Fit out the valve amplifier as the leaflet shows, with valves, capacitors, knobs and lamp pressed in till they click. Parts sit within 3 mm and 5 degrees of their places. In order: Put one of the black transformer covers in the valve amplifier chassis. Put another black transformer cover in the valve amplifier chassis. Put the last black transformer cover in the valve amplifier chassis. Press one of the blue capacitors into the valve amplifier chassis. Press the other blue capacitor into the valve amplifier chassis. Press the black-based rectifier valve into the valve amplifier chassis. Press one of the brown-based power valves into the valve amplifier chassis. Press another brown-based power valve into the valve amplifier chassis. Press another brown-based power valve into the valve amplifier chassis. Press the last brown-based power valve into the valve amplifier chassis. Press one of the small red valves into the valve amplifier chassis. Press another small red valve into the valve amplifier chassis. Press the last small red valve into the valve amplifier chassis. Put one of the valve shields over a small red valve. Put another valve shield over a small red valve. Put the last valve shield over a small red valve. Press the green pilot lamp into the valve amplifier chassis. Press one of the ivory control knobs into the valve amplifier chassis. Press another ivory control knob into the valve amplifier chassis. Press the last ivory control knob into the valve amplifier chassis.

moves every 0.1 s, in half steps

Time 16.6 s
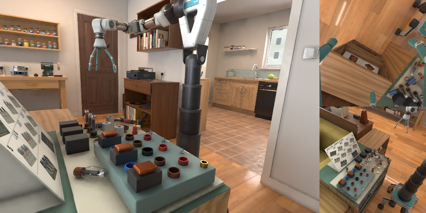C512 R398501568500600500556500417175t500404700i583548700m417548700e457414637

R504496500
R504498498
R508498490498498498500
R514502474494496496500
R520504456490494494500
R529506434486490490500
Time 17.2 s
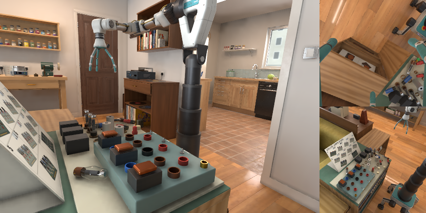C512 R400502563503600496558495418175t500404700i583548700m417548700e456415636

R535508414482486488500
R533512394476484492500e478532470
R515518380472482500500e476534466
R487524384474484516500e478530468
R459526402476486528500e484526474
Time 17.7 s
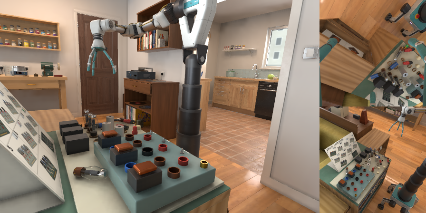C512 R403506539504598480567483428175t500404700i583548700m417548700e451423630

R441524420480488538500e492522484
R433518433480488544500e496518488
R433512435482486546500e498516492
R439506429480482550500e498518490
R447498416478476552500e498518490
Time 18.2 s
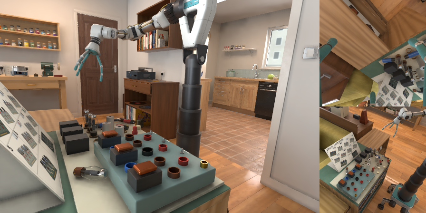C512 R386509523477591466578497438175t500404700i583548700m417548700e449427626

R463490406476470552500e498518490
R483482394474462552500e498520488
R505476386474456552500e498520488
R527466378472450552500e498520488
R547450374470448550500e498520488
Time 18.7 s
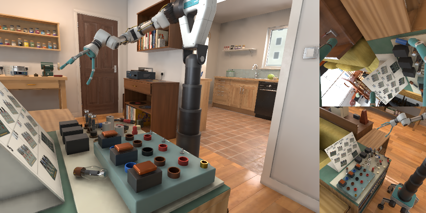C512 R383504497460570441590520462175t500404700i583548700m417548700e448432622

R561430375466448548500e498514490
R569408381464448544500e496508490
R577392391464448540500e496502494
R589388403468448538500e494500492
R603396415472446534500e494498492
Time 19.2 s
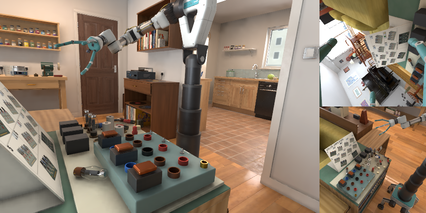C512 R399481471470541414589543489175t500404700i583548700m417548700e446434619

R619416429478442530500e494500492
R632442445488440528500e494500492
R642466459496438528500e494502490
R648488471504434530500e492504484
R648508481512432532500e490508478
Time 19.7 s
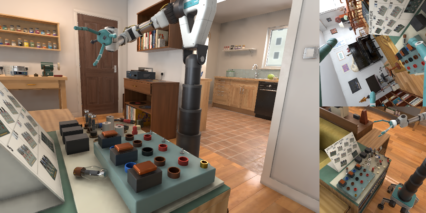C512 R430472461503533406575562524175t500404700i583548700m417548700e444432616

R640524491518430534500e488512472
R624542503526432538500e484510466
R600556515532436540500e482510462
R570570527538444544500e482506460
R538580538542454546500e482502460
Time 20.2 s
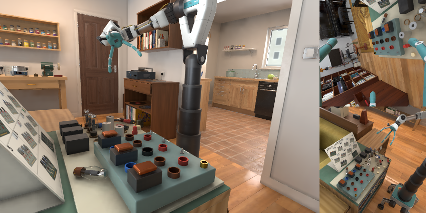C512 R455484464531557424535568564175t500404700i583548700m417548700e440434608

R506580544546462546500e482500462
R478578548548472546500e482498462
R456570548546480546500e484496462
R438560549544486546500e484492464
R426546547542492546500e486494466
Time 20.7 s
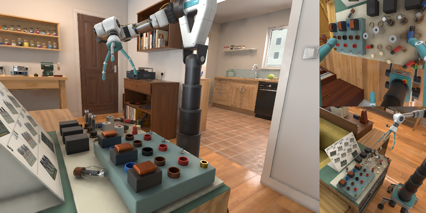C512 R447503477518586452501548588175t500404700i583548700m417548700e436434600

R420532543540496544500e486494466
R420520537536500542500e488496468
R422508533532502538500e488492470
R428500529528504536500e490494472
R436494525524506532500e492494476
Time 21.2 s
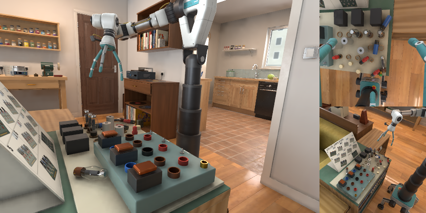C512 R428507486492597475491524597175t500404700i583548700m417548700e434432593

R446490518520506526500e494498478
R458488514516504520500e496500484
R468490510512504516500e496498488
R480492506508502512500
hold
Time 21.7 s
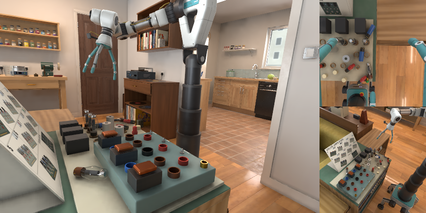C512 R418506489479597485491514599175t500404700i583548700m417548700e432432589

hold
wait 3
R504496500
R506496500
hold
R506496500
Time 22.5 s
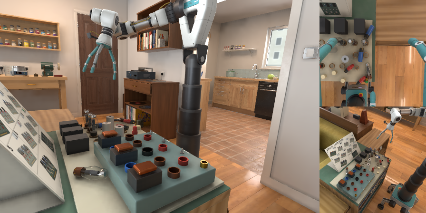C512 R418505490478597485491513599175t500404700i583548700m417548700e432432589

hold
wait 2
B500501500
B501507500
B503517499
B505529499
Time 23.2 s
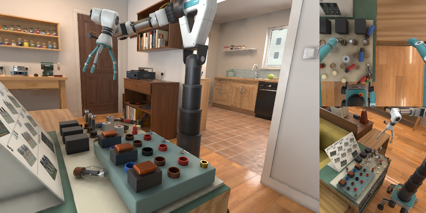C512 R419505488479597485491514599175t500404700i583548700m417548700e433432586

B507540499
B508549499
B509556498
B510561498
B511564498
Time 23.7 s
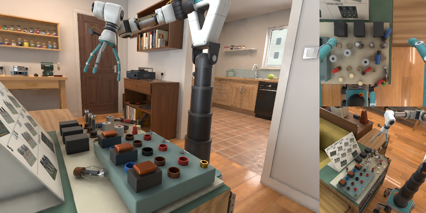C512 R431505462478597485492513599175t500404700i583548700m417548700e445432560

B511565498
B511564499
B511562499
B510558498
B509551498
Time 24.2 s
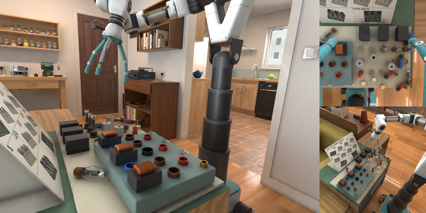C512 R445505432478597486492513599175t500404700i583548700m417548700e459432531

B507542499
B505532500
B504521500
B502510500
hold
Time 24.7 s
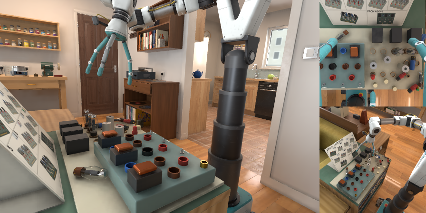C512 R451505417478597486493513599175t500404700i583548700m417548700e466431518

hold
hold
hold
hold
hold
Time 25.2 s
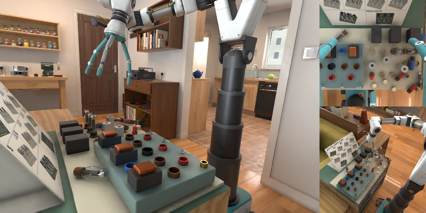C512 R450505419478597485493513599175t500404700i583548700m417548700e465432518

hold
hold
hold
hold
R502502500
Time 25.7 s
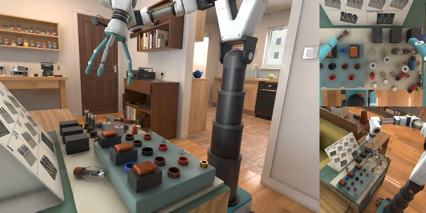C512 R451505418478597486493513599175t500404700i583548700m417548700e465432517

R504512500e502520504
R504524500e504536504
R504538500e504552504
R502548498e504560504
R502562498e504568504
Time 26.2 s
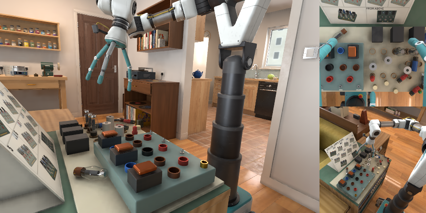C512 R451513418478597486493513599175t500404700i583548700m417548700e466439518

R502566500e504570504
R502564500e504568504
R502554500e502562504
R504554498e502562504
R504550500e500558504
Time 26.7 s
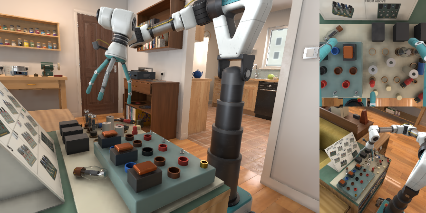C512 R450526418478597486493513599175t500404700i583548700m417548700e466453518

R504552500e500560504
R502554500e500560504
R504552500e500560504
R504550500e500558504
R502548498e498556504
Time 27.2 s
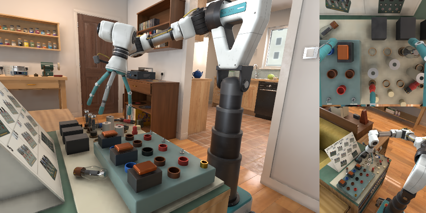C512 R451538418478597486493513599175t500404700i583548700m417548700e466466518

R502550500e498558504
R502550500e498560502
R502550500e498560504
R502550498e496558502
R502546498e496558502
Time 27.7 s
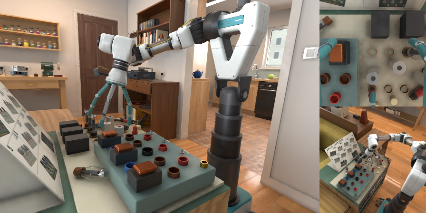C512 R451549418478597486493513599175t500404700i583548700m417548700e465479518

R502538498e494556502
R502526500e496546504
R504512500e498528504
R504502500
hold
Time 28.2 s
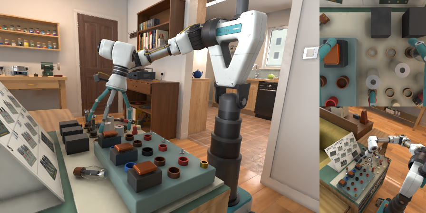C512 R450553418478596485493514599175t500402699i583548700m417548700e464487518

Rt500502501
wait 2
R504490500
R500480498t500503501
R488464494504498496500
R470454486506500492500t500503500i498499500m502499500
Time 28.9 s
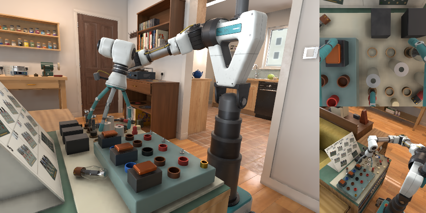C512 R450551418479597486493513599175t500405700i583548700m417548700e464486517

R438454473510500486500t500507499i493496500m507496500
R412462463516500480500t500510499i490494500m510494500
R398484455518500476500t500511500i490494500m510494500
R398508455518500476500t500512500i490495500m510495500
R418530465514500480500t500512500i490495500m510495500
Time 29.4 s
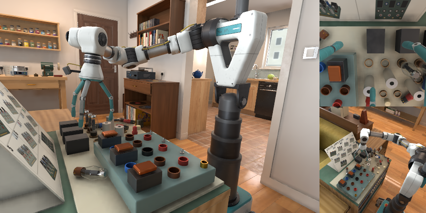C512 R433546411494600496494503600147t500420700i570540700m430540700e459482500

R442542476510500486500t500511500i491495500m509495500
R468542488t500512500i491494500m509494500
R488534496t500512500i491494500m509494500
R498522500t500512500i490494500m510494500
Rt500512500i490495500m510494500
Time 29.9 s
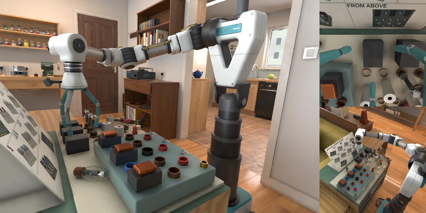C512 R426554409501600501494499600110t500440700i554531700m446531700e459484491

Rt500512500i490494500m510494500
Rt500510500i490494500m510494500
Rt500505500i496498500m504498500
Rt500502500i496498500m504498500
Rt500504499i496498499m504498499
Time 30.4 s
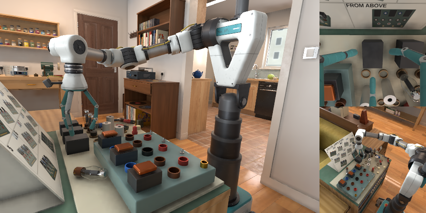C512 R425554409500600500494500600083t500454700i542524700m458524700e459484491

R502506500t500501500i499500500m501500500
R502516500i499499500m501499500
R504532500
R504540500
R504544500
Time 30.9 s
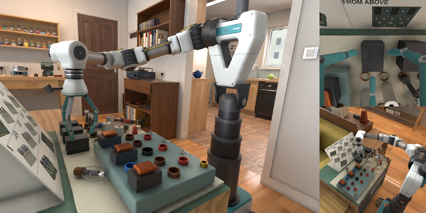C512 R426560409500600501494499600079t500454700i540523700m460523700e460486491

R502540500t500504500i497498500m503498500
R502530500t500510500i492495500m508496500
R502518500t500512500i490494500m511494500
R502510500t500501500i498499500m502499500
Rt500504499i495497499m505497499
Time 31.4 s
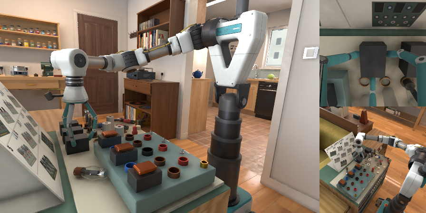C512 R425565409500600500494500600065t500462700i534520700m466519700e461488491

R502502500t500509498i488493497m512493497
Rt500514497i484490496m517490496
hold
Rm514492497
Ri485489497
hold
R502492500i486489497
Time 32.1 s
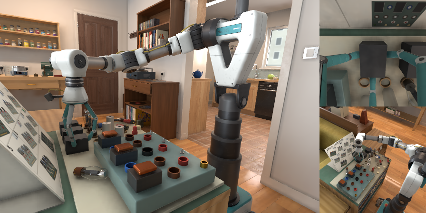C512 R425566409500600500494500600060t500464699i532519699m469518699e461488491

R504484500
R506464498
R508438498
R524412492i486488496
R544394486
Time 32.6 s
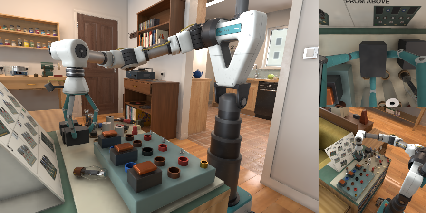C512 R427555408500600500494500600060t500464699i533519699m470518699e460485491

R576392473
R602398465502498500500
R624414457
R630428457e494476468
R618454461e496482470
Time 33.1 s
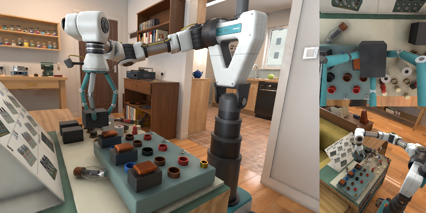C512 R450537400499600501493499600060t500464699i533518699m470518699e458480488

R596482469
R564514479
R538536488
R518542496
R508534500
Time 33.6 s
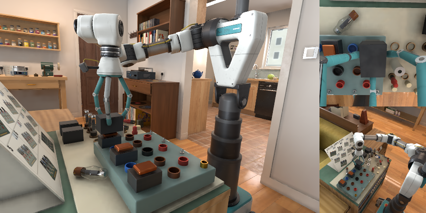C512 R461541397500600501493499600060t500464699i533518699m470518699e459481484

R502520500i486487496m511491497
R502508500
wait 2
R502498500
R502500500
R504506500498502502500
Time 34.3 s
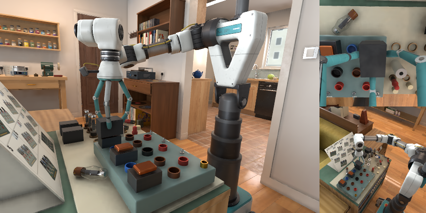C512 R461543397500600501493499600060t500463699i533518699m470517699e459482484

R504514500
R504522500
R504530498
R502534498
R504534500
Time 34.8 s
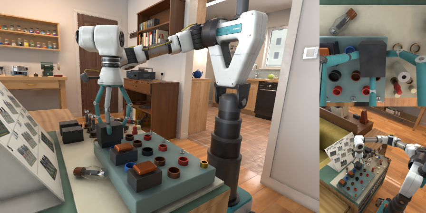C512 R461549397500600500494500600060t500463699i533518699m470517699e460485485

R502530500
R502522500m510493498
R502512500
hold
hold
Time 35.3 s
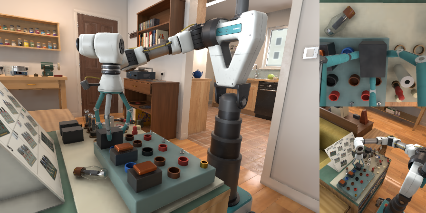C512 R461553397499600500494500600060t500463699i533518699m470517699e461487486

Rt500510498i489490497m507494498
Rt500503500i496497500m502498500
Rt500499500i501500500m499500500
R502496500t500499500i501501500m499501500
R502486500t500498500i501501500m498501500
R502470500t500498500i502501500m498501500
R496446502500496500500t500495500i504502500m494503500
R488432508500492500500i504502500m494503500
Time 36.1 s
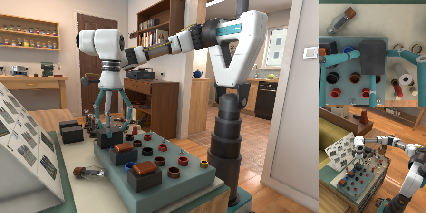C512 R461550397499600500493500600068t500459699i536520699m466519699e460485486

R468432520500480500500i502502500
R448446534500468500500t500498500i501502500m497502500
R418476553500452500500t500498501i501502501m498502501
R397504565500440500500
R381528575502430500500i501500500
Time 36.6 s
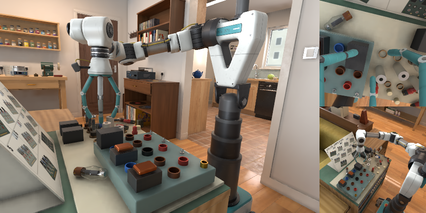C512 R447541405500600500468500595079t500454700i539523700m460523700e458478493

R375538579502426500500
R373542579500424500500
R375540579500424500500
R385536573500430502500
R399532565500440502500
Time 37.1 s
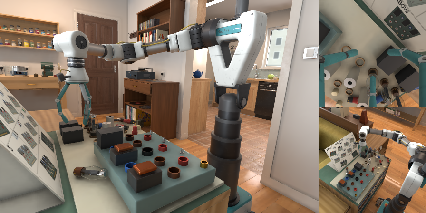C512 R420550422501600500423500564079t500454700i540523699m460523700e458476503

R424524549500454502500
R448516534500468502500
R474508518500480502500
hold
hold
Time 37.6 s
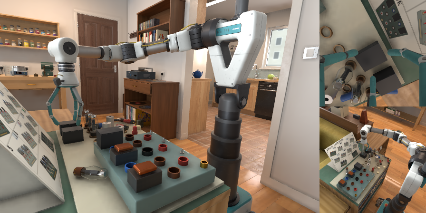C512 R409554429500600500410500544079t500454700i540523699m460523700e458476504

R502496500
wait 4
R502496498
hold
hold
hold
R504506498
R504514498
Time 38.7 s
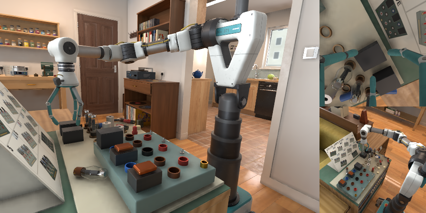C512 R409554429500600500410500544079t500454700i540523699m460523700e458476504

R504530500
R502540500
R504546500
R502542498t500503500i498499500m502498500
R504532498t500509500i493496500m507496500
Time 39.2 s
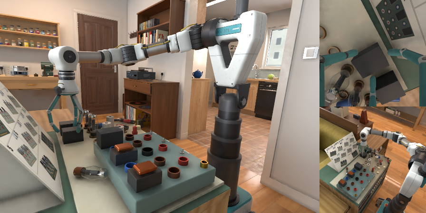C512 R409562429500600500410500544078t500455700i539523699m461523700e459480503

R502520500t500512500i490494500m510494500
R502510500t500501500i499499500m501499500
Rt500504499i495497499m506496499
Rt500509497i489494497m512492497
Rt500515497i483490496m518489496
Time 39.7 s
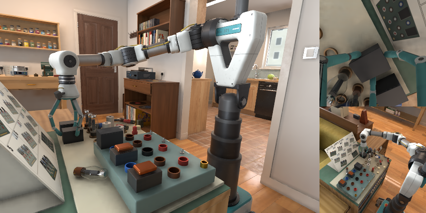C512 R409566429500600500410500544060t500463699i531518699m467519699e459481502

Rt500513497i486492497
Rm517489496
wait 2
R502490500m516488496
R502478498
R502452498
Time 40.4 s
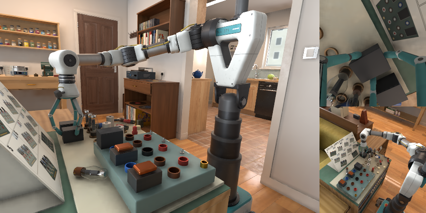C512 R409564429500600500410500544059t500465699i530517699m468520699e459481502

R504426496
R510398492
R522384482
R542388464
R566408445
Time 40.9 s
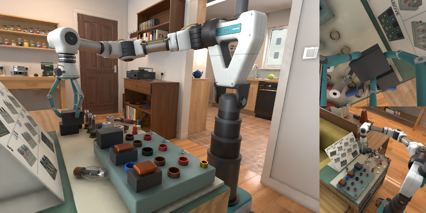C512 R413543425500600500410500544059t500465699i530517699m468520699e457473503

R591436421
R609456403
R621470391
R627476387502500500500
R629478387
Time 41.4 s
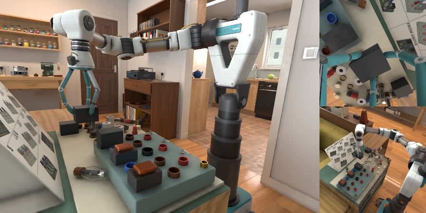C512 R436535404499600501410499544059t500465699i530517699m468520699e456471492

R629478387t500511498i486493497m516487496
R629478387
R627478389
R623484393e525510392
R615492399
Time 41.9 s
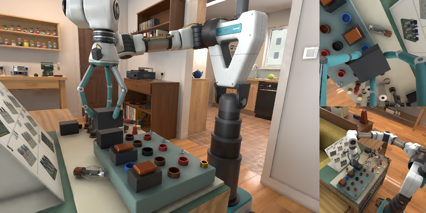C512 R463532380499600501410499544059t500464699i529517699m467519699e459472469

R597510417
R573526435
R548542462
R526550480
R512544492
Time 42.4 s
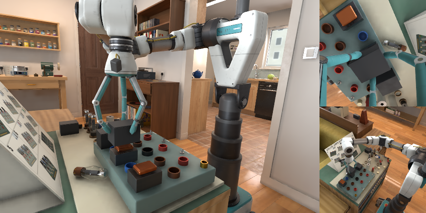C512 R475539369500600501410499544059t500464699i529517699m467519699e464476456

R504532498
hold
R502506500
hold
hold
hold
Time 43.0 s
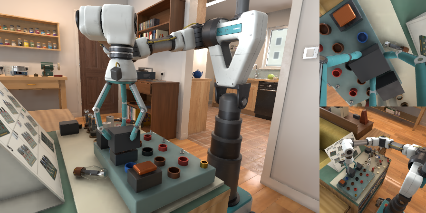C512 R475543369500600501410499544059t500464699i529517699m467519699e465478456

R504498500
R502500498
R502506498502498500500i488492497
R502512498
R502522498
R502528498
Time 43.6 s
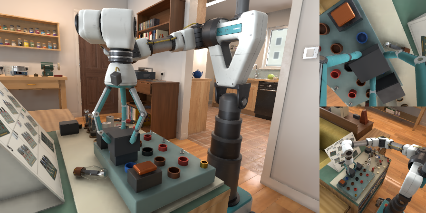C512 R475546368500600502410499543059t500464699i529517699m467519699e465479455

R502534500
R502536500
R504532500
R504524500
R504512500
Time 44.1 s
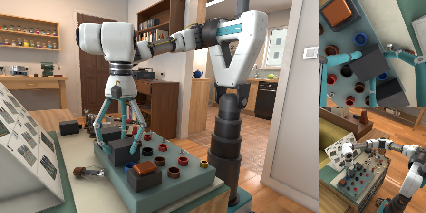C512 R475553368500600502410499543059t500464699i529517699m467519699e466482456

R502504500500500502500
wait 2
Rt500509499i491494498m513491497
R502498498t500503499i497498499m504497499
Rt500499500i501500500m499500500
R504496498t500499500i501501500m499501500
R504484500t500498500i502501500m499501500
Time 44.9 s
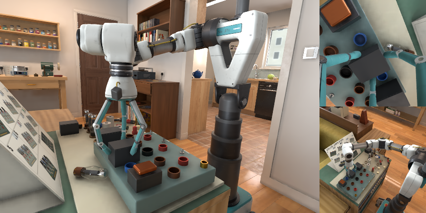C512 R475553368499600502410499543062t500462699i531518699m465520699e466482456

R504470500t500498500i502501500m499501500
R498448504t500495500i506504500m495502500
R492432512t500495500i506504500
R476428528t500496501i505503501m497501500
R456436546t500497501i503502501m499501500
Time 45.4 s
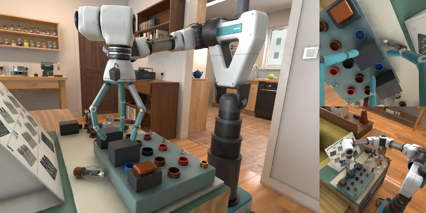C512 R472542371499600502410498543075t500456699i538522699m461522699e464477457

R433462571i503501500m499501500
R415486589i502501500
R403508603t500499500e477510606
R397518609500500498500e481510610
R395522611
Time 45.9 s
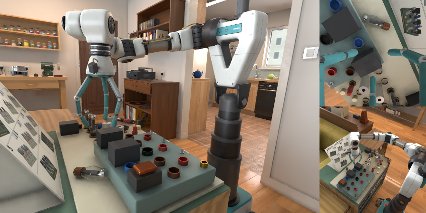C512 R453541391500600501410499543079t500454700i540523699m460523699e458476476

R393522611
R393522611
R393520611500502502500
R393520611
R393520611
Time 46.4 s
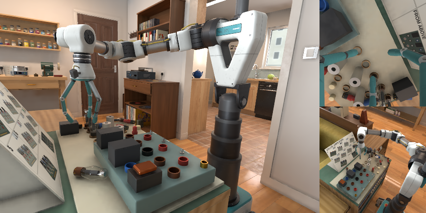C512 R429546415500600501410499544079t500454700i540523699m460523699e457475497

R393522611500500500500
R393522611
R393522609498500500500
R395520609
R405518601
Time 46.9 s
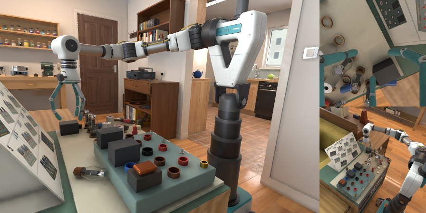C512 R406551439501600500410501544079t500454700i540523699m460523699e459474510

R417516589
R439512567
R456506546
R478502524
R492498510
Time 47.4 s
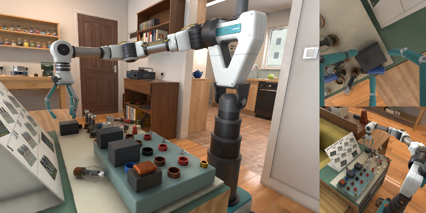C512 R394554451501600500410501544079t500454700i540523699m460523699e459474512

hold
hold
hold
R502504500
R504514502
R504530502
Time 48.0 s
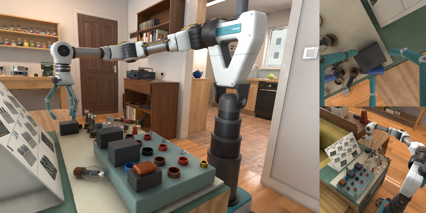C512 R394555451500600500410500544079t500454700i540523699m460523699e459474512

R504540502
R504544500500502500500
R504542500t500503500i498499500m502499500
R504532500t500508500i493496500m507496500
R504522500t500512500i490494500m510494500
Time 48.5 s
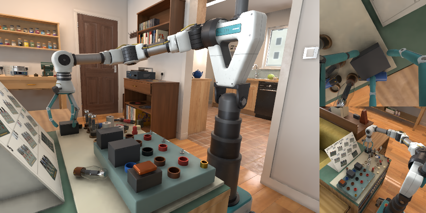C512 R394564451500600500411500545069t500460700i536521699m464520699e460478511

Rt500505500i490494500m510494500
R502504500t500504499i496498499m505497499
Rt500509498i492495498m511493498
R504500500t500515497i485492497m517489496
Rt500514497i486492497m516489496
Ri486492497
Rm516488496
Rt500512498m515488496
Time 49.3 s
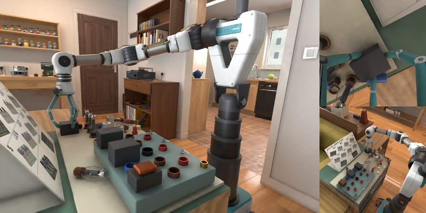C512 R394565451500600500411500545059t500464699i530518699m469520699e460479511

R502494500
R502486498
R502466498
R502438498
R506410494m515487496
R514388488
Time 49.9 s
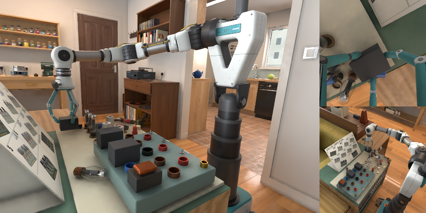C512 R394557451500600500411500545059t500464699i530518699m468519699e459475513

R528386472
R546398452
R569424425
R591450401
R605470385
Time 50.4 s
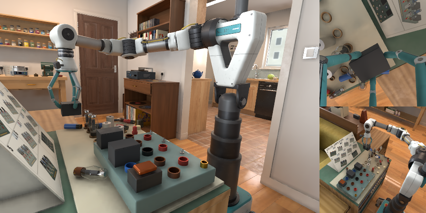C512 R405539439500600500411500545059t500464699i530518699m468519699e458469511

R613480379
R615484377
R617486377m515486496
R617486375
R617486375
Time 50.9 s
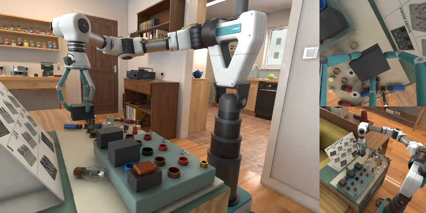C512 R428536413500600500411500545059t500464699i529517699m468518699e456471497

R615486377
R615486377
R615486377
R617486375
R617484377i489492497
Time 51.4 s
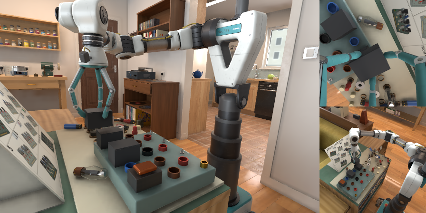C512 R453533386500600500411500545059t500464699i529517699m467518699e458472474

R617484377
R615486377e543500374
R615486375e553500372
R613488379
R609492385
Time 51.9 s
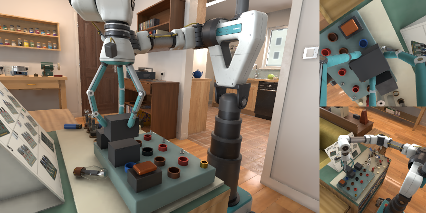C512 R477531359500600501411500545059t500463699i530517699m468518699e467471447

R595506401
R577522419
R554540444
R532550468
R516548486
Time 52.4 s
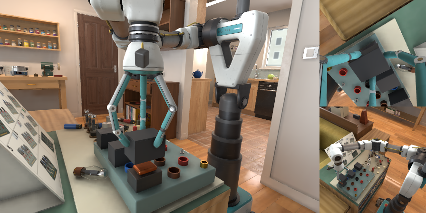C512 R492537343500600501411500545059t500463699i530517699m468518699e478472431

R508538496
R504524500
hold
R502502500
Ri490492497
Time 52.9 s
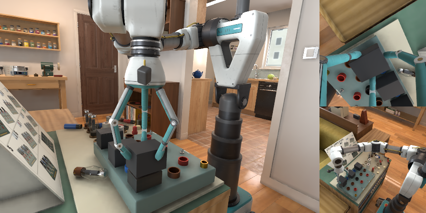C512 R492542342500600500411500545059t500463699i530517699m468518699e479475431

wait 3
R502498500
R502498502502500502500
Ri490493498m516486495
hold
R502498500500500500500
hold
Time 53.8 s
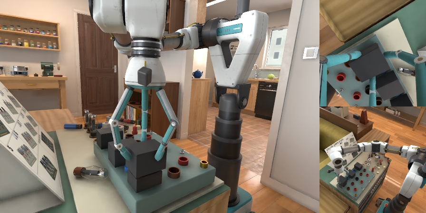C512 R492543343499600501411499545059t500463699i530517699m468518699e479475430

hold
hold
R502500500500498500500
R500504500
R500508500t499513498i491493498
R500518500
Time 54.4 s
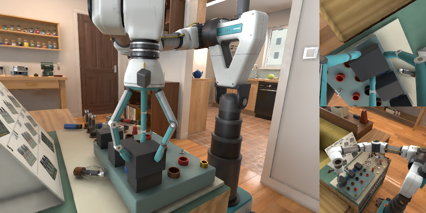C512 R492544343500600501410500544059t500463699i530517699m468518699e479475431

R502528500
R502536500
R504538498
R502532500
R502524500
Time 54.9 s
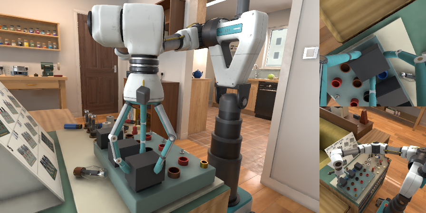C512 R492551343500600501410500544059t500463699i530516699m468518699e480478431

R502514500t499514497i491495498m515485495
R502506500
hold
Rt499513498i492494498m514486496
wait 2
Rt500506499i496497499m507493498
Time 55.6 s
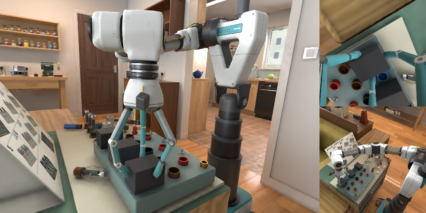C512 R492553343500600500410500544061t500462699i530517699m467518699e480479431

Rt500500499i499500500m500500501
Rt500499500i501500500m499500500
R504496500t500499500i501501500m499501500
R504484500t500498500i502501500m499501499
R502468502t500498500i503501500m498501500
R498444508500502500500t500495500i506504500m495502500
R494428520500504500500m496502500e480478516
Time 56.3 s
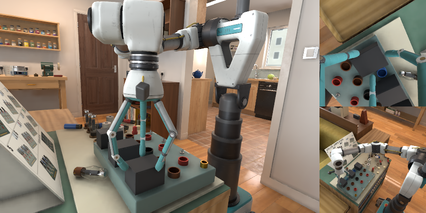C512 R491547343500600501411500545071t500457699i536520699m463521699e479477431

R484426544498510498500i504503500
R473436570498518498500t500503501i497498501m503499501
R457462602498526496500t500509501i492495501m509496501
R447486626498530496500t500512500i490494500m510495500
R443504644498534494500t500512500i490494500m511494500
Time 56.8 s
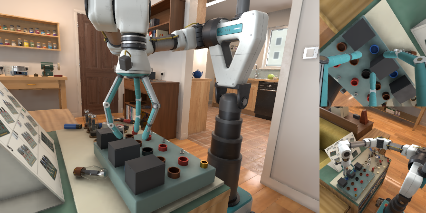C512 R483538362502600498419502558054t500467699i529516699m470517700e468476448

R441510651496536494500t500504499i495497499m505497499
R439512653496536494500t500508498i490494497m511494497
R439514653496536494500t500502500i498499500m502499500e471526666
R439514653498536496500t500504500i496498500m505497500
R439514651498538496500t500499501i503502502m497501502
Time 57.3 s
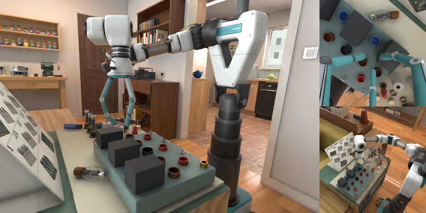C512 R470541395504600493437508578037t500474699i521512699m479512699e459482484

R439514651496538496500
R441514651496536496500
R441514653496536496500m499501500
R441514653496536498500
R439514653494538498500
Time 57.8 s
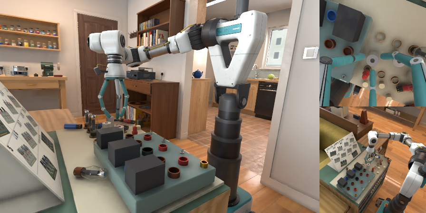C512 R457545427504599488461513591041t500473699i523513700m476513700e463481520

R439512653494536498500
R439512653494536498500
R441512651494536500500
R441514651494538500500
R441514649494536500500
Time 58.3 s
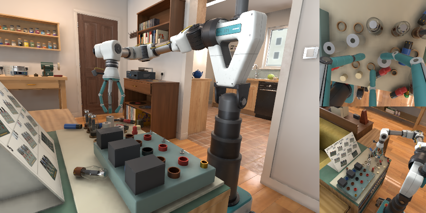C512 R443548460501598482488518598041t500473699i523513700m476514700e477471551

R447522634494534500500
R455532616496530500500
R469542584498522500500
R480546556498514500500
R492544526498508502500
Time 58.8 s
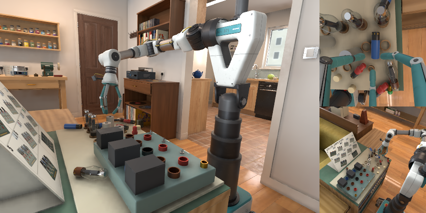C512 R435556480498598479505521598041t500473699i523513700m476514700e488462564

R500536508
hold
R504508498
hold
hold
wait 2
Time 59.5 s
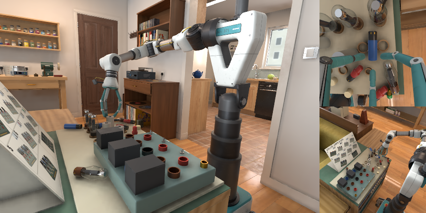C512 R435560480497598479506521598041t500473699i523513700m476514700e488462564

hold
R502496498
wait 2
R504506498498500502500
R504516496496500506500
R508530496494502512500
R508540496494502514500
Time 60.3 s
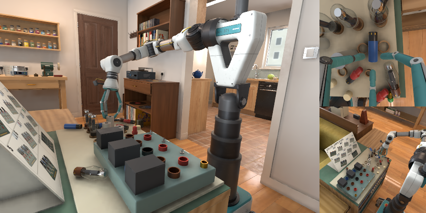C512 R434563480494597477506523597041t500473699i523513700m476514700e488462565

R510544496496502512500
R506542494496502508500t500501500i499499500m501499500
R506532494t500504499i494497498m506497498
R504522496t500501500i499499500m501499500
hold
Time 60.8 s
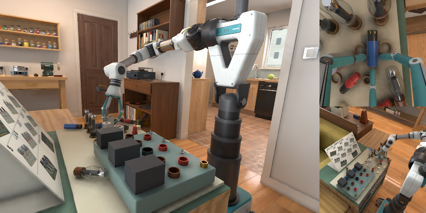C512 R435571479488596475506526596034t500476699i520511699m480512699e489464565

hold
Ri501501500
Rt500502500i498499500m502499500
Rt500504500i496498500m504498500
R504500498
Rt500504500i496498500m504498500
Rt500501499m502499499
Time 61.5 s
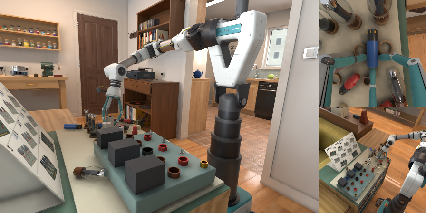C512 R435572479488596475506526596029t500478699i518511699m482510699e489464564

Rt500505498i493495497m507496497
Rt500509497i487492495m511494496
Rt500510497m510494496
Rt500510498i488492496m508495498
Rt500506499i493494498m503498499
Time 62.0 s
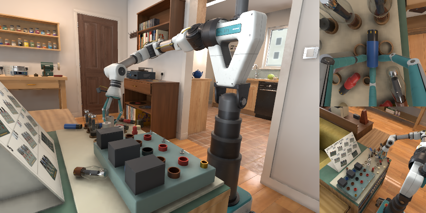C512 R435572479488596475506526596023t500480698i516510699m488507697e489464564

hold
hold
R502490498i493493497
R502480498
R502458498
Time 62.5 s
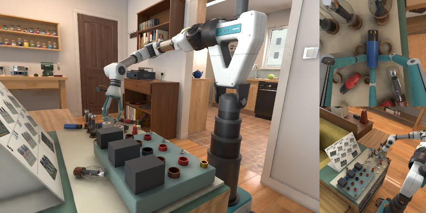C512 R435570478488596475506526596024t500479699i516510699m487507697e489464565

R502438498502502498500
R500422498504510488500
R498418496508520478500
R494432496512532462500
R492452494516542450500
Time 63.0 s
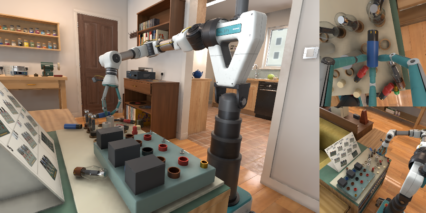C512 R435556479500598480522519596024t500479699i516510699m487507697e488462564

R490472496515552436500i494492498m504498499e443554434
R490484498513556430500t500507498i492491497m506497498
R490490502507558426500t500506499i493492498m504498499
R490496504501560424500
R492498506495560424500i493493497m503498499
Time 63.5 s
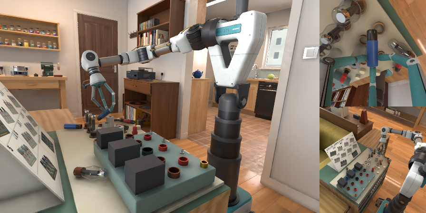C512 R435553479543587477563490577024t500479699i517509699m488507697e477474550

R494502508487560424500
R496502510479560428500
R498504512473560430500t500507498i492492497
R500506512469560434500
R502510510465556440500
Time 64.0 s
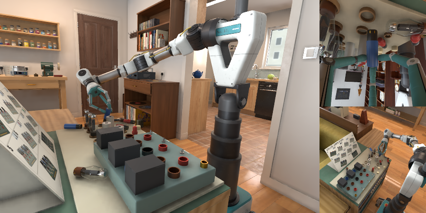C512 R435552478562550440578462550023t500479699i517509699m488507697e475487540

R504516510468550450500t500508498m504497499
R506518508472540462500t500507498i493493497m503498499
R506518504480526476500
R506516502488516486500
hold
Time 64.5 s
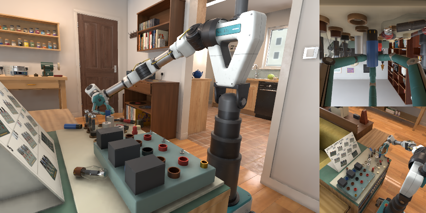C512 R435554478554524420579451538023t500479699i517509699m488507698e479499537

R506502498
hold
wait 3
R508494498
hold
hold
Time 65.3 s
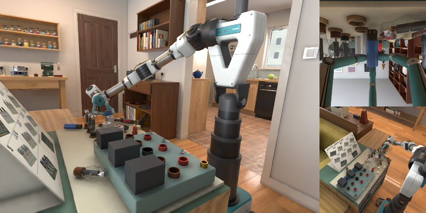C512 R435554478554524419579451538023t500479699i517509699m488507698e480500537

hold
R506496500i492492497m502498499
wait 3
R506498498
R508500500
hold
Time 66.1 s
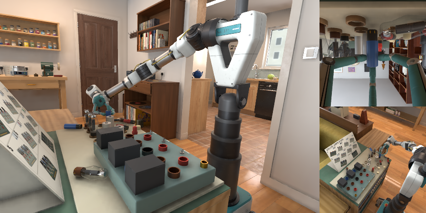C512 R435555478554524419579451538024t500479699i517509699m487507698e480500537

R508500502
R508500500
R508504500502500500500
R508506500
R508506500
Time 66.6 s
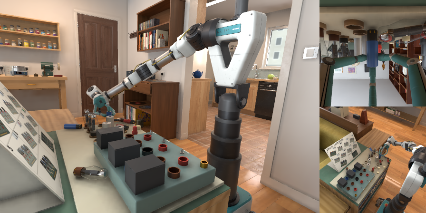C512 R436556479554524419579451538024t500479699i517509699m487507698e480501537

R506506500
hold
hold
hold
hold
Rt500504499i496496499m501499500
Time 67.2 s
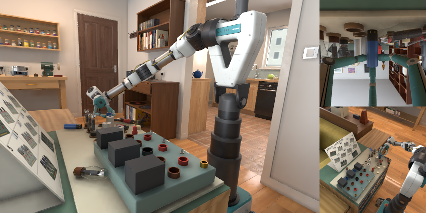C512 R436557479554524419579451538024t500479699i517510699m487507698e480501536

Rt500499500i500500501m500499500
Ri501500500m499500500
Rt500498500i501500500m499501500
Rt500498500i502501499m498501500
R504496498502500502500t500497500i503501500m497502500
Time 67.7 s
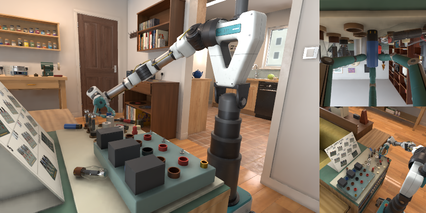C512 R436558479554525419579451538029t500476699i519511699m485508698e480501536

R506494496508498506500t500493500i508504500m490506501
R506490496518494514500m490506501
R506484494530490522500
R506482492538486530500
R506482490546484538500m498501501
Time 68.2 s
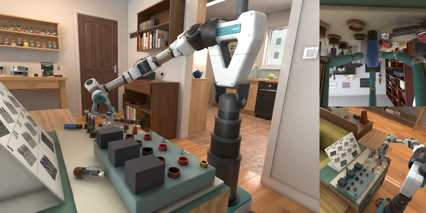C512 R436557478554546429582455534047t500470699i526515700m475514699e480493544

R508482488550482544500
R510484488552482548500
R510486488552482548500
R510488488550482550500
R512490486548482552500
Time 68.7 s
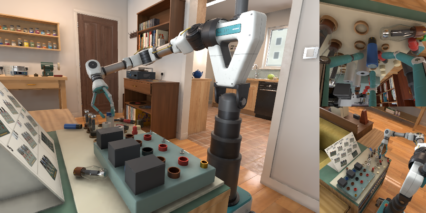C512 R437558478539584461591473532048t500470699i526515700m474515700e481476554

R512492486548482552500
R514494488546482552500t500502501i497499500m503498500
R512496490542484550500t500502500i496498499m504498499
R510496492534486544500t500512497i484491495m516491495
R508496494526488534500t500502499i498498499m503499499
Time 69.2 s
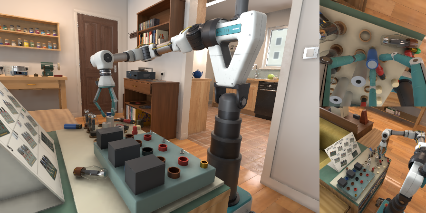C512 R437558478508599493593495538027t500477698i516510697m484509697e481470555

R506498496518492524500t500509498i490494497m510494497
Rt500516496i483490494m517490494
R504498498506498506500t500526491i470483487m530483487
Rt500523492i473484488
Rm527484488
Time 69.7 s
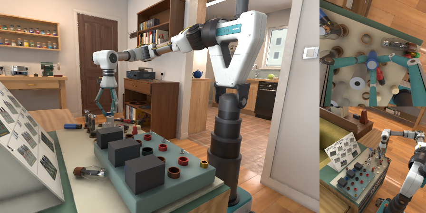C512 R437559478500600500592500540020t500482697i513509696m487508696e480471554

R502498500t500522492i472483487m527483487
hold
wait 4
R500498500
hold
hold
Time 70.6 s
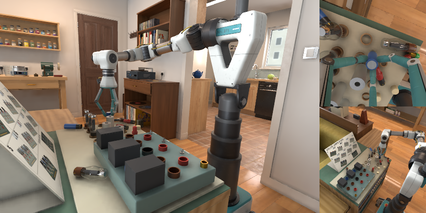C512 R436559478500600500592500540020t500481697i513508696m487508696e480471554

hold
R502492500
R502482500
R502458500i473482487
R504432498
R506404492500496500500
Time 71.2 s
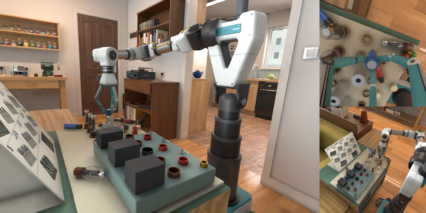C512 R436553478500600500592500540020t500481697i513508696m487508696e480469555

R510388482500492500500
R518392460500482500500
R527408434500470500500
R539436402500456500500e453516434
R549458378500446500500
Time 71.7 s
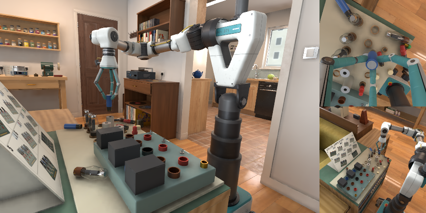C512 R440533468500600500584500554020t500481697i513508696m487508696e475468549

R557474362500438498500
R561480355500434498500
R561484351500432500500
R561484351498432500500
R561486351498432500500e457500366
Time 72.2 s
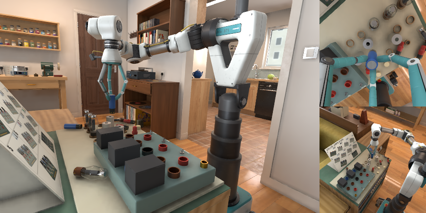C512 R452529438501600500549500587020t500481697i513508696m487508696e463475523

R561484351498432500500e463486364
R561484351498432500500e469474362
R563484351498432500500e479472360
R561486351498432500500e489472358
R561484351498434500500
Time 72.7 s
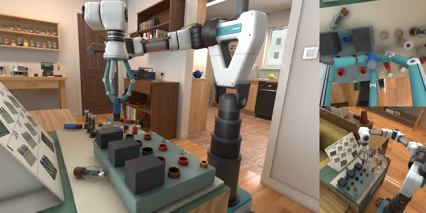C512 R464527405501600500500500600020t500481697i513508696m487508696e456471492

R561484353498434500500
R561484351498432500500
R561486353498432500500
R559488355498434500500
R553500372498442500500
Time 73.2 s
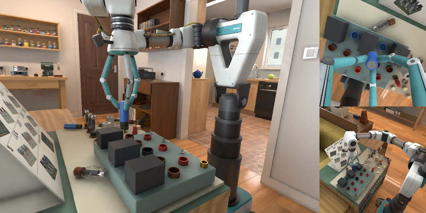C512 R477524374502600501452500588020t500481697i513508696m487508696e461467459

R545512392498450500500
R533534422498464500500
R522552450498476500500
R512564474
R506564490
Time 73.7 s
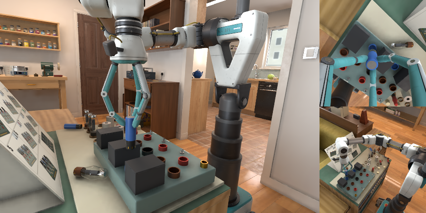C512 R483532357503600501431501572020t500481697i513508696m487508696e468468444

R504552498
R504538500
hold
R502506500
R502500500500500502500
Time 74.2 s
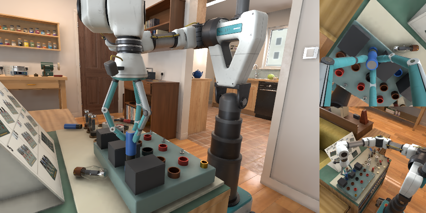C512 R483540357502600501431501572020t500481697i513508696m487508696e469472444

hold
hold
hold
R502500500
R502502500
R502506500502500498500
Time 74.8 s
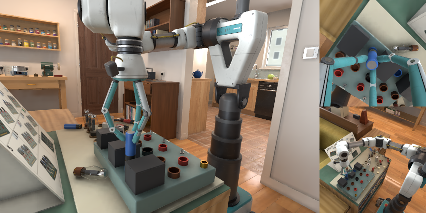C512 R483540357502600501431501572020t500481697i513508696m487508696e469472444

R502510502
R502516502
R502522500
R502522500
R504518500
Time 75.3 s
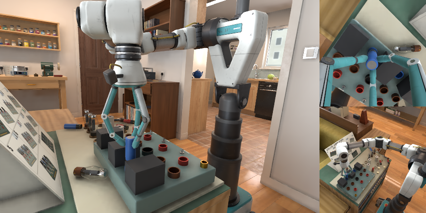C512 R483544357503600502431501572020t500481697i513508696m487508696e469474444

R504510500
hold
hold
R502506500
R502512500
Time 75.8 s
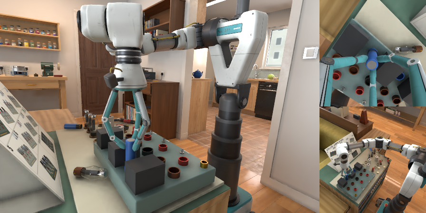C512 R483546357503600501431501572020t500481697i513508696m487508696e470475444

R502520500
R502524500
R502518500
R502506500502500500500i473484488
R502496500
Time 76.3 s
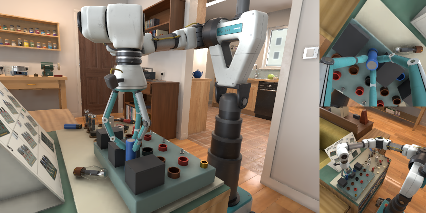C512 R483546357503600501431501572020t500482697i513508696m487508696e470475444

R502488500
R502488500
hold
hold
R502494500t500512497i486491495m514491495
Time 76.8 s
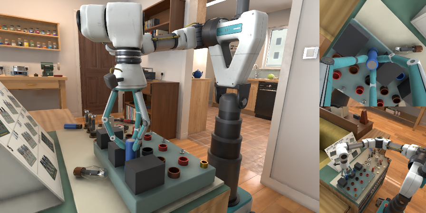C512 R483546357503600502431500572020t500481697i513508697m487508697e470474444

R502498500t500501500i499500500m501500500
Rt500499500i501500500m499500500
R504494500t500499499i501501499m499501499
R504476500t500499499i501501499m499501499
R504454500t500498500i502501500m499501500
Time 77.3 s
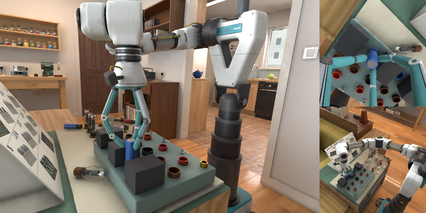C512 R483543357503600502431501572026t500479697i516510696m485510697e469474444

R502432500t500498500
R502422500t500498501i504502501m496502501
R502426500t500497502i505502502m494503502
R504440498t500497502i506503502m494503502
R504462500t500497501m496502501
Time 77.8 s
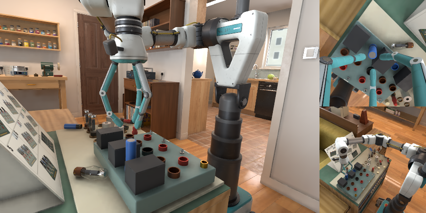C512 R483529357503600502431501572038t500474699i522513699m478513699e468467444

Rm497501501
Ri501501501
Rt500499501i501500501
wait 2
B504499500
B512496501
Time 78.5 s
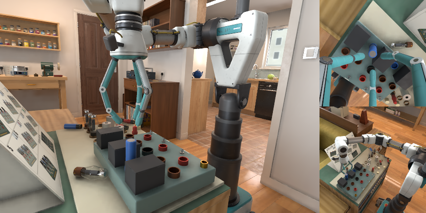C512 R483528357503600502431501572042t500472700i524514700m476514700e468466443

B520492502
B520492501
hold
hold
hold
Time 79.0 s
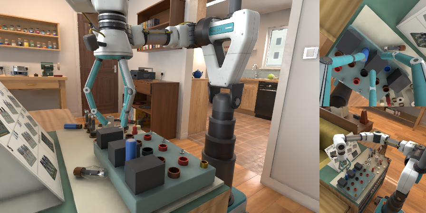C512 R475528356503600502430501572042t500472700i524514700m476514700e461466442

hold
hold
hold
hold
hold
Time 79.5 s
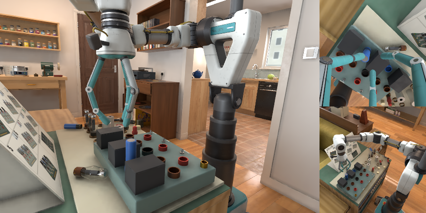C512 R476528355503600502430501572042t500472700i524514700m476514700e461466441

hold
R500494504
R494490510
R480490526500502498500
R462494546498502498500t500501500
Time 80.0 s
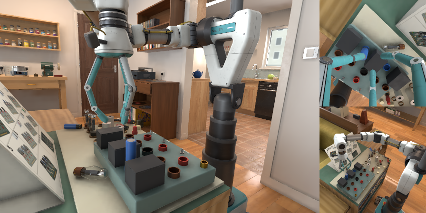C512 R474527358503600502431501572042t500472700i524514700m476514700e460465443

R441506575496504496500
R423516597496504494500
R411528615496504492500
R403534621496504492500
R401538625496504494500
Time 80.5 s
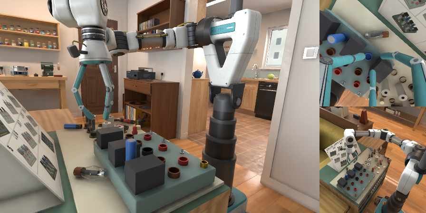C512 R456532379508600498433507574042t500473700i524514700m476514700e451469466

R399538625498506494500
R401538625496506494500
R401538625496506492500
R399536625496504492500
R399538627496504494500
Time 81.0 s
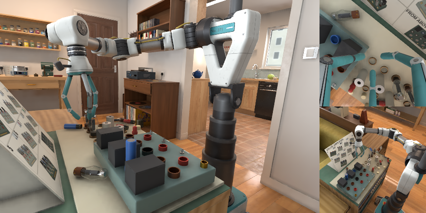C512 R434541406513599494436513576042t500473700i524514700m476514700e449473494

R399538625496506494500
R401538625496506494500
R399536625496506494500
R401538625496504494500
R399538627496504494500
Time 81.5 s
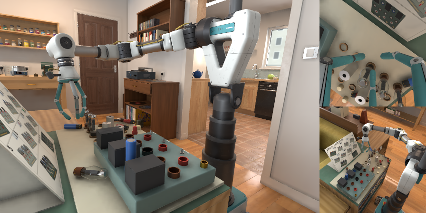C512 R413549433518598490440519578042t500473700i524514700m476514700e452475511

R401538627496506494500
R399536625496506496500
R401536625496506496500
R411534613496504496500
R423528599496504496500
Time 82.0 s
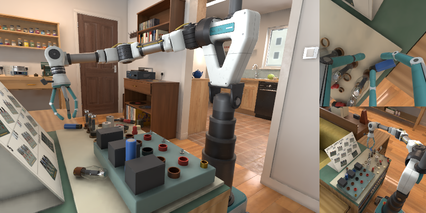C512 R392558459523596486444525579042t500473700i524514700m476514700e453476514

R443520574
R462512552498502500500
R482506528
R494500512
hold
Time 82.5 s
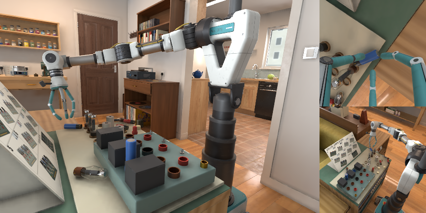C512 R384560468523596484446527580042t500473700i524514700m476514700e452476509

hold
hold
R504504498502502500500
R504514498
R506530494502502498500
R506540494500502498500
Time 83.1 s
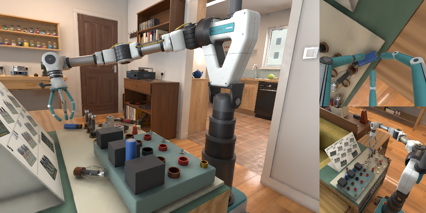C512 R384563467524596485446526580042t500473700i524514700m476514700e452477507

R506544492500502498500
R506540492t500501500i499499500m501500500
R506530494t500506498i493496498m506496498
R506520496t500501500i498499500m502499500
hold
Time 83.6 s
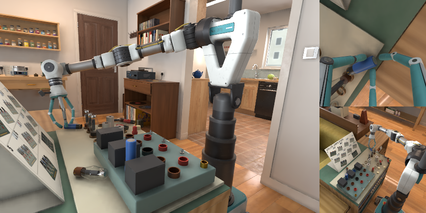C512 R384571466525596484447527581033t500477699i520511699m480512699e452481501

R506502498
Ri501501500
Rt500503500i497499500m502499500
Rt500506500i495497500m504497500
Rm504497500
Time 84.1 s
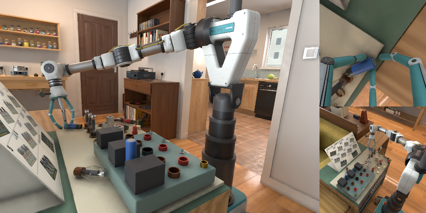C512 R384572466524596484447527581032t500478700i519511700m480511700e452481501

Rt500504500i497498500m504498500
Rt500504498i496498498m505497498
Rt500508497i491495496m510494496
Rt500511496i488493495m514491495
Rm512490495
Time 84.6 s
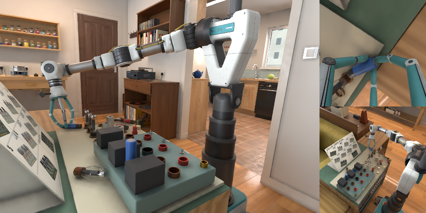C512 R384572466524596484447527581021t500481699i510506697m484512699e452481501

Rt500510497i494496498m511488495
hold
Rt500507498i498500500m506490497
hold
hold
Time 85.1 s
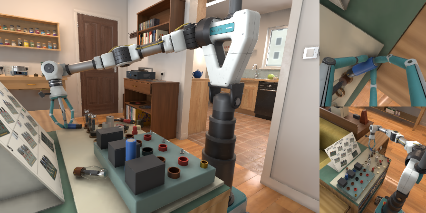C512 R384572466524596484447527581021t500481699i510506697m483512699e452481501

Rm507489497
R508496500
R510494500
Ri497498499m509489496
Rt500508498
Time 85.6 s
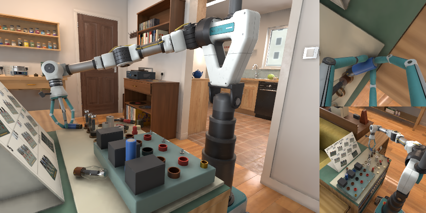C512 R385572466524596485447526581021t500481699i509506697m482511699e452481502

Rm509488496
Rm510488496
Rt500509498
Ri497498499
R506490500m511488496
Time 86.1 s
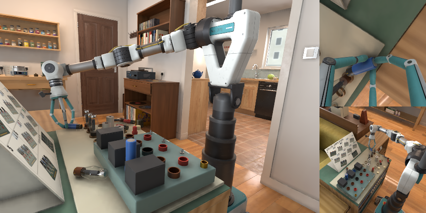C512 R385572466524596484447527581021t500481699i509506697m482510699e452481502

R506484500t500510497
R506464502i496498499m511487495
R506440502
R506406502t500511497
R506376498i496497498
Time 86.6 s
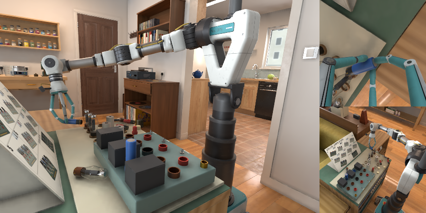C512 R385564466524596485447526581020t500481699i508506697m482510699e452478507

R514358490500498504500
R528360478500492510500
R548380460498484520500
R568408441494476530500t500510497i497498499
R587434421492468538500
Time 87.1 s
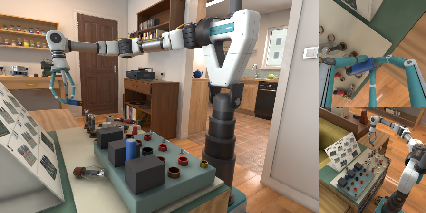C512 R390538460514598485439520576020t500481699i508505696m482510699e454468522

R607456405488462544500
R621470393484458550500
R631476387480454552500
R633478385474452554500
R633478385470452552500i498498499m511487495
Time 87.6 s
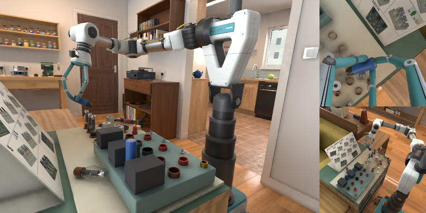C512 R412531437483595475415499552020t500481699i508505697m482510699e460466537

R631482387466452550500
R631482387464452548500e516504526
R627484387460452546500
R625484387458452544500
R625486389454452540500
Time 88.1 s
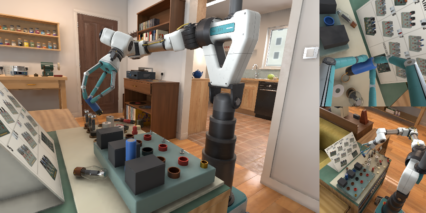C512 R437526411465574443406474524020t500481699i508505697m482510699e463469541

R623486389450450538500
R619490391450452534500
R607500401452456528500
R589514415458464522500
R565536437468472516500t499510497i499498499e528588488
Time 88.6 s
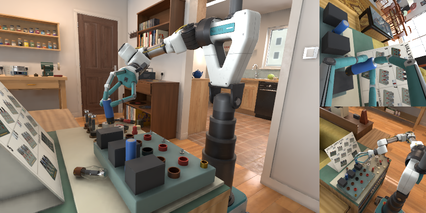C512 R461523386475541412410456505020t500481699i508505697m482510699e464482537

R546554460480482510500e538590496
R524566480490490506500e542582502
R512566492e538562506
R504554498e530544506
R502536500
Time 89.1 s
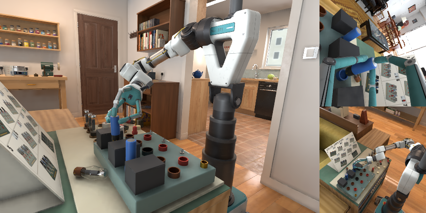C512 R467535381481532407412453501020t500481699i509505696m482510699e472498536

R502518500
hold
hold
hold
R502498500
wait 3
R502500498500500502500e508508504
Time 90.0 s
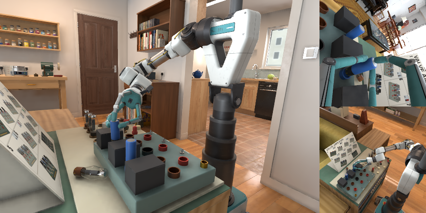C512 R467538381481532407412452502020t500481699i509505696m482510699e473500536

R502502498500500504500e510512504
R504504498e512514504
R502506498500498504500e510510504
R502510498
R502518500
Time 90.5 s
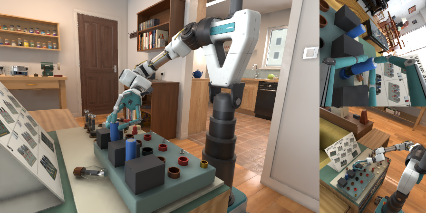C512 R467539380481531407413451501020t500481699i509505696m482510699e475503536

R504520500500500502500e512514504
R504518500e514516504
R504512500e512512504
hold
hold
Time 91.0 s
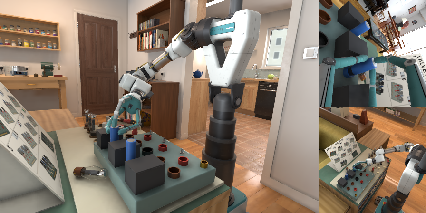C512 R467543381481531407413450501020t500481699i509505696m482510699e478506536

hold
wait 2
R500500498
R498502498
hold
hold
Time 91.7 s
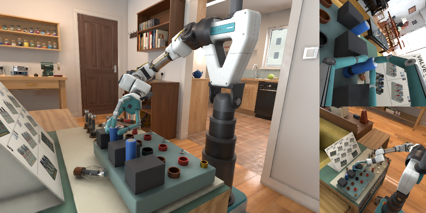C512 R467543380481531407413450501020t500481699i509505696m482510699e477506536

hold
Rt499508498i499498500m509490496
Rt500503499i500499500m503497499e504502504
Rt500499500i501500500m499500500
R500500498502500500500t500498500i501501500m499500500
R500498498508500500500t500498500i502501500m498500500
R500494498518500498500t500498500i502501500m497500500
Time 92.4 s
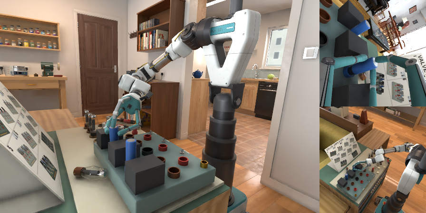C512 R467543380481532407413450500025t500478699i511507697m481511699e477506536

R502490496534502494500t500494500i507504500m495502500
R502488494548502490500i509505501
R502486490564502485500t500497500i509505502
R502486488574502483500
R502486486582500483500i503502501
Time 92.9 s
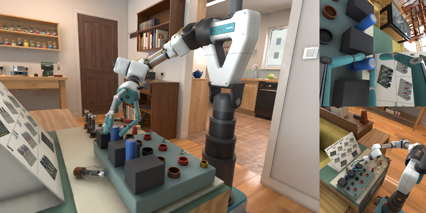C512 R466544380483564425410460486040t500473699i522513699m476513699e465499522

R504488486584500483500i502501501
R502492488584500481500
R502494488584502481500
R502494488578502483500
R502496490568502485500t500499500i499500500m501500500
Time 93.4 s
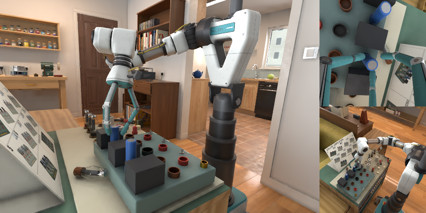C512 R466545381495596474406487470042t500473699i524514700m476513699e454490485

R502496494552500490500t500504499i494496498m506497498
R502498496536500494500t500501500i498499500m502499500
Rt500506501i495497501m505497501
Rt500510501i492495501m508495501
R502498500502500500500t500511500m509495500
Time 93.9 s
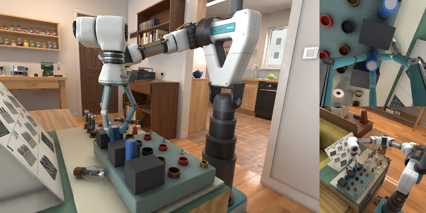C512 R467545381500600500405500468027t500480700i517510700m483510700e455485469

R502498500t500508497i488493496m512493496
Rt500517493i477487489m524486489
Rt500527488i465480481m535479481
Ri466481482
hold
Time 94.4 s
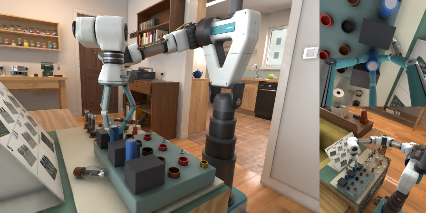C512 R467546381500600500405500468020t500484698i514508699m485509699e455485469

Rt500525490m535479482
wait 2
R504502500
R504508500
R502516500
R502522500
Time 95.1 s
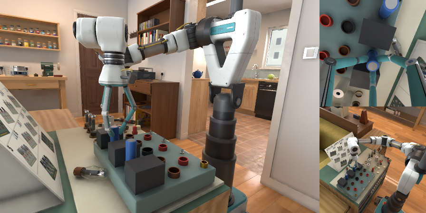C512 R467546381500600500405500468020t500484698i514508699m485509699e455486469

R502524500
R502524500
R502512500
R502502500
R502494500
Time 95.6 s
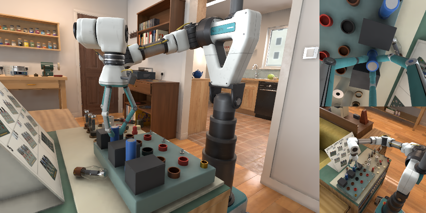C512 R467546381500600500405500468020t500483698i514507698m485508699e455486469

R502488500
R502488500
hold
hold
R502496500t500514496i482490493m518490493
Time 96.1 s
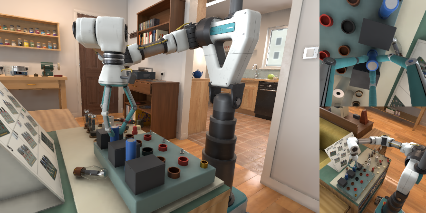C512 R467546381500600500405500468020t500483698i514507698m485508699e455485469

R502500500t500501500i499500500m500500501
Rt500499500i501501500m499501500
R502496500t500499500i501501500m499501500
R500482498t500499499i501501499m499501499
R500462500t500498499i502501499m498501499
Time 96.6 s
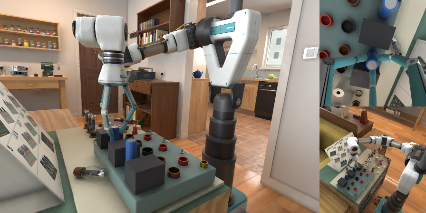C512 R467545381500600500405500468026t500479698i516509698m483510699e455485469

R496440510500498500500t500498500i502501500m498501500e486460506
R486428526502494500500t500498500e480450520
R470432552502490500500t500499500i503502500m497502500e476450550
R453450578500484500500t500497500i504503500m496502500e475454580
R435476607500478500500t500495501i506504500m494503500e479468614
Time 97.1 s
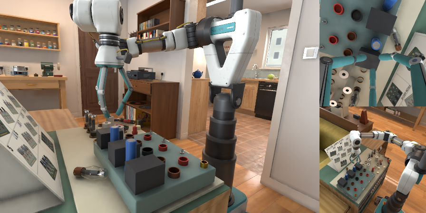C512 R460532391500600500408499462036t500476698i521512699m479512699e451476476

R421500627500474500500t500495501i505503501e487480636
R413516639502472500500
R411522645502470500500
R411522645502470500500
R413522643500470500500
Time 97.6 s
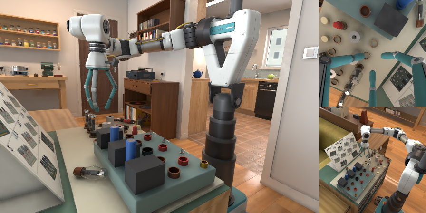C512 R441536421500600500418500443044t500472699i525514699m475514699e450472506

R421520631500472500500
R431518615502476500500
R447512586502482500500
R464508558502488500500
R480502532
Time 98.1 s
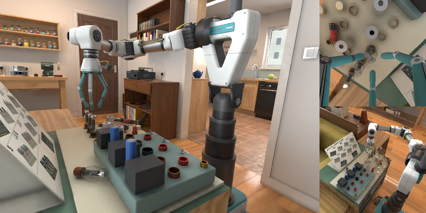C512 R429540442500600500427500431044t500472699i525514699m475514699e456470525

hold
hold
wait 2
R504506498
R504516500
R504532500
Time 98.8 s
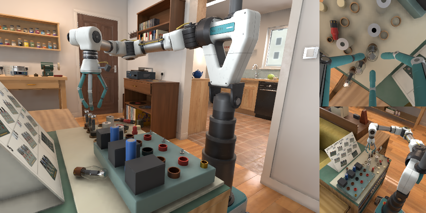C512 R428541443500600500428500431044t500472699i525514699m475514699e456470527

R504540500
R504546500
R504544500t500501500i498499500m502499500
R502534500t500507500i493496500m507497500
R502522500t500511500i490494500m510495500
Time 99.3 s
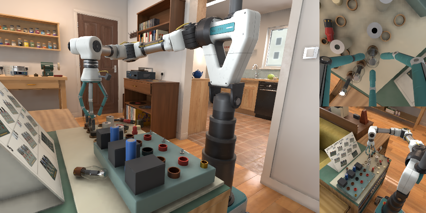C512 R428550443500600500428501431039t500474699i522513699m478513699e457474527

R502510500t500500501i498499500m501500500
Rt500507498i489494496m510494497
Rt500518493i476486490m523486490
Rt500528489i465480484m535480484
hold
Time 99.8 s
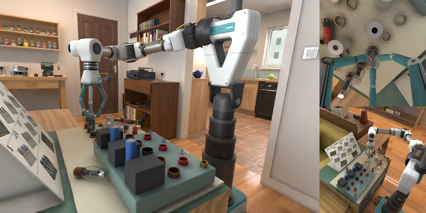C512 R428551443500600500428500431028t500480698i517510699m482511698e457474527

hold
R502492500m533479484
R502482498t500524491
R502458498
R504432498
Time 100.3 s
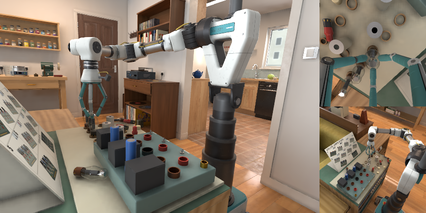C512 R428549443500600500428500431028t500480698i517511699m483511698e457473527

R508404494
R516388488
R534390470500502500500
R554406450500504500500
R579432425502506500500
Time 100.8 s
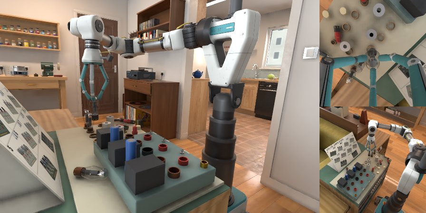C512 R432529438500600500427500432027t500480698i517511699m482511698e454467524

R597454407502508500500
R611470397502508500500
R617476393500508500500e477498400
R619478391500508500500e479480394
R619480389500508498500e483476386
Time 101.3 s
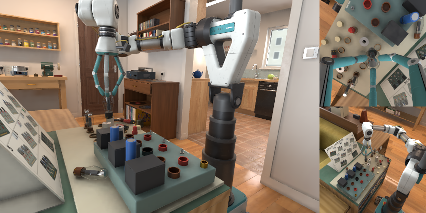C512 R454521417500600501423500436027t500480698i517511699m482511698e449466503

R619480389500508498500e489466380
R619480389500508498500t500524492i467479484e497468374
R617480391498510500500e507474370
R615484393498508500500
R603494405498508500500
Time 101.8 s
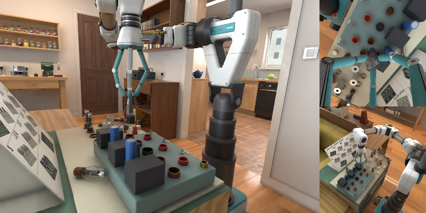C512 R479518393500600501419500441027t500480698i517510699m483511698e449460474

R589508419500506500500
R566532441
R544550462498504500500
R524564482
R510564494
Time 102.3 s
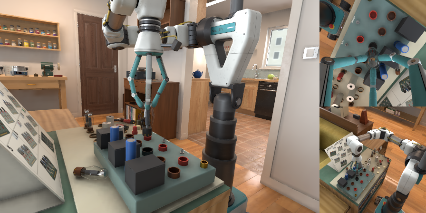C512 R492525381500600501417500444027t500480698i517510699m483511698e453464459

R504552500
R502536500
R504520500
hold
hold
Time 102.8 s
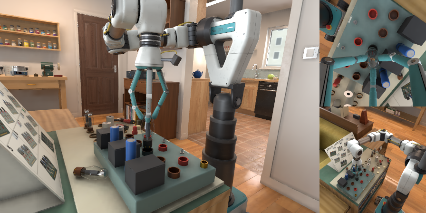C512 R493533381500600500417500444027t500480698i517510699m483511698e453468459

hold
R502500500
R502502500
R504506500498500502500
R504510500
R504516500
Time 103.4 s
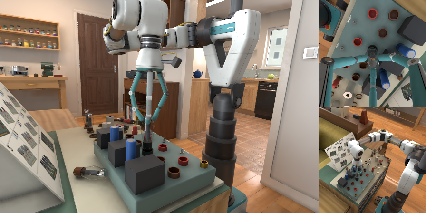C512 R493535381499600499417499444027t500480698i517510699m483511698e453469460

R504522500
R504522500
R504518500
hold
R502504498
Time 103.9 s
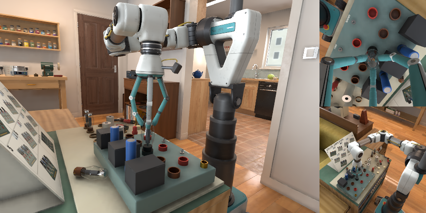C512 R493538381499600499417499444027t500480698i517510698m483511698e453471460

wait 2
R502502500
hold
R502506500
R502510500
R502516500
R502524500500500502500
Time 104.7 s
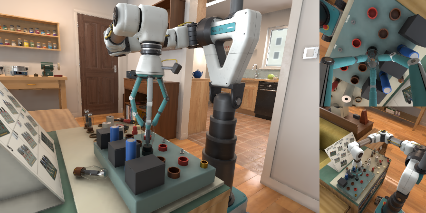C512 R493539381499600499417499444028t500479698i517510698m483511698e453471460

R502530500
R502530500t500526490i467481484m533480485
R500522500
R500510500
R500498500
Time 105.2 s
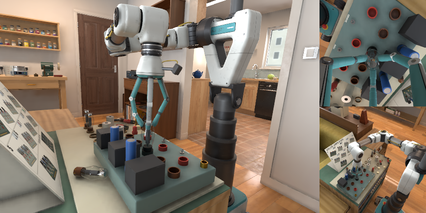C512 R493539381498600499417498444027t500480697i517510698m483511698e453471460

R502492500
R502490500
R502490500
hold
hold
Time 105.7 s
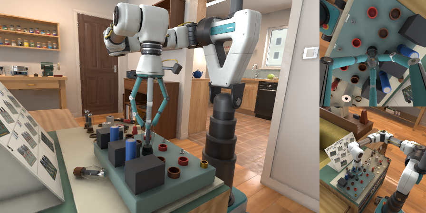C512 R493538381498600499417498444027t500479697i517510698m483511698e453471460

R502496500t500513496i483490494m517490494
R502500500t500501500i499500500m500500501
Rt500499500i501501500m499501500
R502498500t500499500i501501500m499501500
R502488500t500499499i501501499m499501499
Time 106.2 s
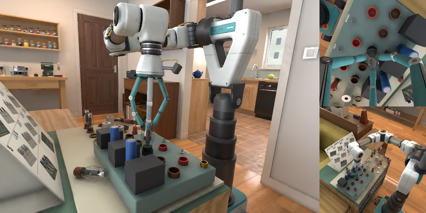C512 R493538381498600499417498444033t500477698i519511699m481512699e453470460

R500476502t500498500i501501500m498501500
R488464514500504500500t500498500i501501500
R474458528502508500500t500497502i504502501m497501501
R450462552502514500500t500500501i498498500m503498500
R431472573500518500500t500498502i502501501m498501501
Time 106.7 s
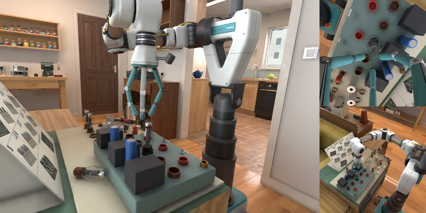C512 R487531386498600500414498449036t500474699i520512699m480512699e451467465

R413488593500524500500t500500501
R399502605500528500500
R393510611502530500500m499500500
R391512611502530500500
R393510611502530500500
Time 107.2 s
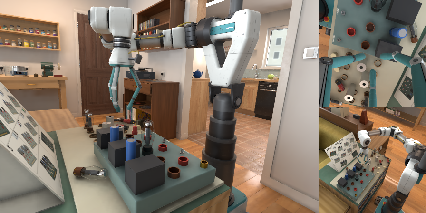C512 R465532409499600500405499468040t500474700i523513699m477513700e448466493

R393510613500530500500
R393512613500530500500
R391512613500530500500
R391510611502530500500
R393510613502530500500
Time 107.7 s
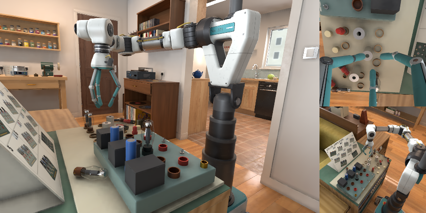C512 R441535433500600500401500489040t500474700i523513699m477513700e453465520

R395512611502528500500
R399516607500528500500
R413518591500524500500
R429522575500520500500
R452520548500514502500
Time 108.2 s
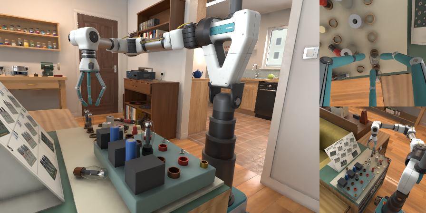C512 R421539454501600500400501508040t500474700i523513699m477513700e458464534

R472518528
R490510512
hold
hold
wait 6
R502504500
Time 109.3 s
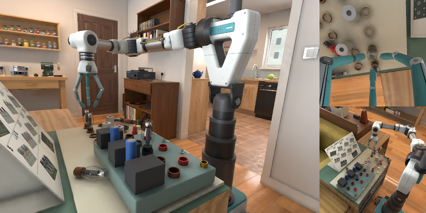C512 R419541456500600500400500510040t500474700i523513699m477513700e459465536

R502514500
R502530500
R504540500e500508498
R504544500
R502542500t500503500i498499500m502499500
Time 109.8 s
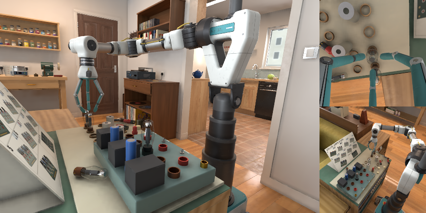C512 R419548456500600500400500510040t500474700i523513699m477513700e459466535

R502532500t500509500i493496500m507496500
R502522500t500504500i498499500m502499500
R504510498t500508498i490494497m510494497
R504504498t500518493i477487491m523487491
Rt500528489i466480484m535480484
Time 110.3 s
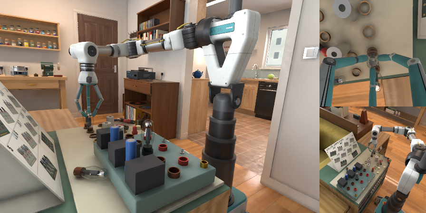C512 R419553456500600500400500510025t500482699i516509698m483510699e459468535

Rt500528489i466480484m535480483
Rt500526490i466480484m535479483
hold
hold
R502490498
R502480498
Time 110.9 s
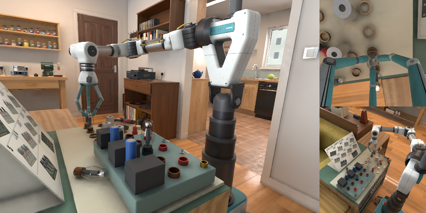C512 R419553456500600500400500510023t500483698i515509698m484510698e459468535

R502454498
R502428498
R502394500
R504370498
R514362488
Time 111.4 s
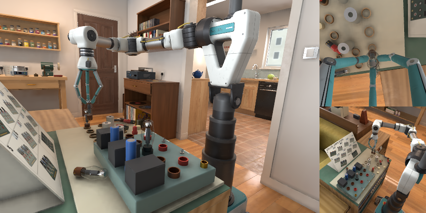C512 R419534456500600499400500510023t500483698i515509698m484510698e459463536

R526370474
R548396450502502500500
R567422427502504500500e478478458
R589452403500506500500
R603472389500506500500
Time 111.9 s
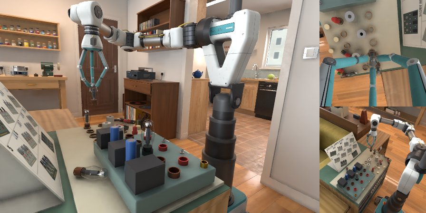C512 R431516443499600500401499512023t500483698i515509698m484510698e455457529

R611484381500506500500
R613488377500506500500t500525491i466481484
R613488377500506500500
R613488377498506500500
R613488379498506500500e483496376
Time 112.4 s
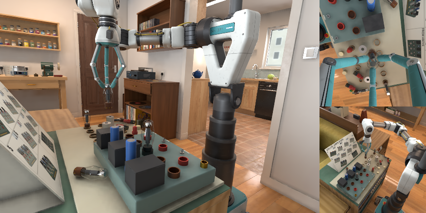C512 R454514416499600500401499517023t500483698i515509698m483510698e448458505

R615488379498506500500
R615486379500506500500
R615486379500506500500e507488360
R615488379498506500500e517468360
R613488379498506500500e525464366
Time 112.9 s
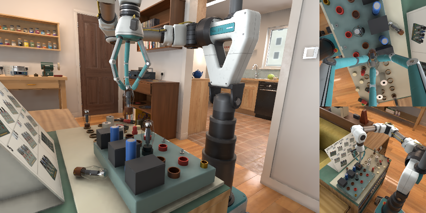C512 R478511390498600500402499521023t500483698i515509698m483510698e448455474

R613488379498506500500
R613488379498506500500
R613490379498506500500
R611492381498506502500
R599500393
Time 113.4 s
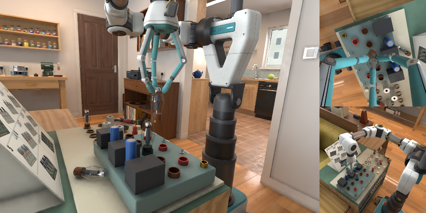C512 R501510364498600500403498526023t500483698i515509698m483510698e459450443

R585514411498504502500
R561536435
R542558460
R522576478
R510584492
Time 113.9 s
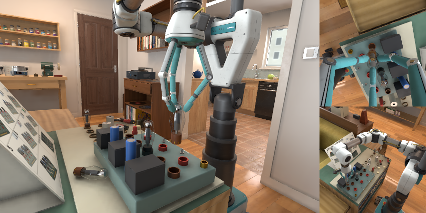C512 R512520352497600500404498527023t500483698i515509698m483510698e468453429

R504582498
R502574502
R502556500i465481483m536479482
R502540500
R502520500
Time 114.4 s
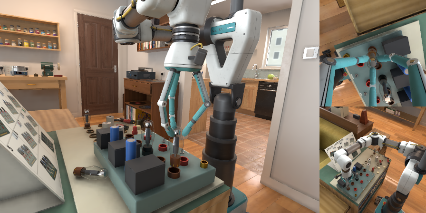C512 R512534352498600499404498527023t500483698i515509698m483509698e469461429

hold
hold
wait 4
R502500500
hold
hold
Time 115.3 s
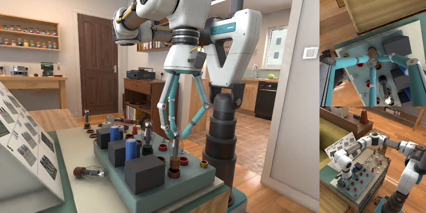C512 R512535352498600499404498527023t500483698i515509698m483509698e468462430

R502500500
R504502500
R502506498
R502510498502500502500
R502516498
R504522500t499524492m537480482
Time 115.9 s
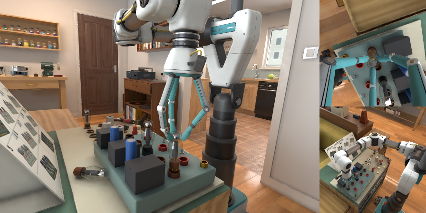C512 R512537352497600500404497527023t500483698i515509698m483509698e469463429

R502522500
R502516500
R502508500
hold
R502502500
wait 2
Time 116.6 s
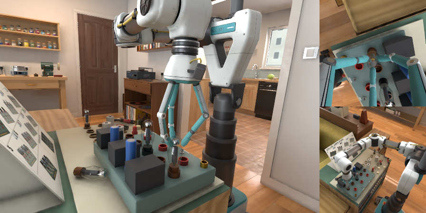C512 R512540352497600500404497527023t500483698i515509698m484510698e469464429

R502506500
R502512500
R502520500
R502528500
R502530500
Rt500526490i466480484m535480484
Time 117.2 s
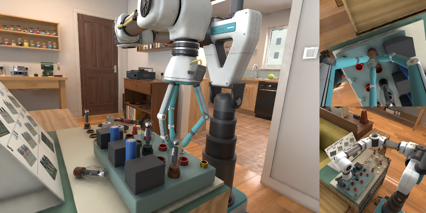C512 R512541352497600499404497527023t500483698i515509698m484510698e469465429

R500516500
R500504500
R500496500
R502490500
R502490500
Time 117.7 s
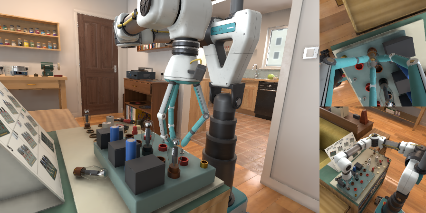C512 R512540352497600500404497527023t500483698i515509698m483510699e469465429

hold
hold
R502496500t500513495i482490493m518489493
R502500500t500501500i500500501m501500500
Rt500499500i501500500m499501500
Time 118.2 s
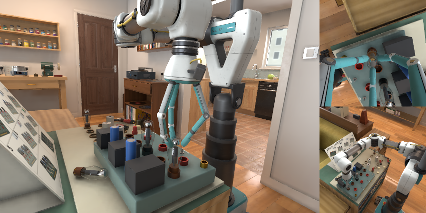C512 R512540352497600500404497527026t500482698i516510699m482510699e469464429

R502496498t500499500i501501500m499501500
R502484498t500499499i501501499m499501499
R502466500t500498500i502501500m499501500
R496442508t500498500i502501500m499501500
R486428520t500497500i503501500m498501500
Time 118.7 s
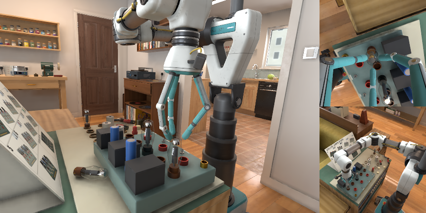C512 R511534353497600500404497527031t500479698i519511699m480512699e469462429

R466430542502502500500t500497501i503501500m498501500
R447444564502504500500t500496501i504502500m497501500
R425470591i503502501m498501501
R407492609500504498500t500498501
R397508621500506498500
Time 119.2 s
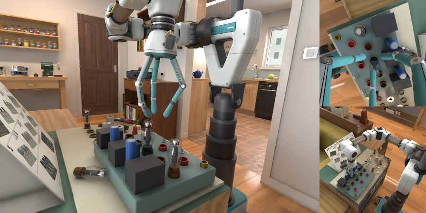C512 R497526369497600500404497529040t500474699i523514700m477513700e458457445

R393516625
R393518627502506500500t500499500
R393520627502506500500
R393520625502506500500
R393518625502506500500
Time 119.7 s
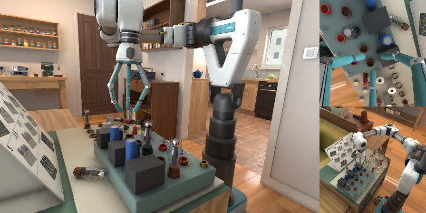C512 R473530397498600500406498534041t500473700i523514700m477513700e448459478

R393518625502506500500
R393516625502506498500
R393518625
R393518625500506500500
R393518627500506500500
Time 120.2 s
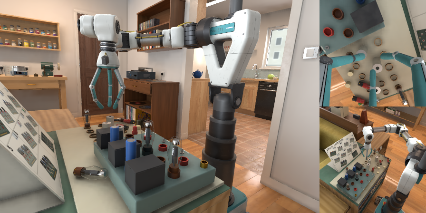C512 R449534424499600500407499537041t500473700i523514700m477514700e449461510

R393518627500506500500
R393518627502506500500
R391518625
R391516625502506500500e537492582
R393516625500506500500e535492570
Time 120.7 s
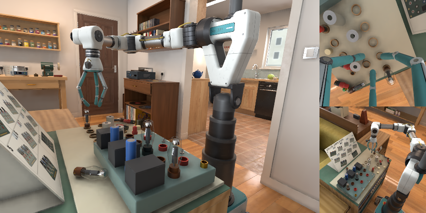C512 R426539451500600500409500541041t500473700i523514700m477514700e457460532

R403514615e530496556
R415514601500504502500e524498542
R437510577
R456506552
R478500526500502500500
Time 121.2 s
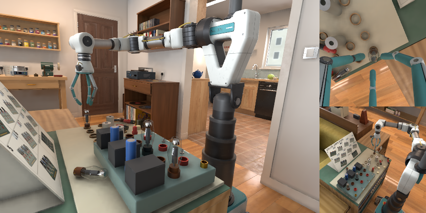C512 R410542470500600500410500543041t500473700i523514700m477514700e462459541

R492498510
hold
R502496500502500502500
hold
hold
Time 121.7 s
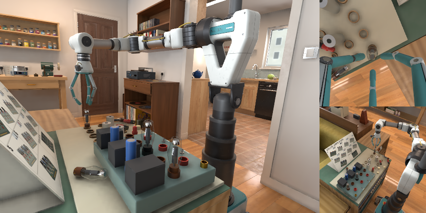C512 R409542471500600500410500544041t500473700i523514700m477514700e462459542

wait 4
R502496498
hold
hold
R504506498
R504514500
R504530500
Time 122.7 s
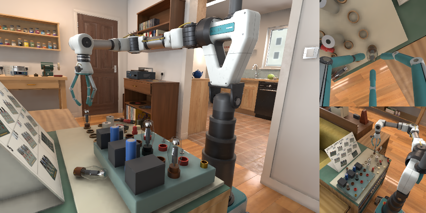C512 R409543470500600500410500544041t500473700i523514700m477514700e462460541

R504540500
R504546500
R504542500t500503500i498498500m503498500
R504532500t500508500i493496500m508495500
R504522500t500512500i489494500m510494500
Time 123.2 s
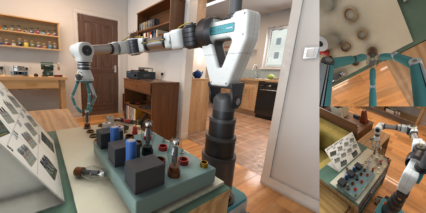C512 R409552470500600500410500544030t500479700i519511700m482510700e462462541

Rt500507498i491495497m509495497
R502504500t500515494i481489492m520489491
Rt500523490i470482485m531482484
Rt500527490i466480484m535480483
hold
hold
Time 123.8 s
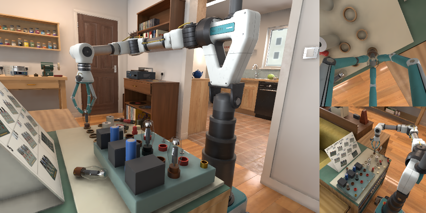C512 R409553470500600500410500544023t500483698i516509698m485510698e462463540

R502492500i466481484
R504482498
R510462490
R520444480
R538432460
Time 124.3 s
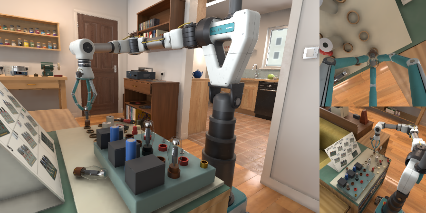C512 R411547468500600500410500544023t500483698i516509698m485510698e462462541

R555428440
R577432415m534478483
R593438399500500500500e476488458
R603444389e472486450
R605446385
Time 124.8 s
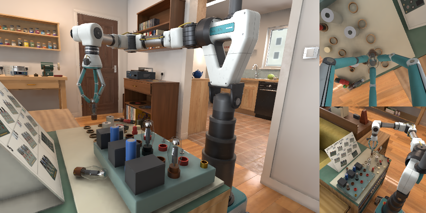C512 R428534449499600500410499544023t500483698i516509698m484509698e458459534

R607446383
R609446383
R609448385
R607448385498500500500
R607448385e473482392
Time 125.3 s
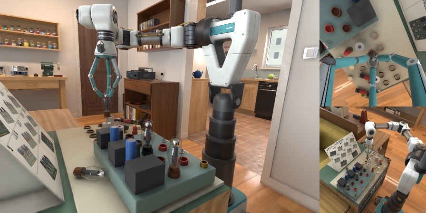C512 R450523424499600500410499544023t500483698i516509698m484509698e450457515

R607448385
R607448385
R607448385
R607448385t500525491i466482484m534479483
R607448385498500500500
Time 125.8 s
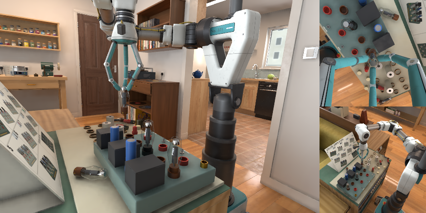C512 R473512399499600500410499544023t500483698i515509698m484509698e447452486

R607448385
R607446385
R605450387
R601456393e547464372
R589476407
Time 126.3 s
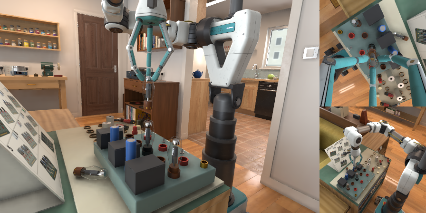C512 R494502375499600499410499544023t500483698i515510698m484509698e454445455

R571498425
R548530450
R530556472
R514576488
R508586496
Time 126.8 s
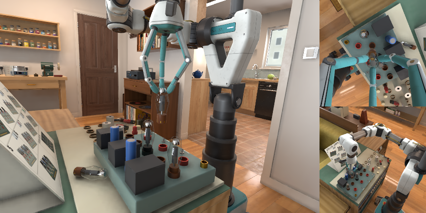C512 R502512366499600499410499544023t500483698i515510698m484509698e459447443

R504592498i467480483
R502592500
R502586500
R502574500
R504556500
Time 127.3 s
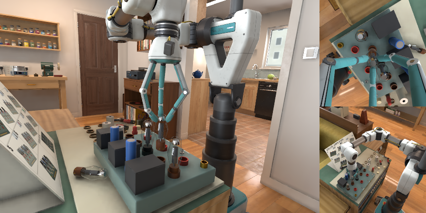C512 R502530366499600499410500544023t500483698i515509698m484509698e459458444

R504538500
R504520500
hold
hold
R502498500500500502500
hold
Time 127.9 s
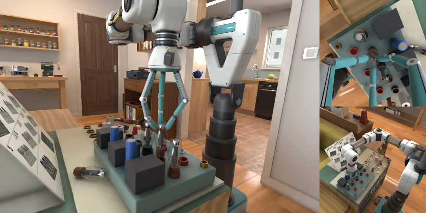C512 R503534366499600499410500544023t500483698i515509698m484509698e459460444

hold
R502500500
R502502500
R502506498
R502510498502500500500
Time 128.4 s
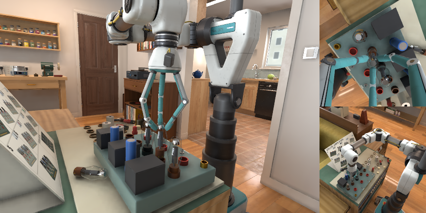C512 R502535366498600499410499544023t500483698i515509698m484509698e459460444

R504518498
R504522500
R504522500
R502516500
R502510500
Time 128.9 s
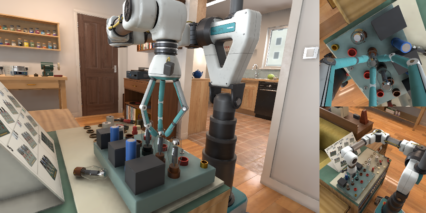C512 R503539366499600500410499544023t500483698i515509698m484509698e459463443

hold
hold
R502504500
R502510500
R502518500
R502526500
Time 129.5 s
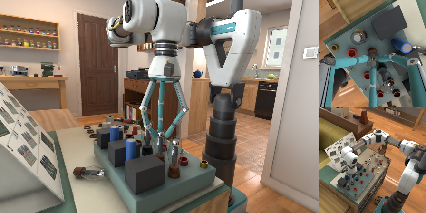C512 R503540366499600499410499544023t500483698i515509698m484509698e459463443

R502528500
R500526500
R500514500
R500502500
R502494500
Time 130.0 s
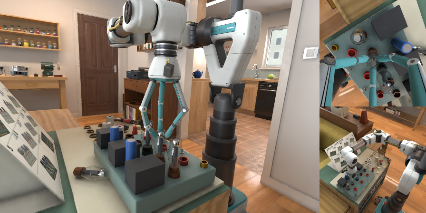C512 R503540366499600499410499544023t500483698i515509698m484509698e460463443

R502488500
R502488500t500526490i467481484m535480483
hold
hold
R502494498t500513496i483490494m518490494
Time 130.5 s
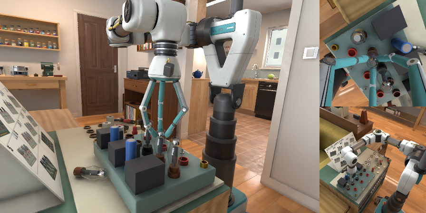C512 R503540366499600500410499544023t500483698i515509698m484509699e459463443

R502498498t500499500i499500500m500499500
Ri501500500m499500500
R502494498t500499500i501501500m499501500
R502482500t500499499i502501499m500501499
R502464502500502500500t500498500i502501500m499501500
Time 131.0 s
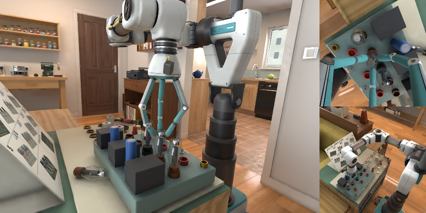C512 R502538366499600499410499544028t500480698i517510698m481511699e459462443

R498444510500508500500i502501500m499501499
R492430522500518500500t500498501i502501501m498501500
R478432544498540502500t500497501i503501501m498501500
R465448570498562504500t500495501i505502501m497502501
R449476598498588506500t500495501i505502501m496502501
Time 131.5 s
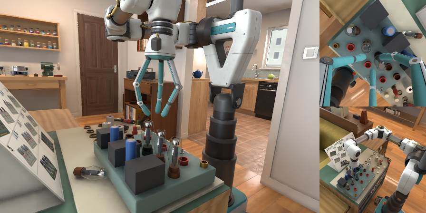C512 R498526374497600499425499566038t500474699i522512699m478513699e456456450

R437500619496606506500
R431518629496616508500i502501500m498501500
R429524633498622508500t500499500
R429526633500624508500
R429526633502624508500
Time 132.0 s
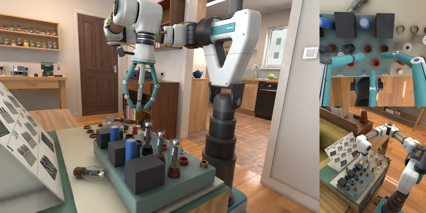C512 R482530402491600501502499600044t500472700i525514700m475514699e448457477

R429526633504624508500
R429526633506624508500e501506630
R427526633508624508500
R425526633510624508500
R425526633510622506500
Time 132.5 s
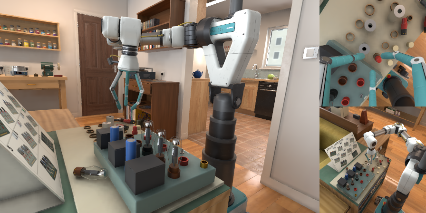C512 R466536432493599514581498559044t500472700i525514700m475514699e448459505

R423526633510622504500
R421526633510622502500
R421526635510624500500
R421526637510624500500e551498616
R421526637510624498500e553492606
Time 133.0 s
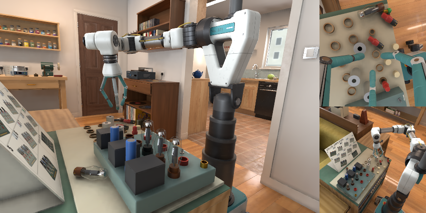C512 R450542461509598520596497471044t500472700i525514700m475514699e457461532

R421526639510622496500
R421528637508620494500
R429534625506610494500
R439540609506598496500
R455548578504574498500
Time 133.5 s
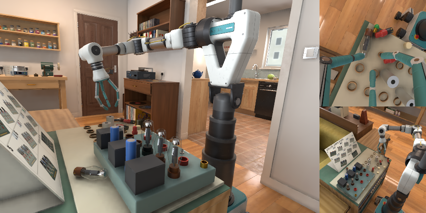C512 R435550488528596509543496410044t500472700i525514700m475514699e468461549

R470550550504552498500
R486546524502528500500
R496536506
R502522498
hold
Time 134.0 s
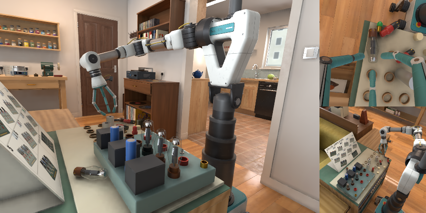C512 R432558492529595505526497404044t500472700i525514700m475514699e469463551

hold
hold
hold
R504506498
R504514496
R506528494
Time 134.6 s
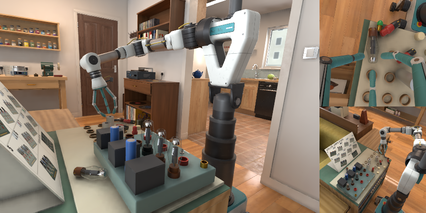C512 R432560491529596505527497404044t500472700i525514700m475514699e469463550

R506538492
R508544490
R506542490i499500500m501500500
R506532492t500505499i494497499m506497499
R502520494t500502500i498500500m501499500
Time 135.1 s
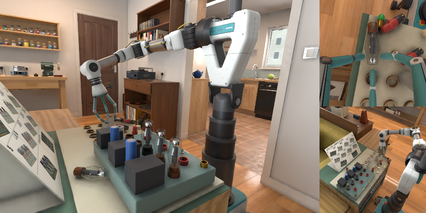C512 R433569490529595505527497404037t500474699i522512699m478512699e468466548

R504510496t500504499i495497499m505497499
Rt500499500i502501500m498501500
hold
Ri501500501m501500501
Rt500499501i501500501m503498501
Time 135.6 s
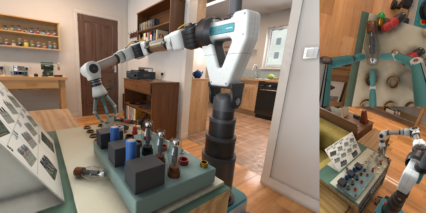C512 R433570489529596505527497404038t500474699i522513700m479512699e467467548

Rm504498500
Ri498499499m501499499
Rt500506499i492496498m506497498
Rt500503500i497499500m502499501
Rt500501500i501500501m499501501
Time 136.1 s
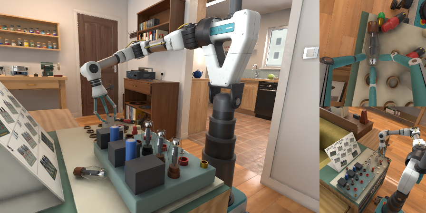C512 R433570489529596505527497404032t500475700i520513700m484509699e467467548

Rt500504499i496496499m502499500
Rt500508497i490492496m509495496
R502498500t500511497i486490495m512493495
hold
Rt500511497i487489495m507496498
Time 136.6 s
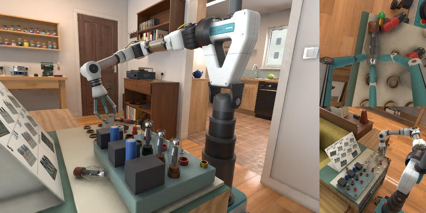C512 R433570489529596505527497404025t500477699i518513699m489507697e467467548

Rt500509498i489489496m505498499
Rt500507499i492490497m503499500
hold
hold
Ri492490497
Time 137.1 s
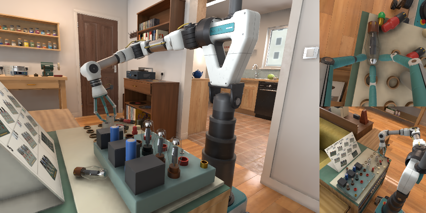C512 R433570489529596505527497404026t500477699i518512699m488507698e467467548

R502494498
R502488498
R502470498
R504448498
R510426488496494504500
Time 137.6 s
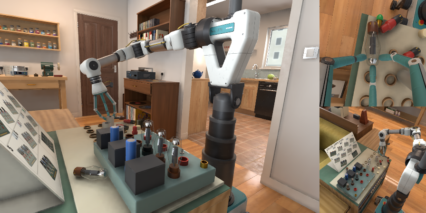C512 R433565489529596505527497404026t500477699i519512699m489507698e468465548

R520410472490486508500t500508498i492489496m503500499
R536410448482476516500
R551418424472464522500
R563432401462452526500t500509498i489489496m503499499
R573444385452444526500t500510497i488488495m505498498
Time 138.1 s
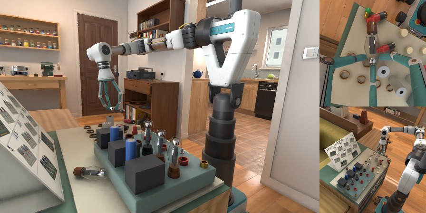C512 R441548474515599493550486415026t500477699i519511699m489507697e473460555

R577452377446442524500t500511497i486487495m506497498
R577458375444440520500
R575458375440440517500i487487495
R573460373438438513500m505497499e506500506
R571462373438440507500e494508492
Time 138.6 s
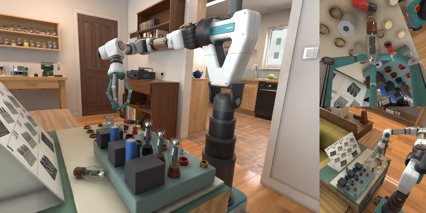C512 R457539445513590458584467456025t500477699i519511699m490507697e476459559

R567462371438440501500e480516478
R565466369438440495500e468532462
R561466369438440491500e460552446
R561468369438440485500m504498499e451568426
R561468367440442481500
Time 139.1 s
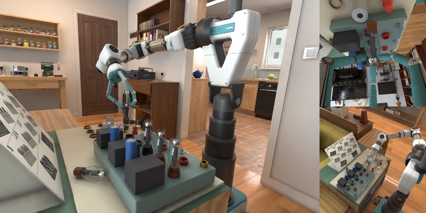C512 R472530416543563435588455514025t500477699i519511699m490507698e468467549

R557478374446446478500
R551492390454452478500
R541510416464464482500
R528526444476476486500
R518534468486488492500
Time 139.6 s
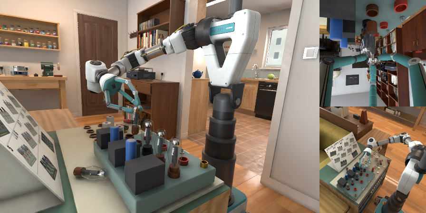C512 R482530396569537438572453551025t500477699i519511699m490507698e460485526

R510534486
R506524496498498500500t501511497m503498499
hold
hold
hold
hold
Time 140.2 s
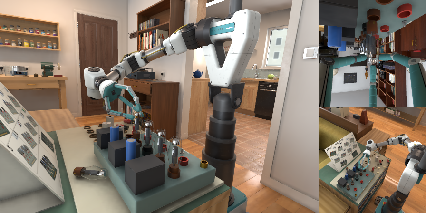C512 R483534395570535438571453553025t500477699i519511699m490507698e460489523

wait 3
R502500500
R502502500502502498500
R504502500
R504502500
R504504500502500498500
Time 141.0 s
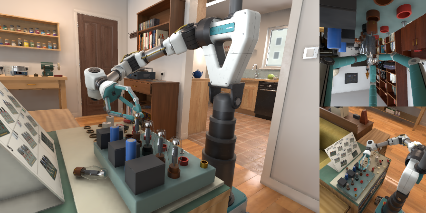C512 R483534395570535438571452552025t500477699i519511699m490507698e460489523

R504506500502500496500
R504508500
R504512500
R504516498
R504518498
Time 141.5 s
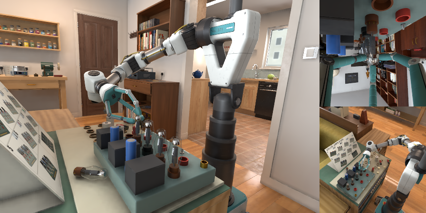C512 R483537395571534438570450552025t500477699i519511699m490507698e461490523

R502516498
R502510500
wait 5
R502500500
hold
hold
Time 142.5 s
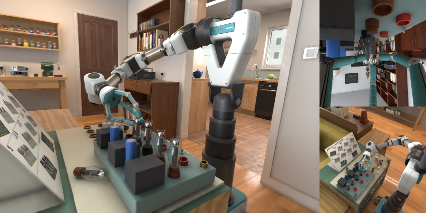C512 R483539395571534438570450552026t500477699i519512699m489507698e461492522

Rt500505499i494493498m502499500
Rt500499500i500499500m500499500
Ri501500500m499500500
R502498498502498504500t500498500i502500500m499501500
R504494496510494512500t500498500i502500500m498501500
R504490494518490524500t500497500i503500500m498501500
R508484492530484540500t500495500i505502500m490505500
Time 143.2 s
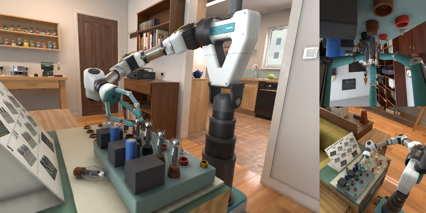C512 R483539395570544443572453551033t500473699i523513700m486509699e459489521

R510482490540480556500t500497500i503502500m490505501
R514482488547476568500t500499500i501501500m492504501e445388418
R514486486549474576500t500501500e449378394
R514488488549472582500i499499500
R514490490547472584500m499500500
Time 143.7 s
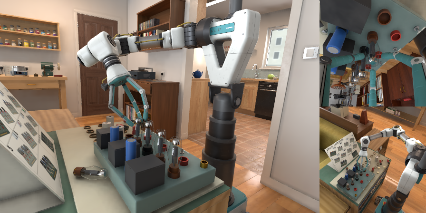C512 R484540395543587476581475553043t500471699i525514700m477514700e449467503

R514494492541474580500
R512496494533478572500m501500500
R510496496524482556500t500504499i494496498m506496498
R508496498516488540500t500502500i498499500m502499500
Rt500506500i494497500m505497500
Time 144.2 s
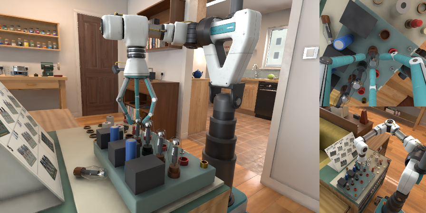C512 R483540395502600499579499562036t500474699i521512699m479512699e448449477

R504500500504496510500t500510501i492495501m508496501
Rt500511500
Rt500506498i490494497m510494497
Rt500516493i477487489m523486489
Rt500526488i465480481m535479481
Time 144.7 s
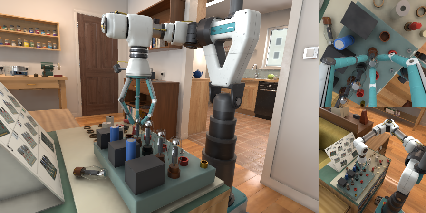C512 R483540396500600500578500563025t500481699i516509699m484509699e448447474

Ri466481483m534481483
Rt500525490
Ri467481484
Rt500524491
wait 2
R502504500
R502508500
R502518500
R502526500
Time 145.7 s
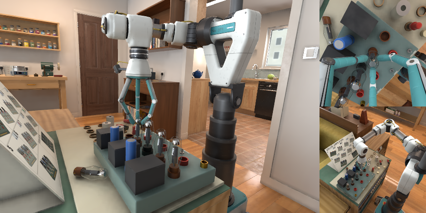C512 R483541395500600500578500563024t500481698i516509699m484509699e448448474

R502528500
hold
R500516500
R500504500
R502494500
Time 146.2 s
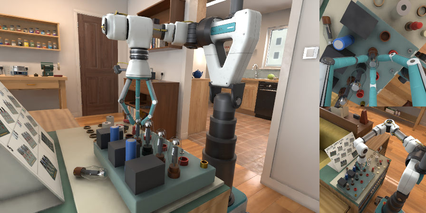C512 R483541395500600500578500563024t500481697i516510698m485510698e448448474

R502488500
hold
R502490500
hold
hold
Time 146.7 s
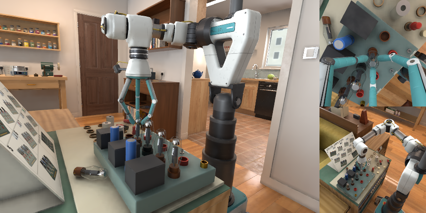C512 R483541395500600500578500563024t500482697i516510698m484510698e448448474

R502494500t500512496i483490493m517490493
R502498500t500499500i500499500m501500500
R502500500i501500500m499500500
R502498498t500498500i501501500m499500500
R502488498t500498500i501501500m499500500
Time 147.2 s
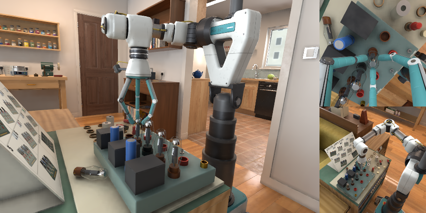C512 R483541395500600500578500563029t500480698i518511699m482511699e448448474

R498474496502502500500t500498500i502501500m499501500
R486462486502506498500t500499500e502478498
R470456470500514496500m499501500e502482496
R446460448500526494500t500492501i508504500m492504500e504490484
R423468429500536492500t500490501i509505500m490505500
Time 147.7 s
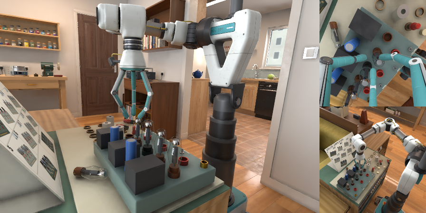C512 R478534391502600500582498557036t500476698i521513699m479513699e449444473

R403484413502544492500t500491501i508504500
R391498403500548490500t500496501
R389508401500548490500t500498501
R397518409498546492500
R417536425498538494500
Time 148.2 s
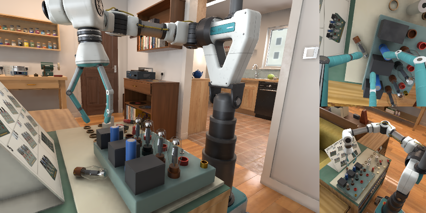C512 R456533371510599500596490526054t500466699i529517699m471517699e452449460

R442556444498528498500
R468578466498516500500
R488592484498508502500
R500592494
R504584498498502502500
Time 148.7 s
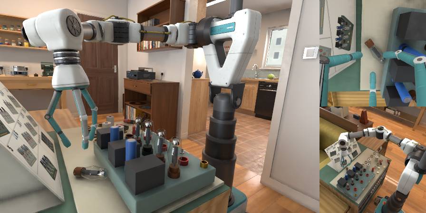C512 R448549364512599498598489514054t500466700i529517699m471517699e455460452

R504564498
R506546500
hold
R504510500
R502500500
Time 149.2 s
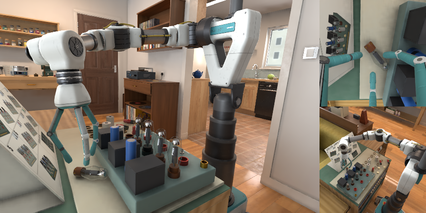C512 R449559364511599497599489513054t500466700i529517699m471517699e456465451

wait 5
R504496500
hold
hold
hold
R502506500
R504514500
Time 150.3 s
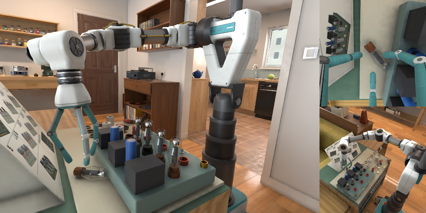C512 R449559364511599497599489513054t500466700i529517699m471517699e456465451

R506530500
R508540500
R508544500
R508542500t500501500i499499500m501499500
R506532498t500505499i495497499m505497499
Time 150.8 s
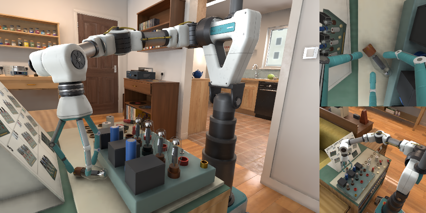C512 R450567364511599497599489513054t500466700i529517699m471517699e457470450

R506522498t500501500i499499500m501499500
hold
Ri502501501
hold
R502498500t500506500i496498500m504498500
Rt500511500i490495500m509495500
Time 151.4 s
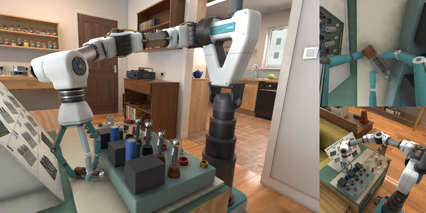C512 R450570363511599497599489513049t500469700i527516700m473515699e458471450

R502500500t500504499i495497499m505497499
Rt500506498i489494497m510494497
Rt500510496i483490494m516492495
Rt500511497i482490494m516492495
hold
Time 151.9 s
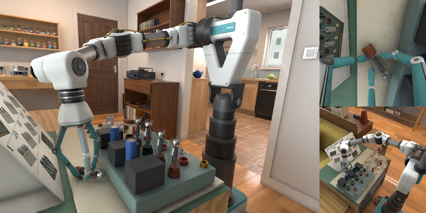C512 R450571363511599497599489513033t500481697i525512699m479508698e458472450

Ri482492495
hold
Rm514498497
hold
Rt500503499
R502496500
R502490500
R500482500
R500460502
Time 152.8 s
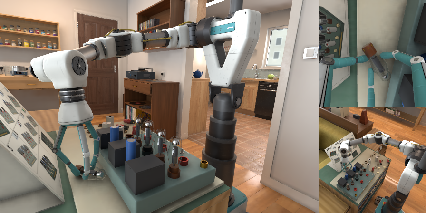C512 R450570363511599497599489513032t500482697i525512699m479506698e458471450

R498438508500504500500
R488422524500512500500
R474420548500524500500m514499496e468448556
R455432580500538500500
R439450607500550500500
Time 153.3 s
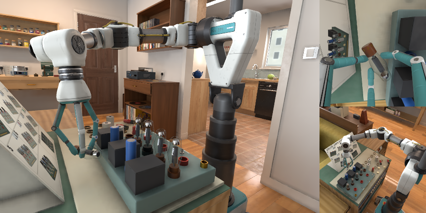C512 R446556370510599495599490501032t500482697i525512699m479507698e452462459

R427470629502562498500
R423486637502566498500
R427498629502562498500
R437510613500554500500
R453524584500540500500
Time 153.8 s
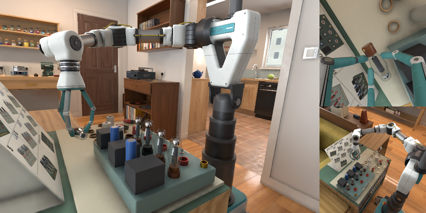C512 R430553397508599491590489458032t500482697i525512699m479507698e447458487

R470540556502528500500
R486554528
R494560510
R500560502500502502500
R502552500
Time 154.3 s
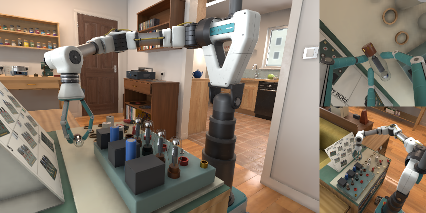C512 R425564404507599491584489447032t500482697i525512699m479507698e447463491

R502540500
R502528500
hold
hold
hold
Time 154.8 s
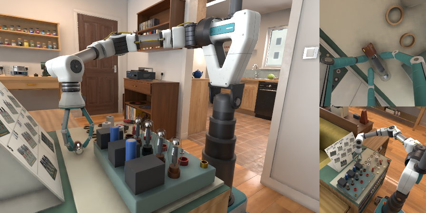C512 R425570404506599491584490447032t500482697i525512699m479506698e448467490

R504498500
Rm515500496
hold
Rt500502500i490496498m507500499
R502498500t500499500i499500500m500499500
R500496500i501501500m499500500
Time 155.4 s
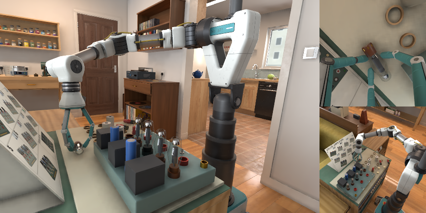C512 R425571404506599491584490447033t500481697i526512699m479506698e448467490

Rt500498500i501501500m499501500
R502490498502498500500t500498500i501501500m498502500
R506482496504494502500t500497500i502501500m498502500
R512470488510482504500t500491502i505504500m494506501
R520458480516466506500t500490502i503504500m494507501
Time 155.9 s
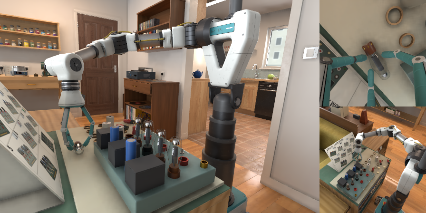C512 R425568404506600493586491450042t500476697i529514700m475509698e448465489

R530448468526446510500t500497502i496499500m501504501e503458422
R542444458534430516500t500501501i494498500m503501501e507448394
R546448454536426520500
R544462460532432520500m501500500
R534478470524448516500
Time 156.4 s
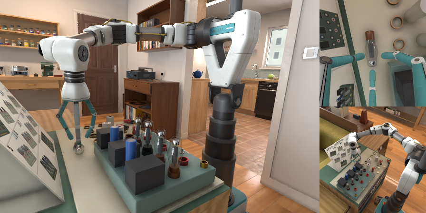C512 R432559397493599515600508494044t500472699i525514700m475513700e449455469

R524492482516464512500t500499500m500501500
R514500490
R508502496504492502500
hold
hold
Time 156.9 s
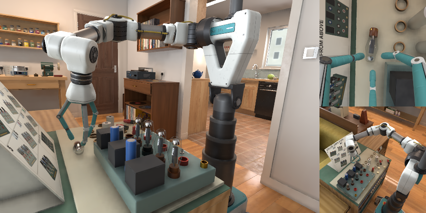C512 R434558395486597520599512511044t500471699i525514700m476514700e451454463

hold
R500506498500504500500
R498516498500510500500
R494530496498516500500
R492540496498518500500
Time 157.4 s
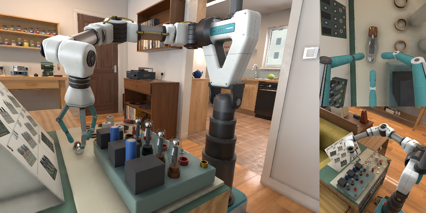C512 R434562395487597521599512505044t500471699i525514700m476514700e451456462

R494544496498514500500
R498542496500510500500t500502500i498499500m501499500
R502532496t500504499i494497499m506497499
R502522496500502502500t500502500i498499500m501499500
R504512498
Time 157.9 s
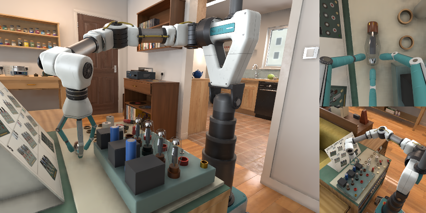C512 R433569394489597521599512499038t500474699i522513699m478512699e452462459

hold
hold
Rt500503500i498499500m503499500
Rt500505500i496497500m504498500
Rt500505500m504498500
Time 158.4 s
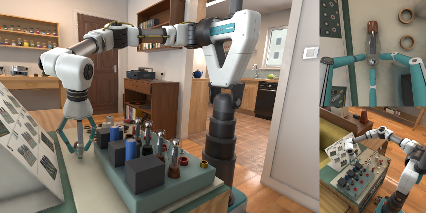C512 R433570394488597521599512499034t500476700i521512700m480511699e452462459

Rt500499500i500499500m504498500
Rt500504499i495496498m504498499
Rt500508497i489493496m508495497
Rt500513496i485491495m511493495
Ri487490496
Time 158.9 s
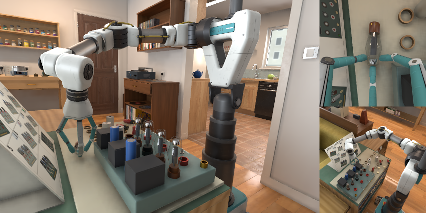C512 R433570394488597521599512499026t500479699i518514699m488507697e452462459

Ri488488496m507496498
hold
Rt500507499i493489497m502499500
hold
hold
R502490500i493490497
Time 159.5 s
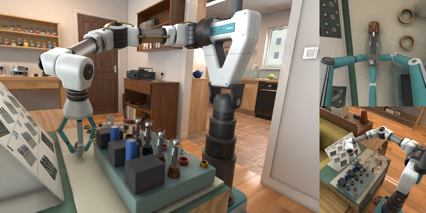C512 R433570394488597521599512499026t500478699i519513699m487507697e452462459

R502478500
R502454500498500500500
R506430502496498498500t500509498i492489497m504499499
R518408508486492490500
R530396518474488482500t500510497i491488496m504498499
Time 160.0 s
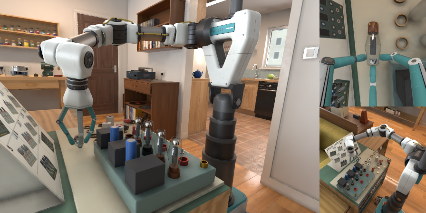C512 R434560394489598518599511500026t500478699i520512700m488507697e450456464

R546396530460480470500t500511497i488487495m505497498
R558402538448474460500
R568412543438468451500t500511497i487486495
R572418543434464445500i488486495e512544686
R574424543433464439500
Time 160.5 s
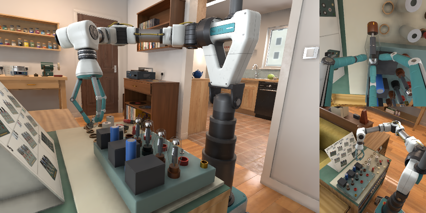C512 R448540399518597481597486520026t500478699i520512700m489507697e448456500

R576428541435464435500
R574432539439464431500
R572436535443464428500
R568450529449466430500
R560472523457470438500
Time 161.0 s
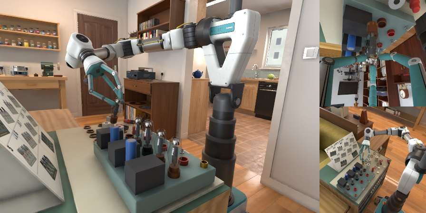C512 R466524406567561457573459555026t500478699i520511700m489507697e453470519

R546504518470478450500
R534532512480484464500m503497499
R522552506
R512562502494496492500
R506554500
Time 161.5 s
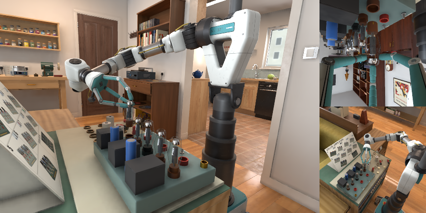C512 R474528409583536458555453569026t500478699i520511700m489507697e456482517

R504540500
R504522500
hold
hold
Rm502497499
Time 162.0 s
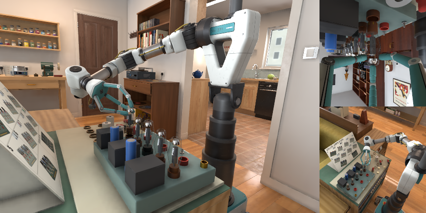C512 R474534409583536458555454570026t500478699i520511700m489507697e456485516

hold
hold
R502500498502500500500
hold
R502504498504502500500
R502506500m501498500
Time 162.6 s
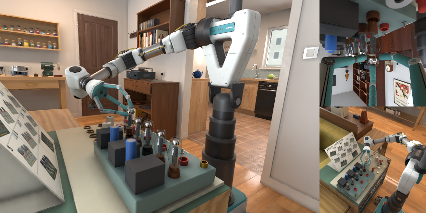C512 R474535409583536458555453569026t500478699i520511700m489507697e456485515

R504514500
R504520500502500500500e498504492
R504522498
R502518498
hold
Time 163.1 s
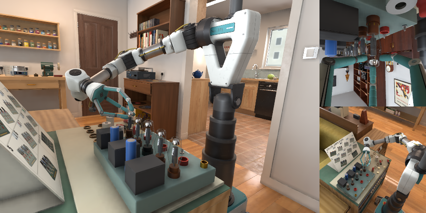C512 R474537408584536458555452569027t500480699i518514699m487508698e456486514

Rm504497498
hold
hold
R502502502
R502494502
R502486500
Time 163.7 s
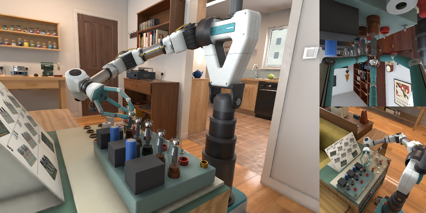C512 R474537408583536459555452568026t500480699i519514700m487509698e456486514

R502482500
R502482498
hold
hold
hold
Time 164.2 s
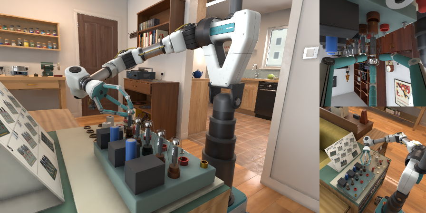C512 R474535408583537459555452568026t500479699i520512700m488507697e456484515

R504498500
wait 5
R504500500
R502500500
R502502502498500500500
R502506502498500498500
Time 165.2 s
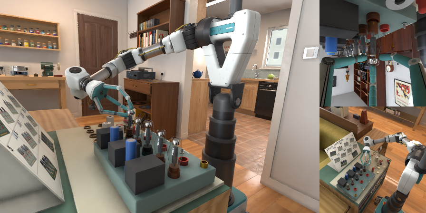C512 R474536408583536458555452568026t500479699i520512700m488507697e456485515

R502512502
R502518500
R502518500
R502514500
R502508500t501510497i488485494m503499499
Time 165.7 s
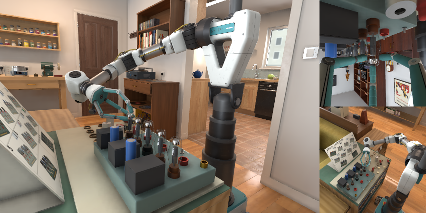C512 R474539409584535458555452569026t500479699i520512700m488507697e456487514

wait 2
Rt500508498i491489496m502499499
Rt500503499i497496499m501500500
Rt500499500i501500500m499500500
R502498498502500504500t500498500i501500500m499500500
R504494498506500514500t500498500i502500500m498501500
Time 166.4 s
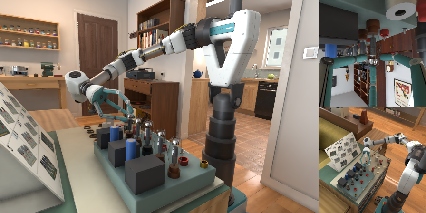C512 R474539409583537458555452568030t500476699i521514700m487508697e456487514

R506490498512500526500t500498500i502500500m498501500
R510486498520500544500t500495500i504501500m494503501
R514482496528498558500i504501500m492504501
R516482494535498572500t500498501i502500500m492504502
R520482492539498580500m495503501
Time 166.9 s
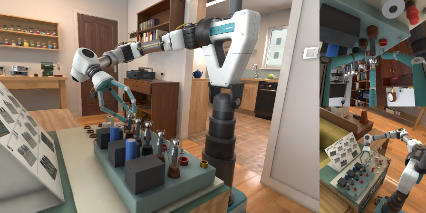C512 R475540409563571469570464561042t500472700i525515700m478513699e453474516

R520486492541498586500e472392452
R520490492541498586500
R516494492539500580500
R512496494533500570500t500501500i499499500
R508496496524500554500
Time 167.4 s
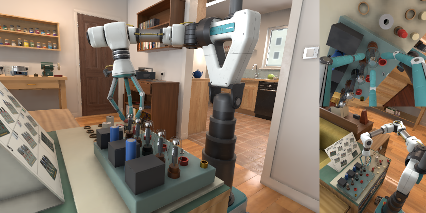C512 R475540409513599494583493555042t500473700i525514700m476514699e448454501

R506496498518500538500t500504500i497499500m502499501
Rt500509500i493496500m506496501
R504498500t500512499i489494500m510494500
R502498500502500502500t500506500m505497500
Rt500502499i499499499m502499499
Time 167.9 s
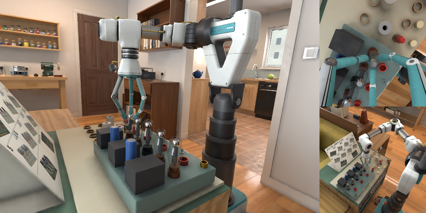C512 R474540409500600500583500555028t500481700i518510701m481511700e447449492

Rt500512496i486492494m516491494
Rt500521492i476486489m526485489
Rt500521493i474485489m527484489
Rt500520493i474485489m527484489
Rt500520493i473484489m528483488
Rt500521492i472484488
Rm529483487
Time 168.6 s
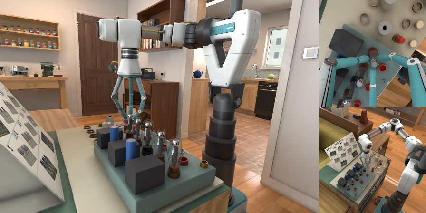C512 R474540409500600500583500555024t500484699i517510699m483510699e447449491

Rt500522492i471484487m530482486
Ri470483487
Rt500522492i470483486m531481486
R504502498t500523491i469482485m532480485
R504506498i468482485m533480484
R504512500t500524491
R502522500t500527490i465480483m537478482
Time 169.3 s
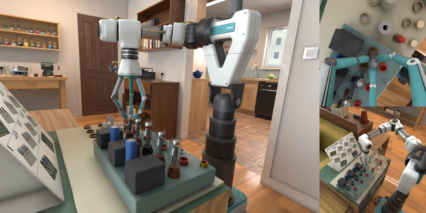C512 R474541409500600500583500555024t500484698i516510699m483510699e447449491

R502526502
R502528502m536479483
R502520502t500528489
R504508502
R504498502
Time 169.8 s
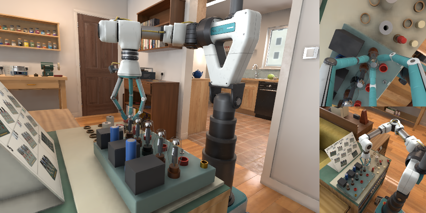C512 R474541409500600500584500555024t500484698i517510698m483510699e447450491

R504490502
R506488502
R506488502
hold
hold
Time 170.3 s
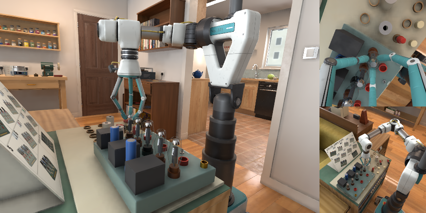C512 R474541409501600500583500555024t500484698i516509698m483510699e447449491

R504494500t500514495i482490493m519489493
R502498500t500500499i500500501m501500500
R502498498t500499500i501500500m499500500
R502496498t500499500i501501500m499501500
R502486498t500499500i501501499m499501500e500490504
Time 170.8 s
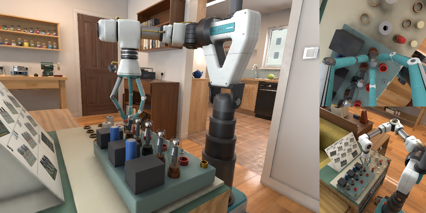C512 R474540409500600500583500555029t500481699i519510699m481511700e447449491

R502472500t500498500i501501500m498501500e502482504
R504452504500498500500t500497500i502502500m497502500
R504442512500496500500t500496500
R504452530500488500500t500496500i502501500
R506476550500480500500t500501501i499499501m503499500
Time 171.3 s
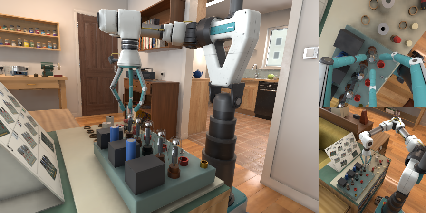C512 R474532411500600500582500557036t500476699i521512699m478513700e448444494

R509522574500470500500t500506499i492495498m509495497
R509560592500464500500t500500501i499499500m502499500
R511582596502462500500t500499500i501500500
R509582588500466500500t500498501i503502501
R509564566500472502500m499500500e513522564
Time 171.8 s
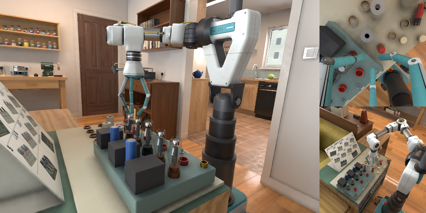C512 R475543429500600500566500575031t500478699i519511699m481511700e449450511

R506544546500480502500e510512546
R506524524e506508522
R504510510
hold
hold
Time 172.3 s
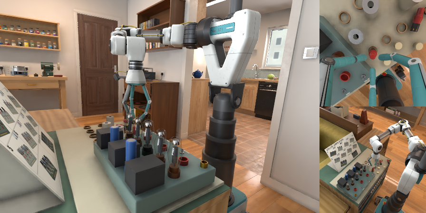C512 R476549435500600500559500581031t500478700i519511699m481511699e451452516

hold
R502506500
R502516500
R502530500
R500540500
R502544500
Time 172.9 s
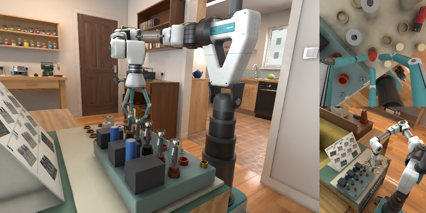C512 R476554435500600500559500581031t500478700i519511699m481511699e450455515

R502542500t500503500i498499500m502499500
R502532500t500509500i493496500m507496500
R502522500t500504500i498499500m502499500
R502512500t500508497i490494497m510494497
Rt500502500i499499500m502499500
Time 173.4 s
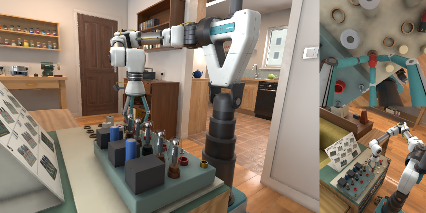C512 R476561435500600500559500581018t500485699i514508699m486508699e450458514

Rt500503501i498499501m503499501
Rt500506498i492496497m508495497
Rt500516493i478487490m522487490
Rt500526488i467481482m534480482
Rt500525489
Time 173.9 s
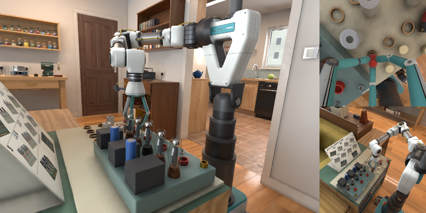C512 R476561435500600500559500581012t500488698i511506698m488507699e450458514

hold
R502496500t500523490
R502490500m533480482
R502474500
R502454498e502476512
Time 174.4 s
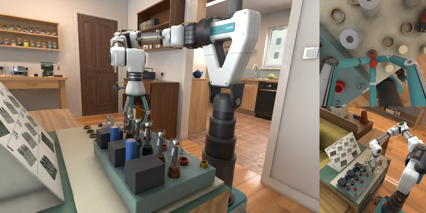C512 R476560435500600500559500581012t500489697i511506698m489507698e450458515

R504428498e504466514
R504404494500498500500e504456516
R512400486502492500500e500456504
R522410468502480500500e494458476
R540440444504466502500
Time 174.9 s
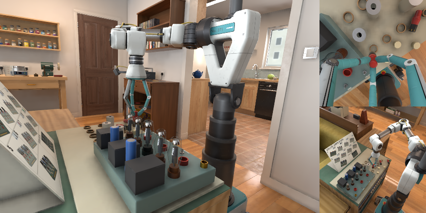C512 R477542433500600500555500583012t500489697i511506698m489507698e450449514

R553472420504452502500
R563500407504444502500t500522491i467483483
R563518407504444502500
R555520420502450502500
R543516440500462502500
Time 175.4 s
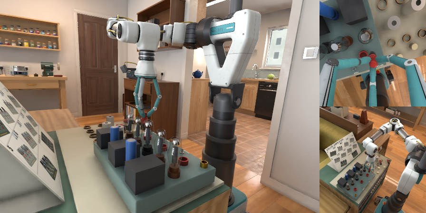C512 R488541415498600503521498598012t500489697i511507698m488507699e447448488

R528510462500476500500
R514504482
hold
hold
hold
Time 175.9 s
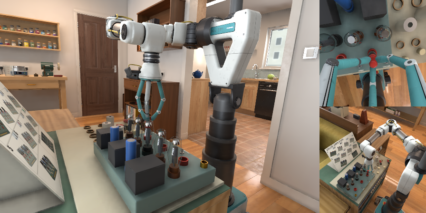C512 R491543410497600503510498599012t500489697i511507698m488507699e447449481

hold
R502500500
R502502498502500498500e500496500
R500504498504500496500
R500504496504500496500
R500504496504500496500
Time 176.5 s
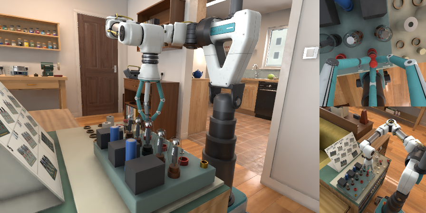C512 R491543410499600504510496599012t500489697i511507698m488507699e448449481

R502504498504500496500
R502508498t500521492m534480481
R500514498502500498500
R502518498
R502518500
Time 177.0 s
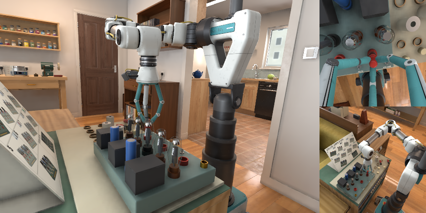C512 R491546410502600506510494599012t500489697i511507698m489507698e448451480

R504514500
R502508500
hold
hold
R502506500
R502510500
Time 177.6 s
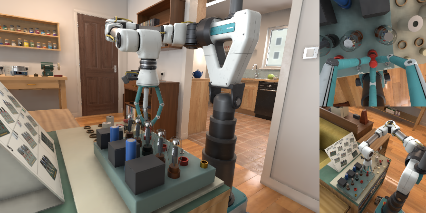C512 R491548410502600506510494599012t500489697i511507698m489507698e448452480

R502518500
R502526500
R502526500
Rt500523490i469482484m532481484
R502512500
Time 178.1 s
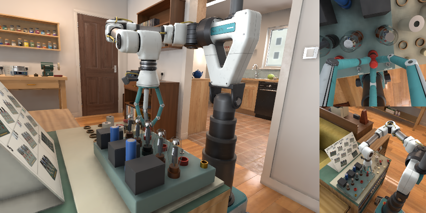C512 R491549410501600506510494599012t500490696i511507697m489508698e448453480

R502502502
R502494502
R502488500
R502488500
hold
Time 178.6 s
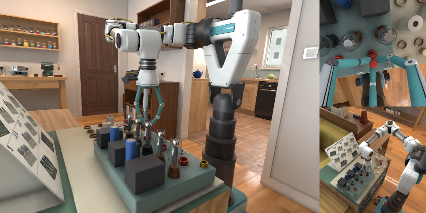C512 R491548410502600506510494599012t500489697i511507697m488507698e448453480

hold
R504494500t500517493i477486489m525486488
R502498500t500506498i492495497m509495497
R502500500t500499500i501500500m499500500
R502498498t500499500i501501500m499501500
R502492498t500499500i501501500m499501500
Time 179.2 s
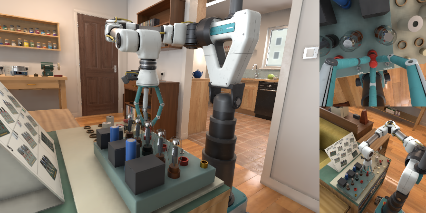C512 R491548410502600506510494599016t500487697i513508698m486508699e447453480

R502482500t500498500i501501500m499501500
R502460500i502501500m498501500
R504438500
R504420500t500497501i502501500m498501500
R504414500t500496501i503501500m498501500e502454514
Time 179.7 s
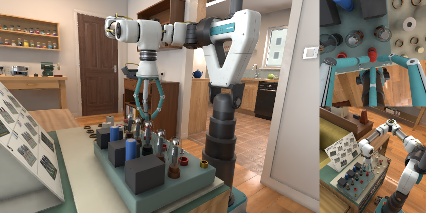C512 R491539410502600506510494599022t500485697i515509698m484510699e447448481

R502424500t500495501i503501501m498501500
R502444500t500496501
R502468500i502501501
Rt500499501
hold
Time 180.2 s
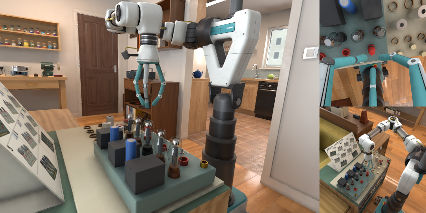C512 R491528410502600506510494599029t500479699i518511699m482511699e448442483

hold
hold
B497499500
B487494500
B472488501
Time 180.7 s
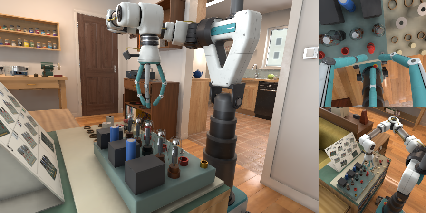C512 R493528412502600507510493599029t500479699i518511699m482511699e449442484

B460483502
R504496508 B451479502
B448477501
B449478501
B455482501
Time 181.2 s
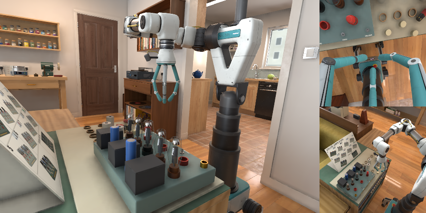C512 R509528437502600506510494599029t500479699i518511699m482511699e464442507

B465486501
B479492501
hold
hold
hold
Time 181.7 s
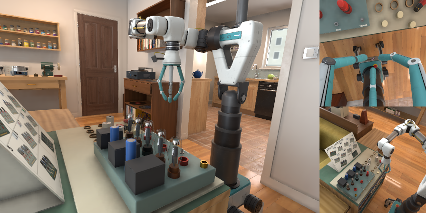C512 R514528442502600506509494599029t500479699i518511699m482511699e470442514

hold
hold
hold
hold
hold
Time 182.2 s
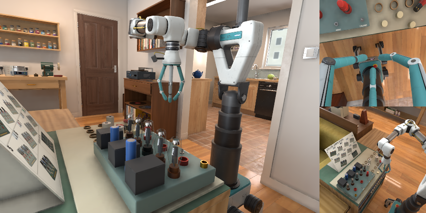C512 R513528443502600506509494599029t500479699i518511699m482511699e470442515

hold
R498494502
R492492506498498500500
R472498516496496500500
R450510526492492498500t500498500i501501500m498500500
R420528543488486496500
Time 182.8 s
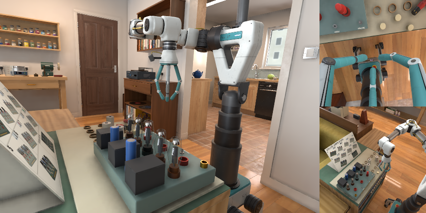C512 R509528445502600504507496600030t500478699i519511699m482511699e470443521

R396544557486482496500t500499500
R379558567484480496500
R371568571482478496500e525544646
R365572573482478496500e533544636
R365574573482478496500e535540616
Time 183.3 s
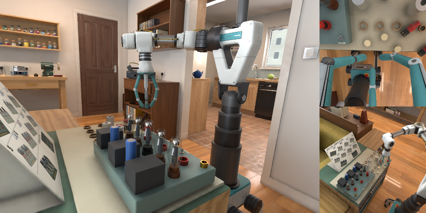C512 R484541457506600492493508599032t500477699i519512699m480511699e473452550

R365574573482478494500e535540596
R367572571482478494500e531538574
R375566565482480496500e524534552
R390558559484482496500
R418544545488486498500
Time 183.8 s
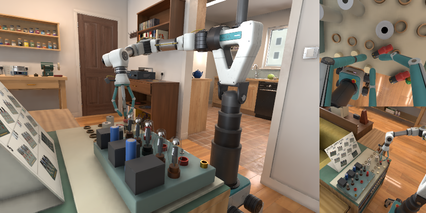C512 R457556472514597481479521595032t500477699i519512699m480511699e479460564

R442528530492490500500
R470514514
hold
hold
R502498500500500500500
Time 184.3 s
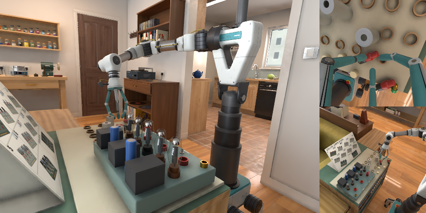C512 R449560476515597478474525593032t500477699i519512699m480511699e479462566

hold
hold
hold
R504504498
R504514496
R502530494500502500500
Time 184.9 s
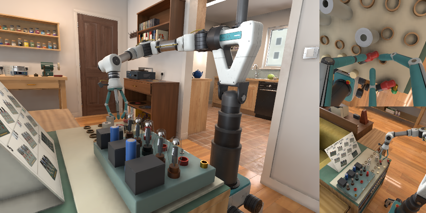C512 R449561475515596478475525593032t500477699i519512699m480511699e479462565

R500540492500504500500
R498544492
R500542492t500502500i499499500m502500500
R500532494t500504499i496497499m504498499
R500522496t500501500i499499500m501500500
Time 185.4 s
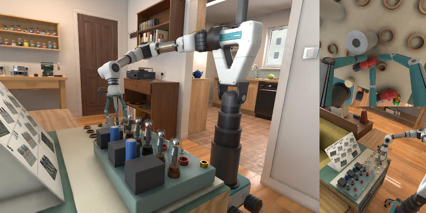C512 R448570474515596478476525594029t500479699i518511699m482511699e478466562

hold
R502502498
hold
Rt500503500i498499500m501499500
Rt500505500i496498500m503498500
R504498500t500505500
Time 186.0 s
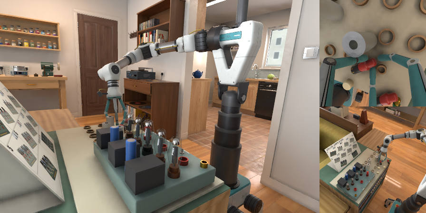C512 R448572474515596478476525594025t500482699i516510699m483510699e478467561

Rt500504500i496498500m503498500
Rt500501500m503498500
R502498500t500503499i497498499m504498499
Rt500507497i492495497m509495497
Rt500508497m509494497
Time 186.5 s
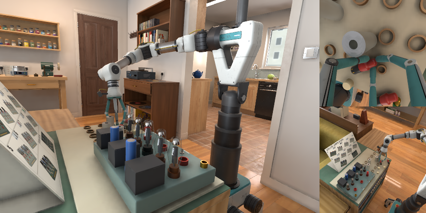C512 R448572474515596478476525594018t500485699i512507699m485509699e478467561

Rt500508498i492495497m509493497
Rm509493496
hold
hold
hold
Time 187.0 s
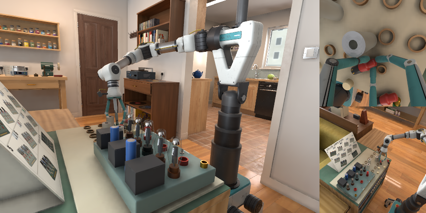C512 R448572474515596478476525594016t500486699i511506698m486509699e478467561

hold
R502496500
Ri493496498m508492497
hold
hold
R502488500
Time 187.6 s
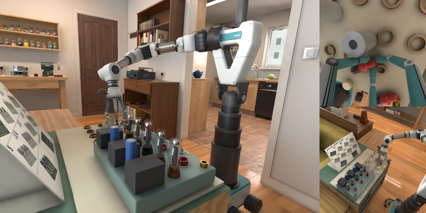C512 R448572474515596478476525594016t500485699i511507699m485509699e478467561

R502478500
R502452500
R504428500t500508497i493496497m510492496
R504394498
R506370496t500509497i492496497m510491496e504452518
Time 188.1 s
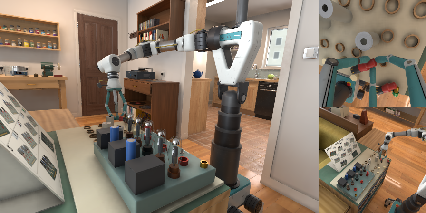C512 R448558474514596478476525594016t500486699i510507698m485509699e479463564

R514360484502496506500
R526370470504494512500m511491496
R548396442506488522500i492495497
R567422415508484532500
R587450389510480544500t500510497i491494497m512490495
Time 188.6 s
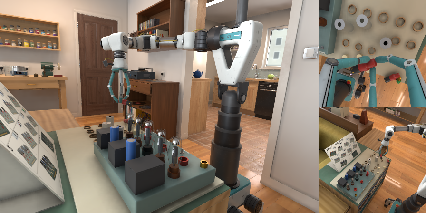C512 R455536463502598482466518593016t500486699i510507698m485509699e478453563

R599468373510476552500i491494496e461458390
R607480365508474556500m513490494e459456360
R609484363506474556500e467456330
R609488365502474556500e478466312
R607486365500474556500e496470294
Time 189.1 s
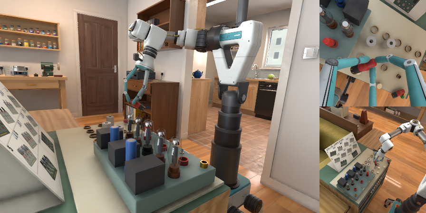C512 R474531435465592484447494585016t500486699i510506698m486508699e470444531

R609490367498474558500e514476284
R609490367496474558500e538482276
R609490367492474558500e564492275
R607492369490474556500
R607492369488474556500
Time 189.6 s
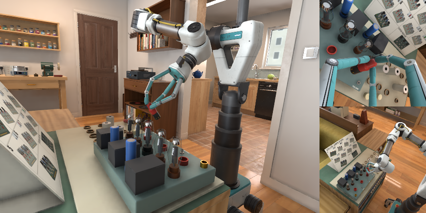C512 R494528405434570472439473574016t500486699i510506698m486508699e479440482

R605494369488474556500e636492303
R605494371484474556500e650494321
R601494373484474556500e657506345
R591504385482476550500
R577518401484480542500
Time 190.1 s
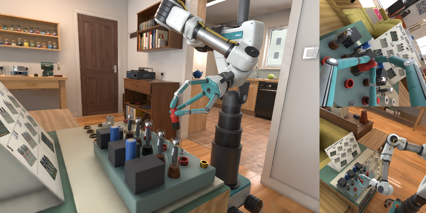C512 R514526377419536453441455567016t500486699i510506698m486508699e509442445

R557538428488484530500e580574443
R540556452492488520500e542596472
R522566476e512600494
R510566492e502586502
R504554500i492495497m513489495e500562504
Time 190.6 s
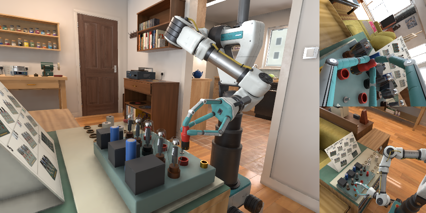C512 R521538368419524447442451566016t500486699i510506698m486508699e519460438

R502540502e500542504
Re500524504
R502508502
hold
hold
hold
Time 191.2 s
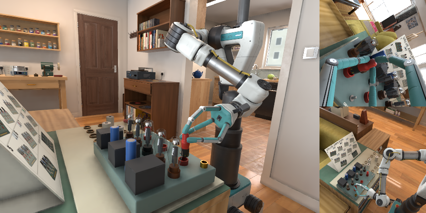C512 R521542368419524446442451565016t500486699i510506698m485508699e519465439

R500498500500500502500
hold
hold
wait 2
R502500500502500502500
R502502500t499511497i493495498m514489494e498508502
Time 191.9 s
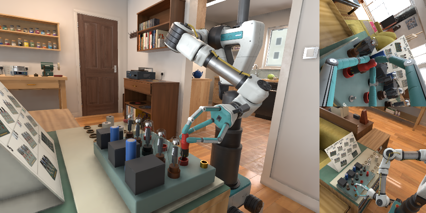C512 R520542368419523446442451565016t500486699i510506698m485508699e520465438

R502504500504498504500e496512504
R502506500
R502512500502498504500
R502518500
R502520500
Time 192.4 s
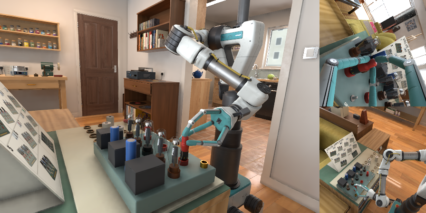C512 R521544368419523446443448564016t500486699i510506699m486508699e520468439

R500516500e500520504
R502512502
R502510502
Rt499508497i491493496m511487494
hold
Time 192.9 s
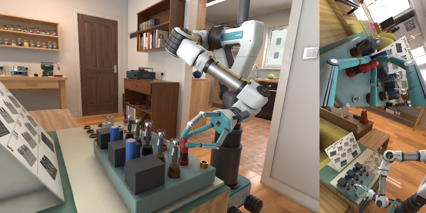C512 R520545367419521446443448564016t500488698i512509700m487511699e520470439

Rt499507498i492493496m510487495
Ri490492496m511486495
R504504504
R504496502
R504488502
R502482500
R502482500
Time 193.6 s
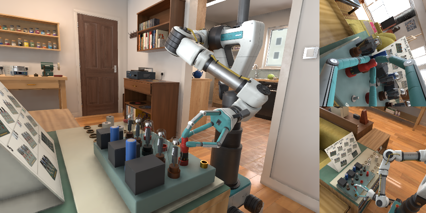C512 R520544367419522446443448564016t500486699i510507699m485508699e520468439

hold
Ri493495497
hold
hold
hold
R502498502500500502500
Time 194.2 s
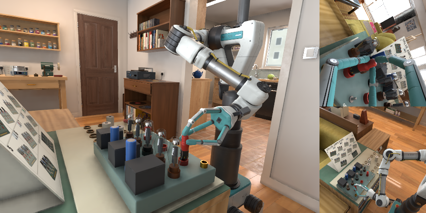C512 R520543367419522446443448564016t500485699i510506699m485508699e520467439

R502498502500500504500
R504500502500500506500e502512500
R504500502500500506500e502516502
R504502504500500506500e502518502
R500508504t499510496i494495497m513489494
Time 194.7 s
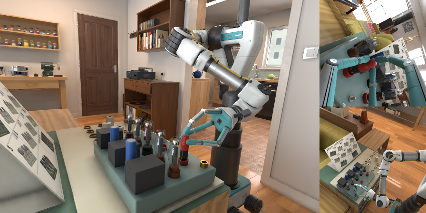C512 R521543368418519446445446564016t500485699i510506699m485508699e520469439

R500514504
hold
hold
hold
R500502502502498498500
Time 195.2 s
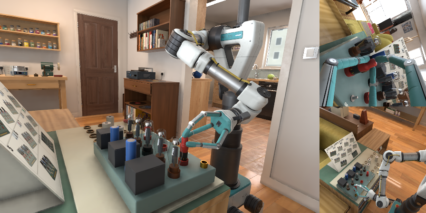C512 R520545368418519446445446564016t500485699i511506699m486508698e521471439

R500504502502496498500
R498508502502492498500
R498510504504490496500
R498512504504490496500
R498512504504492496500e490490504
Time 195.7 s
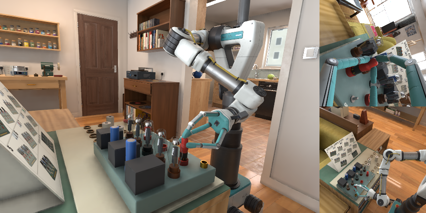C512 R520546367422521441441446560017t500486698i513507699m488510698e518469440

Ri490494496m510487495
R498510504
hold
hold
hold
R498504508t500509498i488494496m508485496
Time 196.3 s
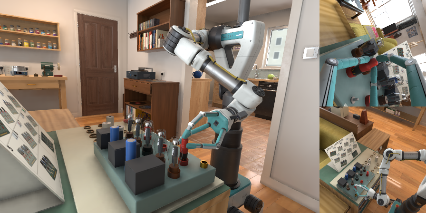C512 R520546367423521440439446559017t500486698i514507699m488510698e518468440

R498498508
R498492506502500502500
R500486504500500502500
R500482502498500504500
R502482500
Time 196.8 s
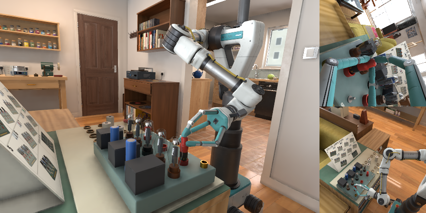C512 R520544368423521440440445559016t500485699i509506698m485506699e517467440

R502486500498500504500
hold
Ri493495497m513490494
hold
hold
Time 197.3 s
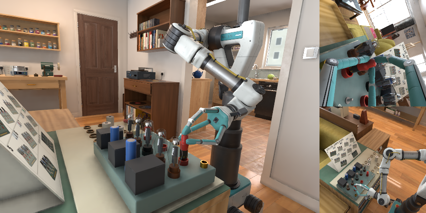C512 R520542367422519440441445559016t500485699i509506698m485506699e518466440

hold
Rt499511496i494495497
R500500502
hold
hold
hold
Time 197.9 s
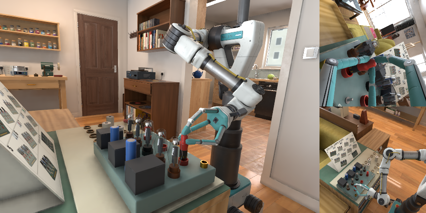C512 R520543368422519440441445559016t500485699i510506698m485507699e518466440

R502496502t499511497i495494498m513491495
Re496502500
Rt499511497m514490494e492504498
R502496500e488510496
Re486512496
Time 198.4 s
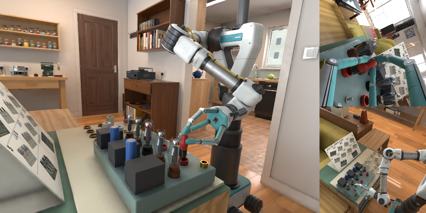C512 R520542368422519440441445559016t500485699i511505698m486508698e517467439

R502496500e484514496
R502498500e486514496
R502500500e490514496
hold
hold
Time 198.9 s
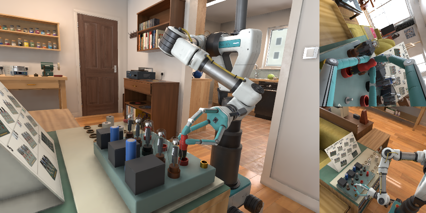C512 R520543368422519440441445559016t500485699i511505698m486508698e514469439

hold
hold
hold
R502500502500502500500t499512496i493496497m512488494
R504500500498502498500
R504502500498504498500
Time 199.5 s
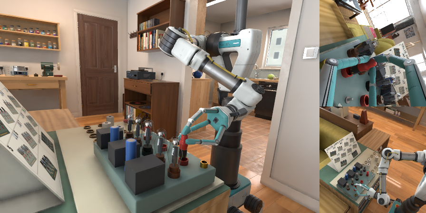C512 R520543368422519441441445559016t500485699i511506698m486507698e514469439

R504502500498504498500t499511497i494496498m511489495
R502504500498504498500
R502502500496504496500
R502502500
R502502500498504498500
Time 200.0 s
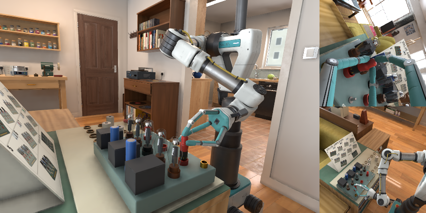C512 R520544368421520442442448562016t500485699i511506699m486507698e515471438

R502500500
hold
hold
R502500500
R502502500
R502508500
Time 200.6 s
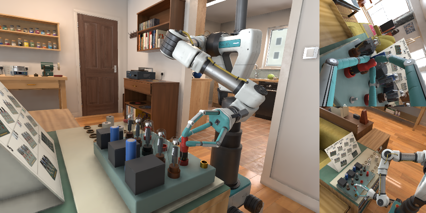C512 R520544367420520443442448563016t500485699i511506699m486507698e515472438

R502514500
R502516500
R502514500t499512496
R500508502
hold
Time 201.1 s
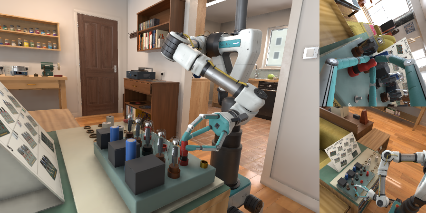C512 R520547367420520443442448563016t500485699i511506699m486508698e516474438

hold
hold
R502500500t499508497i495497498m508491496
Rt500503499i498499499m503497499
Rt500499500i501500500m499500500
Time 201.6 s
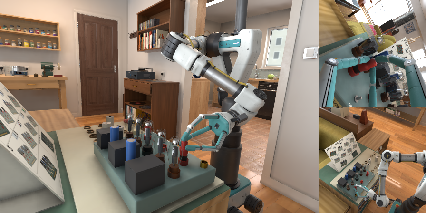C512 R520547368420520443442448563017t500485699i511507699m486508698e516474438

R502498502502500498500t500499500i501500500m499500500
R500496500506502490500t500498500i501500500m498500500
R498492500514502482500t500497500i502501500m498500500
R496488498524502466500t500494500i507504500m495502500
R496482496534502454500t500493500i508504500m494503500
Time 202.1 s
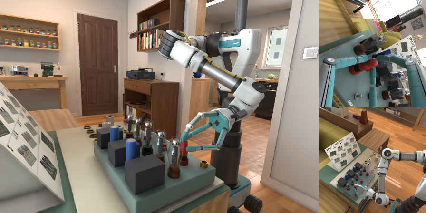C512 R520548368422532446438450560025t500480699i515509699m482510699e512471440

R492478494542502442500t500496500i505503500m496502500
R492478492545500434500m500500501
R490480492547500428500
R488482490547502426500
R486484488549502424500e452524548
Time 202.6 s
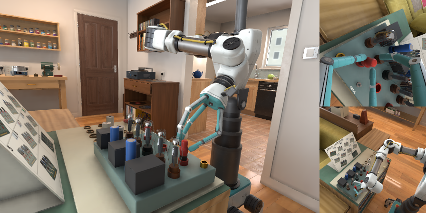C512 R519547368448578466418466547034t500476699i520512699m480511700e496465452

R486488488547502426500e474540528
R488492488543500430500
R490496492537500440500t500501501i499500501
R494498494530500454500t500503499i496498499m506497498
R498498496520500468500t500501500i499499500m502499500
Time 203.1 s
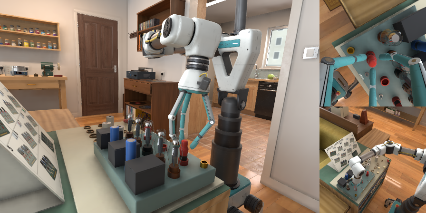C512 R519547368492600495409495542031t500478699i519511699m481511699e494472455

R500498498510500482500t500506500i495497500m506497500
Rt500510501i492495501m507496501
R502500500t500510500i491495500m504498500
Rt500505500i496498500m504497500
Rt500506498i492495497m509495497
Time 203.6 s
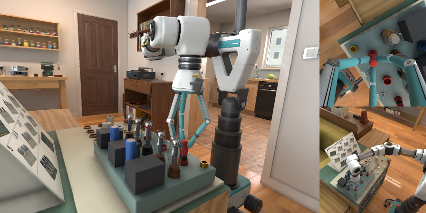C512 R520547368501600500409501542016t500486700i512508700m487508700e495474454

Rt500515494i481488491m522487491
Rt500523490i472483485m530483485
Rt500521491m528484486
Rt500521491i471483485m529483485
Rt500523490i469481483m532482483
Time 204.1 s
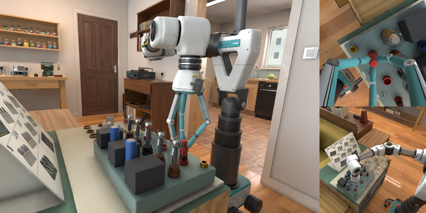C512 R520547368500600500409501542012t500488698i511507699m489506699e495474454

Rt500524490i468480483m533481482
Rt500525490i467480482m534481482
Rt500525489i466480481m534481481
Ri465479481m535481481
R502500500
R502504500
R502512500
R502520500
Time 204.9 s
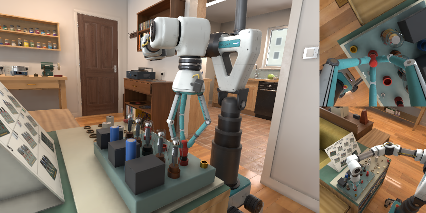C512 R520548367500600499409501542012t500488698i511507699m490506699e495474454

R502526500
R502528500
R500522500
R500508500
R500498500t500526489i466480482m534480482
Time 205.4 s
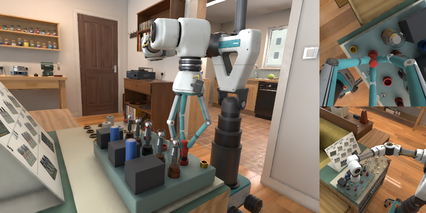C512 R520548368500600499409501542012t500488698i511507699m489506698e496474454

R500490500502500500500
R502488500
hold
hold
R502494500t500520492i474485487m527485487
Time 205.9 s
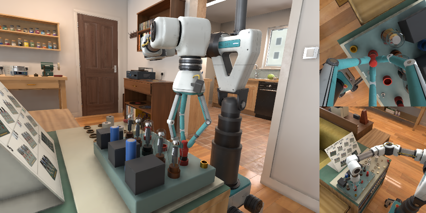C512 R520548368500600500409500542012t500488698i511507699m489506699e495474454

R502498500t500507498i491495497m509495497
R502500502t500499500i501500500m499500500
R502496502t500499500i501501500m499500500
R502486502t500499500i501501500m499501500
R502470502t500499500i501501500m499501500
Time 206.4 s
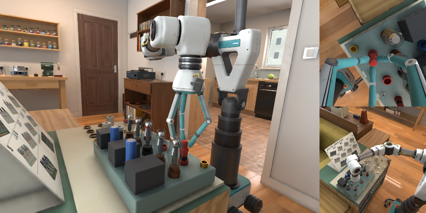C512 R520547368500600500409500542017t500485698i513508699m487507699e495474454

R500448506t500497499i503502499m497502499
R496432516500502500500t500497499
R486430538t500497500i503501500m497502500
R475442562500504500500t500496502i504502501m496503501
R459468592502506500500t500490502i508504501m491505501
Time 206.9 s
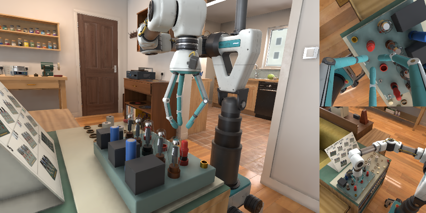C512 R516534375500600499410500543028t500480699i518511699m482510699e490467459

R449494616502508500500t500491501
R441514635502508500500i505503500m495503500
R439524643502508502500t500498500
R439526645502508502500
R439528643502508502500
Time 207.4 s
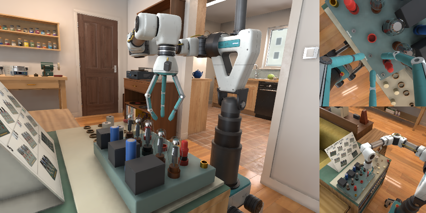C512 R503538404499600499413499548044t500472699i525514699m476514699e474470485

R439528643502510500500
R439528643502510500500
R439526645502510500500
R439526643502508502500
R439528643502508502500
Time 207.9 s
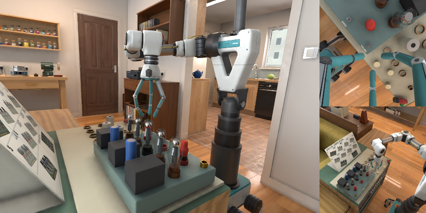C512 R490544435498600499416499554044t500472699i525514699m476514699e467473518

R439528643502508502500
R437526643502510502500
R437526643502510502500
R439526643502510502500
R439526643502508500500
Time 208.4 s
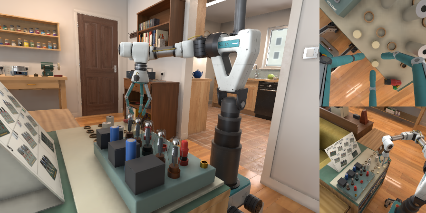C512 R476550466497600500420498560044t500472699i525514699m476514699e472473551

R441528641502508500500
R441530635502508502500
R449532616502508502500
R459530594
R473528562
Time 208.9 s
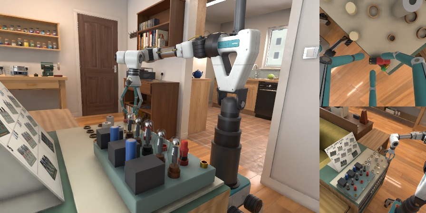C512 R464557491497600501423497564044t500472699i525514699m476514699e484472576

R484522536500502502500
R494514516
R500504506
hold
hold
hold
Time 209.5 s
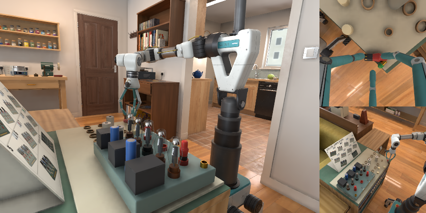C512 R463560495496600501424497565044t500472699i525514699m476514699e487471579

hold
hold
R504496498
R504496496
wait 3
R502506500
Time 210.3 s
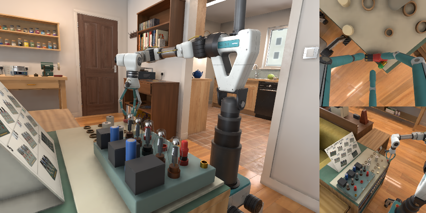C512 R463560494496600501424497565044t500472699i525514699m476514699e487471579

R500516500
R500530498502498500500
R498540498e494504492
R500546498
R498542498
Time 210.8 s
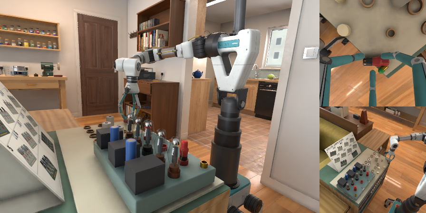C512 R462567494496600501423496564044t500472699i525514699m476514699e485473577

R502532500t500505499i495497499m506497499
R502522500t500501500i499499500m501499500
Rt500504499i495497499m506497499
Rt500498501i502501501m498501501
hold
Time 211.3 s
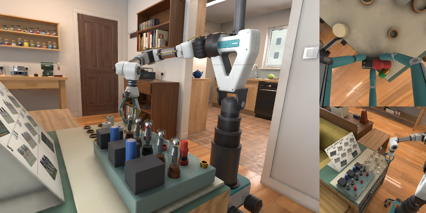C512 R462572494496600501423496564038t500474699i522513699m479512699e485474576

R502498500t500501501i499499501m501499501
Rt500508500i493496500m505497500
Rt500506500i495497500
R502498500t500506500i499500500m501499500
Rt500503499i496498498m505497498
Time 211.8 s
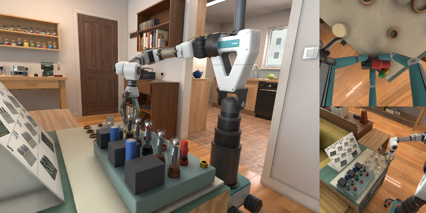C512 R462572494496600501423496564031t500480700i520511700m480511700e485474576

Rt500508497i488494496m512493496
Rt500512496i482490494m519489493
Rt500510497i484493495m518491494
Rt500507498i486497496m520491493
Rt500505498i487500496m520492493
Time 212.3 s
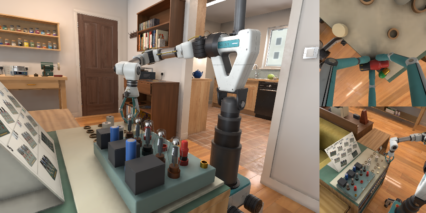C512 R462572494496600501423496564022t500486698i515506698m480510700e485474576

Rt500502499i489502498m517494495
Rm517495495
Ri488502498m518494495
Ri488502497m519493494
hold
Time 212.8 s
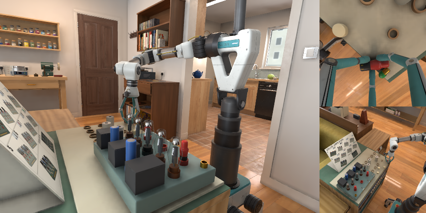C512 R462572494496600501423496564023t500486698i516507699m480510700e485474576

R502496500
R502492500t500501500i487502497m518494494
R492484494500494500500
R476478486500482500500
R456478478500470500500m519494494
R440484471500458500500
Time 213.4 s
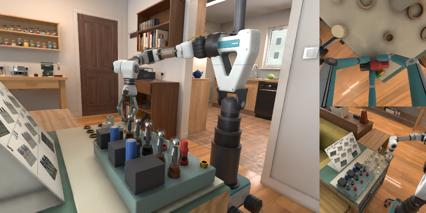C512 R458569493496600501418496557023t500486698i515508699m480510700e484474575

R436494471500456500500
R440506473500460500500t499500500m519495494
R458514480500470502500t499500500i488501497
R478516488t499500500m520495494
R492512496t499500500
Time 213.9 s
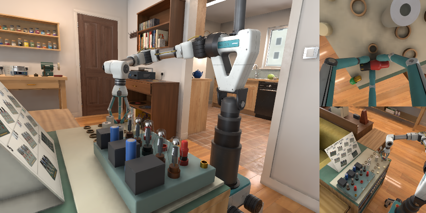C512 R447571488496600500406497534023t500485698i515507699m480510700e480476568

Rt499500500
Rt499500500
hold
R504498500
hold
hold
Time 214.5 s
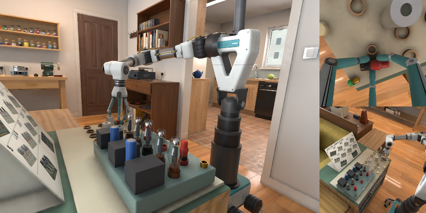C512 R446572488496600500406496534023t500485698i516508699m480511700e480476568

Rt499501500
Ri494500498m510497497
R504498500t500500499i499500500m500500501
Rt500499500i501501500m499500500
Rt500498500i501501500m499501500
R500490500502504498500t500497500i502502500m499501499
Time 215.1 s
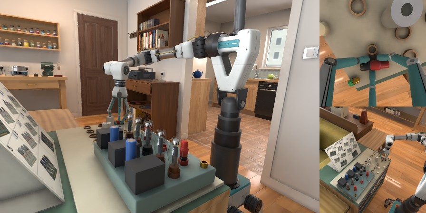C512 R447572488496600500406496534027t500484698i517508699m478512700e480476568

R496478498502510496500t500496500i502502500m498501499
R484460496506522490500t500490501i507505501m495503500
R472446496508536482500t500491502m496503500
R462440494510546474500t500499501i498500500m503499499
R460448494512552472500t500508499i489495498m511495498
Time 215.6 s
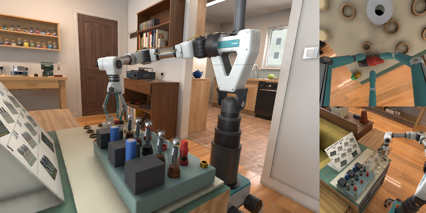C512 R443564488506600504414503550041t500474699i523512699m474514700e477475564

R464462494510546476500t500503500i497499500m504498500
R476480496508532482500t500501500i499500500
R488492500504518490500t500497501i504502501m499500501
hold
R500498500
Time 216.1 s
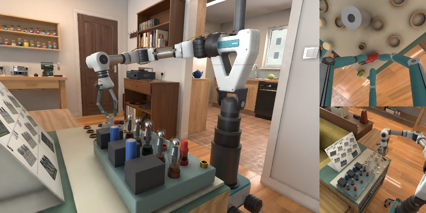C512 R438560487520598506428511569032t500478699i519511699m480511699e474475556

hold
hold
hold
R502506502500502500500
R502516504500506500500
R500532508500508500500
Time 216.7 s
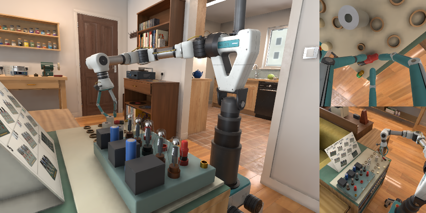C512 R438562488520598505430511570032t500478700i519511699m480511699e474476556

R500542510500508500500
R500546508500506500500
R500544504t500501500
R500534502500502502500t500505499i494497499m506497499
R500522500t500501500i499500500m501499500
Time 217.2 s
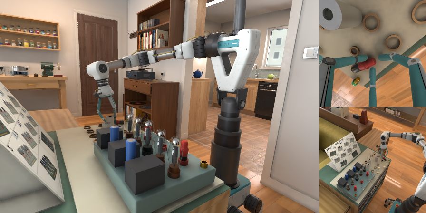C512 R438571489520598505432510573026t500481699i517510699m483510699e475479556

R502510500
hold
Rm499501500
Rt500503500i499499501m502499500
Rt500505500i497498501m504498500
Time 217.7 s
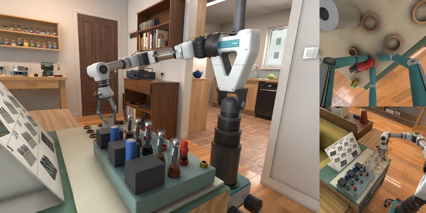C512 R437572489520598505432510573026t500481700i517510699m483510699e475480556

R502500500t500505500m504498500
Rt500501500i499499500m501500500e498498496
Rt500504498i495497498m505497498
Rt500508497i490494496m511493496
Rt500511496i487492495m514492495
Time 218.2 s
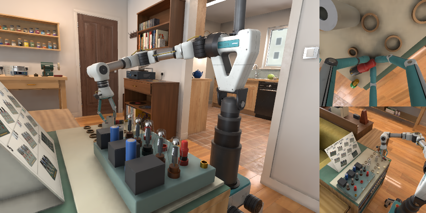C512 R438573489520598505432510573015t500485698i509506697m487509699e475479556

Rt500506498i495497498m508494497
Ri497499499m506493497
Rt500505499
hold
hold
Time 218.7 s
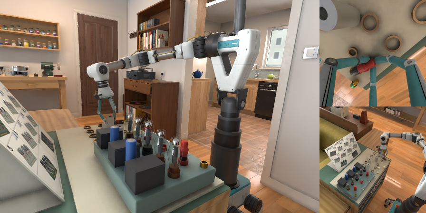C512 R437572489520598505432510573015t500485699i509506697m487509699e475479556

R504490500
R504480500
R504456500
R504432498
R508404492500498502500
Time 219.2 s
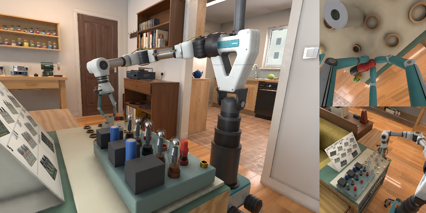C512 R438565489519598505432510573015t500485699i509506697m487509699e475477557

R516386484498494506500m506492497
R532384462496486514500
R550398442492478524500
R569422413488468534500
R585442393482460542500e498478500
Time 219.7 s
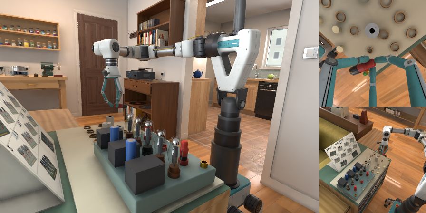C512 R445544477503600501421502562015t500485699i509506697m487508699e475470560

R597454379476456544500t500507498i496497499m507491497e496484492
R601462375472452544500t500509497i495497498m509491496e494490486
R601464375468452544500t500510497i494496498m510490496e492496482
R601468377464452542500
R599468377460452540500m511490495
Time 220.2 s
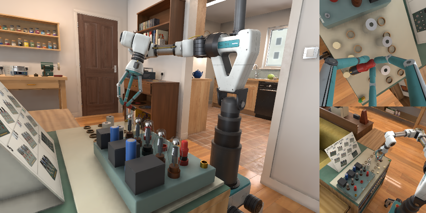C512 R464537449473593475407482533014t500485699i508505697m486508699e473468555

R597468377458450536500
R595470377456450534500
R595470377454452532500
R593472379450452528500e498530478
R591472379448452524500
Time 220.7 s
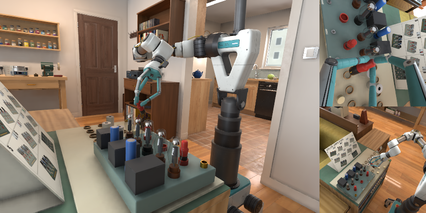C512 R483529420468571437407465508014t500485699i508505697m486507699e471472548

R589474379446450520500
R587476377446450516500
R585476375444452514500
R581480377446452510500
R571492389450458506500e520594466
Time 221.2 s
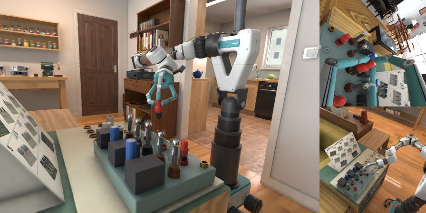C512 R502522391491537408411455491014t500485699i508505697m486507699e471485540

R559508407458464504500e528606472
R541534434468474502500e538610484
R526556458478482502500e542602494
R514574478e544590506
R508584492t500507498i500499500m507492497e546580512
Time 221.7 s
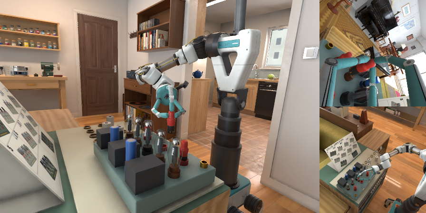C512 R510530379506520402414451485014t500485699i508505697m486507699e478506535

R504584498e542568514
R502576500e536554512
R502558500
R500540500498502500500
hold
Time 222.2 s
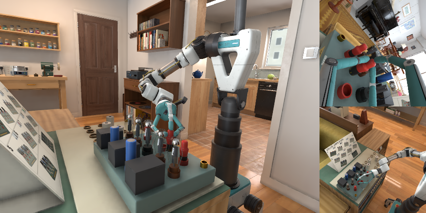C512 R510544379505518402414451486015t500485699i509505698m486508699e486518537

hold
hold
hold
R504500498
R504504498500498502500
R504508498500498504500e502504502
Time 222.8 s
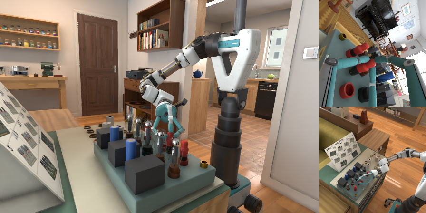C512 R510545379506518402414451486015t500485699i509505698m486508699e487519537

R504512500498498504500
R504514500
R502512500498500502500
R502508500500500502500
hold
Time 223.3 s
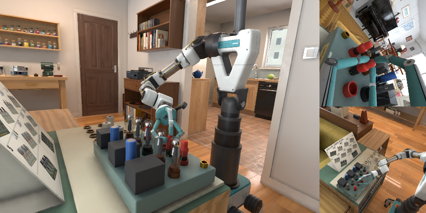C512 R511548379506517402415449486015t500485699i509505698m486508699e488521537

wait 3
Rt500503499i499499499m504496498
R502500498t500499500i499500500m500499500e504502502
Ri501500500m499500500
Rt500498500i502501500m498500500
Rt500498500i502501500m498501500
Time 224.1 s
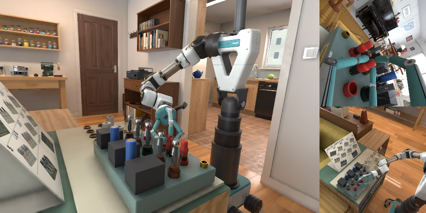C512 R510548379506518402415449486018t500483699i511506698m485509699e489521537

R502496498504500500500t500497500i503501500m497501500
R502492498512500500500t500492500i509505501m493504500
R502488498524500502500i510505501e476474486
R502486496540500504500i508505501e464458468
R504484494554500504500t500498501e452440444
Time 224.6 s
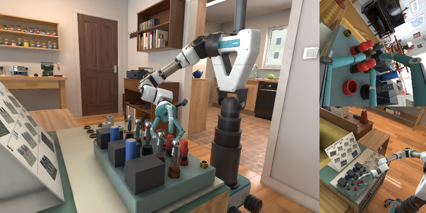C512 R510548379505529405416450480037t500474699i521512699m478513699e486518534

R506482490564502503500i502501501e443422414
R508484488570502503500e447414390
R506484488574500505500e455410372
R504486488576500505500
R504486488576500503500
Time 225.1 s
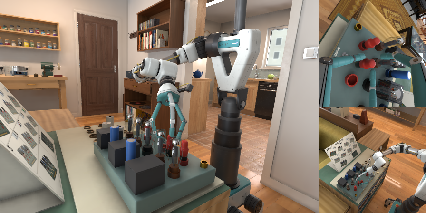C512 R510548378503571430416464459040t500473700i523513700m478513699e476501511

R504490486576502503500
R504490486576502503500
R504494486574500505500t500504500i497499500m501499501
R504494488568500503500t500504499i496498499m503498500
R504496490560500503500t500513496i484491495m515492496
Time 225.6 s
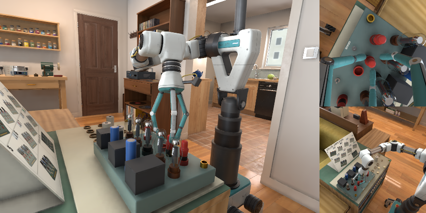C512 R510548378501597477417488446035t500476700i521512699m479512700e480485478

R504496492546502504500t500501500i499499500m501499500
R504496494532502504500t500507499i492496498m508495498
Rt500497502i503502503m497501502
Rt500504501i496498501m505498501
R502500502502500500500i499499502m501500502
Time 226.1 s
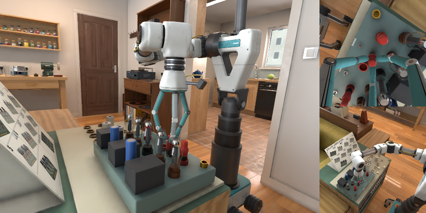C512 R510548379500600500416500445020t500482699i514508699m486508699e487479465

R502500500t500504500i497498500m503498500
Rt500501500i499499500m501499500
Rt500511496i486492494m514492494
Rt500520492i475485488m525486488
Rt500525490i470482485m530483485
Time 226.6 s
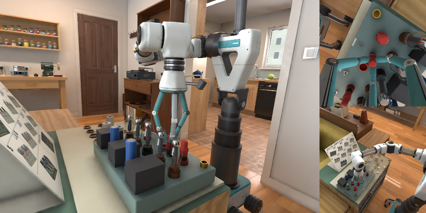C512 R510548379500600500416500445012t500487698i511507699m490507698e487479464

Rt500523491
Ri471482485
Rm528482486
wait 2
R502492500
R500484500500502500500
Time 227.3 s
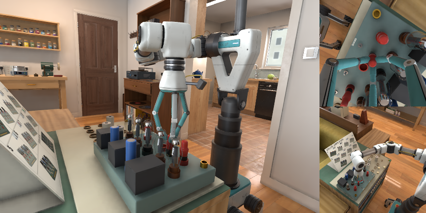C512 R510548379500600500416500445012t500487698i510507699m490507698e487479464

R496472508500510500500
R492464520500520500500
R484464536500532502500
R480470546500540502500
R480484548500542502500
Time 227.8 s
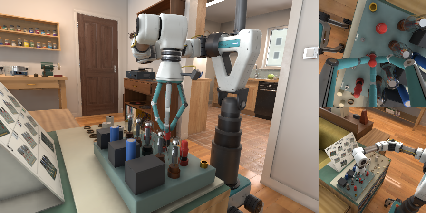C512 R507542385499600500407499462012t500487698i510507699m490507698e484477469

R482498542500536500500
R490504528500524500500
R496502512
hold
hold
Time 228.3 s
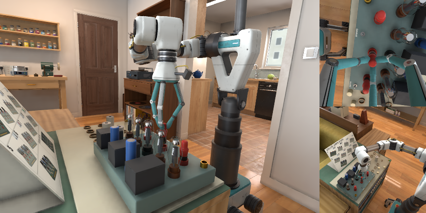C512 R505542389499600500403499475012t500487698i510507699m490507698e480478474

R502500500
R502504500
R502510500
R504514498500500502500
R504520498
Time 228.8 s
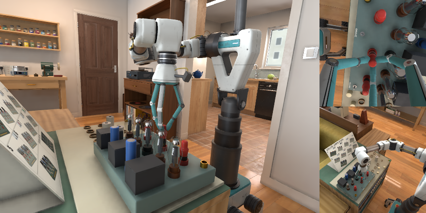C512 R505544389499600500403499475012t500487698i510507699m490507698e481479474

R504522500
R502520500
R502514500
R502508500
hold
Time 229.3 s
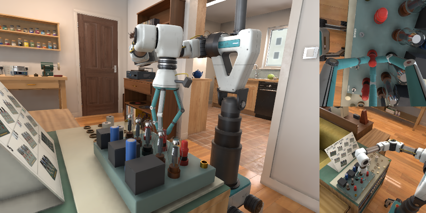C512 R505548389499600500403499475012t500487698i510507699m490507698e481480474

Rt500524490i469481483m530482484
Rt500526489i467479481m532480482
Rm532480483
Rt500525490
R502504500
R502508500
R502514500
R502522500
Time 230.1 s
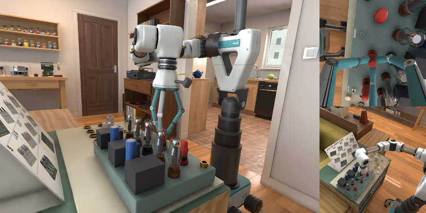C512 R505548389499600499403499475012t500487698i510506698m490507698e481480475

R502526500
R502528500t500526489i467480483m533480483
R500520500
R500508500
R500498500
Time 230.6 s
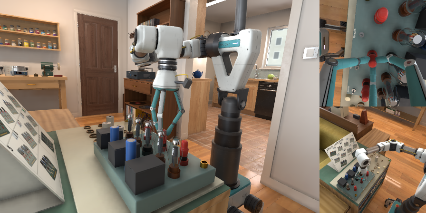C512 R505548389499600499403499475012t500487698i510506698m490507698e481481474

R502492500
R502488500
hold
hold
hold
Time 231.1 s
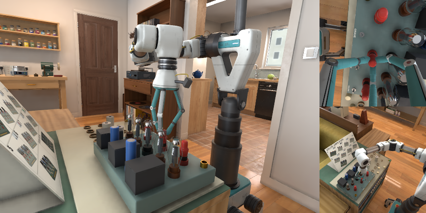C512 R505548389499600500403499475012t500487698i510506698m490506698e481480474

R502496500t500514495i483490492m517490492
R502498498t500501500i499500500m501500500
Rt500499500i501501500m499501500
R502496498t500499500i501501500m499501500
R502484500t500499499i501501499m499501499
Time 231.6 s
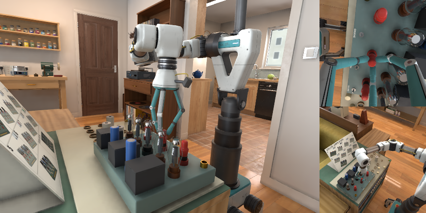C512 R505547389499600500403499475017t500484698i512507699m488508699e481480474

R502466500t500499500i502501500m498501500e500492498
R496442506t500498499i503501500m498501500
R486426514502502500500i502501500
R462424532502504500500t500498500i504502500m497502500
R440430551500508500500t500496502i505503501m495503501
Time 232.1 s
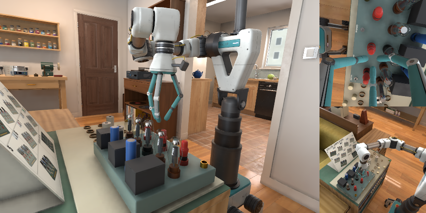C512 R501535392499600500403499477024t500481698i516509699m485510699e479475476

R413454575500510500500t500491502i510505501m490505501
R393472591500512498500t500489501i510506501m490505501
R381488601502514498500m492504500
R377496603502516498500
R383504599502514500500t500499500
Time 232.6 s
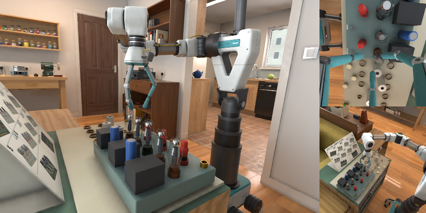C512 R477530412500600500401500486049t500469699i526516700m473516700e471472497

R393512591500512500500i501500500
R415530573500510500500
R436550555500508500500
R464566530
R482572516
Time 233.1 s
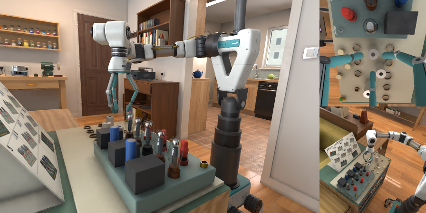C512 R462540425501600500400501492049t500469699i527516700m473516700e468475513

R496560504
R500544502
R502524500
hold
hold
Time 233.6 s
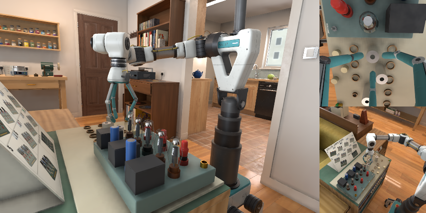C512 R461547426500600500400500493049t500469699i527516700m473516700e469479514

hold
hold
R504506498
R504516498
R504530498
R502540500
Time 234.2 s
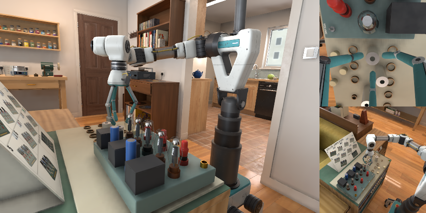C512 R461551425500600500400500493049t500469699i527516700m473516700e469480514

R502546500
R502544500t500502500i497498500m502499500
R502534500t500508500i493496500m507496500
R502522500t500512500i490494500m510494500
Rt500503499i495497499m505497499
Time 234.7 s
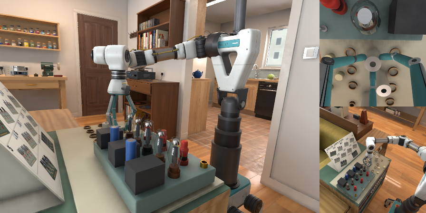C512 R461559425500600500400500492034t500477700i520512700m479512700e470484514

R502504500t500506498i490495497m510494497
R502502500t500511496i485491494m516491494
Rt500513496i484491494m517490494
Rt500512497
Ri485492495
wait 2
R502492500
R502482500
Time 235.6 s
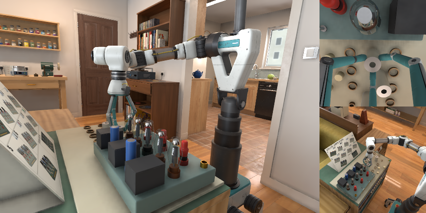C512 R461559425500600500400500492032t500478698i519511699m480512699e470484514

R502456498
R502430498
R502396498
R506374498
R516360494500506500500
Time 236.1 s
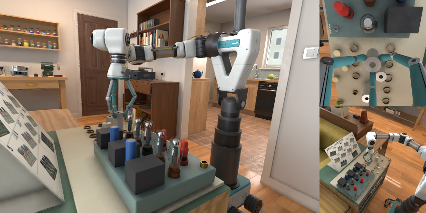C512 R461541425500600499400500493032t500478698i519511699m480512699e468478514

R530362488502514500500m515489495
R554376476502526500500
R578392461502536500500e502434454
R604414449500548500500e506424446
R616432445500556500500e509434438
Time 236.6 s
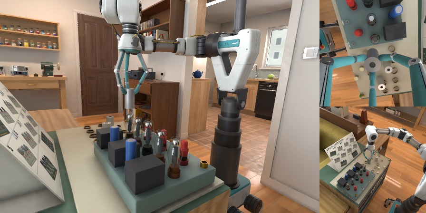C512 R475517418500600500401500517032t500478698i518511699m479511699e468464506

R612458449500554500500e512462442
R594486455500546498500
R566518469500532498500
R542546482500520498500
R522568492500510500500i486491495m516490494
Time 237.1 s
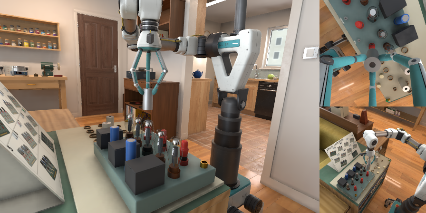C512 R491519410500600500410500543032t500478698i518511699m479511699e470460496

R510578496
R504580498
R502576500
R502568502
R504556502
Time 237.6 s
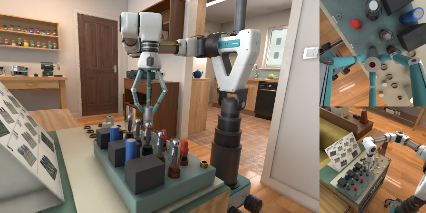C512 R491535410500600500410500544032t500477698i519511699m480511699e470469496

R504542500
R502528500
R502516498
hold
hold
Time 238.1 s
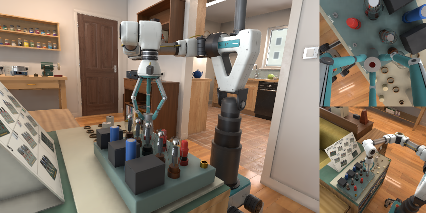C512 R491540410500600500410500544032t500477698i519511699m480511699e471472497

hold
R502500500
R502504500
R502510500
R502516500
R502522500
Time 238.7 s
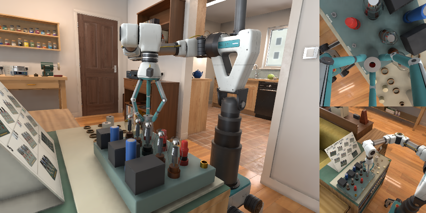C512 R491543410500600500410500544032t500477698i519511699m480511699e471473497

R502524500
R502522500i486490496
R502518498
R502510498500500500500
hold
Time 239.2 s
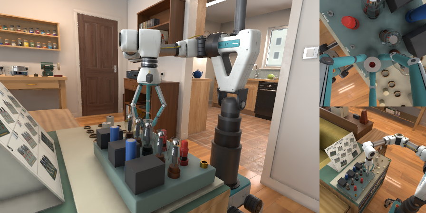C512 R491547410500600500410500544032t500477699i519510699m480511699e471475497

hold
Rt500509497i489494496m511492496
R502498498t500503499i496498499m504497499
Rt500499500i501500500m499500500
R502496500t500499500i502500500m499501500
R502484500t500498500i502501500m499501500
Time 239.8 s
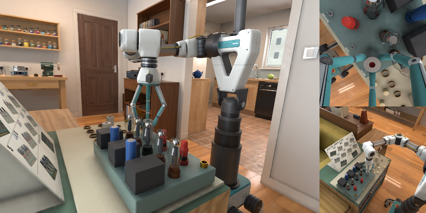C512 R491547410500600500410500544035t500476699i520511699m478512699e471475497

R502468500t500498500i502501500m499501500
R496444502t500496500i505503500m497502500
R488428508500502500500t500496500i505503500m497502500
R466422522500504500500t500497500i504503500
R440430535500508500500t500498501i502502500m498502500
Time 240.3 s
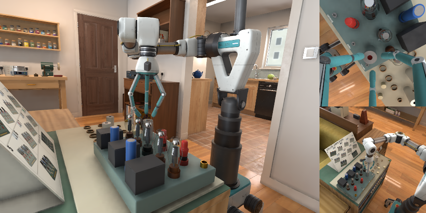C512 R488536411500600500410500544046t500470699i526514699m475514699e470470498

R410450553500510500500
R387472565500512500500
R373488575502514500500t500499500
R367498577502514500500
R373506573502514502500
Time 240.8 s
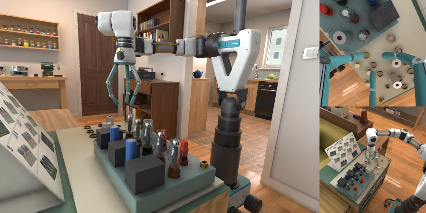C512 R465530425501600500415500552049t500469699i527515699m473516699e467466513

R385516567500512502500
R408536553500510502500
R432554539500508502500
R462568522
R484570510
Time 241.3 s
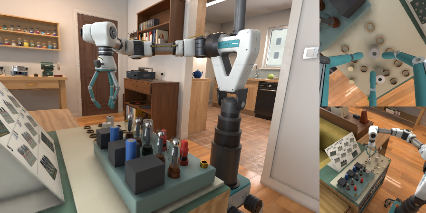C512 R445538436500600500419500558049t500468699i527515699m473516699e467470522

R496560504
R500542500
R502522500
hold
hold
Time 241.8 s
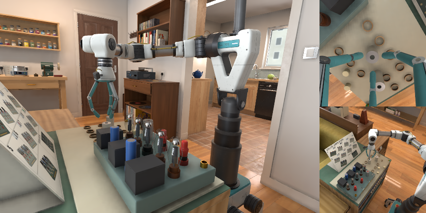C512 R444547436500600500419500558049t500468699i527515699m473516699e467474523

hold
R504506500
R504516500
R504530500
R502540500
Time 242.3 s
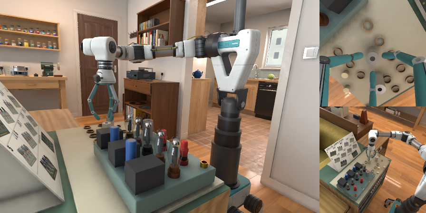C512 R445551437500600500419500558049t500468699i527515699m473516699e468475523

R502544500
R502542500t500503500i498499500m501499500
R504532500t500508500i493496500m506496500
R504522500t500512500i490494500m509494500
R502510500t500501500i499500500m500500501
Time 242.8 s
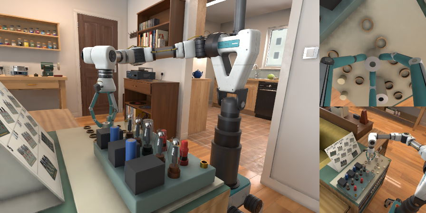C512 R445559436500600500419500558034t500477700i520512700m479512699e468479522

R502504500t500504499i494497499m505497499
Rt500509497i488493496m512493496
Rt500515496i482489494m519490494
hold
hold
R502490500m516490494
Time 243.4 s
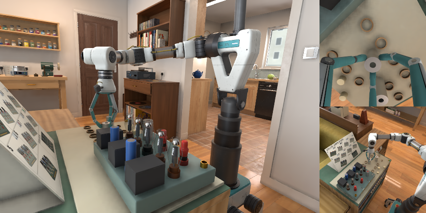C512 R445559437500600500419500558032t500478699i519511699m480512699e468479522

R502480500
R502456498
R504430498
R504396498
R506374498
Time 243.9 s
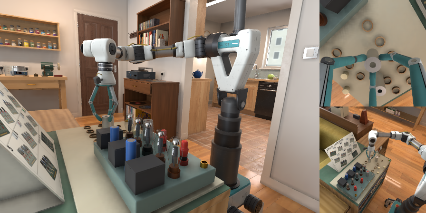C512 R445549436500600500419500558032t500478699i519511699m480511699e468475523

R514362492500502500500
R528368482502506500500
R550388462502512500500e500448466
R574410443502518500500
R597436425500524500500
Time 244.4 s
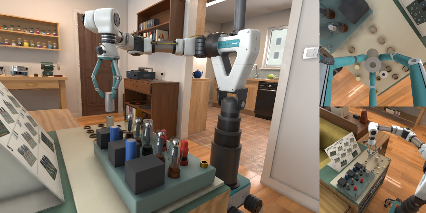C512 R451524431499600500422499563032t500478699i519511699m480511699e467463518

R615456413500528500500
R623466405500530500500
R627470401500530500500
R629470401500530500500i482491494m516491495
R629470403500530498500
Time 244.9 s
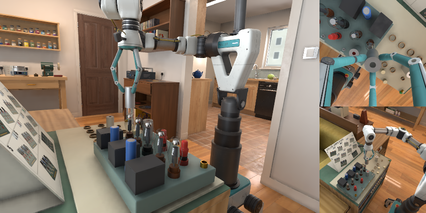C512 R476516411499600500438499578032t500478699i519511699m480511699e470459498

R627470403500530498500
R621474407500530500500
R609490417498526500500
R589508433498522500500
R562534455498516500500
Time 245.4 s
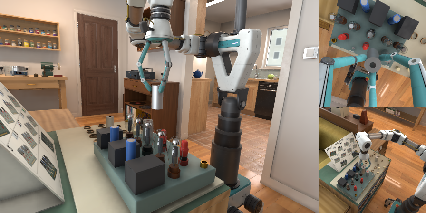C512 R501513392500600500455499589032t500478699i519512699m480512699e478457476

R538556472i483489494
R520574488
R510580496
R504580500
R502576500
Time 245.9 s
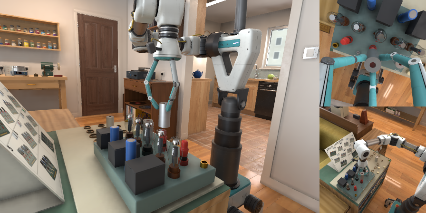C512 R505528389500600500459500591032t500478699i519511699m480512699e480465473

R502568500
R504556500
R504542500
R504528500
hold
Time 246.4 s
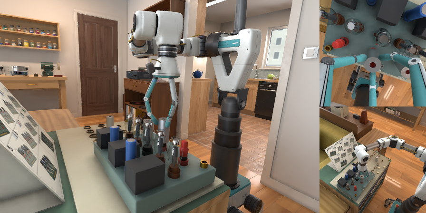C512 R505540389500600500459500591032t500478699i519511699m480512699e480471474

R502506500
hold
hold
hold
R504500500
R504504500
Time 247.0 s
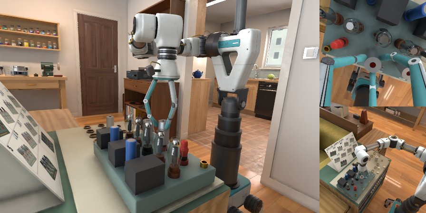C512 R505541389500600500459500591032t500478699i519511699m480512699e480471474

R502510500502502502500
R502516500
R502520500
R502524500
R502522500
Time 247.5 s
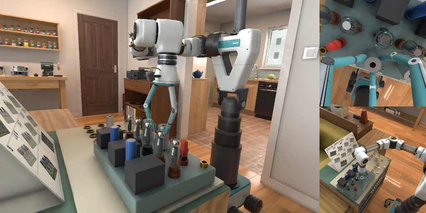C512 R505545389499600501459499591032t500478699i519511699m480512699e480473473

R502518500
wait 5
R502500500
hold
hold
Rt500506498i491495497m508496498
Rt500501500i500500501m500500501
Rt500499500i501500500m499500500
R502496500t500498500i501501500m499501500
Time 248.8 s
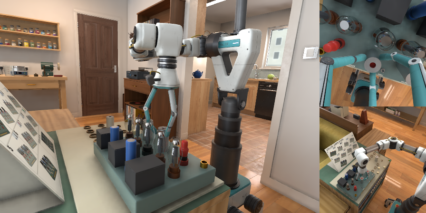C512 R505547389499600501459499591035t500476699i520512700m478512700e480474474

R502482500t500498500i502501499m499501499
R502464500t500498500i502501500m498501500
R496440506t500495500i505503500m496502500
R488428518500502500500
R468426538
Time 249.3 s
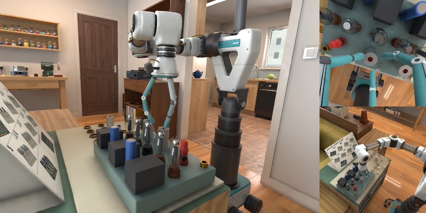C512 R504537391499600501460499592046t500471699i525515699m474515699e479470475

R451438562500504500500t500498500i502501500m498501500
R425462589500506500500
R409486609500508500500
R397504619502508500500
R395510623502508500500
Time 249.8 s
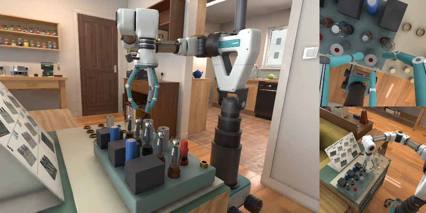C512 R486532411499600500464500593049t500469699i527516699m473515699e471467495

R395510625502508500500
R395510625500508500500
R393510625500508500500
R393512625500508500500
R393512627502508500500
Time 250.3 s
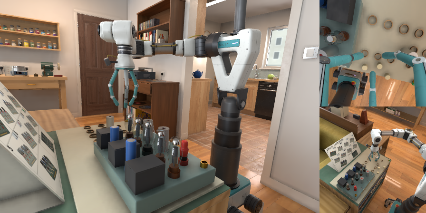C512 R462535438500600500470500595049t500469699i527516699m473515699e467468524

R395514625502510500500
R405520615
R417530599500506500500
R437540575500506500500
R456546552
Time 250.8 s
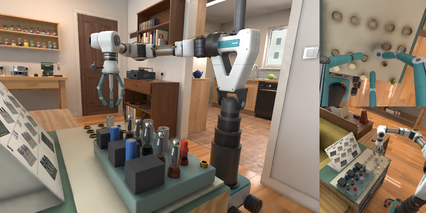C512 R444541460500600500475500597049t500469699i527516699m473515699e470470544

R478544528
R492536512
R500522502
hold
hold
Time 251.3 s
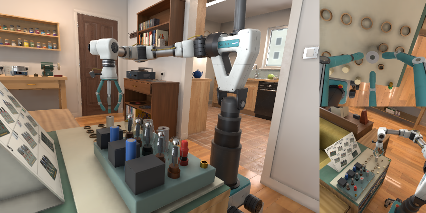C512 R441548463500600500476500597049t500469699i527516699m473515699e471473547

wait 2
R504504500
R504514500
R504530500e500506500
R502540500
R502544500
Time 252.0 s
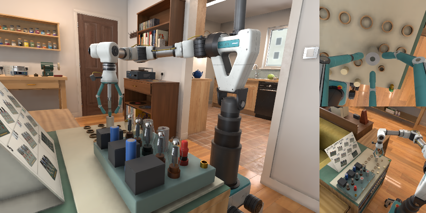C512 R442552463500600500476500597049t500469699i527516699m473515699e471474546

R502542500t500502500i498499500m502499500
R504532500t500507500i493496500m507496500
R504522500t500511500i490494500m510494500
Rt500501500i498499500m502499500
R502504500t500505499i493496498m507496498
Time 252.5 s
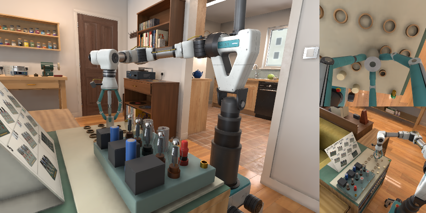C512 R442559463500600500476500597035t500476699i520512700m479512700e471476546

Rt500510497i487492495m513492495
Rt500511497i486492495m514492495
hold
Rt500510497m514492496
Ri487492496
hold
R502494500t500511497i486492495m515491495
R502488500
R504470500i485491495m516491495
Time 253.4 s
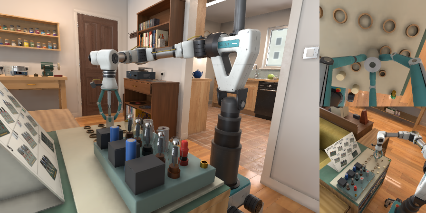C512 R441559463500600500476500597032t500477698i519511698m480511699e471476546

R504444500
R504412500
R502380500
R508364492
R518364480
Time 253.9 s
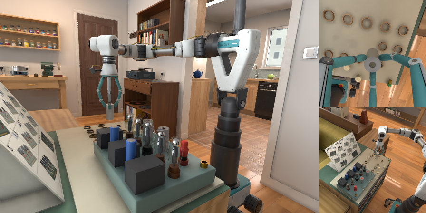C512 R442541463500600500476500597032t500477698i519511698m481511699e471470547

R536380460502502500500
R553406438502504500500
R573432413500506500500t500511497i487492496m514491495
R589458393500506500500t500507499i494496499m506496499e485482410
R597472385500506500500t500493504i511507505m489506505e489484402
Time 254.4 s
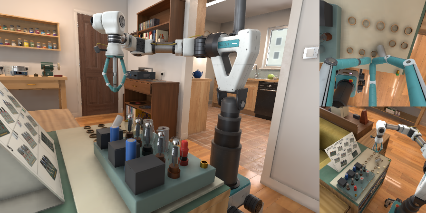C512 R453522449500600500478500598000t500491695i505502694m495502694e468463535

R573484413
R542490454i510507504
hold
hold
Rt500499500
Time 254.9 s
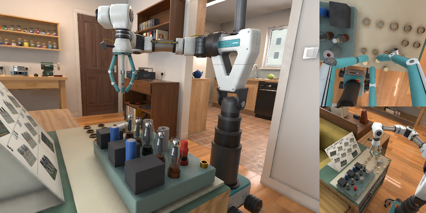C512 R462520438500600500480500598024t500482699i516509699m484509699e467461525

Rm500501500
R504494502
R502496508500498502500
R500506524498494504500
R496524542496490506500t500496500i504502500m496502500
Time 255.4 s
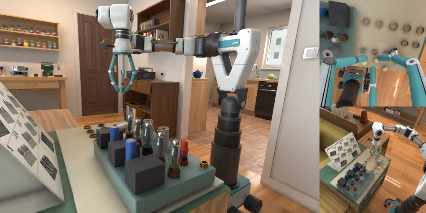C512 R462520439499600500479500598024t500481699i516509699m484509699e467461527

R495552564492484506500t500490500i509505500m491505500
R493574582490482508500t500487500i512507500m488507500
R491594596488478510500
R489602602488476510500
R489608606486476510500
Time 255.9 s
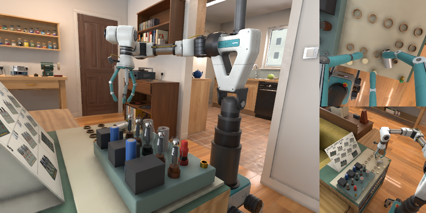C512 R459536456493599492465505594053t500467699i529517700m472517699e472468550

R489606602486476510500
R491598594488478508500
R493582580490482508500
R494560558492486506500
R498540540494490504500
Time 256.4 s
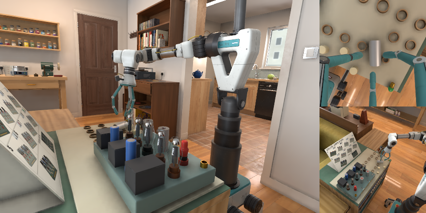C512 R456556474489598482451510587053t500467699i529517700m471517699e483473573

R500520520
hold
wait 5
R504496498
hold
hold
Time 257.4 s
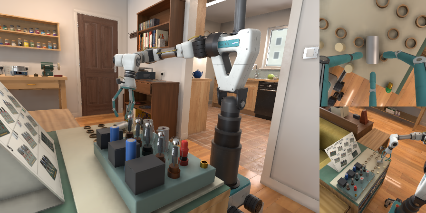C512 R456559477489597480449511585053t500467699i529517700m471517699e485473576

hold
R502504500
R502514500
R502530500
R502540498
R502546498
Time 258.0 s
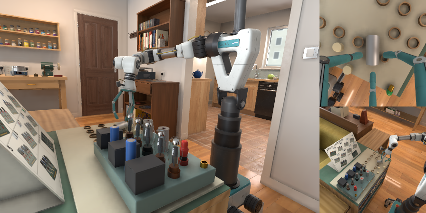C512 R456563477489597480449511585053t500467699i529517700m471517699e485474576

R502542498i499500500e498508496
R504534500t500504499i494496499m506497499
R504520500t500501500i499499500m501499500
R504510500t500504500i495497499m505497499
R502504500t500499501i502501501m498501501
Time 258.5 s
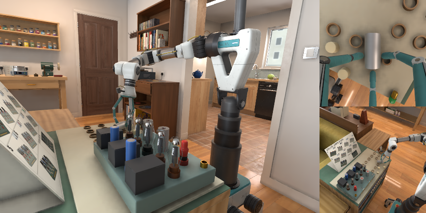C512 R456570477489597480449511585047t500469699i526515699m474515699e484476574

Ri502501500
Rt500502501i499499501m501499501
Rt500505500i496498500m504497500
Rt500506500m505497500
Rt500502500i495497500m505497500
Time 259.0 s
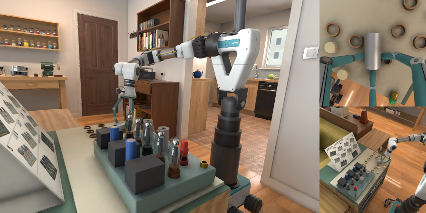C512 R456571477489597480449511585041t500473700i524514700m477513700e484476574

Rt500503499i497497499m502499499
Rt500507498i492494497m506497498
Rt500512496i487491495m511494496
Rt500512497i486490496m511494497
Ri488489496m507496498
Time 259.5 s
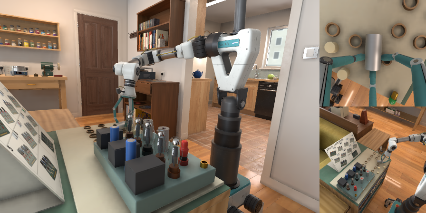C512 R456571477489597480449511585032t500475699i521515699m485509697e484476574

Ri488487496
Rm504498499
Rt500507498i493489497m499501500
Rt500508498i492488497m501501500
Rt500509498i491487496m502500500
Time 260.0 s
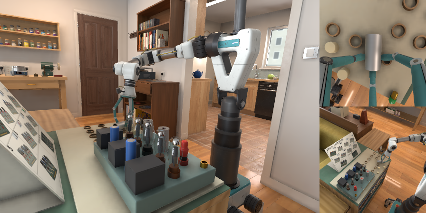C512 R456570477489597481449511585032t500475699i521515699m486508697e484476574

Ri491486496
R502494500
R502486500i491486496
R500472498502504498500
R500458496506510496500
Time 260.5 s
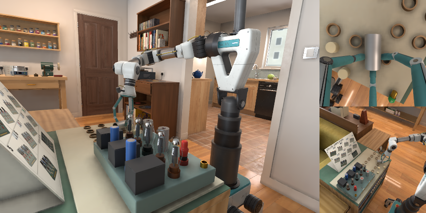C512 R456569477489598481450511586031t500474699i522513699m487508697e484476574

R498450492514524490500t500511498i490486496
R496448488522540482500t500511497i490485495
R490454484530556472500
R486466482536572462500
R482480482536582454500
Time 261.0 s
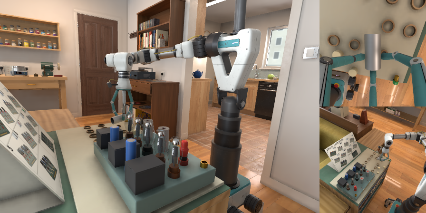C512 R455560476502600498480502598031t500475699i523513699m487508697e477476562

R480486484534588446500e465518400
R480490488526588442500e475522416
R480492492519588440500
R478494496509588438500m499500500
R480496500501588436500
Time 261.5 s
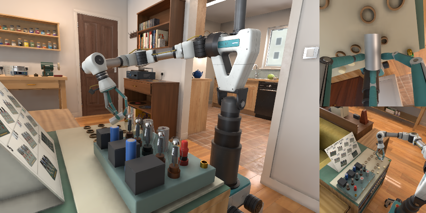C512 R453557473546589501539479589031t500475699i523513699m487508697e472481545

R482496502491588438500
R484496504483590440500
R488498506476590442500
R492500508468590446500i487488495m504497498
R496502508460588450500
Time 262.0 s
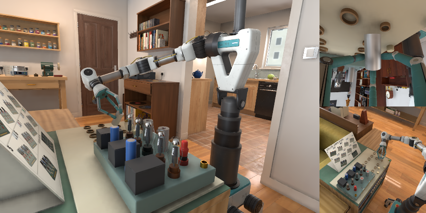C512 R451556471566558452574461554031t500475699i523513699m487508696e478493553

R498502506454586456500i488487495m500499500
R500506506456580464500
R502512504460568472500
R504514502470552482500e557524564
R504516498480532490500m501501500
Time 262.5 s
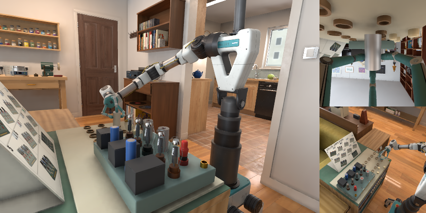C512 R448555469538523410584452523031t500475699i522513699m487507697e494502575

R504512498490518496500
hold
hold
hold
hold
R502498500498500500500
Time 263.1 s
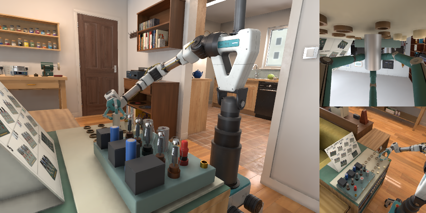C512 R448557469531518407585451519031t500475699i522513699m487508697e496503577

hold
R504500500496500498500
R504502500
R504502500496500498500
R504502500
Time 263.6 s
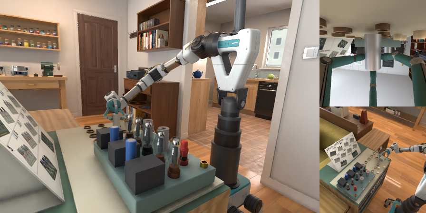C512 R448558469531516406585450520031t500475699i522513699m487508697e497504576

R504502500496500498500
R504502500496500498500
R504504500496500498500
R504506500
R504508500498500500500
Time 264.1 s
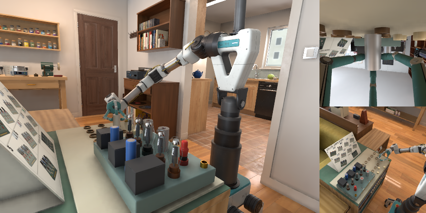C512 R448559469531513406584450521031t500475699i522513699m487508697e497506575

R504508500
hold
hold
hold
R504498498t500508498i492490497
Rt500503499i497497499
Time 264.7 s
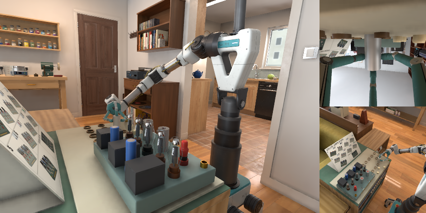C512 R448560469531512406584450521031t500475699i522514699m487508697e497507574

Rt500499500i501500500m499500500
Rt500499500i501500500m499501500
Rt500498500i502500500m498501500
Rt500498500i502500500m497502500
Rt500494500i505502500m492504501
Rt500491500i507504500m486507502
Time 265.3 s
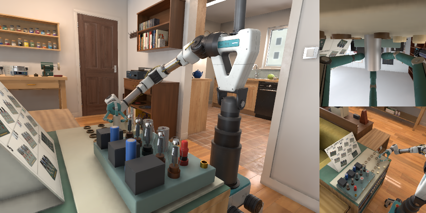C512 R448560469531513406584450521040t500470699i526515699m483511697e497508574

Rt500494500i505503500m487506502
Rm491504501
Rm496502501
hold
hold
R502494500506500502500
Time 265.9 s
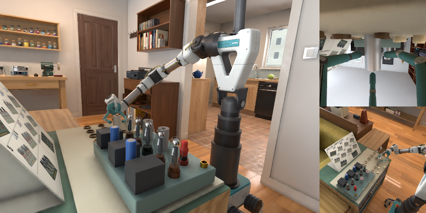C512 R448560469531513406584450521058t500464699i531518699m469518699e497508574

R502492500516500506500
R502486498530500512500
R504482496544500516500
R506476492558498520500
R506476490570498523500
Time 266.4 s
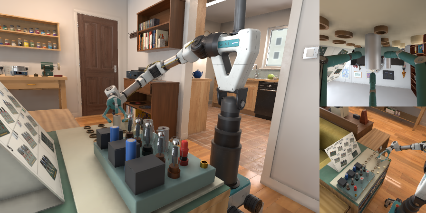C512 R449560468530536412588453510058t500464699i531518699m469518699e495496580

R506476488574500525500
R506480488576500527500
R508482486576500527500
R506486486578500527500
R506488486578500527500
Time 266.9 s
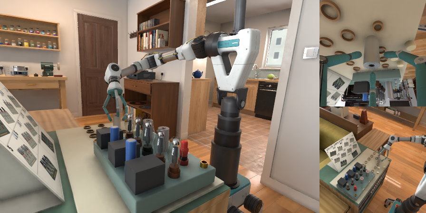C512 R450559468519582445595471489058t500464699i531518699m469518699e488482578

R504492486578500527500t500502500i498498500m502499500
R502492486572500525500m503499500
R502494488564502521500t500506499i492495498m509495498
R502494492550502518500t500503500i498499500m502499500
R504496494536500512500t500504499i495497499m505497499
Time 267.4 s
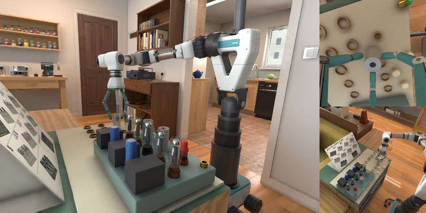C512 R449559468503600491598495480046t500469699i525514698m476514698e476478558

R504496498520500508500t500500501i500500501m500500501
Rt500505501i495497501m505497501
Rt500510501i492496501m507496501
Rt500511500i496498500m504498500
Rt500505500i499500500m501500500
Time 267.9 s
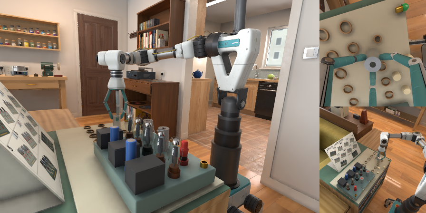C512 R448559468500600500598500480034t500477700i521512700m479512700e474478554

Rt500503499i494496498m507496498
Rt500507497i486491495m514490495
Rt500512495i480488493m520487492
Rt500513496i481490494m520489493
hold
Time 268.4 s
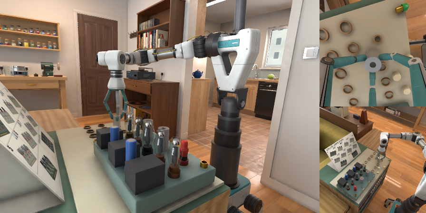C512 R448559468500600500598500480032t500478699i520511699m480511699e474478554

hold
R502490498m519490494
R502478498
R502452498
R504428500e496468502
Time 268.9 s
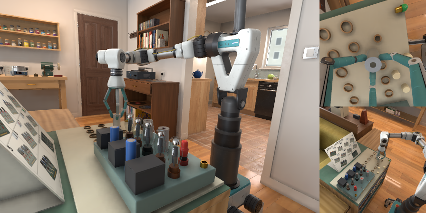C512 R448556468500600500598500480032t500478699i520511699m480511699e474477554

R508400492500498500500e494462500
R518386480500496500500
R534390456500490500500i481491494
R549406432500484500500
R569432403500478500500
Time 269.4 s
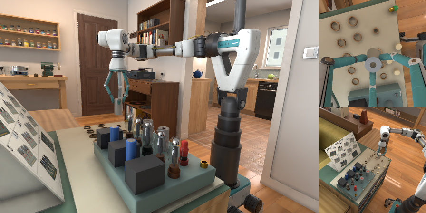C512 R453535462500600499599500485032t500479699i520511699m480511699e471470549

R585452383502474500500
R595466369502470500500
R599472365500468500500i481491494m520491494e485492370
R601474363500468498500e493490366
R601476363500470500500e501488364
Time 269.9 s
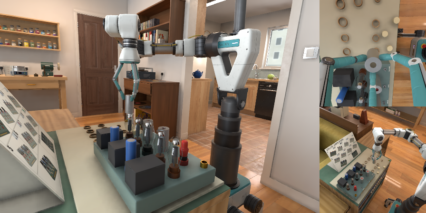C512 R471527435500600500600500506032t500479699i520512699m480512700e467467523

R601476363500470500500
R601476363498468500500
R601474363498468500500
R601476363498468500500
R599476363498470500500
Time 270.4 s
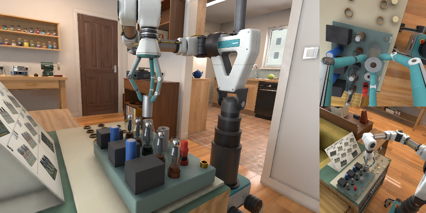C512 R492523406500600500596500529032t500479699i520512699m480512700e472464491

R599476365498470500500
R599476365498470500500
R597480369498470500500
R587492383498472502500t500511497i480492494m520490493
R573510403498478502500
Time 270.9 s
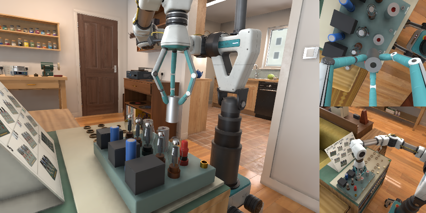C512 R513519377501600500587499550032t500479699i519512699m480512700e488460461

R551534432498484502500
R534552458498490500500
R516568480
R508574492
R502570498
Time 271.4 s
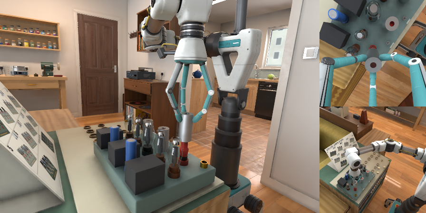C512 R519530367501600500583499556032t500479699i519512699m480512700e495465453

R504560500m521491493
R502544502
R502530502
hold
R502506500
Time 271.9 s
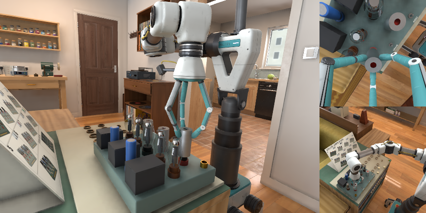C512 R519540367501600500583500556032t500479699i519512699m480512700e495470454

hold
hold
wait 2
R502500500
R502504500500500498500
R502508500502500498500
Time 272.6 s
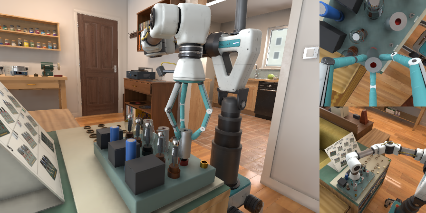C512 R519541367501600500583499556032t500479699i519512699m480512700e495470454

R502512500
R502516500
R502520500
R502522500t500510498m521492493
R502520500
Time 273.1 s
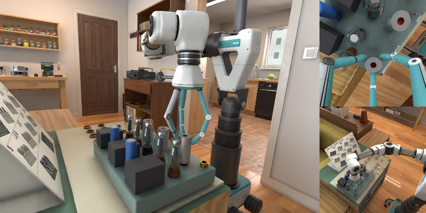C512 R519545367502600500583498556032t500479699i520512699m481513700e496473453

R502516500
hold
R502504500
hold
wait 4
R502500502
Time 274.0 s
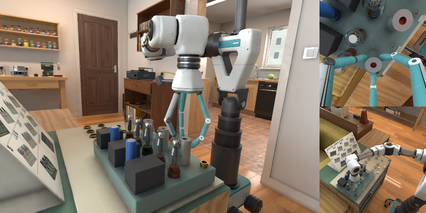C512 R519547367502600500583498556032t500479699i520512699m481513700e496474453

Ri479492493
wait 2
Rt500507498i484494495m516493495
R502498500t500502500i495498499m505498499
Rt500499500i501500500m499500500
R502494500t500499500i501501500m499501500
R502484500t500498500i501501500m499501500
R502468502t500498500i502501500m499501500
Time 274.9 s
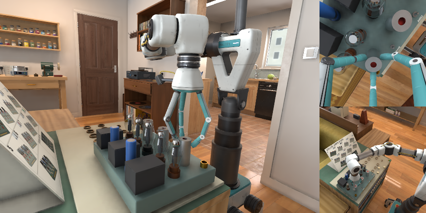C512 R519546367502600500583498556037t500477699i522514700m478514700e496473454

R500446508500498500500t500494500i504502500m496502500
R496430518500496500500t500494500i504502500m496502500
R484428540502490502500t500495500i503501500
R475440566504484504500t500503500i497497500m504497499
R461466598506476504500i496497500m505496499
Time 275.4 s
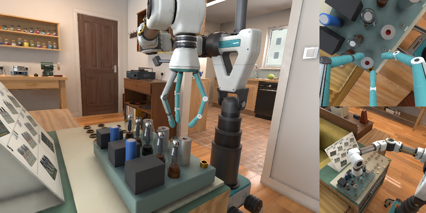C512 R516533375500600501579499562042t500473699i524514700m477514700e491467458

R453492622508470506500t500505500i495497500
R445510638508466506500t500501500i499499500m501499500
R443518642508466506500t500505499i493496498m506496499
R441522647508464506500t500502500i498499500m501499500
R443524646510464508500t500503499i495497499m504498499
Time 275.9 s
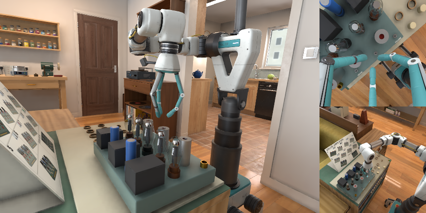C512 R503536405494600505561500579029t500478699i518510699m482510699e476467482

R443524646510464508500t500499501i502501501m499501501
R443522646508464510500
R443522646506464510500t500499501
R443522648506464510500
R443522648506466510500
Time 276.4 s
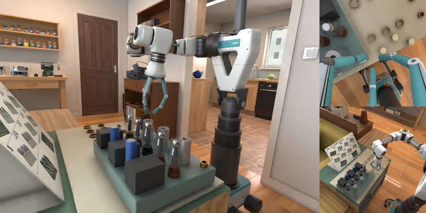C512 R490541437485599506538500593031t500478700i519511700m481511700e468467512

R443522648506466508500
R443522646506464510500
R443522646504464510500
R443522648504464510500
R443522648502466510500
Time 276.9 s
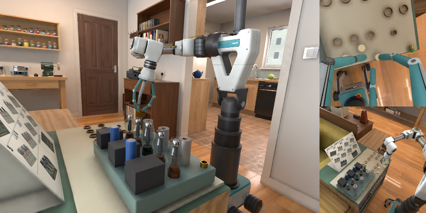C512 R476546469477597504512499599031t500478700i519511700m481511700e471467548

R443522648502464510500e580486683
R443524646502466510500
R447530634502468510500
R453538618500472510500
R463546590500478508500
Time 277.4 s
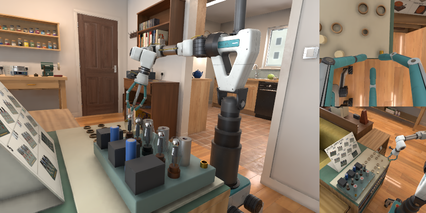C512 R464553498470595498488499599031t500478700i519511700m481511700e490465584

R471550564500486506500
R482546536500492502500
R490536518
R498520506
hold
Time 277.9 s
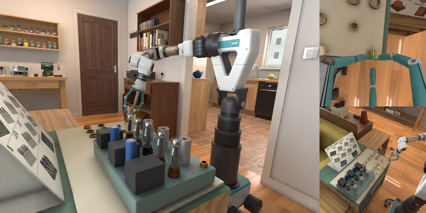C512 R460561505469595496483499599031t500478700i519511700m481511700e497466591

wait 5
R502496498
hold
hold
R500502500498500496500
R496510502494502490500
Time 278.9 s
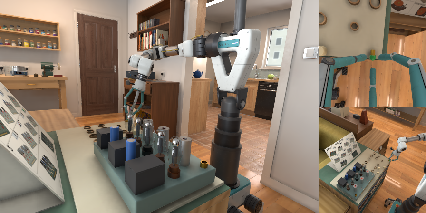C512 R460562504470595496484499599031t500478700i519511700m481511700e497466591

R490522506490504482500
R488532508486506478500
R488540508488504480500
R492544506490504486500t500501500i499500500m501499500
R498536502494502492500t500505498i494497498m506496498
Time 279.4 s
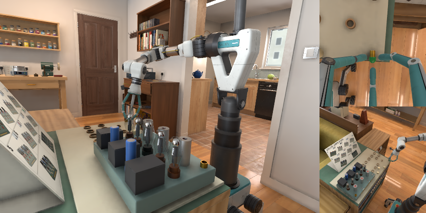C512 R458570505483598489487509599030t500478700i519511699m482511700e498467592

R502526500t500502500i499499500m501499500
hold
R502504500
hold
Rt500503500i498499500m503498500
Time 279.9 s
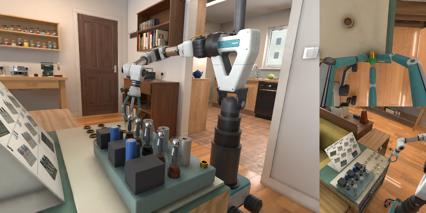C512 R458573506484598488488510599027t500480700i518510699m483510700e498467592

Rt500505500i496498500m505497500
Rt500505500i496498500
Rt500504500i496498500m503498500
Rt500504498i495497498m504498498
Rt500508497i490494496m509495496
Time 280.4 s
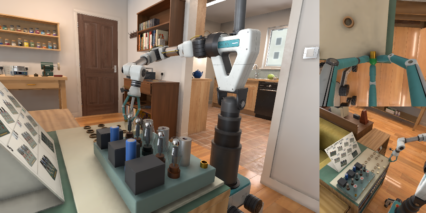C512 R458573505484598488488510599016t500485699i513509699m489506699e498467592

Ri490493496
Rt500508498m508496498
Rt500505499i494494498m504498499
hold
Ri494493498
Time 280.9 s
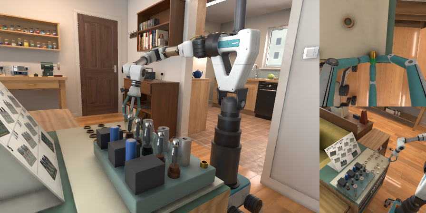C512 R458573505484598488488510599015t500485699i513509699m490506698e498467592

hold
hold
R502492498
R502486496502502498500
R500480490506510492500
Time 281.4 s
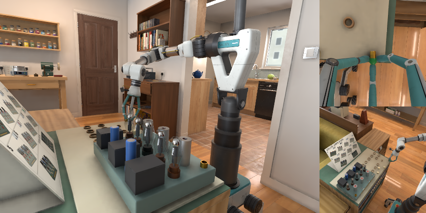C512 R458572505485598489488510599015t500485699i514508700m491506698e497467592

R496476482510520482500
R492476468516534470500
R490478458520546458500e427510413
R488480448522554446500
R486484446521560440500
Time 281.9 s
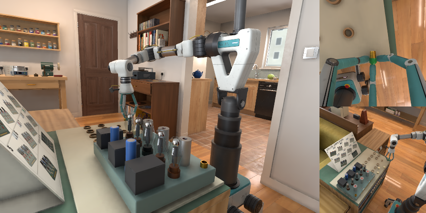C512 R458568499511599501519496598015t500485699i514508700m491506698e486469578

R486488446517564434500
R486490448511566434500t500506498i493493497
R484492450503566432500i492492496m505498498
R486492454495566432500t500508498i491491496m506497498
R486494456487566434500
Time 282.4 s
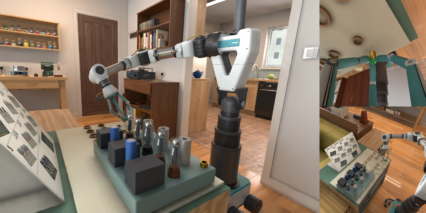C512 R457565487558581489554472579014t500485699i514508699m491505698e476478558

R490496458483566436500t500508497
R494500462477564438500
R496504464474562442500
R496510470474554452500
R498514476478544464500
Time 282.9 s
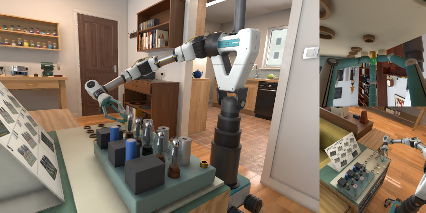C512 R456564477572547449569456557014t500485699i514507699m491505698e478493553

R500516484484528478500t500506498i492493496m503498499
R504514490490516488500t500505499i494494497m501499500
R504508494i493493497
R504502498498504498500
Rt500506498
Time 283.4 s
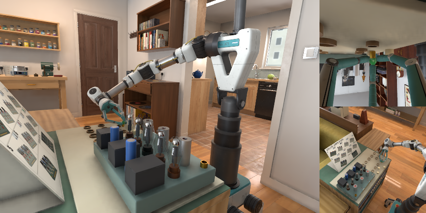C512 R456566474570538439571454552015t500485699i514508699m490506699e480499553

hold
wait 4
R506496500
hold
hold
hold
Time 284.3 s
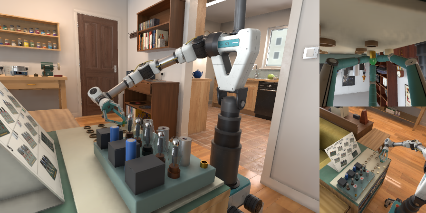C512 R456566474569538439571454552015t500485699i514508699m490506699e480499553

hold
R504498500
R504500500
R504502500502500498500
R504504500
R504506500504502498500
R504506500502502498500
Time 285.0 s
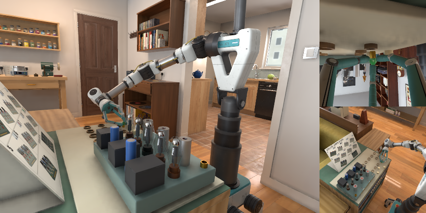C512 R456567474570538439571452551015t500485699i514508699m490506699e481500552

R504508500
R504508500
hold
hold
R504500500502500500500
hold
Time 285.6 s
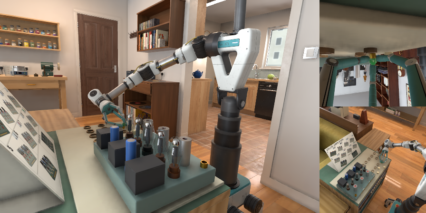C512 R456569474570537438571451551015t500485699i514508699m490506699e481501551

hold
Rt500506498i492492496m504497498
R504498500500500500500t500511496i487488494m511493495
Rt501517494i479483490m520488491
R504500500498500498500t501521493i476481488m523486489
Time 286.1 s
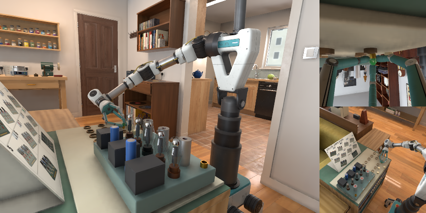C512 R456569474570537439571451551013t500486698i513508699m491505698e481501551

R504500500496500496500t501521492i474480487m523486489
R502502500494500494500i475480487m522487489
R502502502496500494500t501520493i476481488m521488490
R504500502496500496500t501519493i477481488m520488490
hold
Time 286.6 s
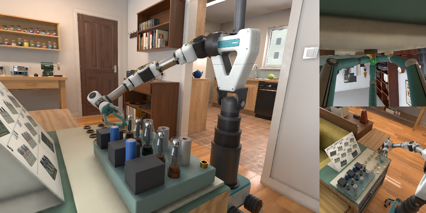C512 R456569475571532437569450552012t500487698i513508699m492505698e481504548

R504500500t500510497i488490495m510494496
Rt500501500i499500500m500500501
Rt500499500i501501500m499500500
Rt500498500m499500500
Rt500498500i502500500m499500499
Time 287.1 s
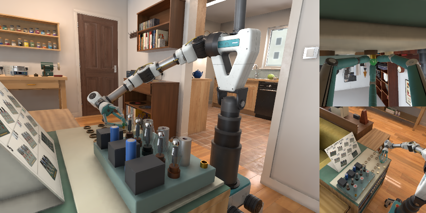C512 R456569475571532437569450553017t500485699i514510699m489506699e481504548

Rt500498500i502500500m499501500
Rt500491500i508504500m490506500
Rt500490500m487508500
Rt500494501i505502501m490506501
Rm497502501
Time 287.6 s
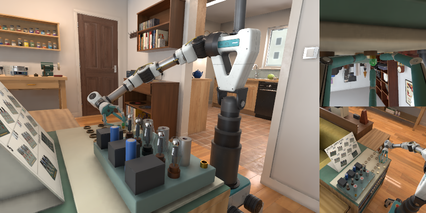C512 R456569475571532437569450553039t500474699i522513699m477513699e481504548

hold
R504494500504500504500
R504492500510500510500t500499500
R506488498518500520500e490452542
R508484496526498532500
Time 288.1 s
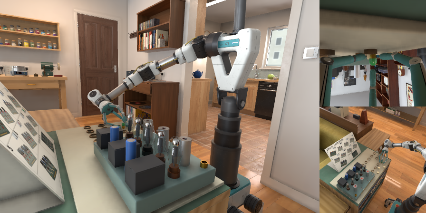C512 R456569475569538439571451550039t500474700i522513700m477513700e480500552

R510482496536498542500
R512480494542498550500
R512480492546500554500
R514484490546498556500
R514486490546498558500
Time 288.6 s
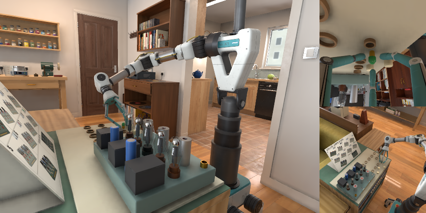C512 R457569474550576458585465538039t500474700i522513700m477513700e480482565

R514488490546498558500
R512490492546498558500
R510492492544498554500
R508494492542498550500
R508496494534500540500t500501500i498499500m501499500
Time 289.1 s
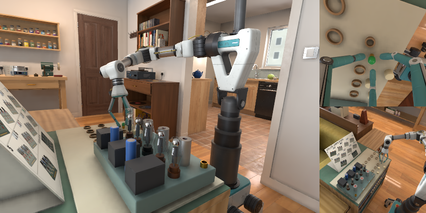C512 R457569475514598488594490532039t500474700i522513700m477513700e477472563

R506496496526500530500t500508498i489494497m510494497
R504498498516500518500t500503500i497499500m502499500
R502496498508500510500t500506499i493496498m506496499
Rt500512497i487492495m513492496
Rt500503501i497498501m503499501
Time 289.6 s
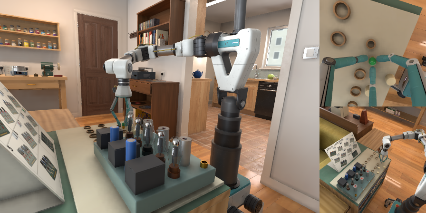C512 R456569475500600500595500531016t500484698i511506697m487507697e475470558

Rt500499502i505503503m496502502
Rt500506498i493496498m508495497
Rt500520492i476486489m525485489
Rt500526489i467481483m533481484
hold
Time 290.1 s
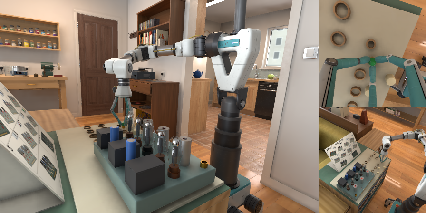C512 R456569475500600500595500531012t500487697i510506698m489506697e475470558

R502498500t500523491
hold
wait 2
R504490500e500492502
R504480500
R502456500
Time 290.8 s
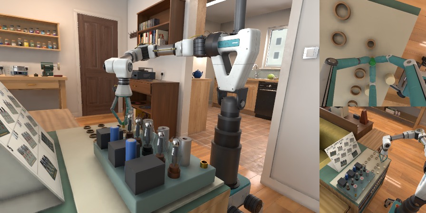C512 R456567475500600500595500531011t500487697i510506698m489506697e475469558

R502430500
R502398498
R506374496
R512366488500494500500
R522374476502486500500e496458492
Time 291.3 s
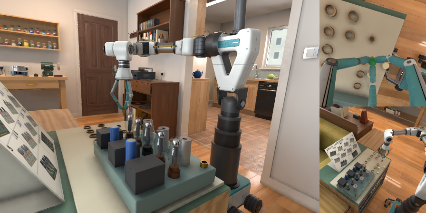C512 R457545474500600499594501533011t500487697i510506698m489506698e475462561

R538398452502472500500e486462464
R553426426502458500500e477470440
R571458399502444500500e471480414
R585480383502434500500
R593492373502428500500
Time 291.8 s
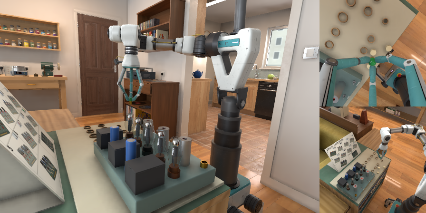C512 R470533456499600501576500565011t500487697i510506698m489506698e471456547

R597498369500426500500
R597498369500426500500
R597498369500424500500e493496360
R597498369500424500500
R595498369500424500500
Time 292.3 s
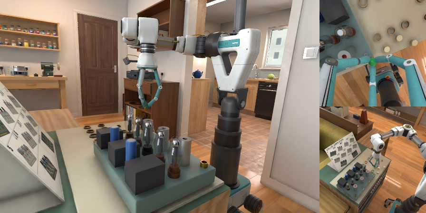C512 R490533428499600501530499595011t500487697i510506698m489506698e467455515

R595498369498426500500
R597498369498426500500
R597498369498426500500t500522492i468484484m531482484
R597498369498426502500
R595498371498424502500
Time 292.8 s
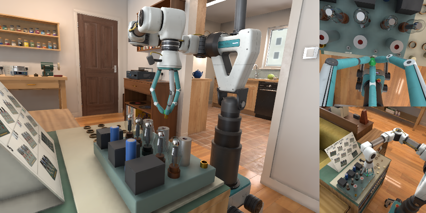C512 R509533399499600501475499597011t500487697i510506698m489506697e475456483

R595498371498424502500
R595500371498426500500
R593502373498428500500
R585510385496434500500
R573522403496444502500
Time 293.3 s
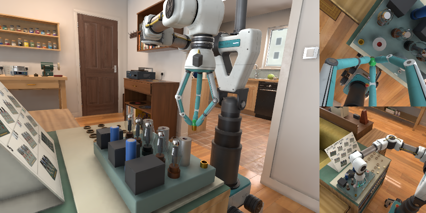C512 R528534372499600500429499571011t500487697i509506698m489506697e492458456

R551542432496460502500
R534558456498474500500
R518566478498486500500
R508564490
R504552498
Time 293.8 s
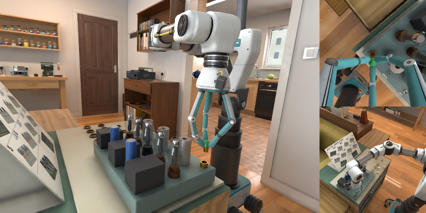C512 R534547364498600499419499558011t500487697i509506698m489506697e501465448

R502536500
R502520502
hold
hold
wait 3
R500500500
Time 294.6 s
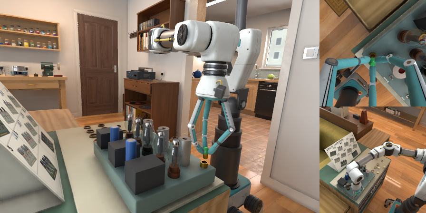C512 R534550364498600498419499559011t500487697i509506698m489506697e501467448

R498500502
hold
Rt500521493i469483484m532482484
R502498500
hold
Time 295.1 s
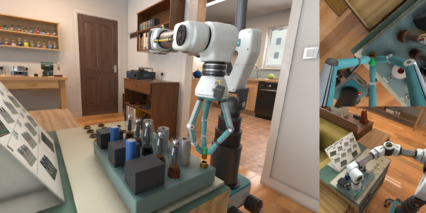C512 R534551365498600498419500559011t500487698i510506698m489506697e501467448

hold
R502500500
R502502500
R502506500
R502510500498500498500
R502516500
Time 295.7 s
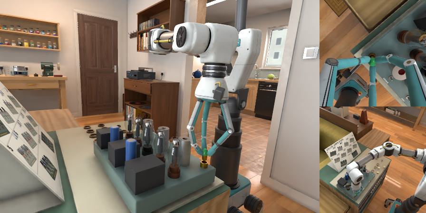C512 R534552364498600498419500559011t500487698i510506698m489506698e501468448

R500522500
R502522500
R502516500
R502508500
hold
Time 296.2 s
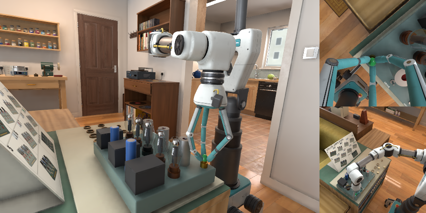C512 R534556364499600498419501559011t500487698i510506698m489506697e501471448

hold
hold
R502504500
R502510500
R502516500
R502520502
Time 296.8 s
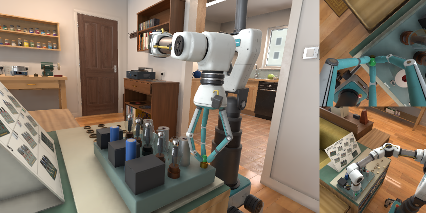C512 R534556364499600497419501559011t500487698i510506698m489506697e501471448

R502514502
R500506500
R500496500
R502490500
hold
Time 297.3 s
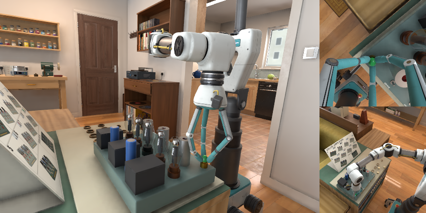C512 R534556364499600498419501559011t500487698i510506698m489506697e501471448

hold
hold
R502494500t500511496i484491493m517491493
R502498500t500499500i500499500m501500500
Ri501500500m499500500
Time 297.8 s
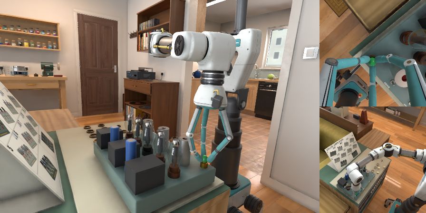C512 R534556364499600498419501559014t500485698i511506698m488507698e501471448

R502494500t500499500i501501500m499501500
R502482502t500498500i501501500m499501500
R502462502t500498500i502501500m499501500
R500430502t500498500
R498404506t500498500i504502500m498501500
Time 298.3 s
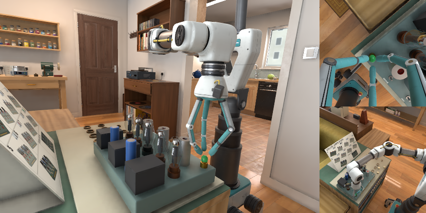C512 R533548364499600497419501559020t500483698i513508699m486508698e501468448

R490394522t500498501m497502501
R478402542t500496501i505503501m496503501
R459430574502500500500t500493501i507504501m493504501
R443460600
R431490625
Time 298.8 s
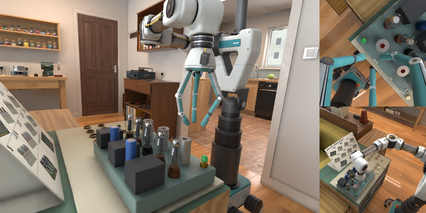C512 R526533377499600497419501559037t500475700i522512700m478512699e491458458

R423506637e411496625
R419516645504500498500t500499500
R419520647
R419522647
R419522647
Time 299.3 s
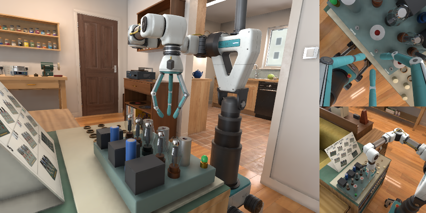C512 R508537408500600498419501559039t500474700i522513700m478513699e473458488

R419520645
R419520643504500500500
R423526637e483508650
R431534627
R445548602
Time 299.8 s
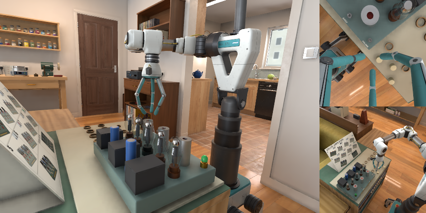C512 R491543438500600499419501559039t500474700i522513700m478513699e467460521

R459562576
R474574544
R488576522
R498562508
R502544502
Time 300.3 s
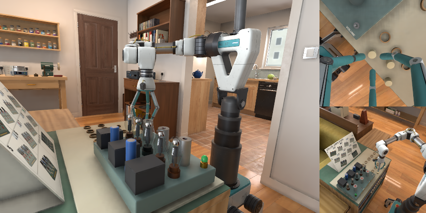C512 R486557446500600500419500559039t500474700i522513700m478513699e468467532

R502524500
hold
hold
hold
R504506500
R504516500
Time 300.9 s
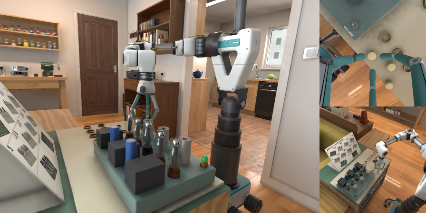C512 R486560446500600500419500559039t500474700i522513700m478513699e468469531

R504530500
R504542500
R504546500
R502544498t500503500i497499500m502499500
R502534498t500509500i493496500m507496500
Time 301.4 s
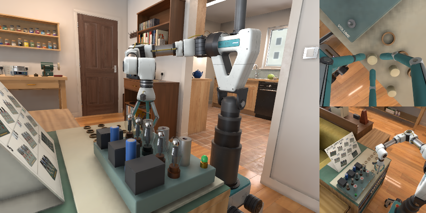C512 R487569446500600500419500559038t500475700i522513700m478512699e468473530

R502522498t500512500i490494500m510494500
R502510500t500507498i492495498m508495498
R504504500t500513495i482490493m518489493
Rt500522490i472484486m529483486
Rt500525490i469482484m532481484
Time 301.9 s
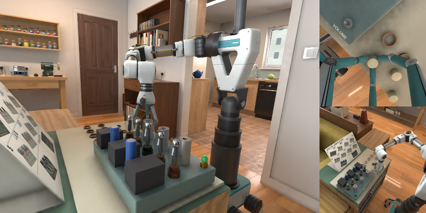C512 R487572446500600500419500559020t500484698i514508698m485509699e468475530

Rt500517494i478488491m523485490
R502498500t500515495i480488491m522485490
hold
hold
R502490500e498490502
R502478500
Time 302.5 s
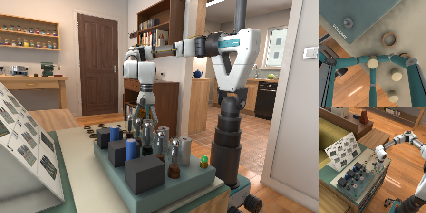C512 R487572446500600500419500559020t500484698i514508698m485509699e468475530

R504454496
R506432488
R514418464
R521418438
R529434414502500500500
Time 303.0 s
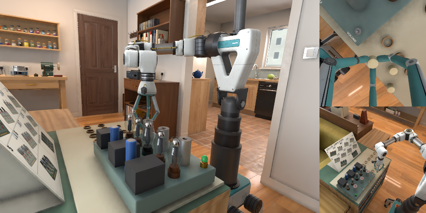C512 R488559441500600499419500559020t500484698i514508698m485509699e467469526

R531454404
R529474414502500502500
R523486434
R516494462
Rt500515495i479488491m522484490
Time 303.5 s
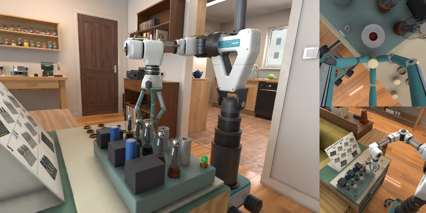C512 R493553425499600501419499559020t500484698i514508698m485509699e468467509

hold
hold
R502500500
R502502500
R504508500
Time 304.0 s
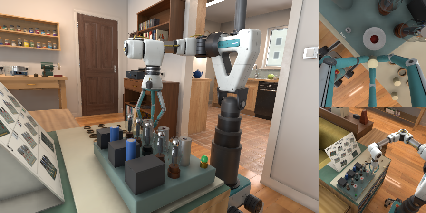C512 R493553425499600500419499559020t500484698i513508698m484508699e468467508

R504512500
R504518500
R502522500
R502520500
R502516500
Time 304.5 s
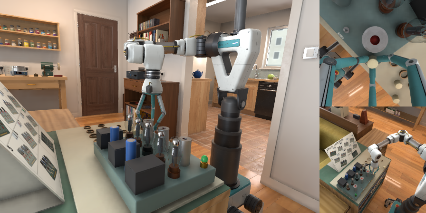C512 R493557425499600501419499559020t500484698i513508698m484508699e468469508

hold
hold
hold
R504504498
R504510498e502500496
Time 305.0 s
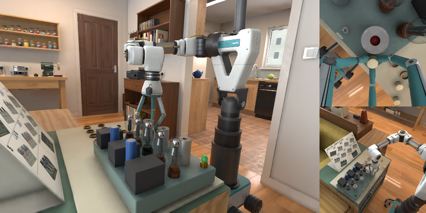C512 R493558425499600500419499559020t500484698i513508698m484508699e468470508

R502516500t500515496i481487492
R502518500t500517495i478485490m526483488
R502512500t500520493i475483488m529482486
R502504500t500523492i472482486m532480484
R502494498t500524491i470482486m532483486
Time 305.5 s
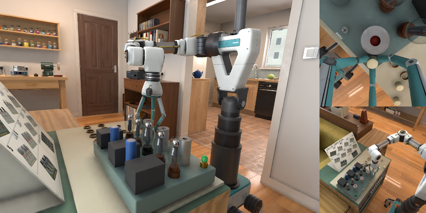C512 R493559425499600500419499559019t500484698i513508698m485508698e468469507

R502488498
R504488498m531482485
R504488500t500521492i475484488m528484487
Rt500523491i472483486m530483485
Rt500524491i471482485m532482485
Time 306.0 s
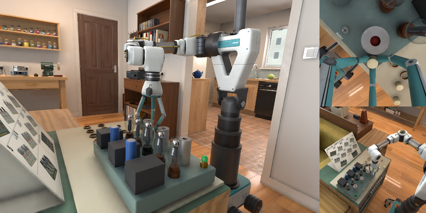C512 R493559425499600501419499559019t500484698i513508698m485508698e468469508

hold
hold
R502494500t500512496i485491494m517490494
R502496500t500500499i500500501m501500500
R502498500t500499500i501500500m499500500
R502498500t500499500i501501500m499501500
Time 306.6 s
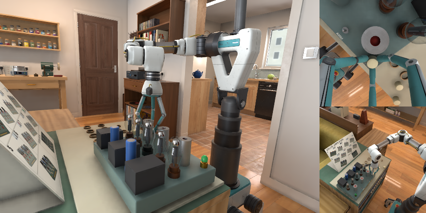C512 R493558425499600500419499559024t500482698i514509699m483509699e468469508

R502490500t500499500i501501499m499501499
R500480502t500498500i502501500
R494468512t500497500i503501500m498502500
R486466526i503502500
R470472550t500497500i505502500m497502500
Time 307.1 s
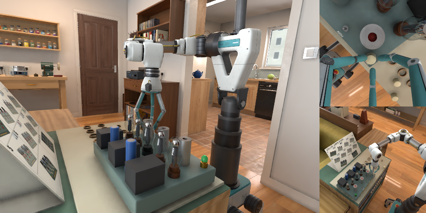C512 R492554426499600500419499559030t500478698i517511699m481511699e468467510

R455486572t500497501m497501501
R439506595t500497501i504501501
R431524609500500498500m499501501
R433532607
R441532597
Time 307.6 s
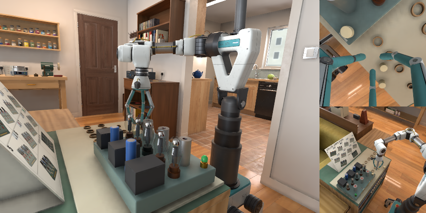C512 R480556446500600500419500559038t500475699i522513700m478513700e468467532

R457524572e511500574
R470516550e508496552
R484506526e506500528
Re504504514
hold
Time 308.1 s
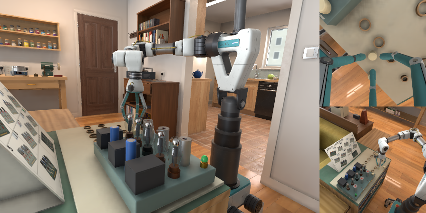C512 R473560456500600500419500558038t500475699i522513700m478513700e470468543

hold
hold
R502506500
R502514500
R502530500
R502540500
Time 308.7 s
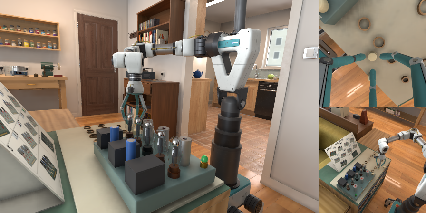C512 R473562457500600500419500559038t500475699i522513700m478513700e470469543

R502546500
R504544500t500502500i497499500m503498500
R502532498t500508500i492496500m508495500
R504522500t500511500i490494500m510494500
R502510500t500504499i495497498m506497498
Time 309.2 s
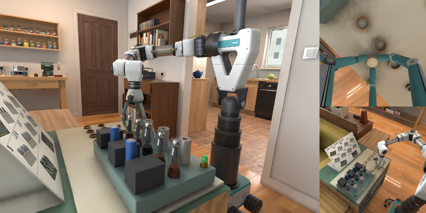C512 R473571457500600500419500559024t500481699i515509700m484509700e470473541

R502504500t500511496i486492494m516490493
Rt500521491i474485487m528483486
Rt500526490i469482485m533480484
Rt500522492i474485488m528482487
Rt500515495i480488492m522485490
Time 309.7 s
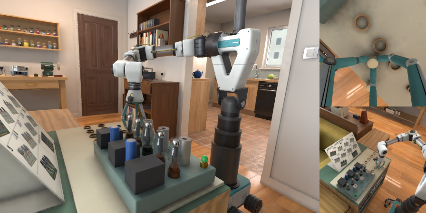C512 R473572457500600500419500559020t500484698i513508698m486509699e470473541

hold
hold
Rt500516495
hold
R502492500m521484490
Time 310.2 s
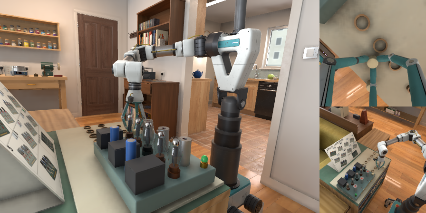C512 R473572457500600500419500559020t500483698i514508698m486509699e470473541

R502480500
R502456500
R502432498
R506406494e498460508
R512390484i480491492m523485490e496452500
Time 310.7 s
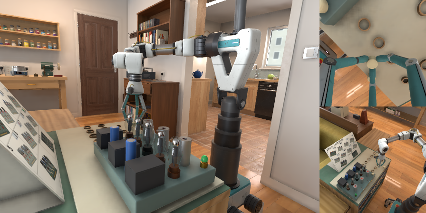C512 R473560456500600500419500559019t500483698i513507698m485508699e470469543

R526390464
R542402442
R561426413
R573446391500500498500
R585462377
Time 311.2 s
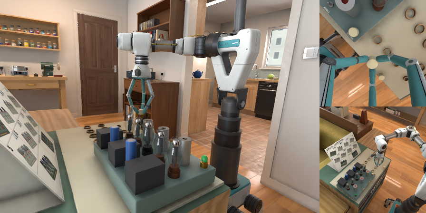C512 R483543440500600500419500559019t500483698i513507698m485508699e467461530

R589468371e501488362
R591472369498500500500e511486358
R589476371
R581488385
R569504403
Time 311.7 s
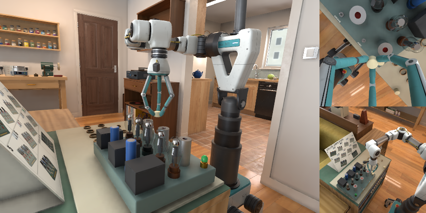C512 R501538413501600500419501559019t500483698i513507698m485508699e470459499

R549528430
R534548454
R518560478
R508562492
R504552498498500500500
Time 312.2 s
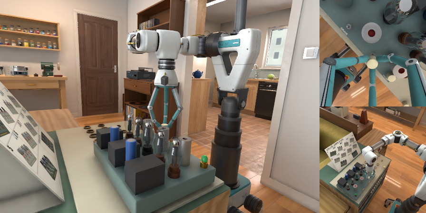C512 R506549406501600500419501559019t500483698i513507698m485508699e473465488

R502538498
R502520500
R502508500
hold
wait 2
R502500500
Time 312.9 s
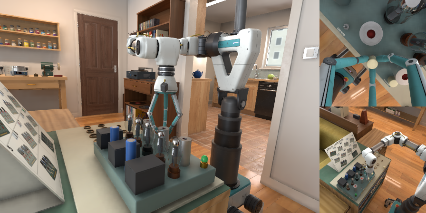C512 R506553405501600499419501559019t500483698i513507698m485508699e473467488

R502502498
R502508498
R502514498
R502520500
R502522500
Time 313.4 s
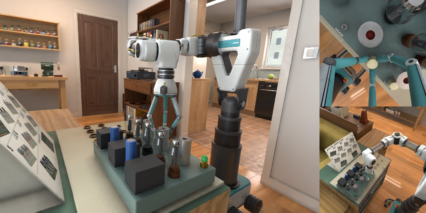C512 R506556405501600499419501559019t500483698i513507698m485508699e473469488

R502520500
R502514500
R502508500i480492493
hold
hold
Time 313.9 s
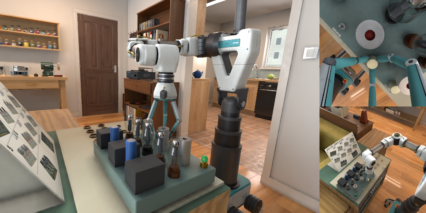C512 R506559405501600499419501559019t500483698i513508698m485508699e474471488

hold
R502504500
R502508498
R502516500t499516495i481491493m524486490
R502518500t499519494i478489491m528484488
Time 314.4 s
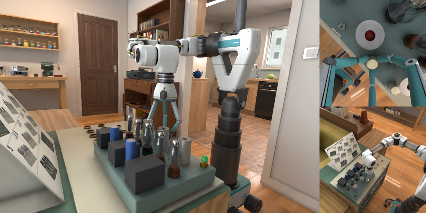C512 R506559405501600499419501559019t500484698i512508698m485508699e474471487

R502514500t499521492i474487489m531482485
R502504500t499523491i471485487m534480483
R502494500t499523491
R502488500t499523492m533481484
R502488500t499523492
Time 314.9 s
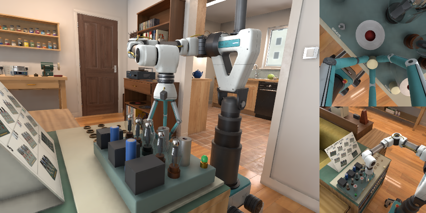C512 R506559405501600499419501559019t500484698i512507698m485508699e474471487

Rt499520493i474487489m530483486
Rt499523491i471486487m534481483
Rt499523491
Rt499523491
Rt499523491
R502492500t500512496i485493494m518490493
R502496500t500501500i500500501m500500501
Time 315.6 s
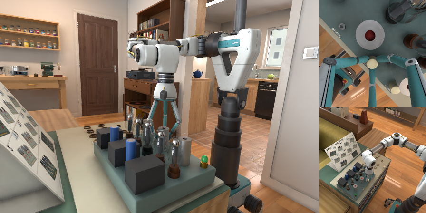C512 R506559405501600499419501559020t500483698i513508698m484508699e474471487

R502498500t500499500i501500500m499500500
Rt500499500i501501500m499501500
R502492500t500499499i501501499m499501499
R502478500t500498499i502501499m499501499
R502452500t500497499i503501499m498502499
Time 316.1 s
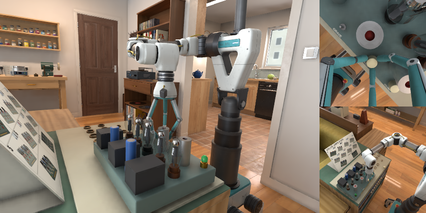C512 R506557405501600499419501559026t500480697i515509698m481510699e473470488

R502424502t500498500i502501500
R500406510t500499501i504502501m498502500e494448510
R494400522t500498502i504502502m498501501
R482416544502500500500t500497501i505503501m498501501
R469446570t500497501m498501501
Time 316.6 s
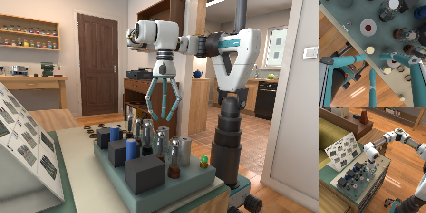C512 R504539410501600499419501559036t500476699i521512699m478512699e472460492

R457484596
R447516618
R441534633
R439544639
R439546641e499516654
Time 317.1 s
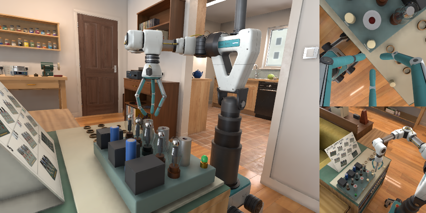C512 R492543436501600498419502558038t500474699i522513699m478512700e467462519

R439546641502500502500
R439546639
R441546637
R447548624
R455546604502500500500
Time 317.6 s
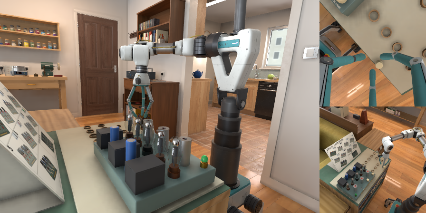C512 R479554465500600499419501558038t500474699i522513699m478512700e471465551

R467540576
R480532548
R490520524
R498510510
hold
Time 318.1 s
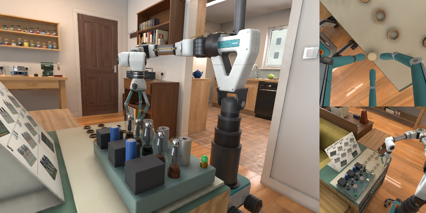C512 R475560474500600500419501558038t500474699i522513699m478512700e475467560

hold
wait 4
R504498498e500494498
hold
hold
hold
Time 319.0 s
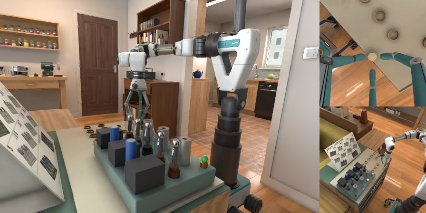C512 R475560474500600500419500559038t500474699i522513699m478512700e475466560

hold
R502504500
R502514500
R504530500
R504542500
R504546500
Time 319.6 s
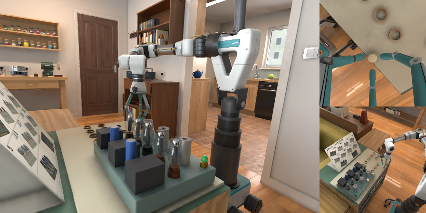C512 R475564474500600500419500559038t500474699i522513699m478512700e475468559

R504542500t500503500i498499500m503499500
R504532500t500508500i493496500m508496500
R502522500t500511500i490494500m510494500
R502512500t500503499i496498499m504497499
Rt500511496i487493495m514492494
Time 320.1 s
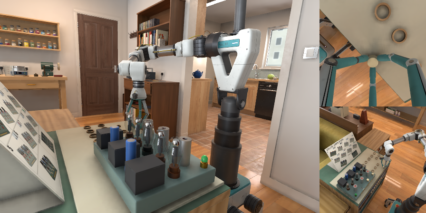C512 R475571474500600500419500559024t500482700i516509699m484509700e475471558

Rt500520492i477487489m526485488
Rt500527490i468482485m533481484
hold
Rt500525491m533480484
Rt500524491
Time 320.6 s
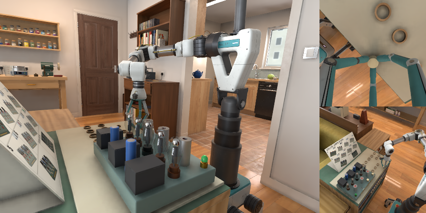C512 R475571473500600499419501558020t500484698i514508698m486509699e475471558

hold
R502496500
R502488500
R502468498
R504444494t500521492i473485488m528482486
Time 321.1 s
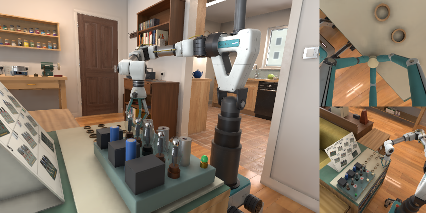C512 R475569474500600500419501559020t500484698i514508698m486509699e475471559

R512424482t500516495i479489492m522485490
R520414464
R535416438e480470452
R549428410500500500500e471474418
R561442385e467480386
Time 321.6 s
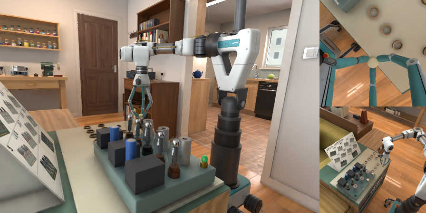C512 R481553462500600499419501558020t500484698i514508698m485509699e472465551

R571456367498500500500e469488366
R575464359e477492352
R577466355e485494352
R577466355498500500500e497494348
R579468357e507492352
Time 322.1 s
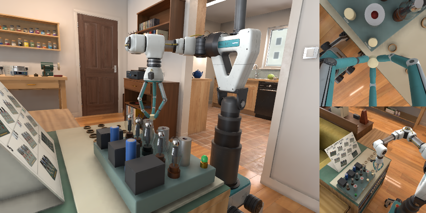C512 R496545432500600499419501558020t500484698i514508698m485509699e467462519

R579468357496500500500e519492352
R579468357e529492356
R577468357e539492358
R577468357e549492360
R573476365496500500500e555494372
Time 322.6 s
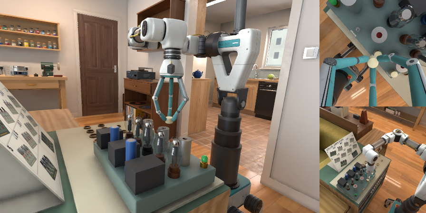C512 R512539401500600498419502559020t500484698i514508698m485509699e474460486

R565488381
R551510406t500518494i477488491m524484489
R537536434t500520493i474486489m528482487
R522556460t500522492i472485488m529481486
R510564482
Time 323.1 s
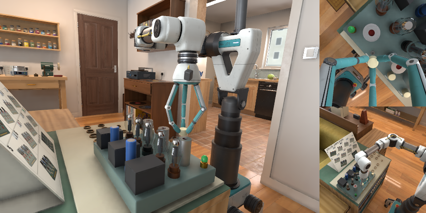C512 R521544384500600497419502558020t500484698i514509698m485508699e484463467

R506558494
R504546500t500516495i480489492m523485490
R504530500
R502514500
Ri480488492m524486490
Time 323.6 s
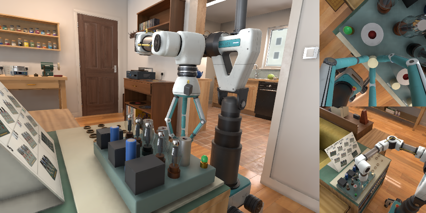C512 R521552383500600496419503558020t500483698i514509698m485508699e484468467

hold
hold
R502500500
R502504500
R502508500
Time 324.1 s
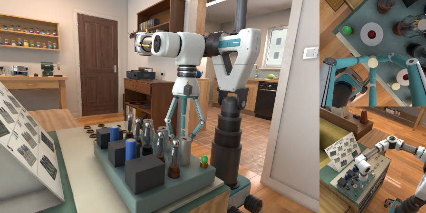C512 R521553384500600496419503558020t500484698i514508698m485508699e484468467

R502514500
R502518500
R502522500
R502520500
R502516500
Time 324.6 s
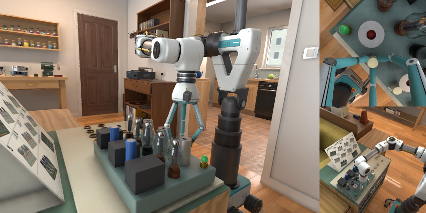C512 R521557384500600496419503558020t500483698i514508698m485508699e485470467

hold
hold
Rt500518494i477488491m525484489
Rt500516495i479489492m523485490
Rt500519494i475487490m526483488
Rt500522492i472485487m530481485
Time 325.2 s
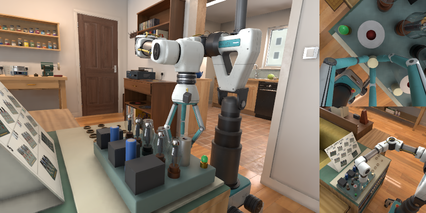C512 R521558384500600496419503558020t500484698i514508698m485508699e485471467

R502502500t500525491i469483486m533480483
R502508500
R502514500
R502518502i470483486
R502514500
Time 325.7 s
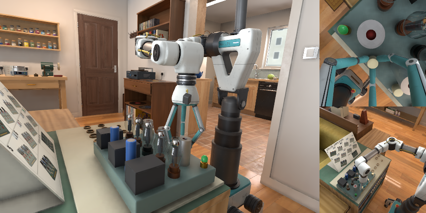C512 R521559384500600496419503558019t500484698i514508698m485508698e485471467

R502506500
R502498500
R502488500
R504484500
hold
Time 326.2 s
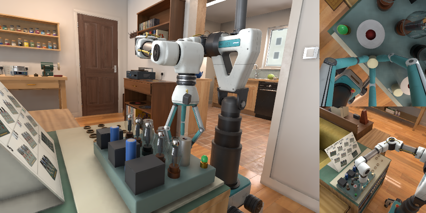C512 R521559384500600496419502558019t500484698i514507698m485508698e485471467

hold
R504492500t500519493i477488490m525485489
R502498500500500500500t500506498i492496497m509495497
Rt500499500i501499500m500500499
R502496500t500499500i501500500m500500499
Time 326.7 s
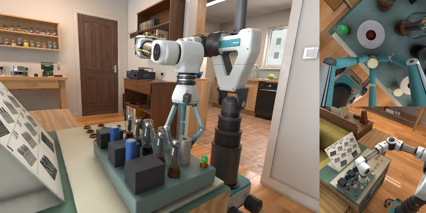C512 R521558384500600496419503558022t500482699i515509698m484509699e485471467

R502484500t500498500i502500500m499500499
R502466500t500498500m499500500
R502436500t500496500i504502500m497502500
R500408498t500496501i504503501
R492382490t500497501i504503501m497503501
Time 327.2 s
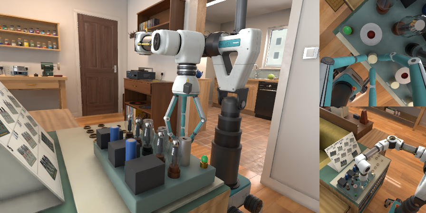C512 R521549383500600496419503559031t500477699i519510699m480511699e484466467

R482368478t500496501i504503501m497502501
R464366462t500492500i508505500m493505500
R450374448t500487500i511507500m489507500
R439392439t500484500i514508500m486509500
R439410439t500486500i513507500m487507500
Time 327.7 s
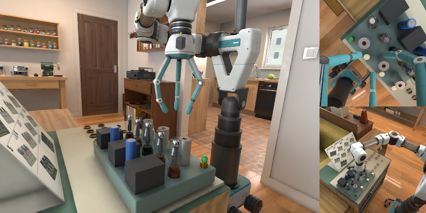C512 R512523375501600496419503559061t500462700i532519699m468519699e487453464

R450432450
R466452464m496502500
R482472480
hold
hold
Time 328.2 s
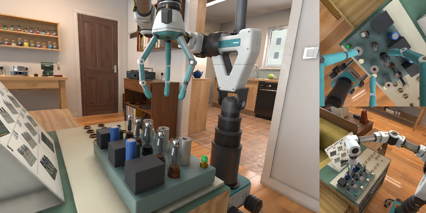C512 R505513368501600497419503558079t500454700i540523699m460523700e491448459

hold
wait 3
R502500502
hold
hold
hold
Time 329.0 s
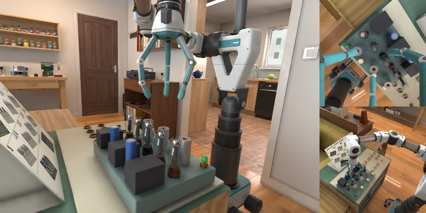C512 R504513368500600496419502559079t500454700i540523699m460523700e491448459

hold
hold
hold
hold
hold
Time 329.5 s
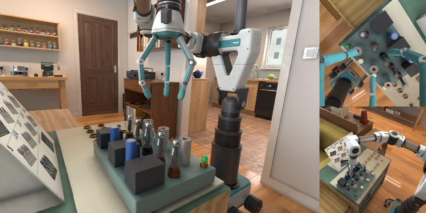C512 R504513368500600496419502559079t500454700i540523699m460523700e491448459

hold
hold
hold
hold
hold
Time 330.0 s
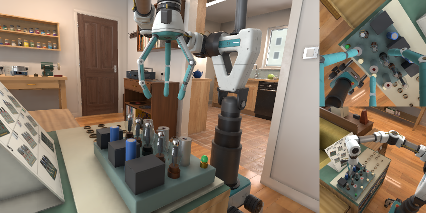C512 R504513368500600496419502559079t500454700i540523699m460523700e491448459

done
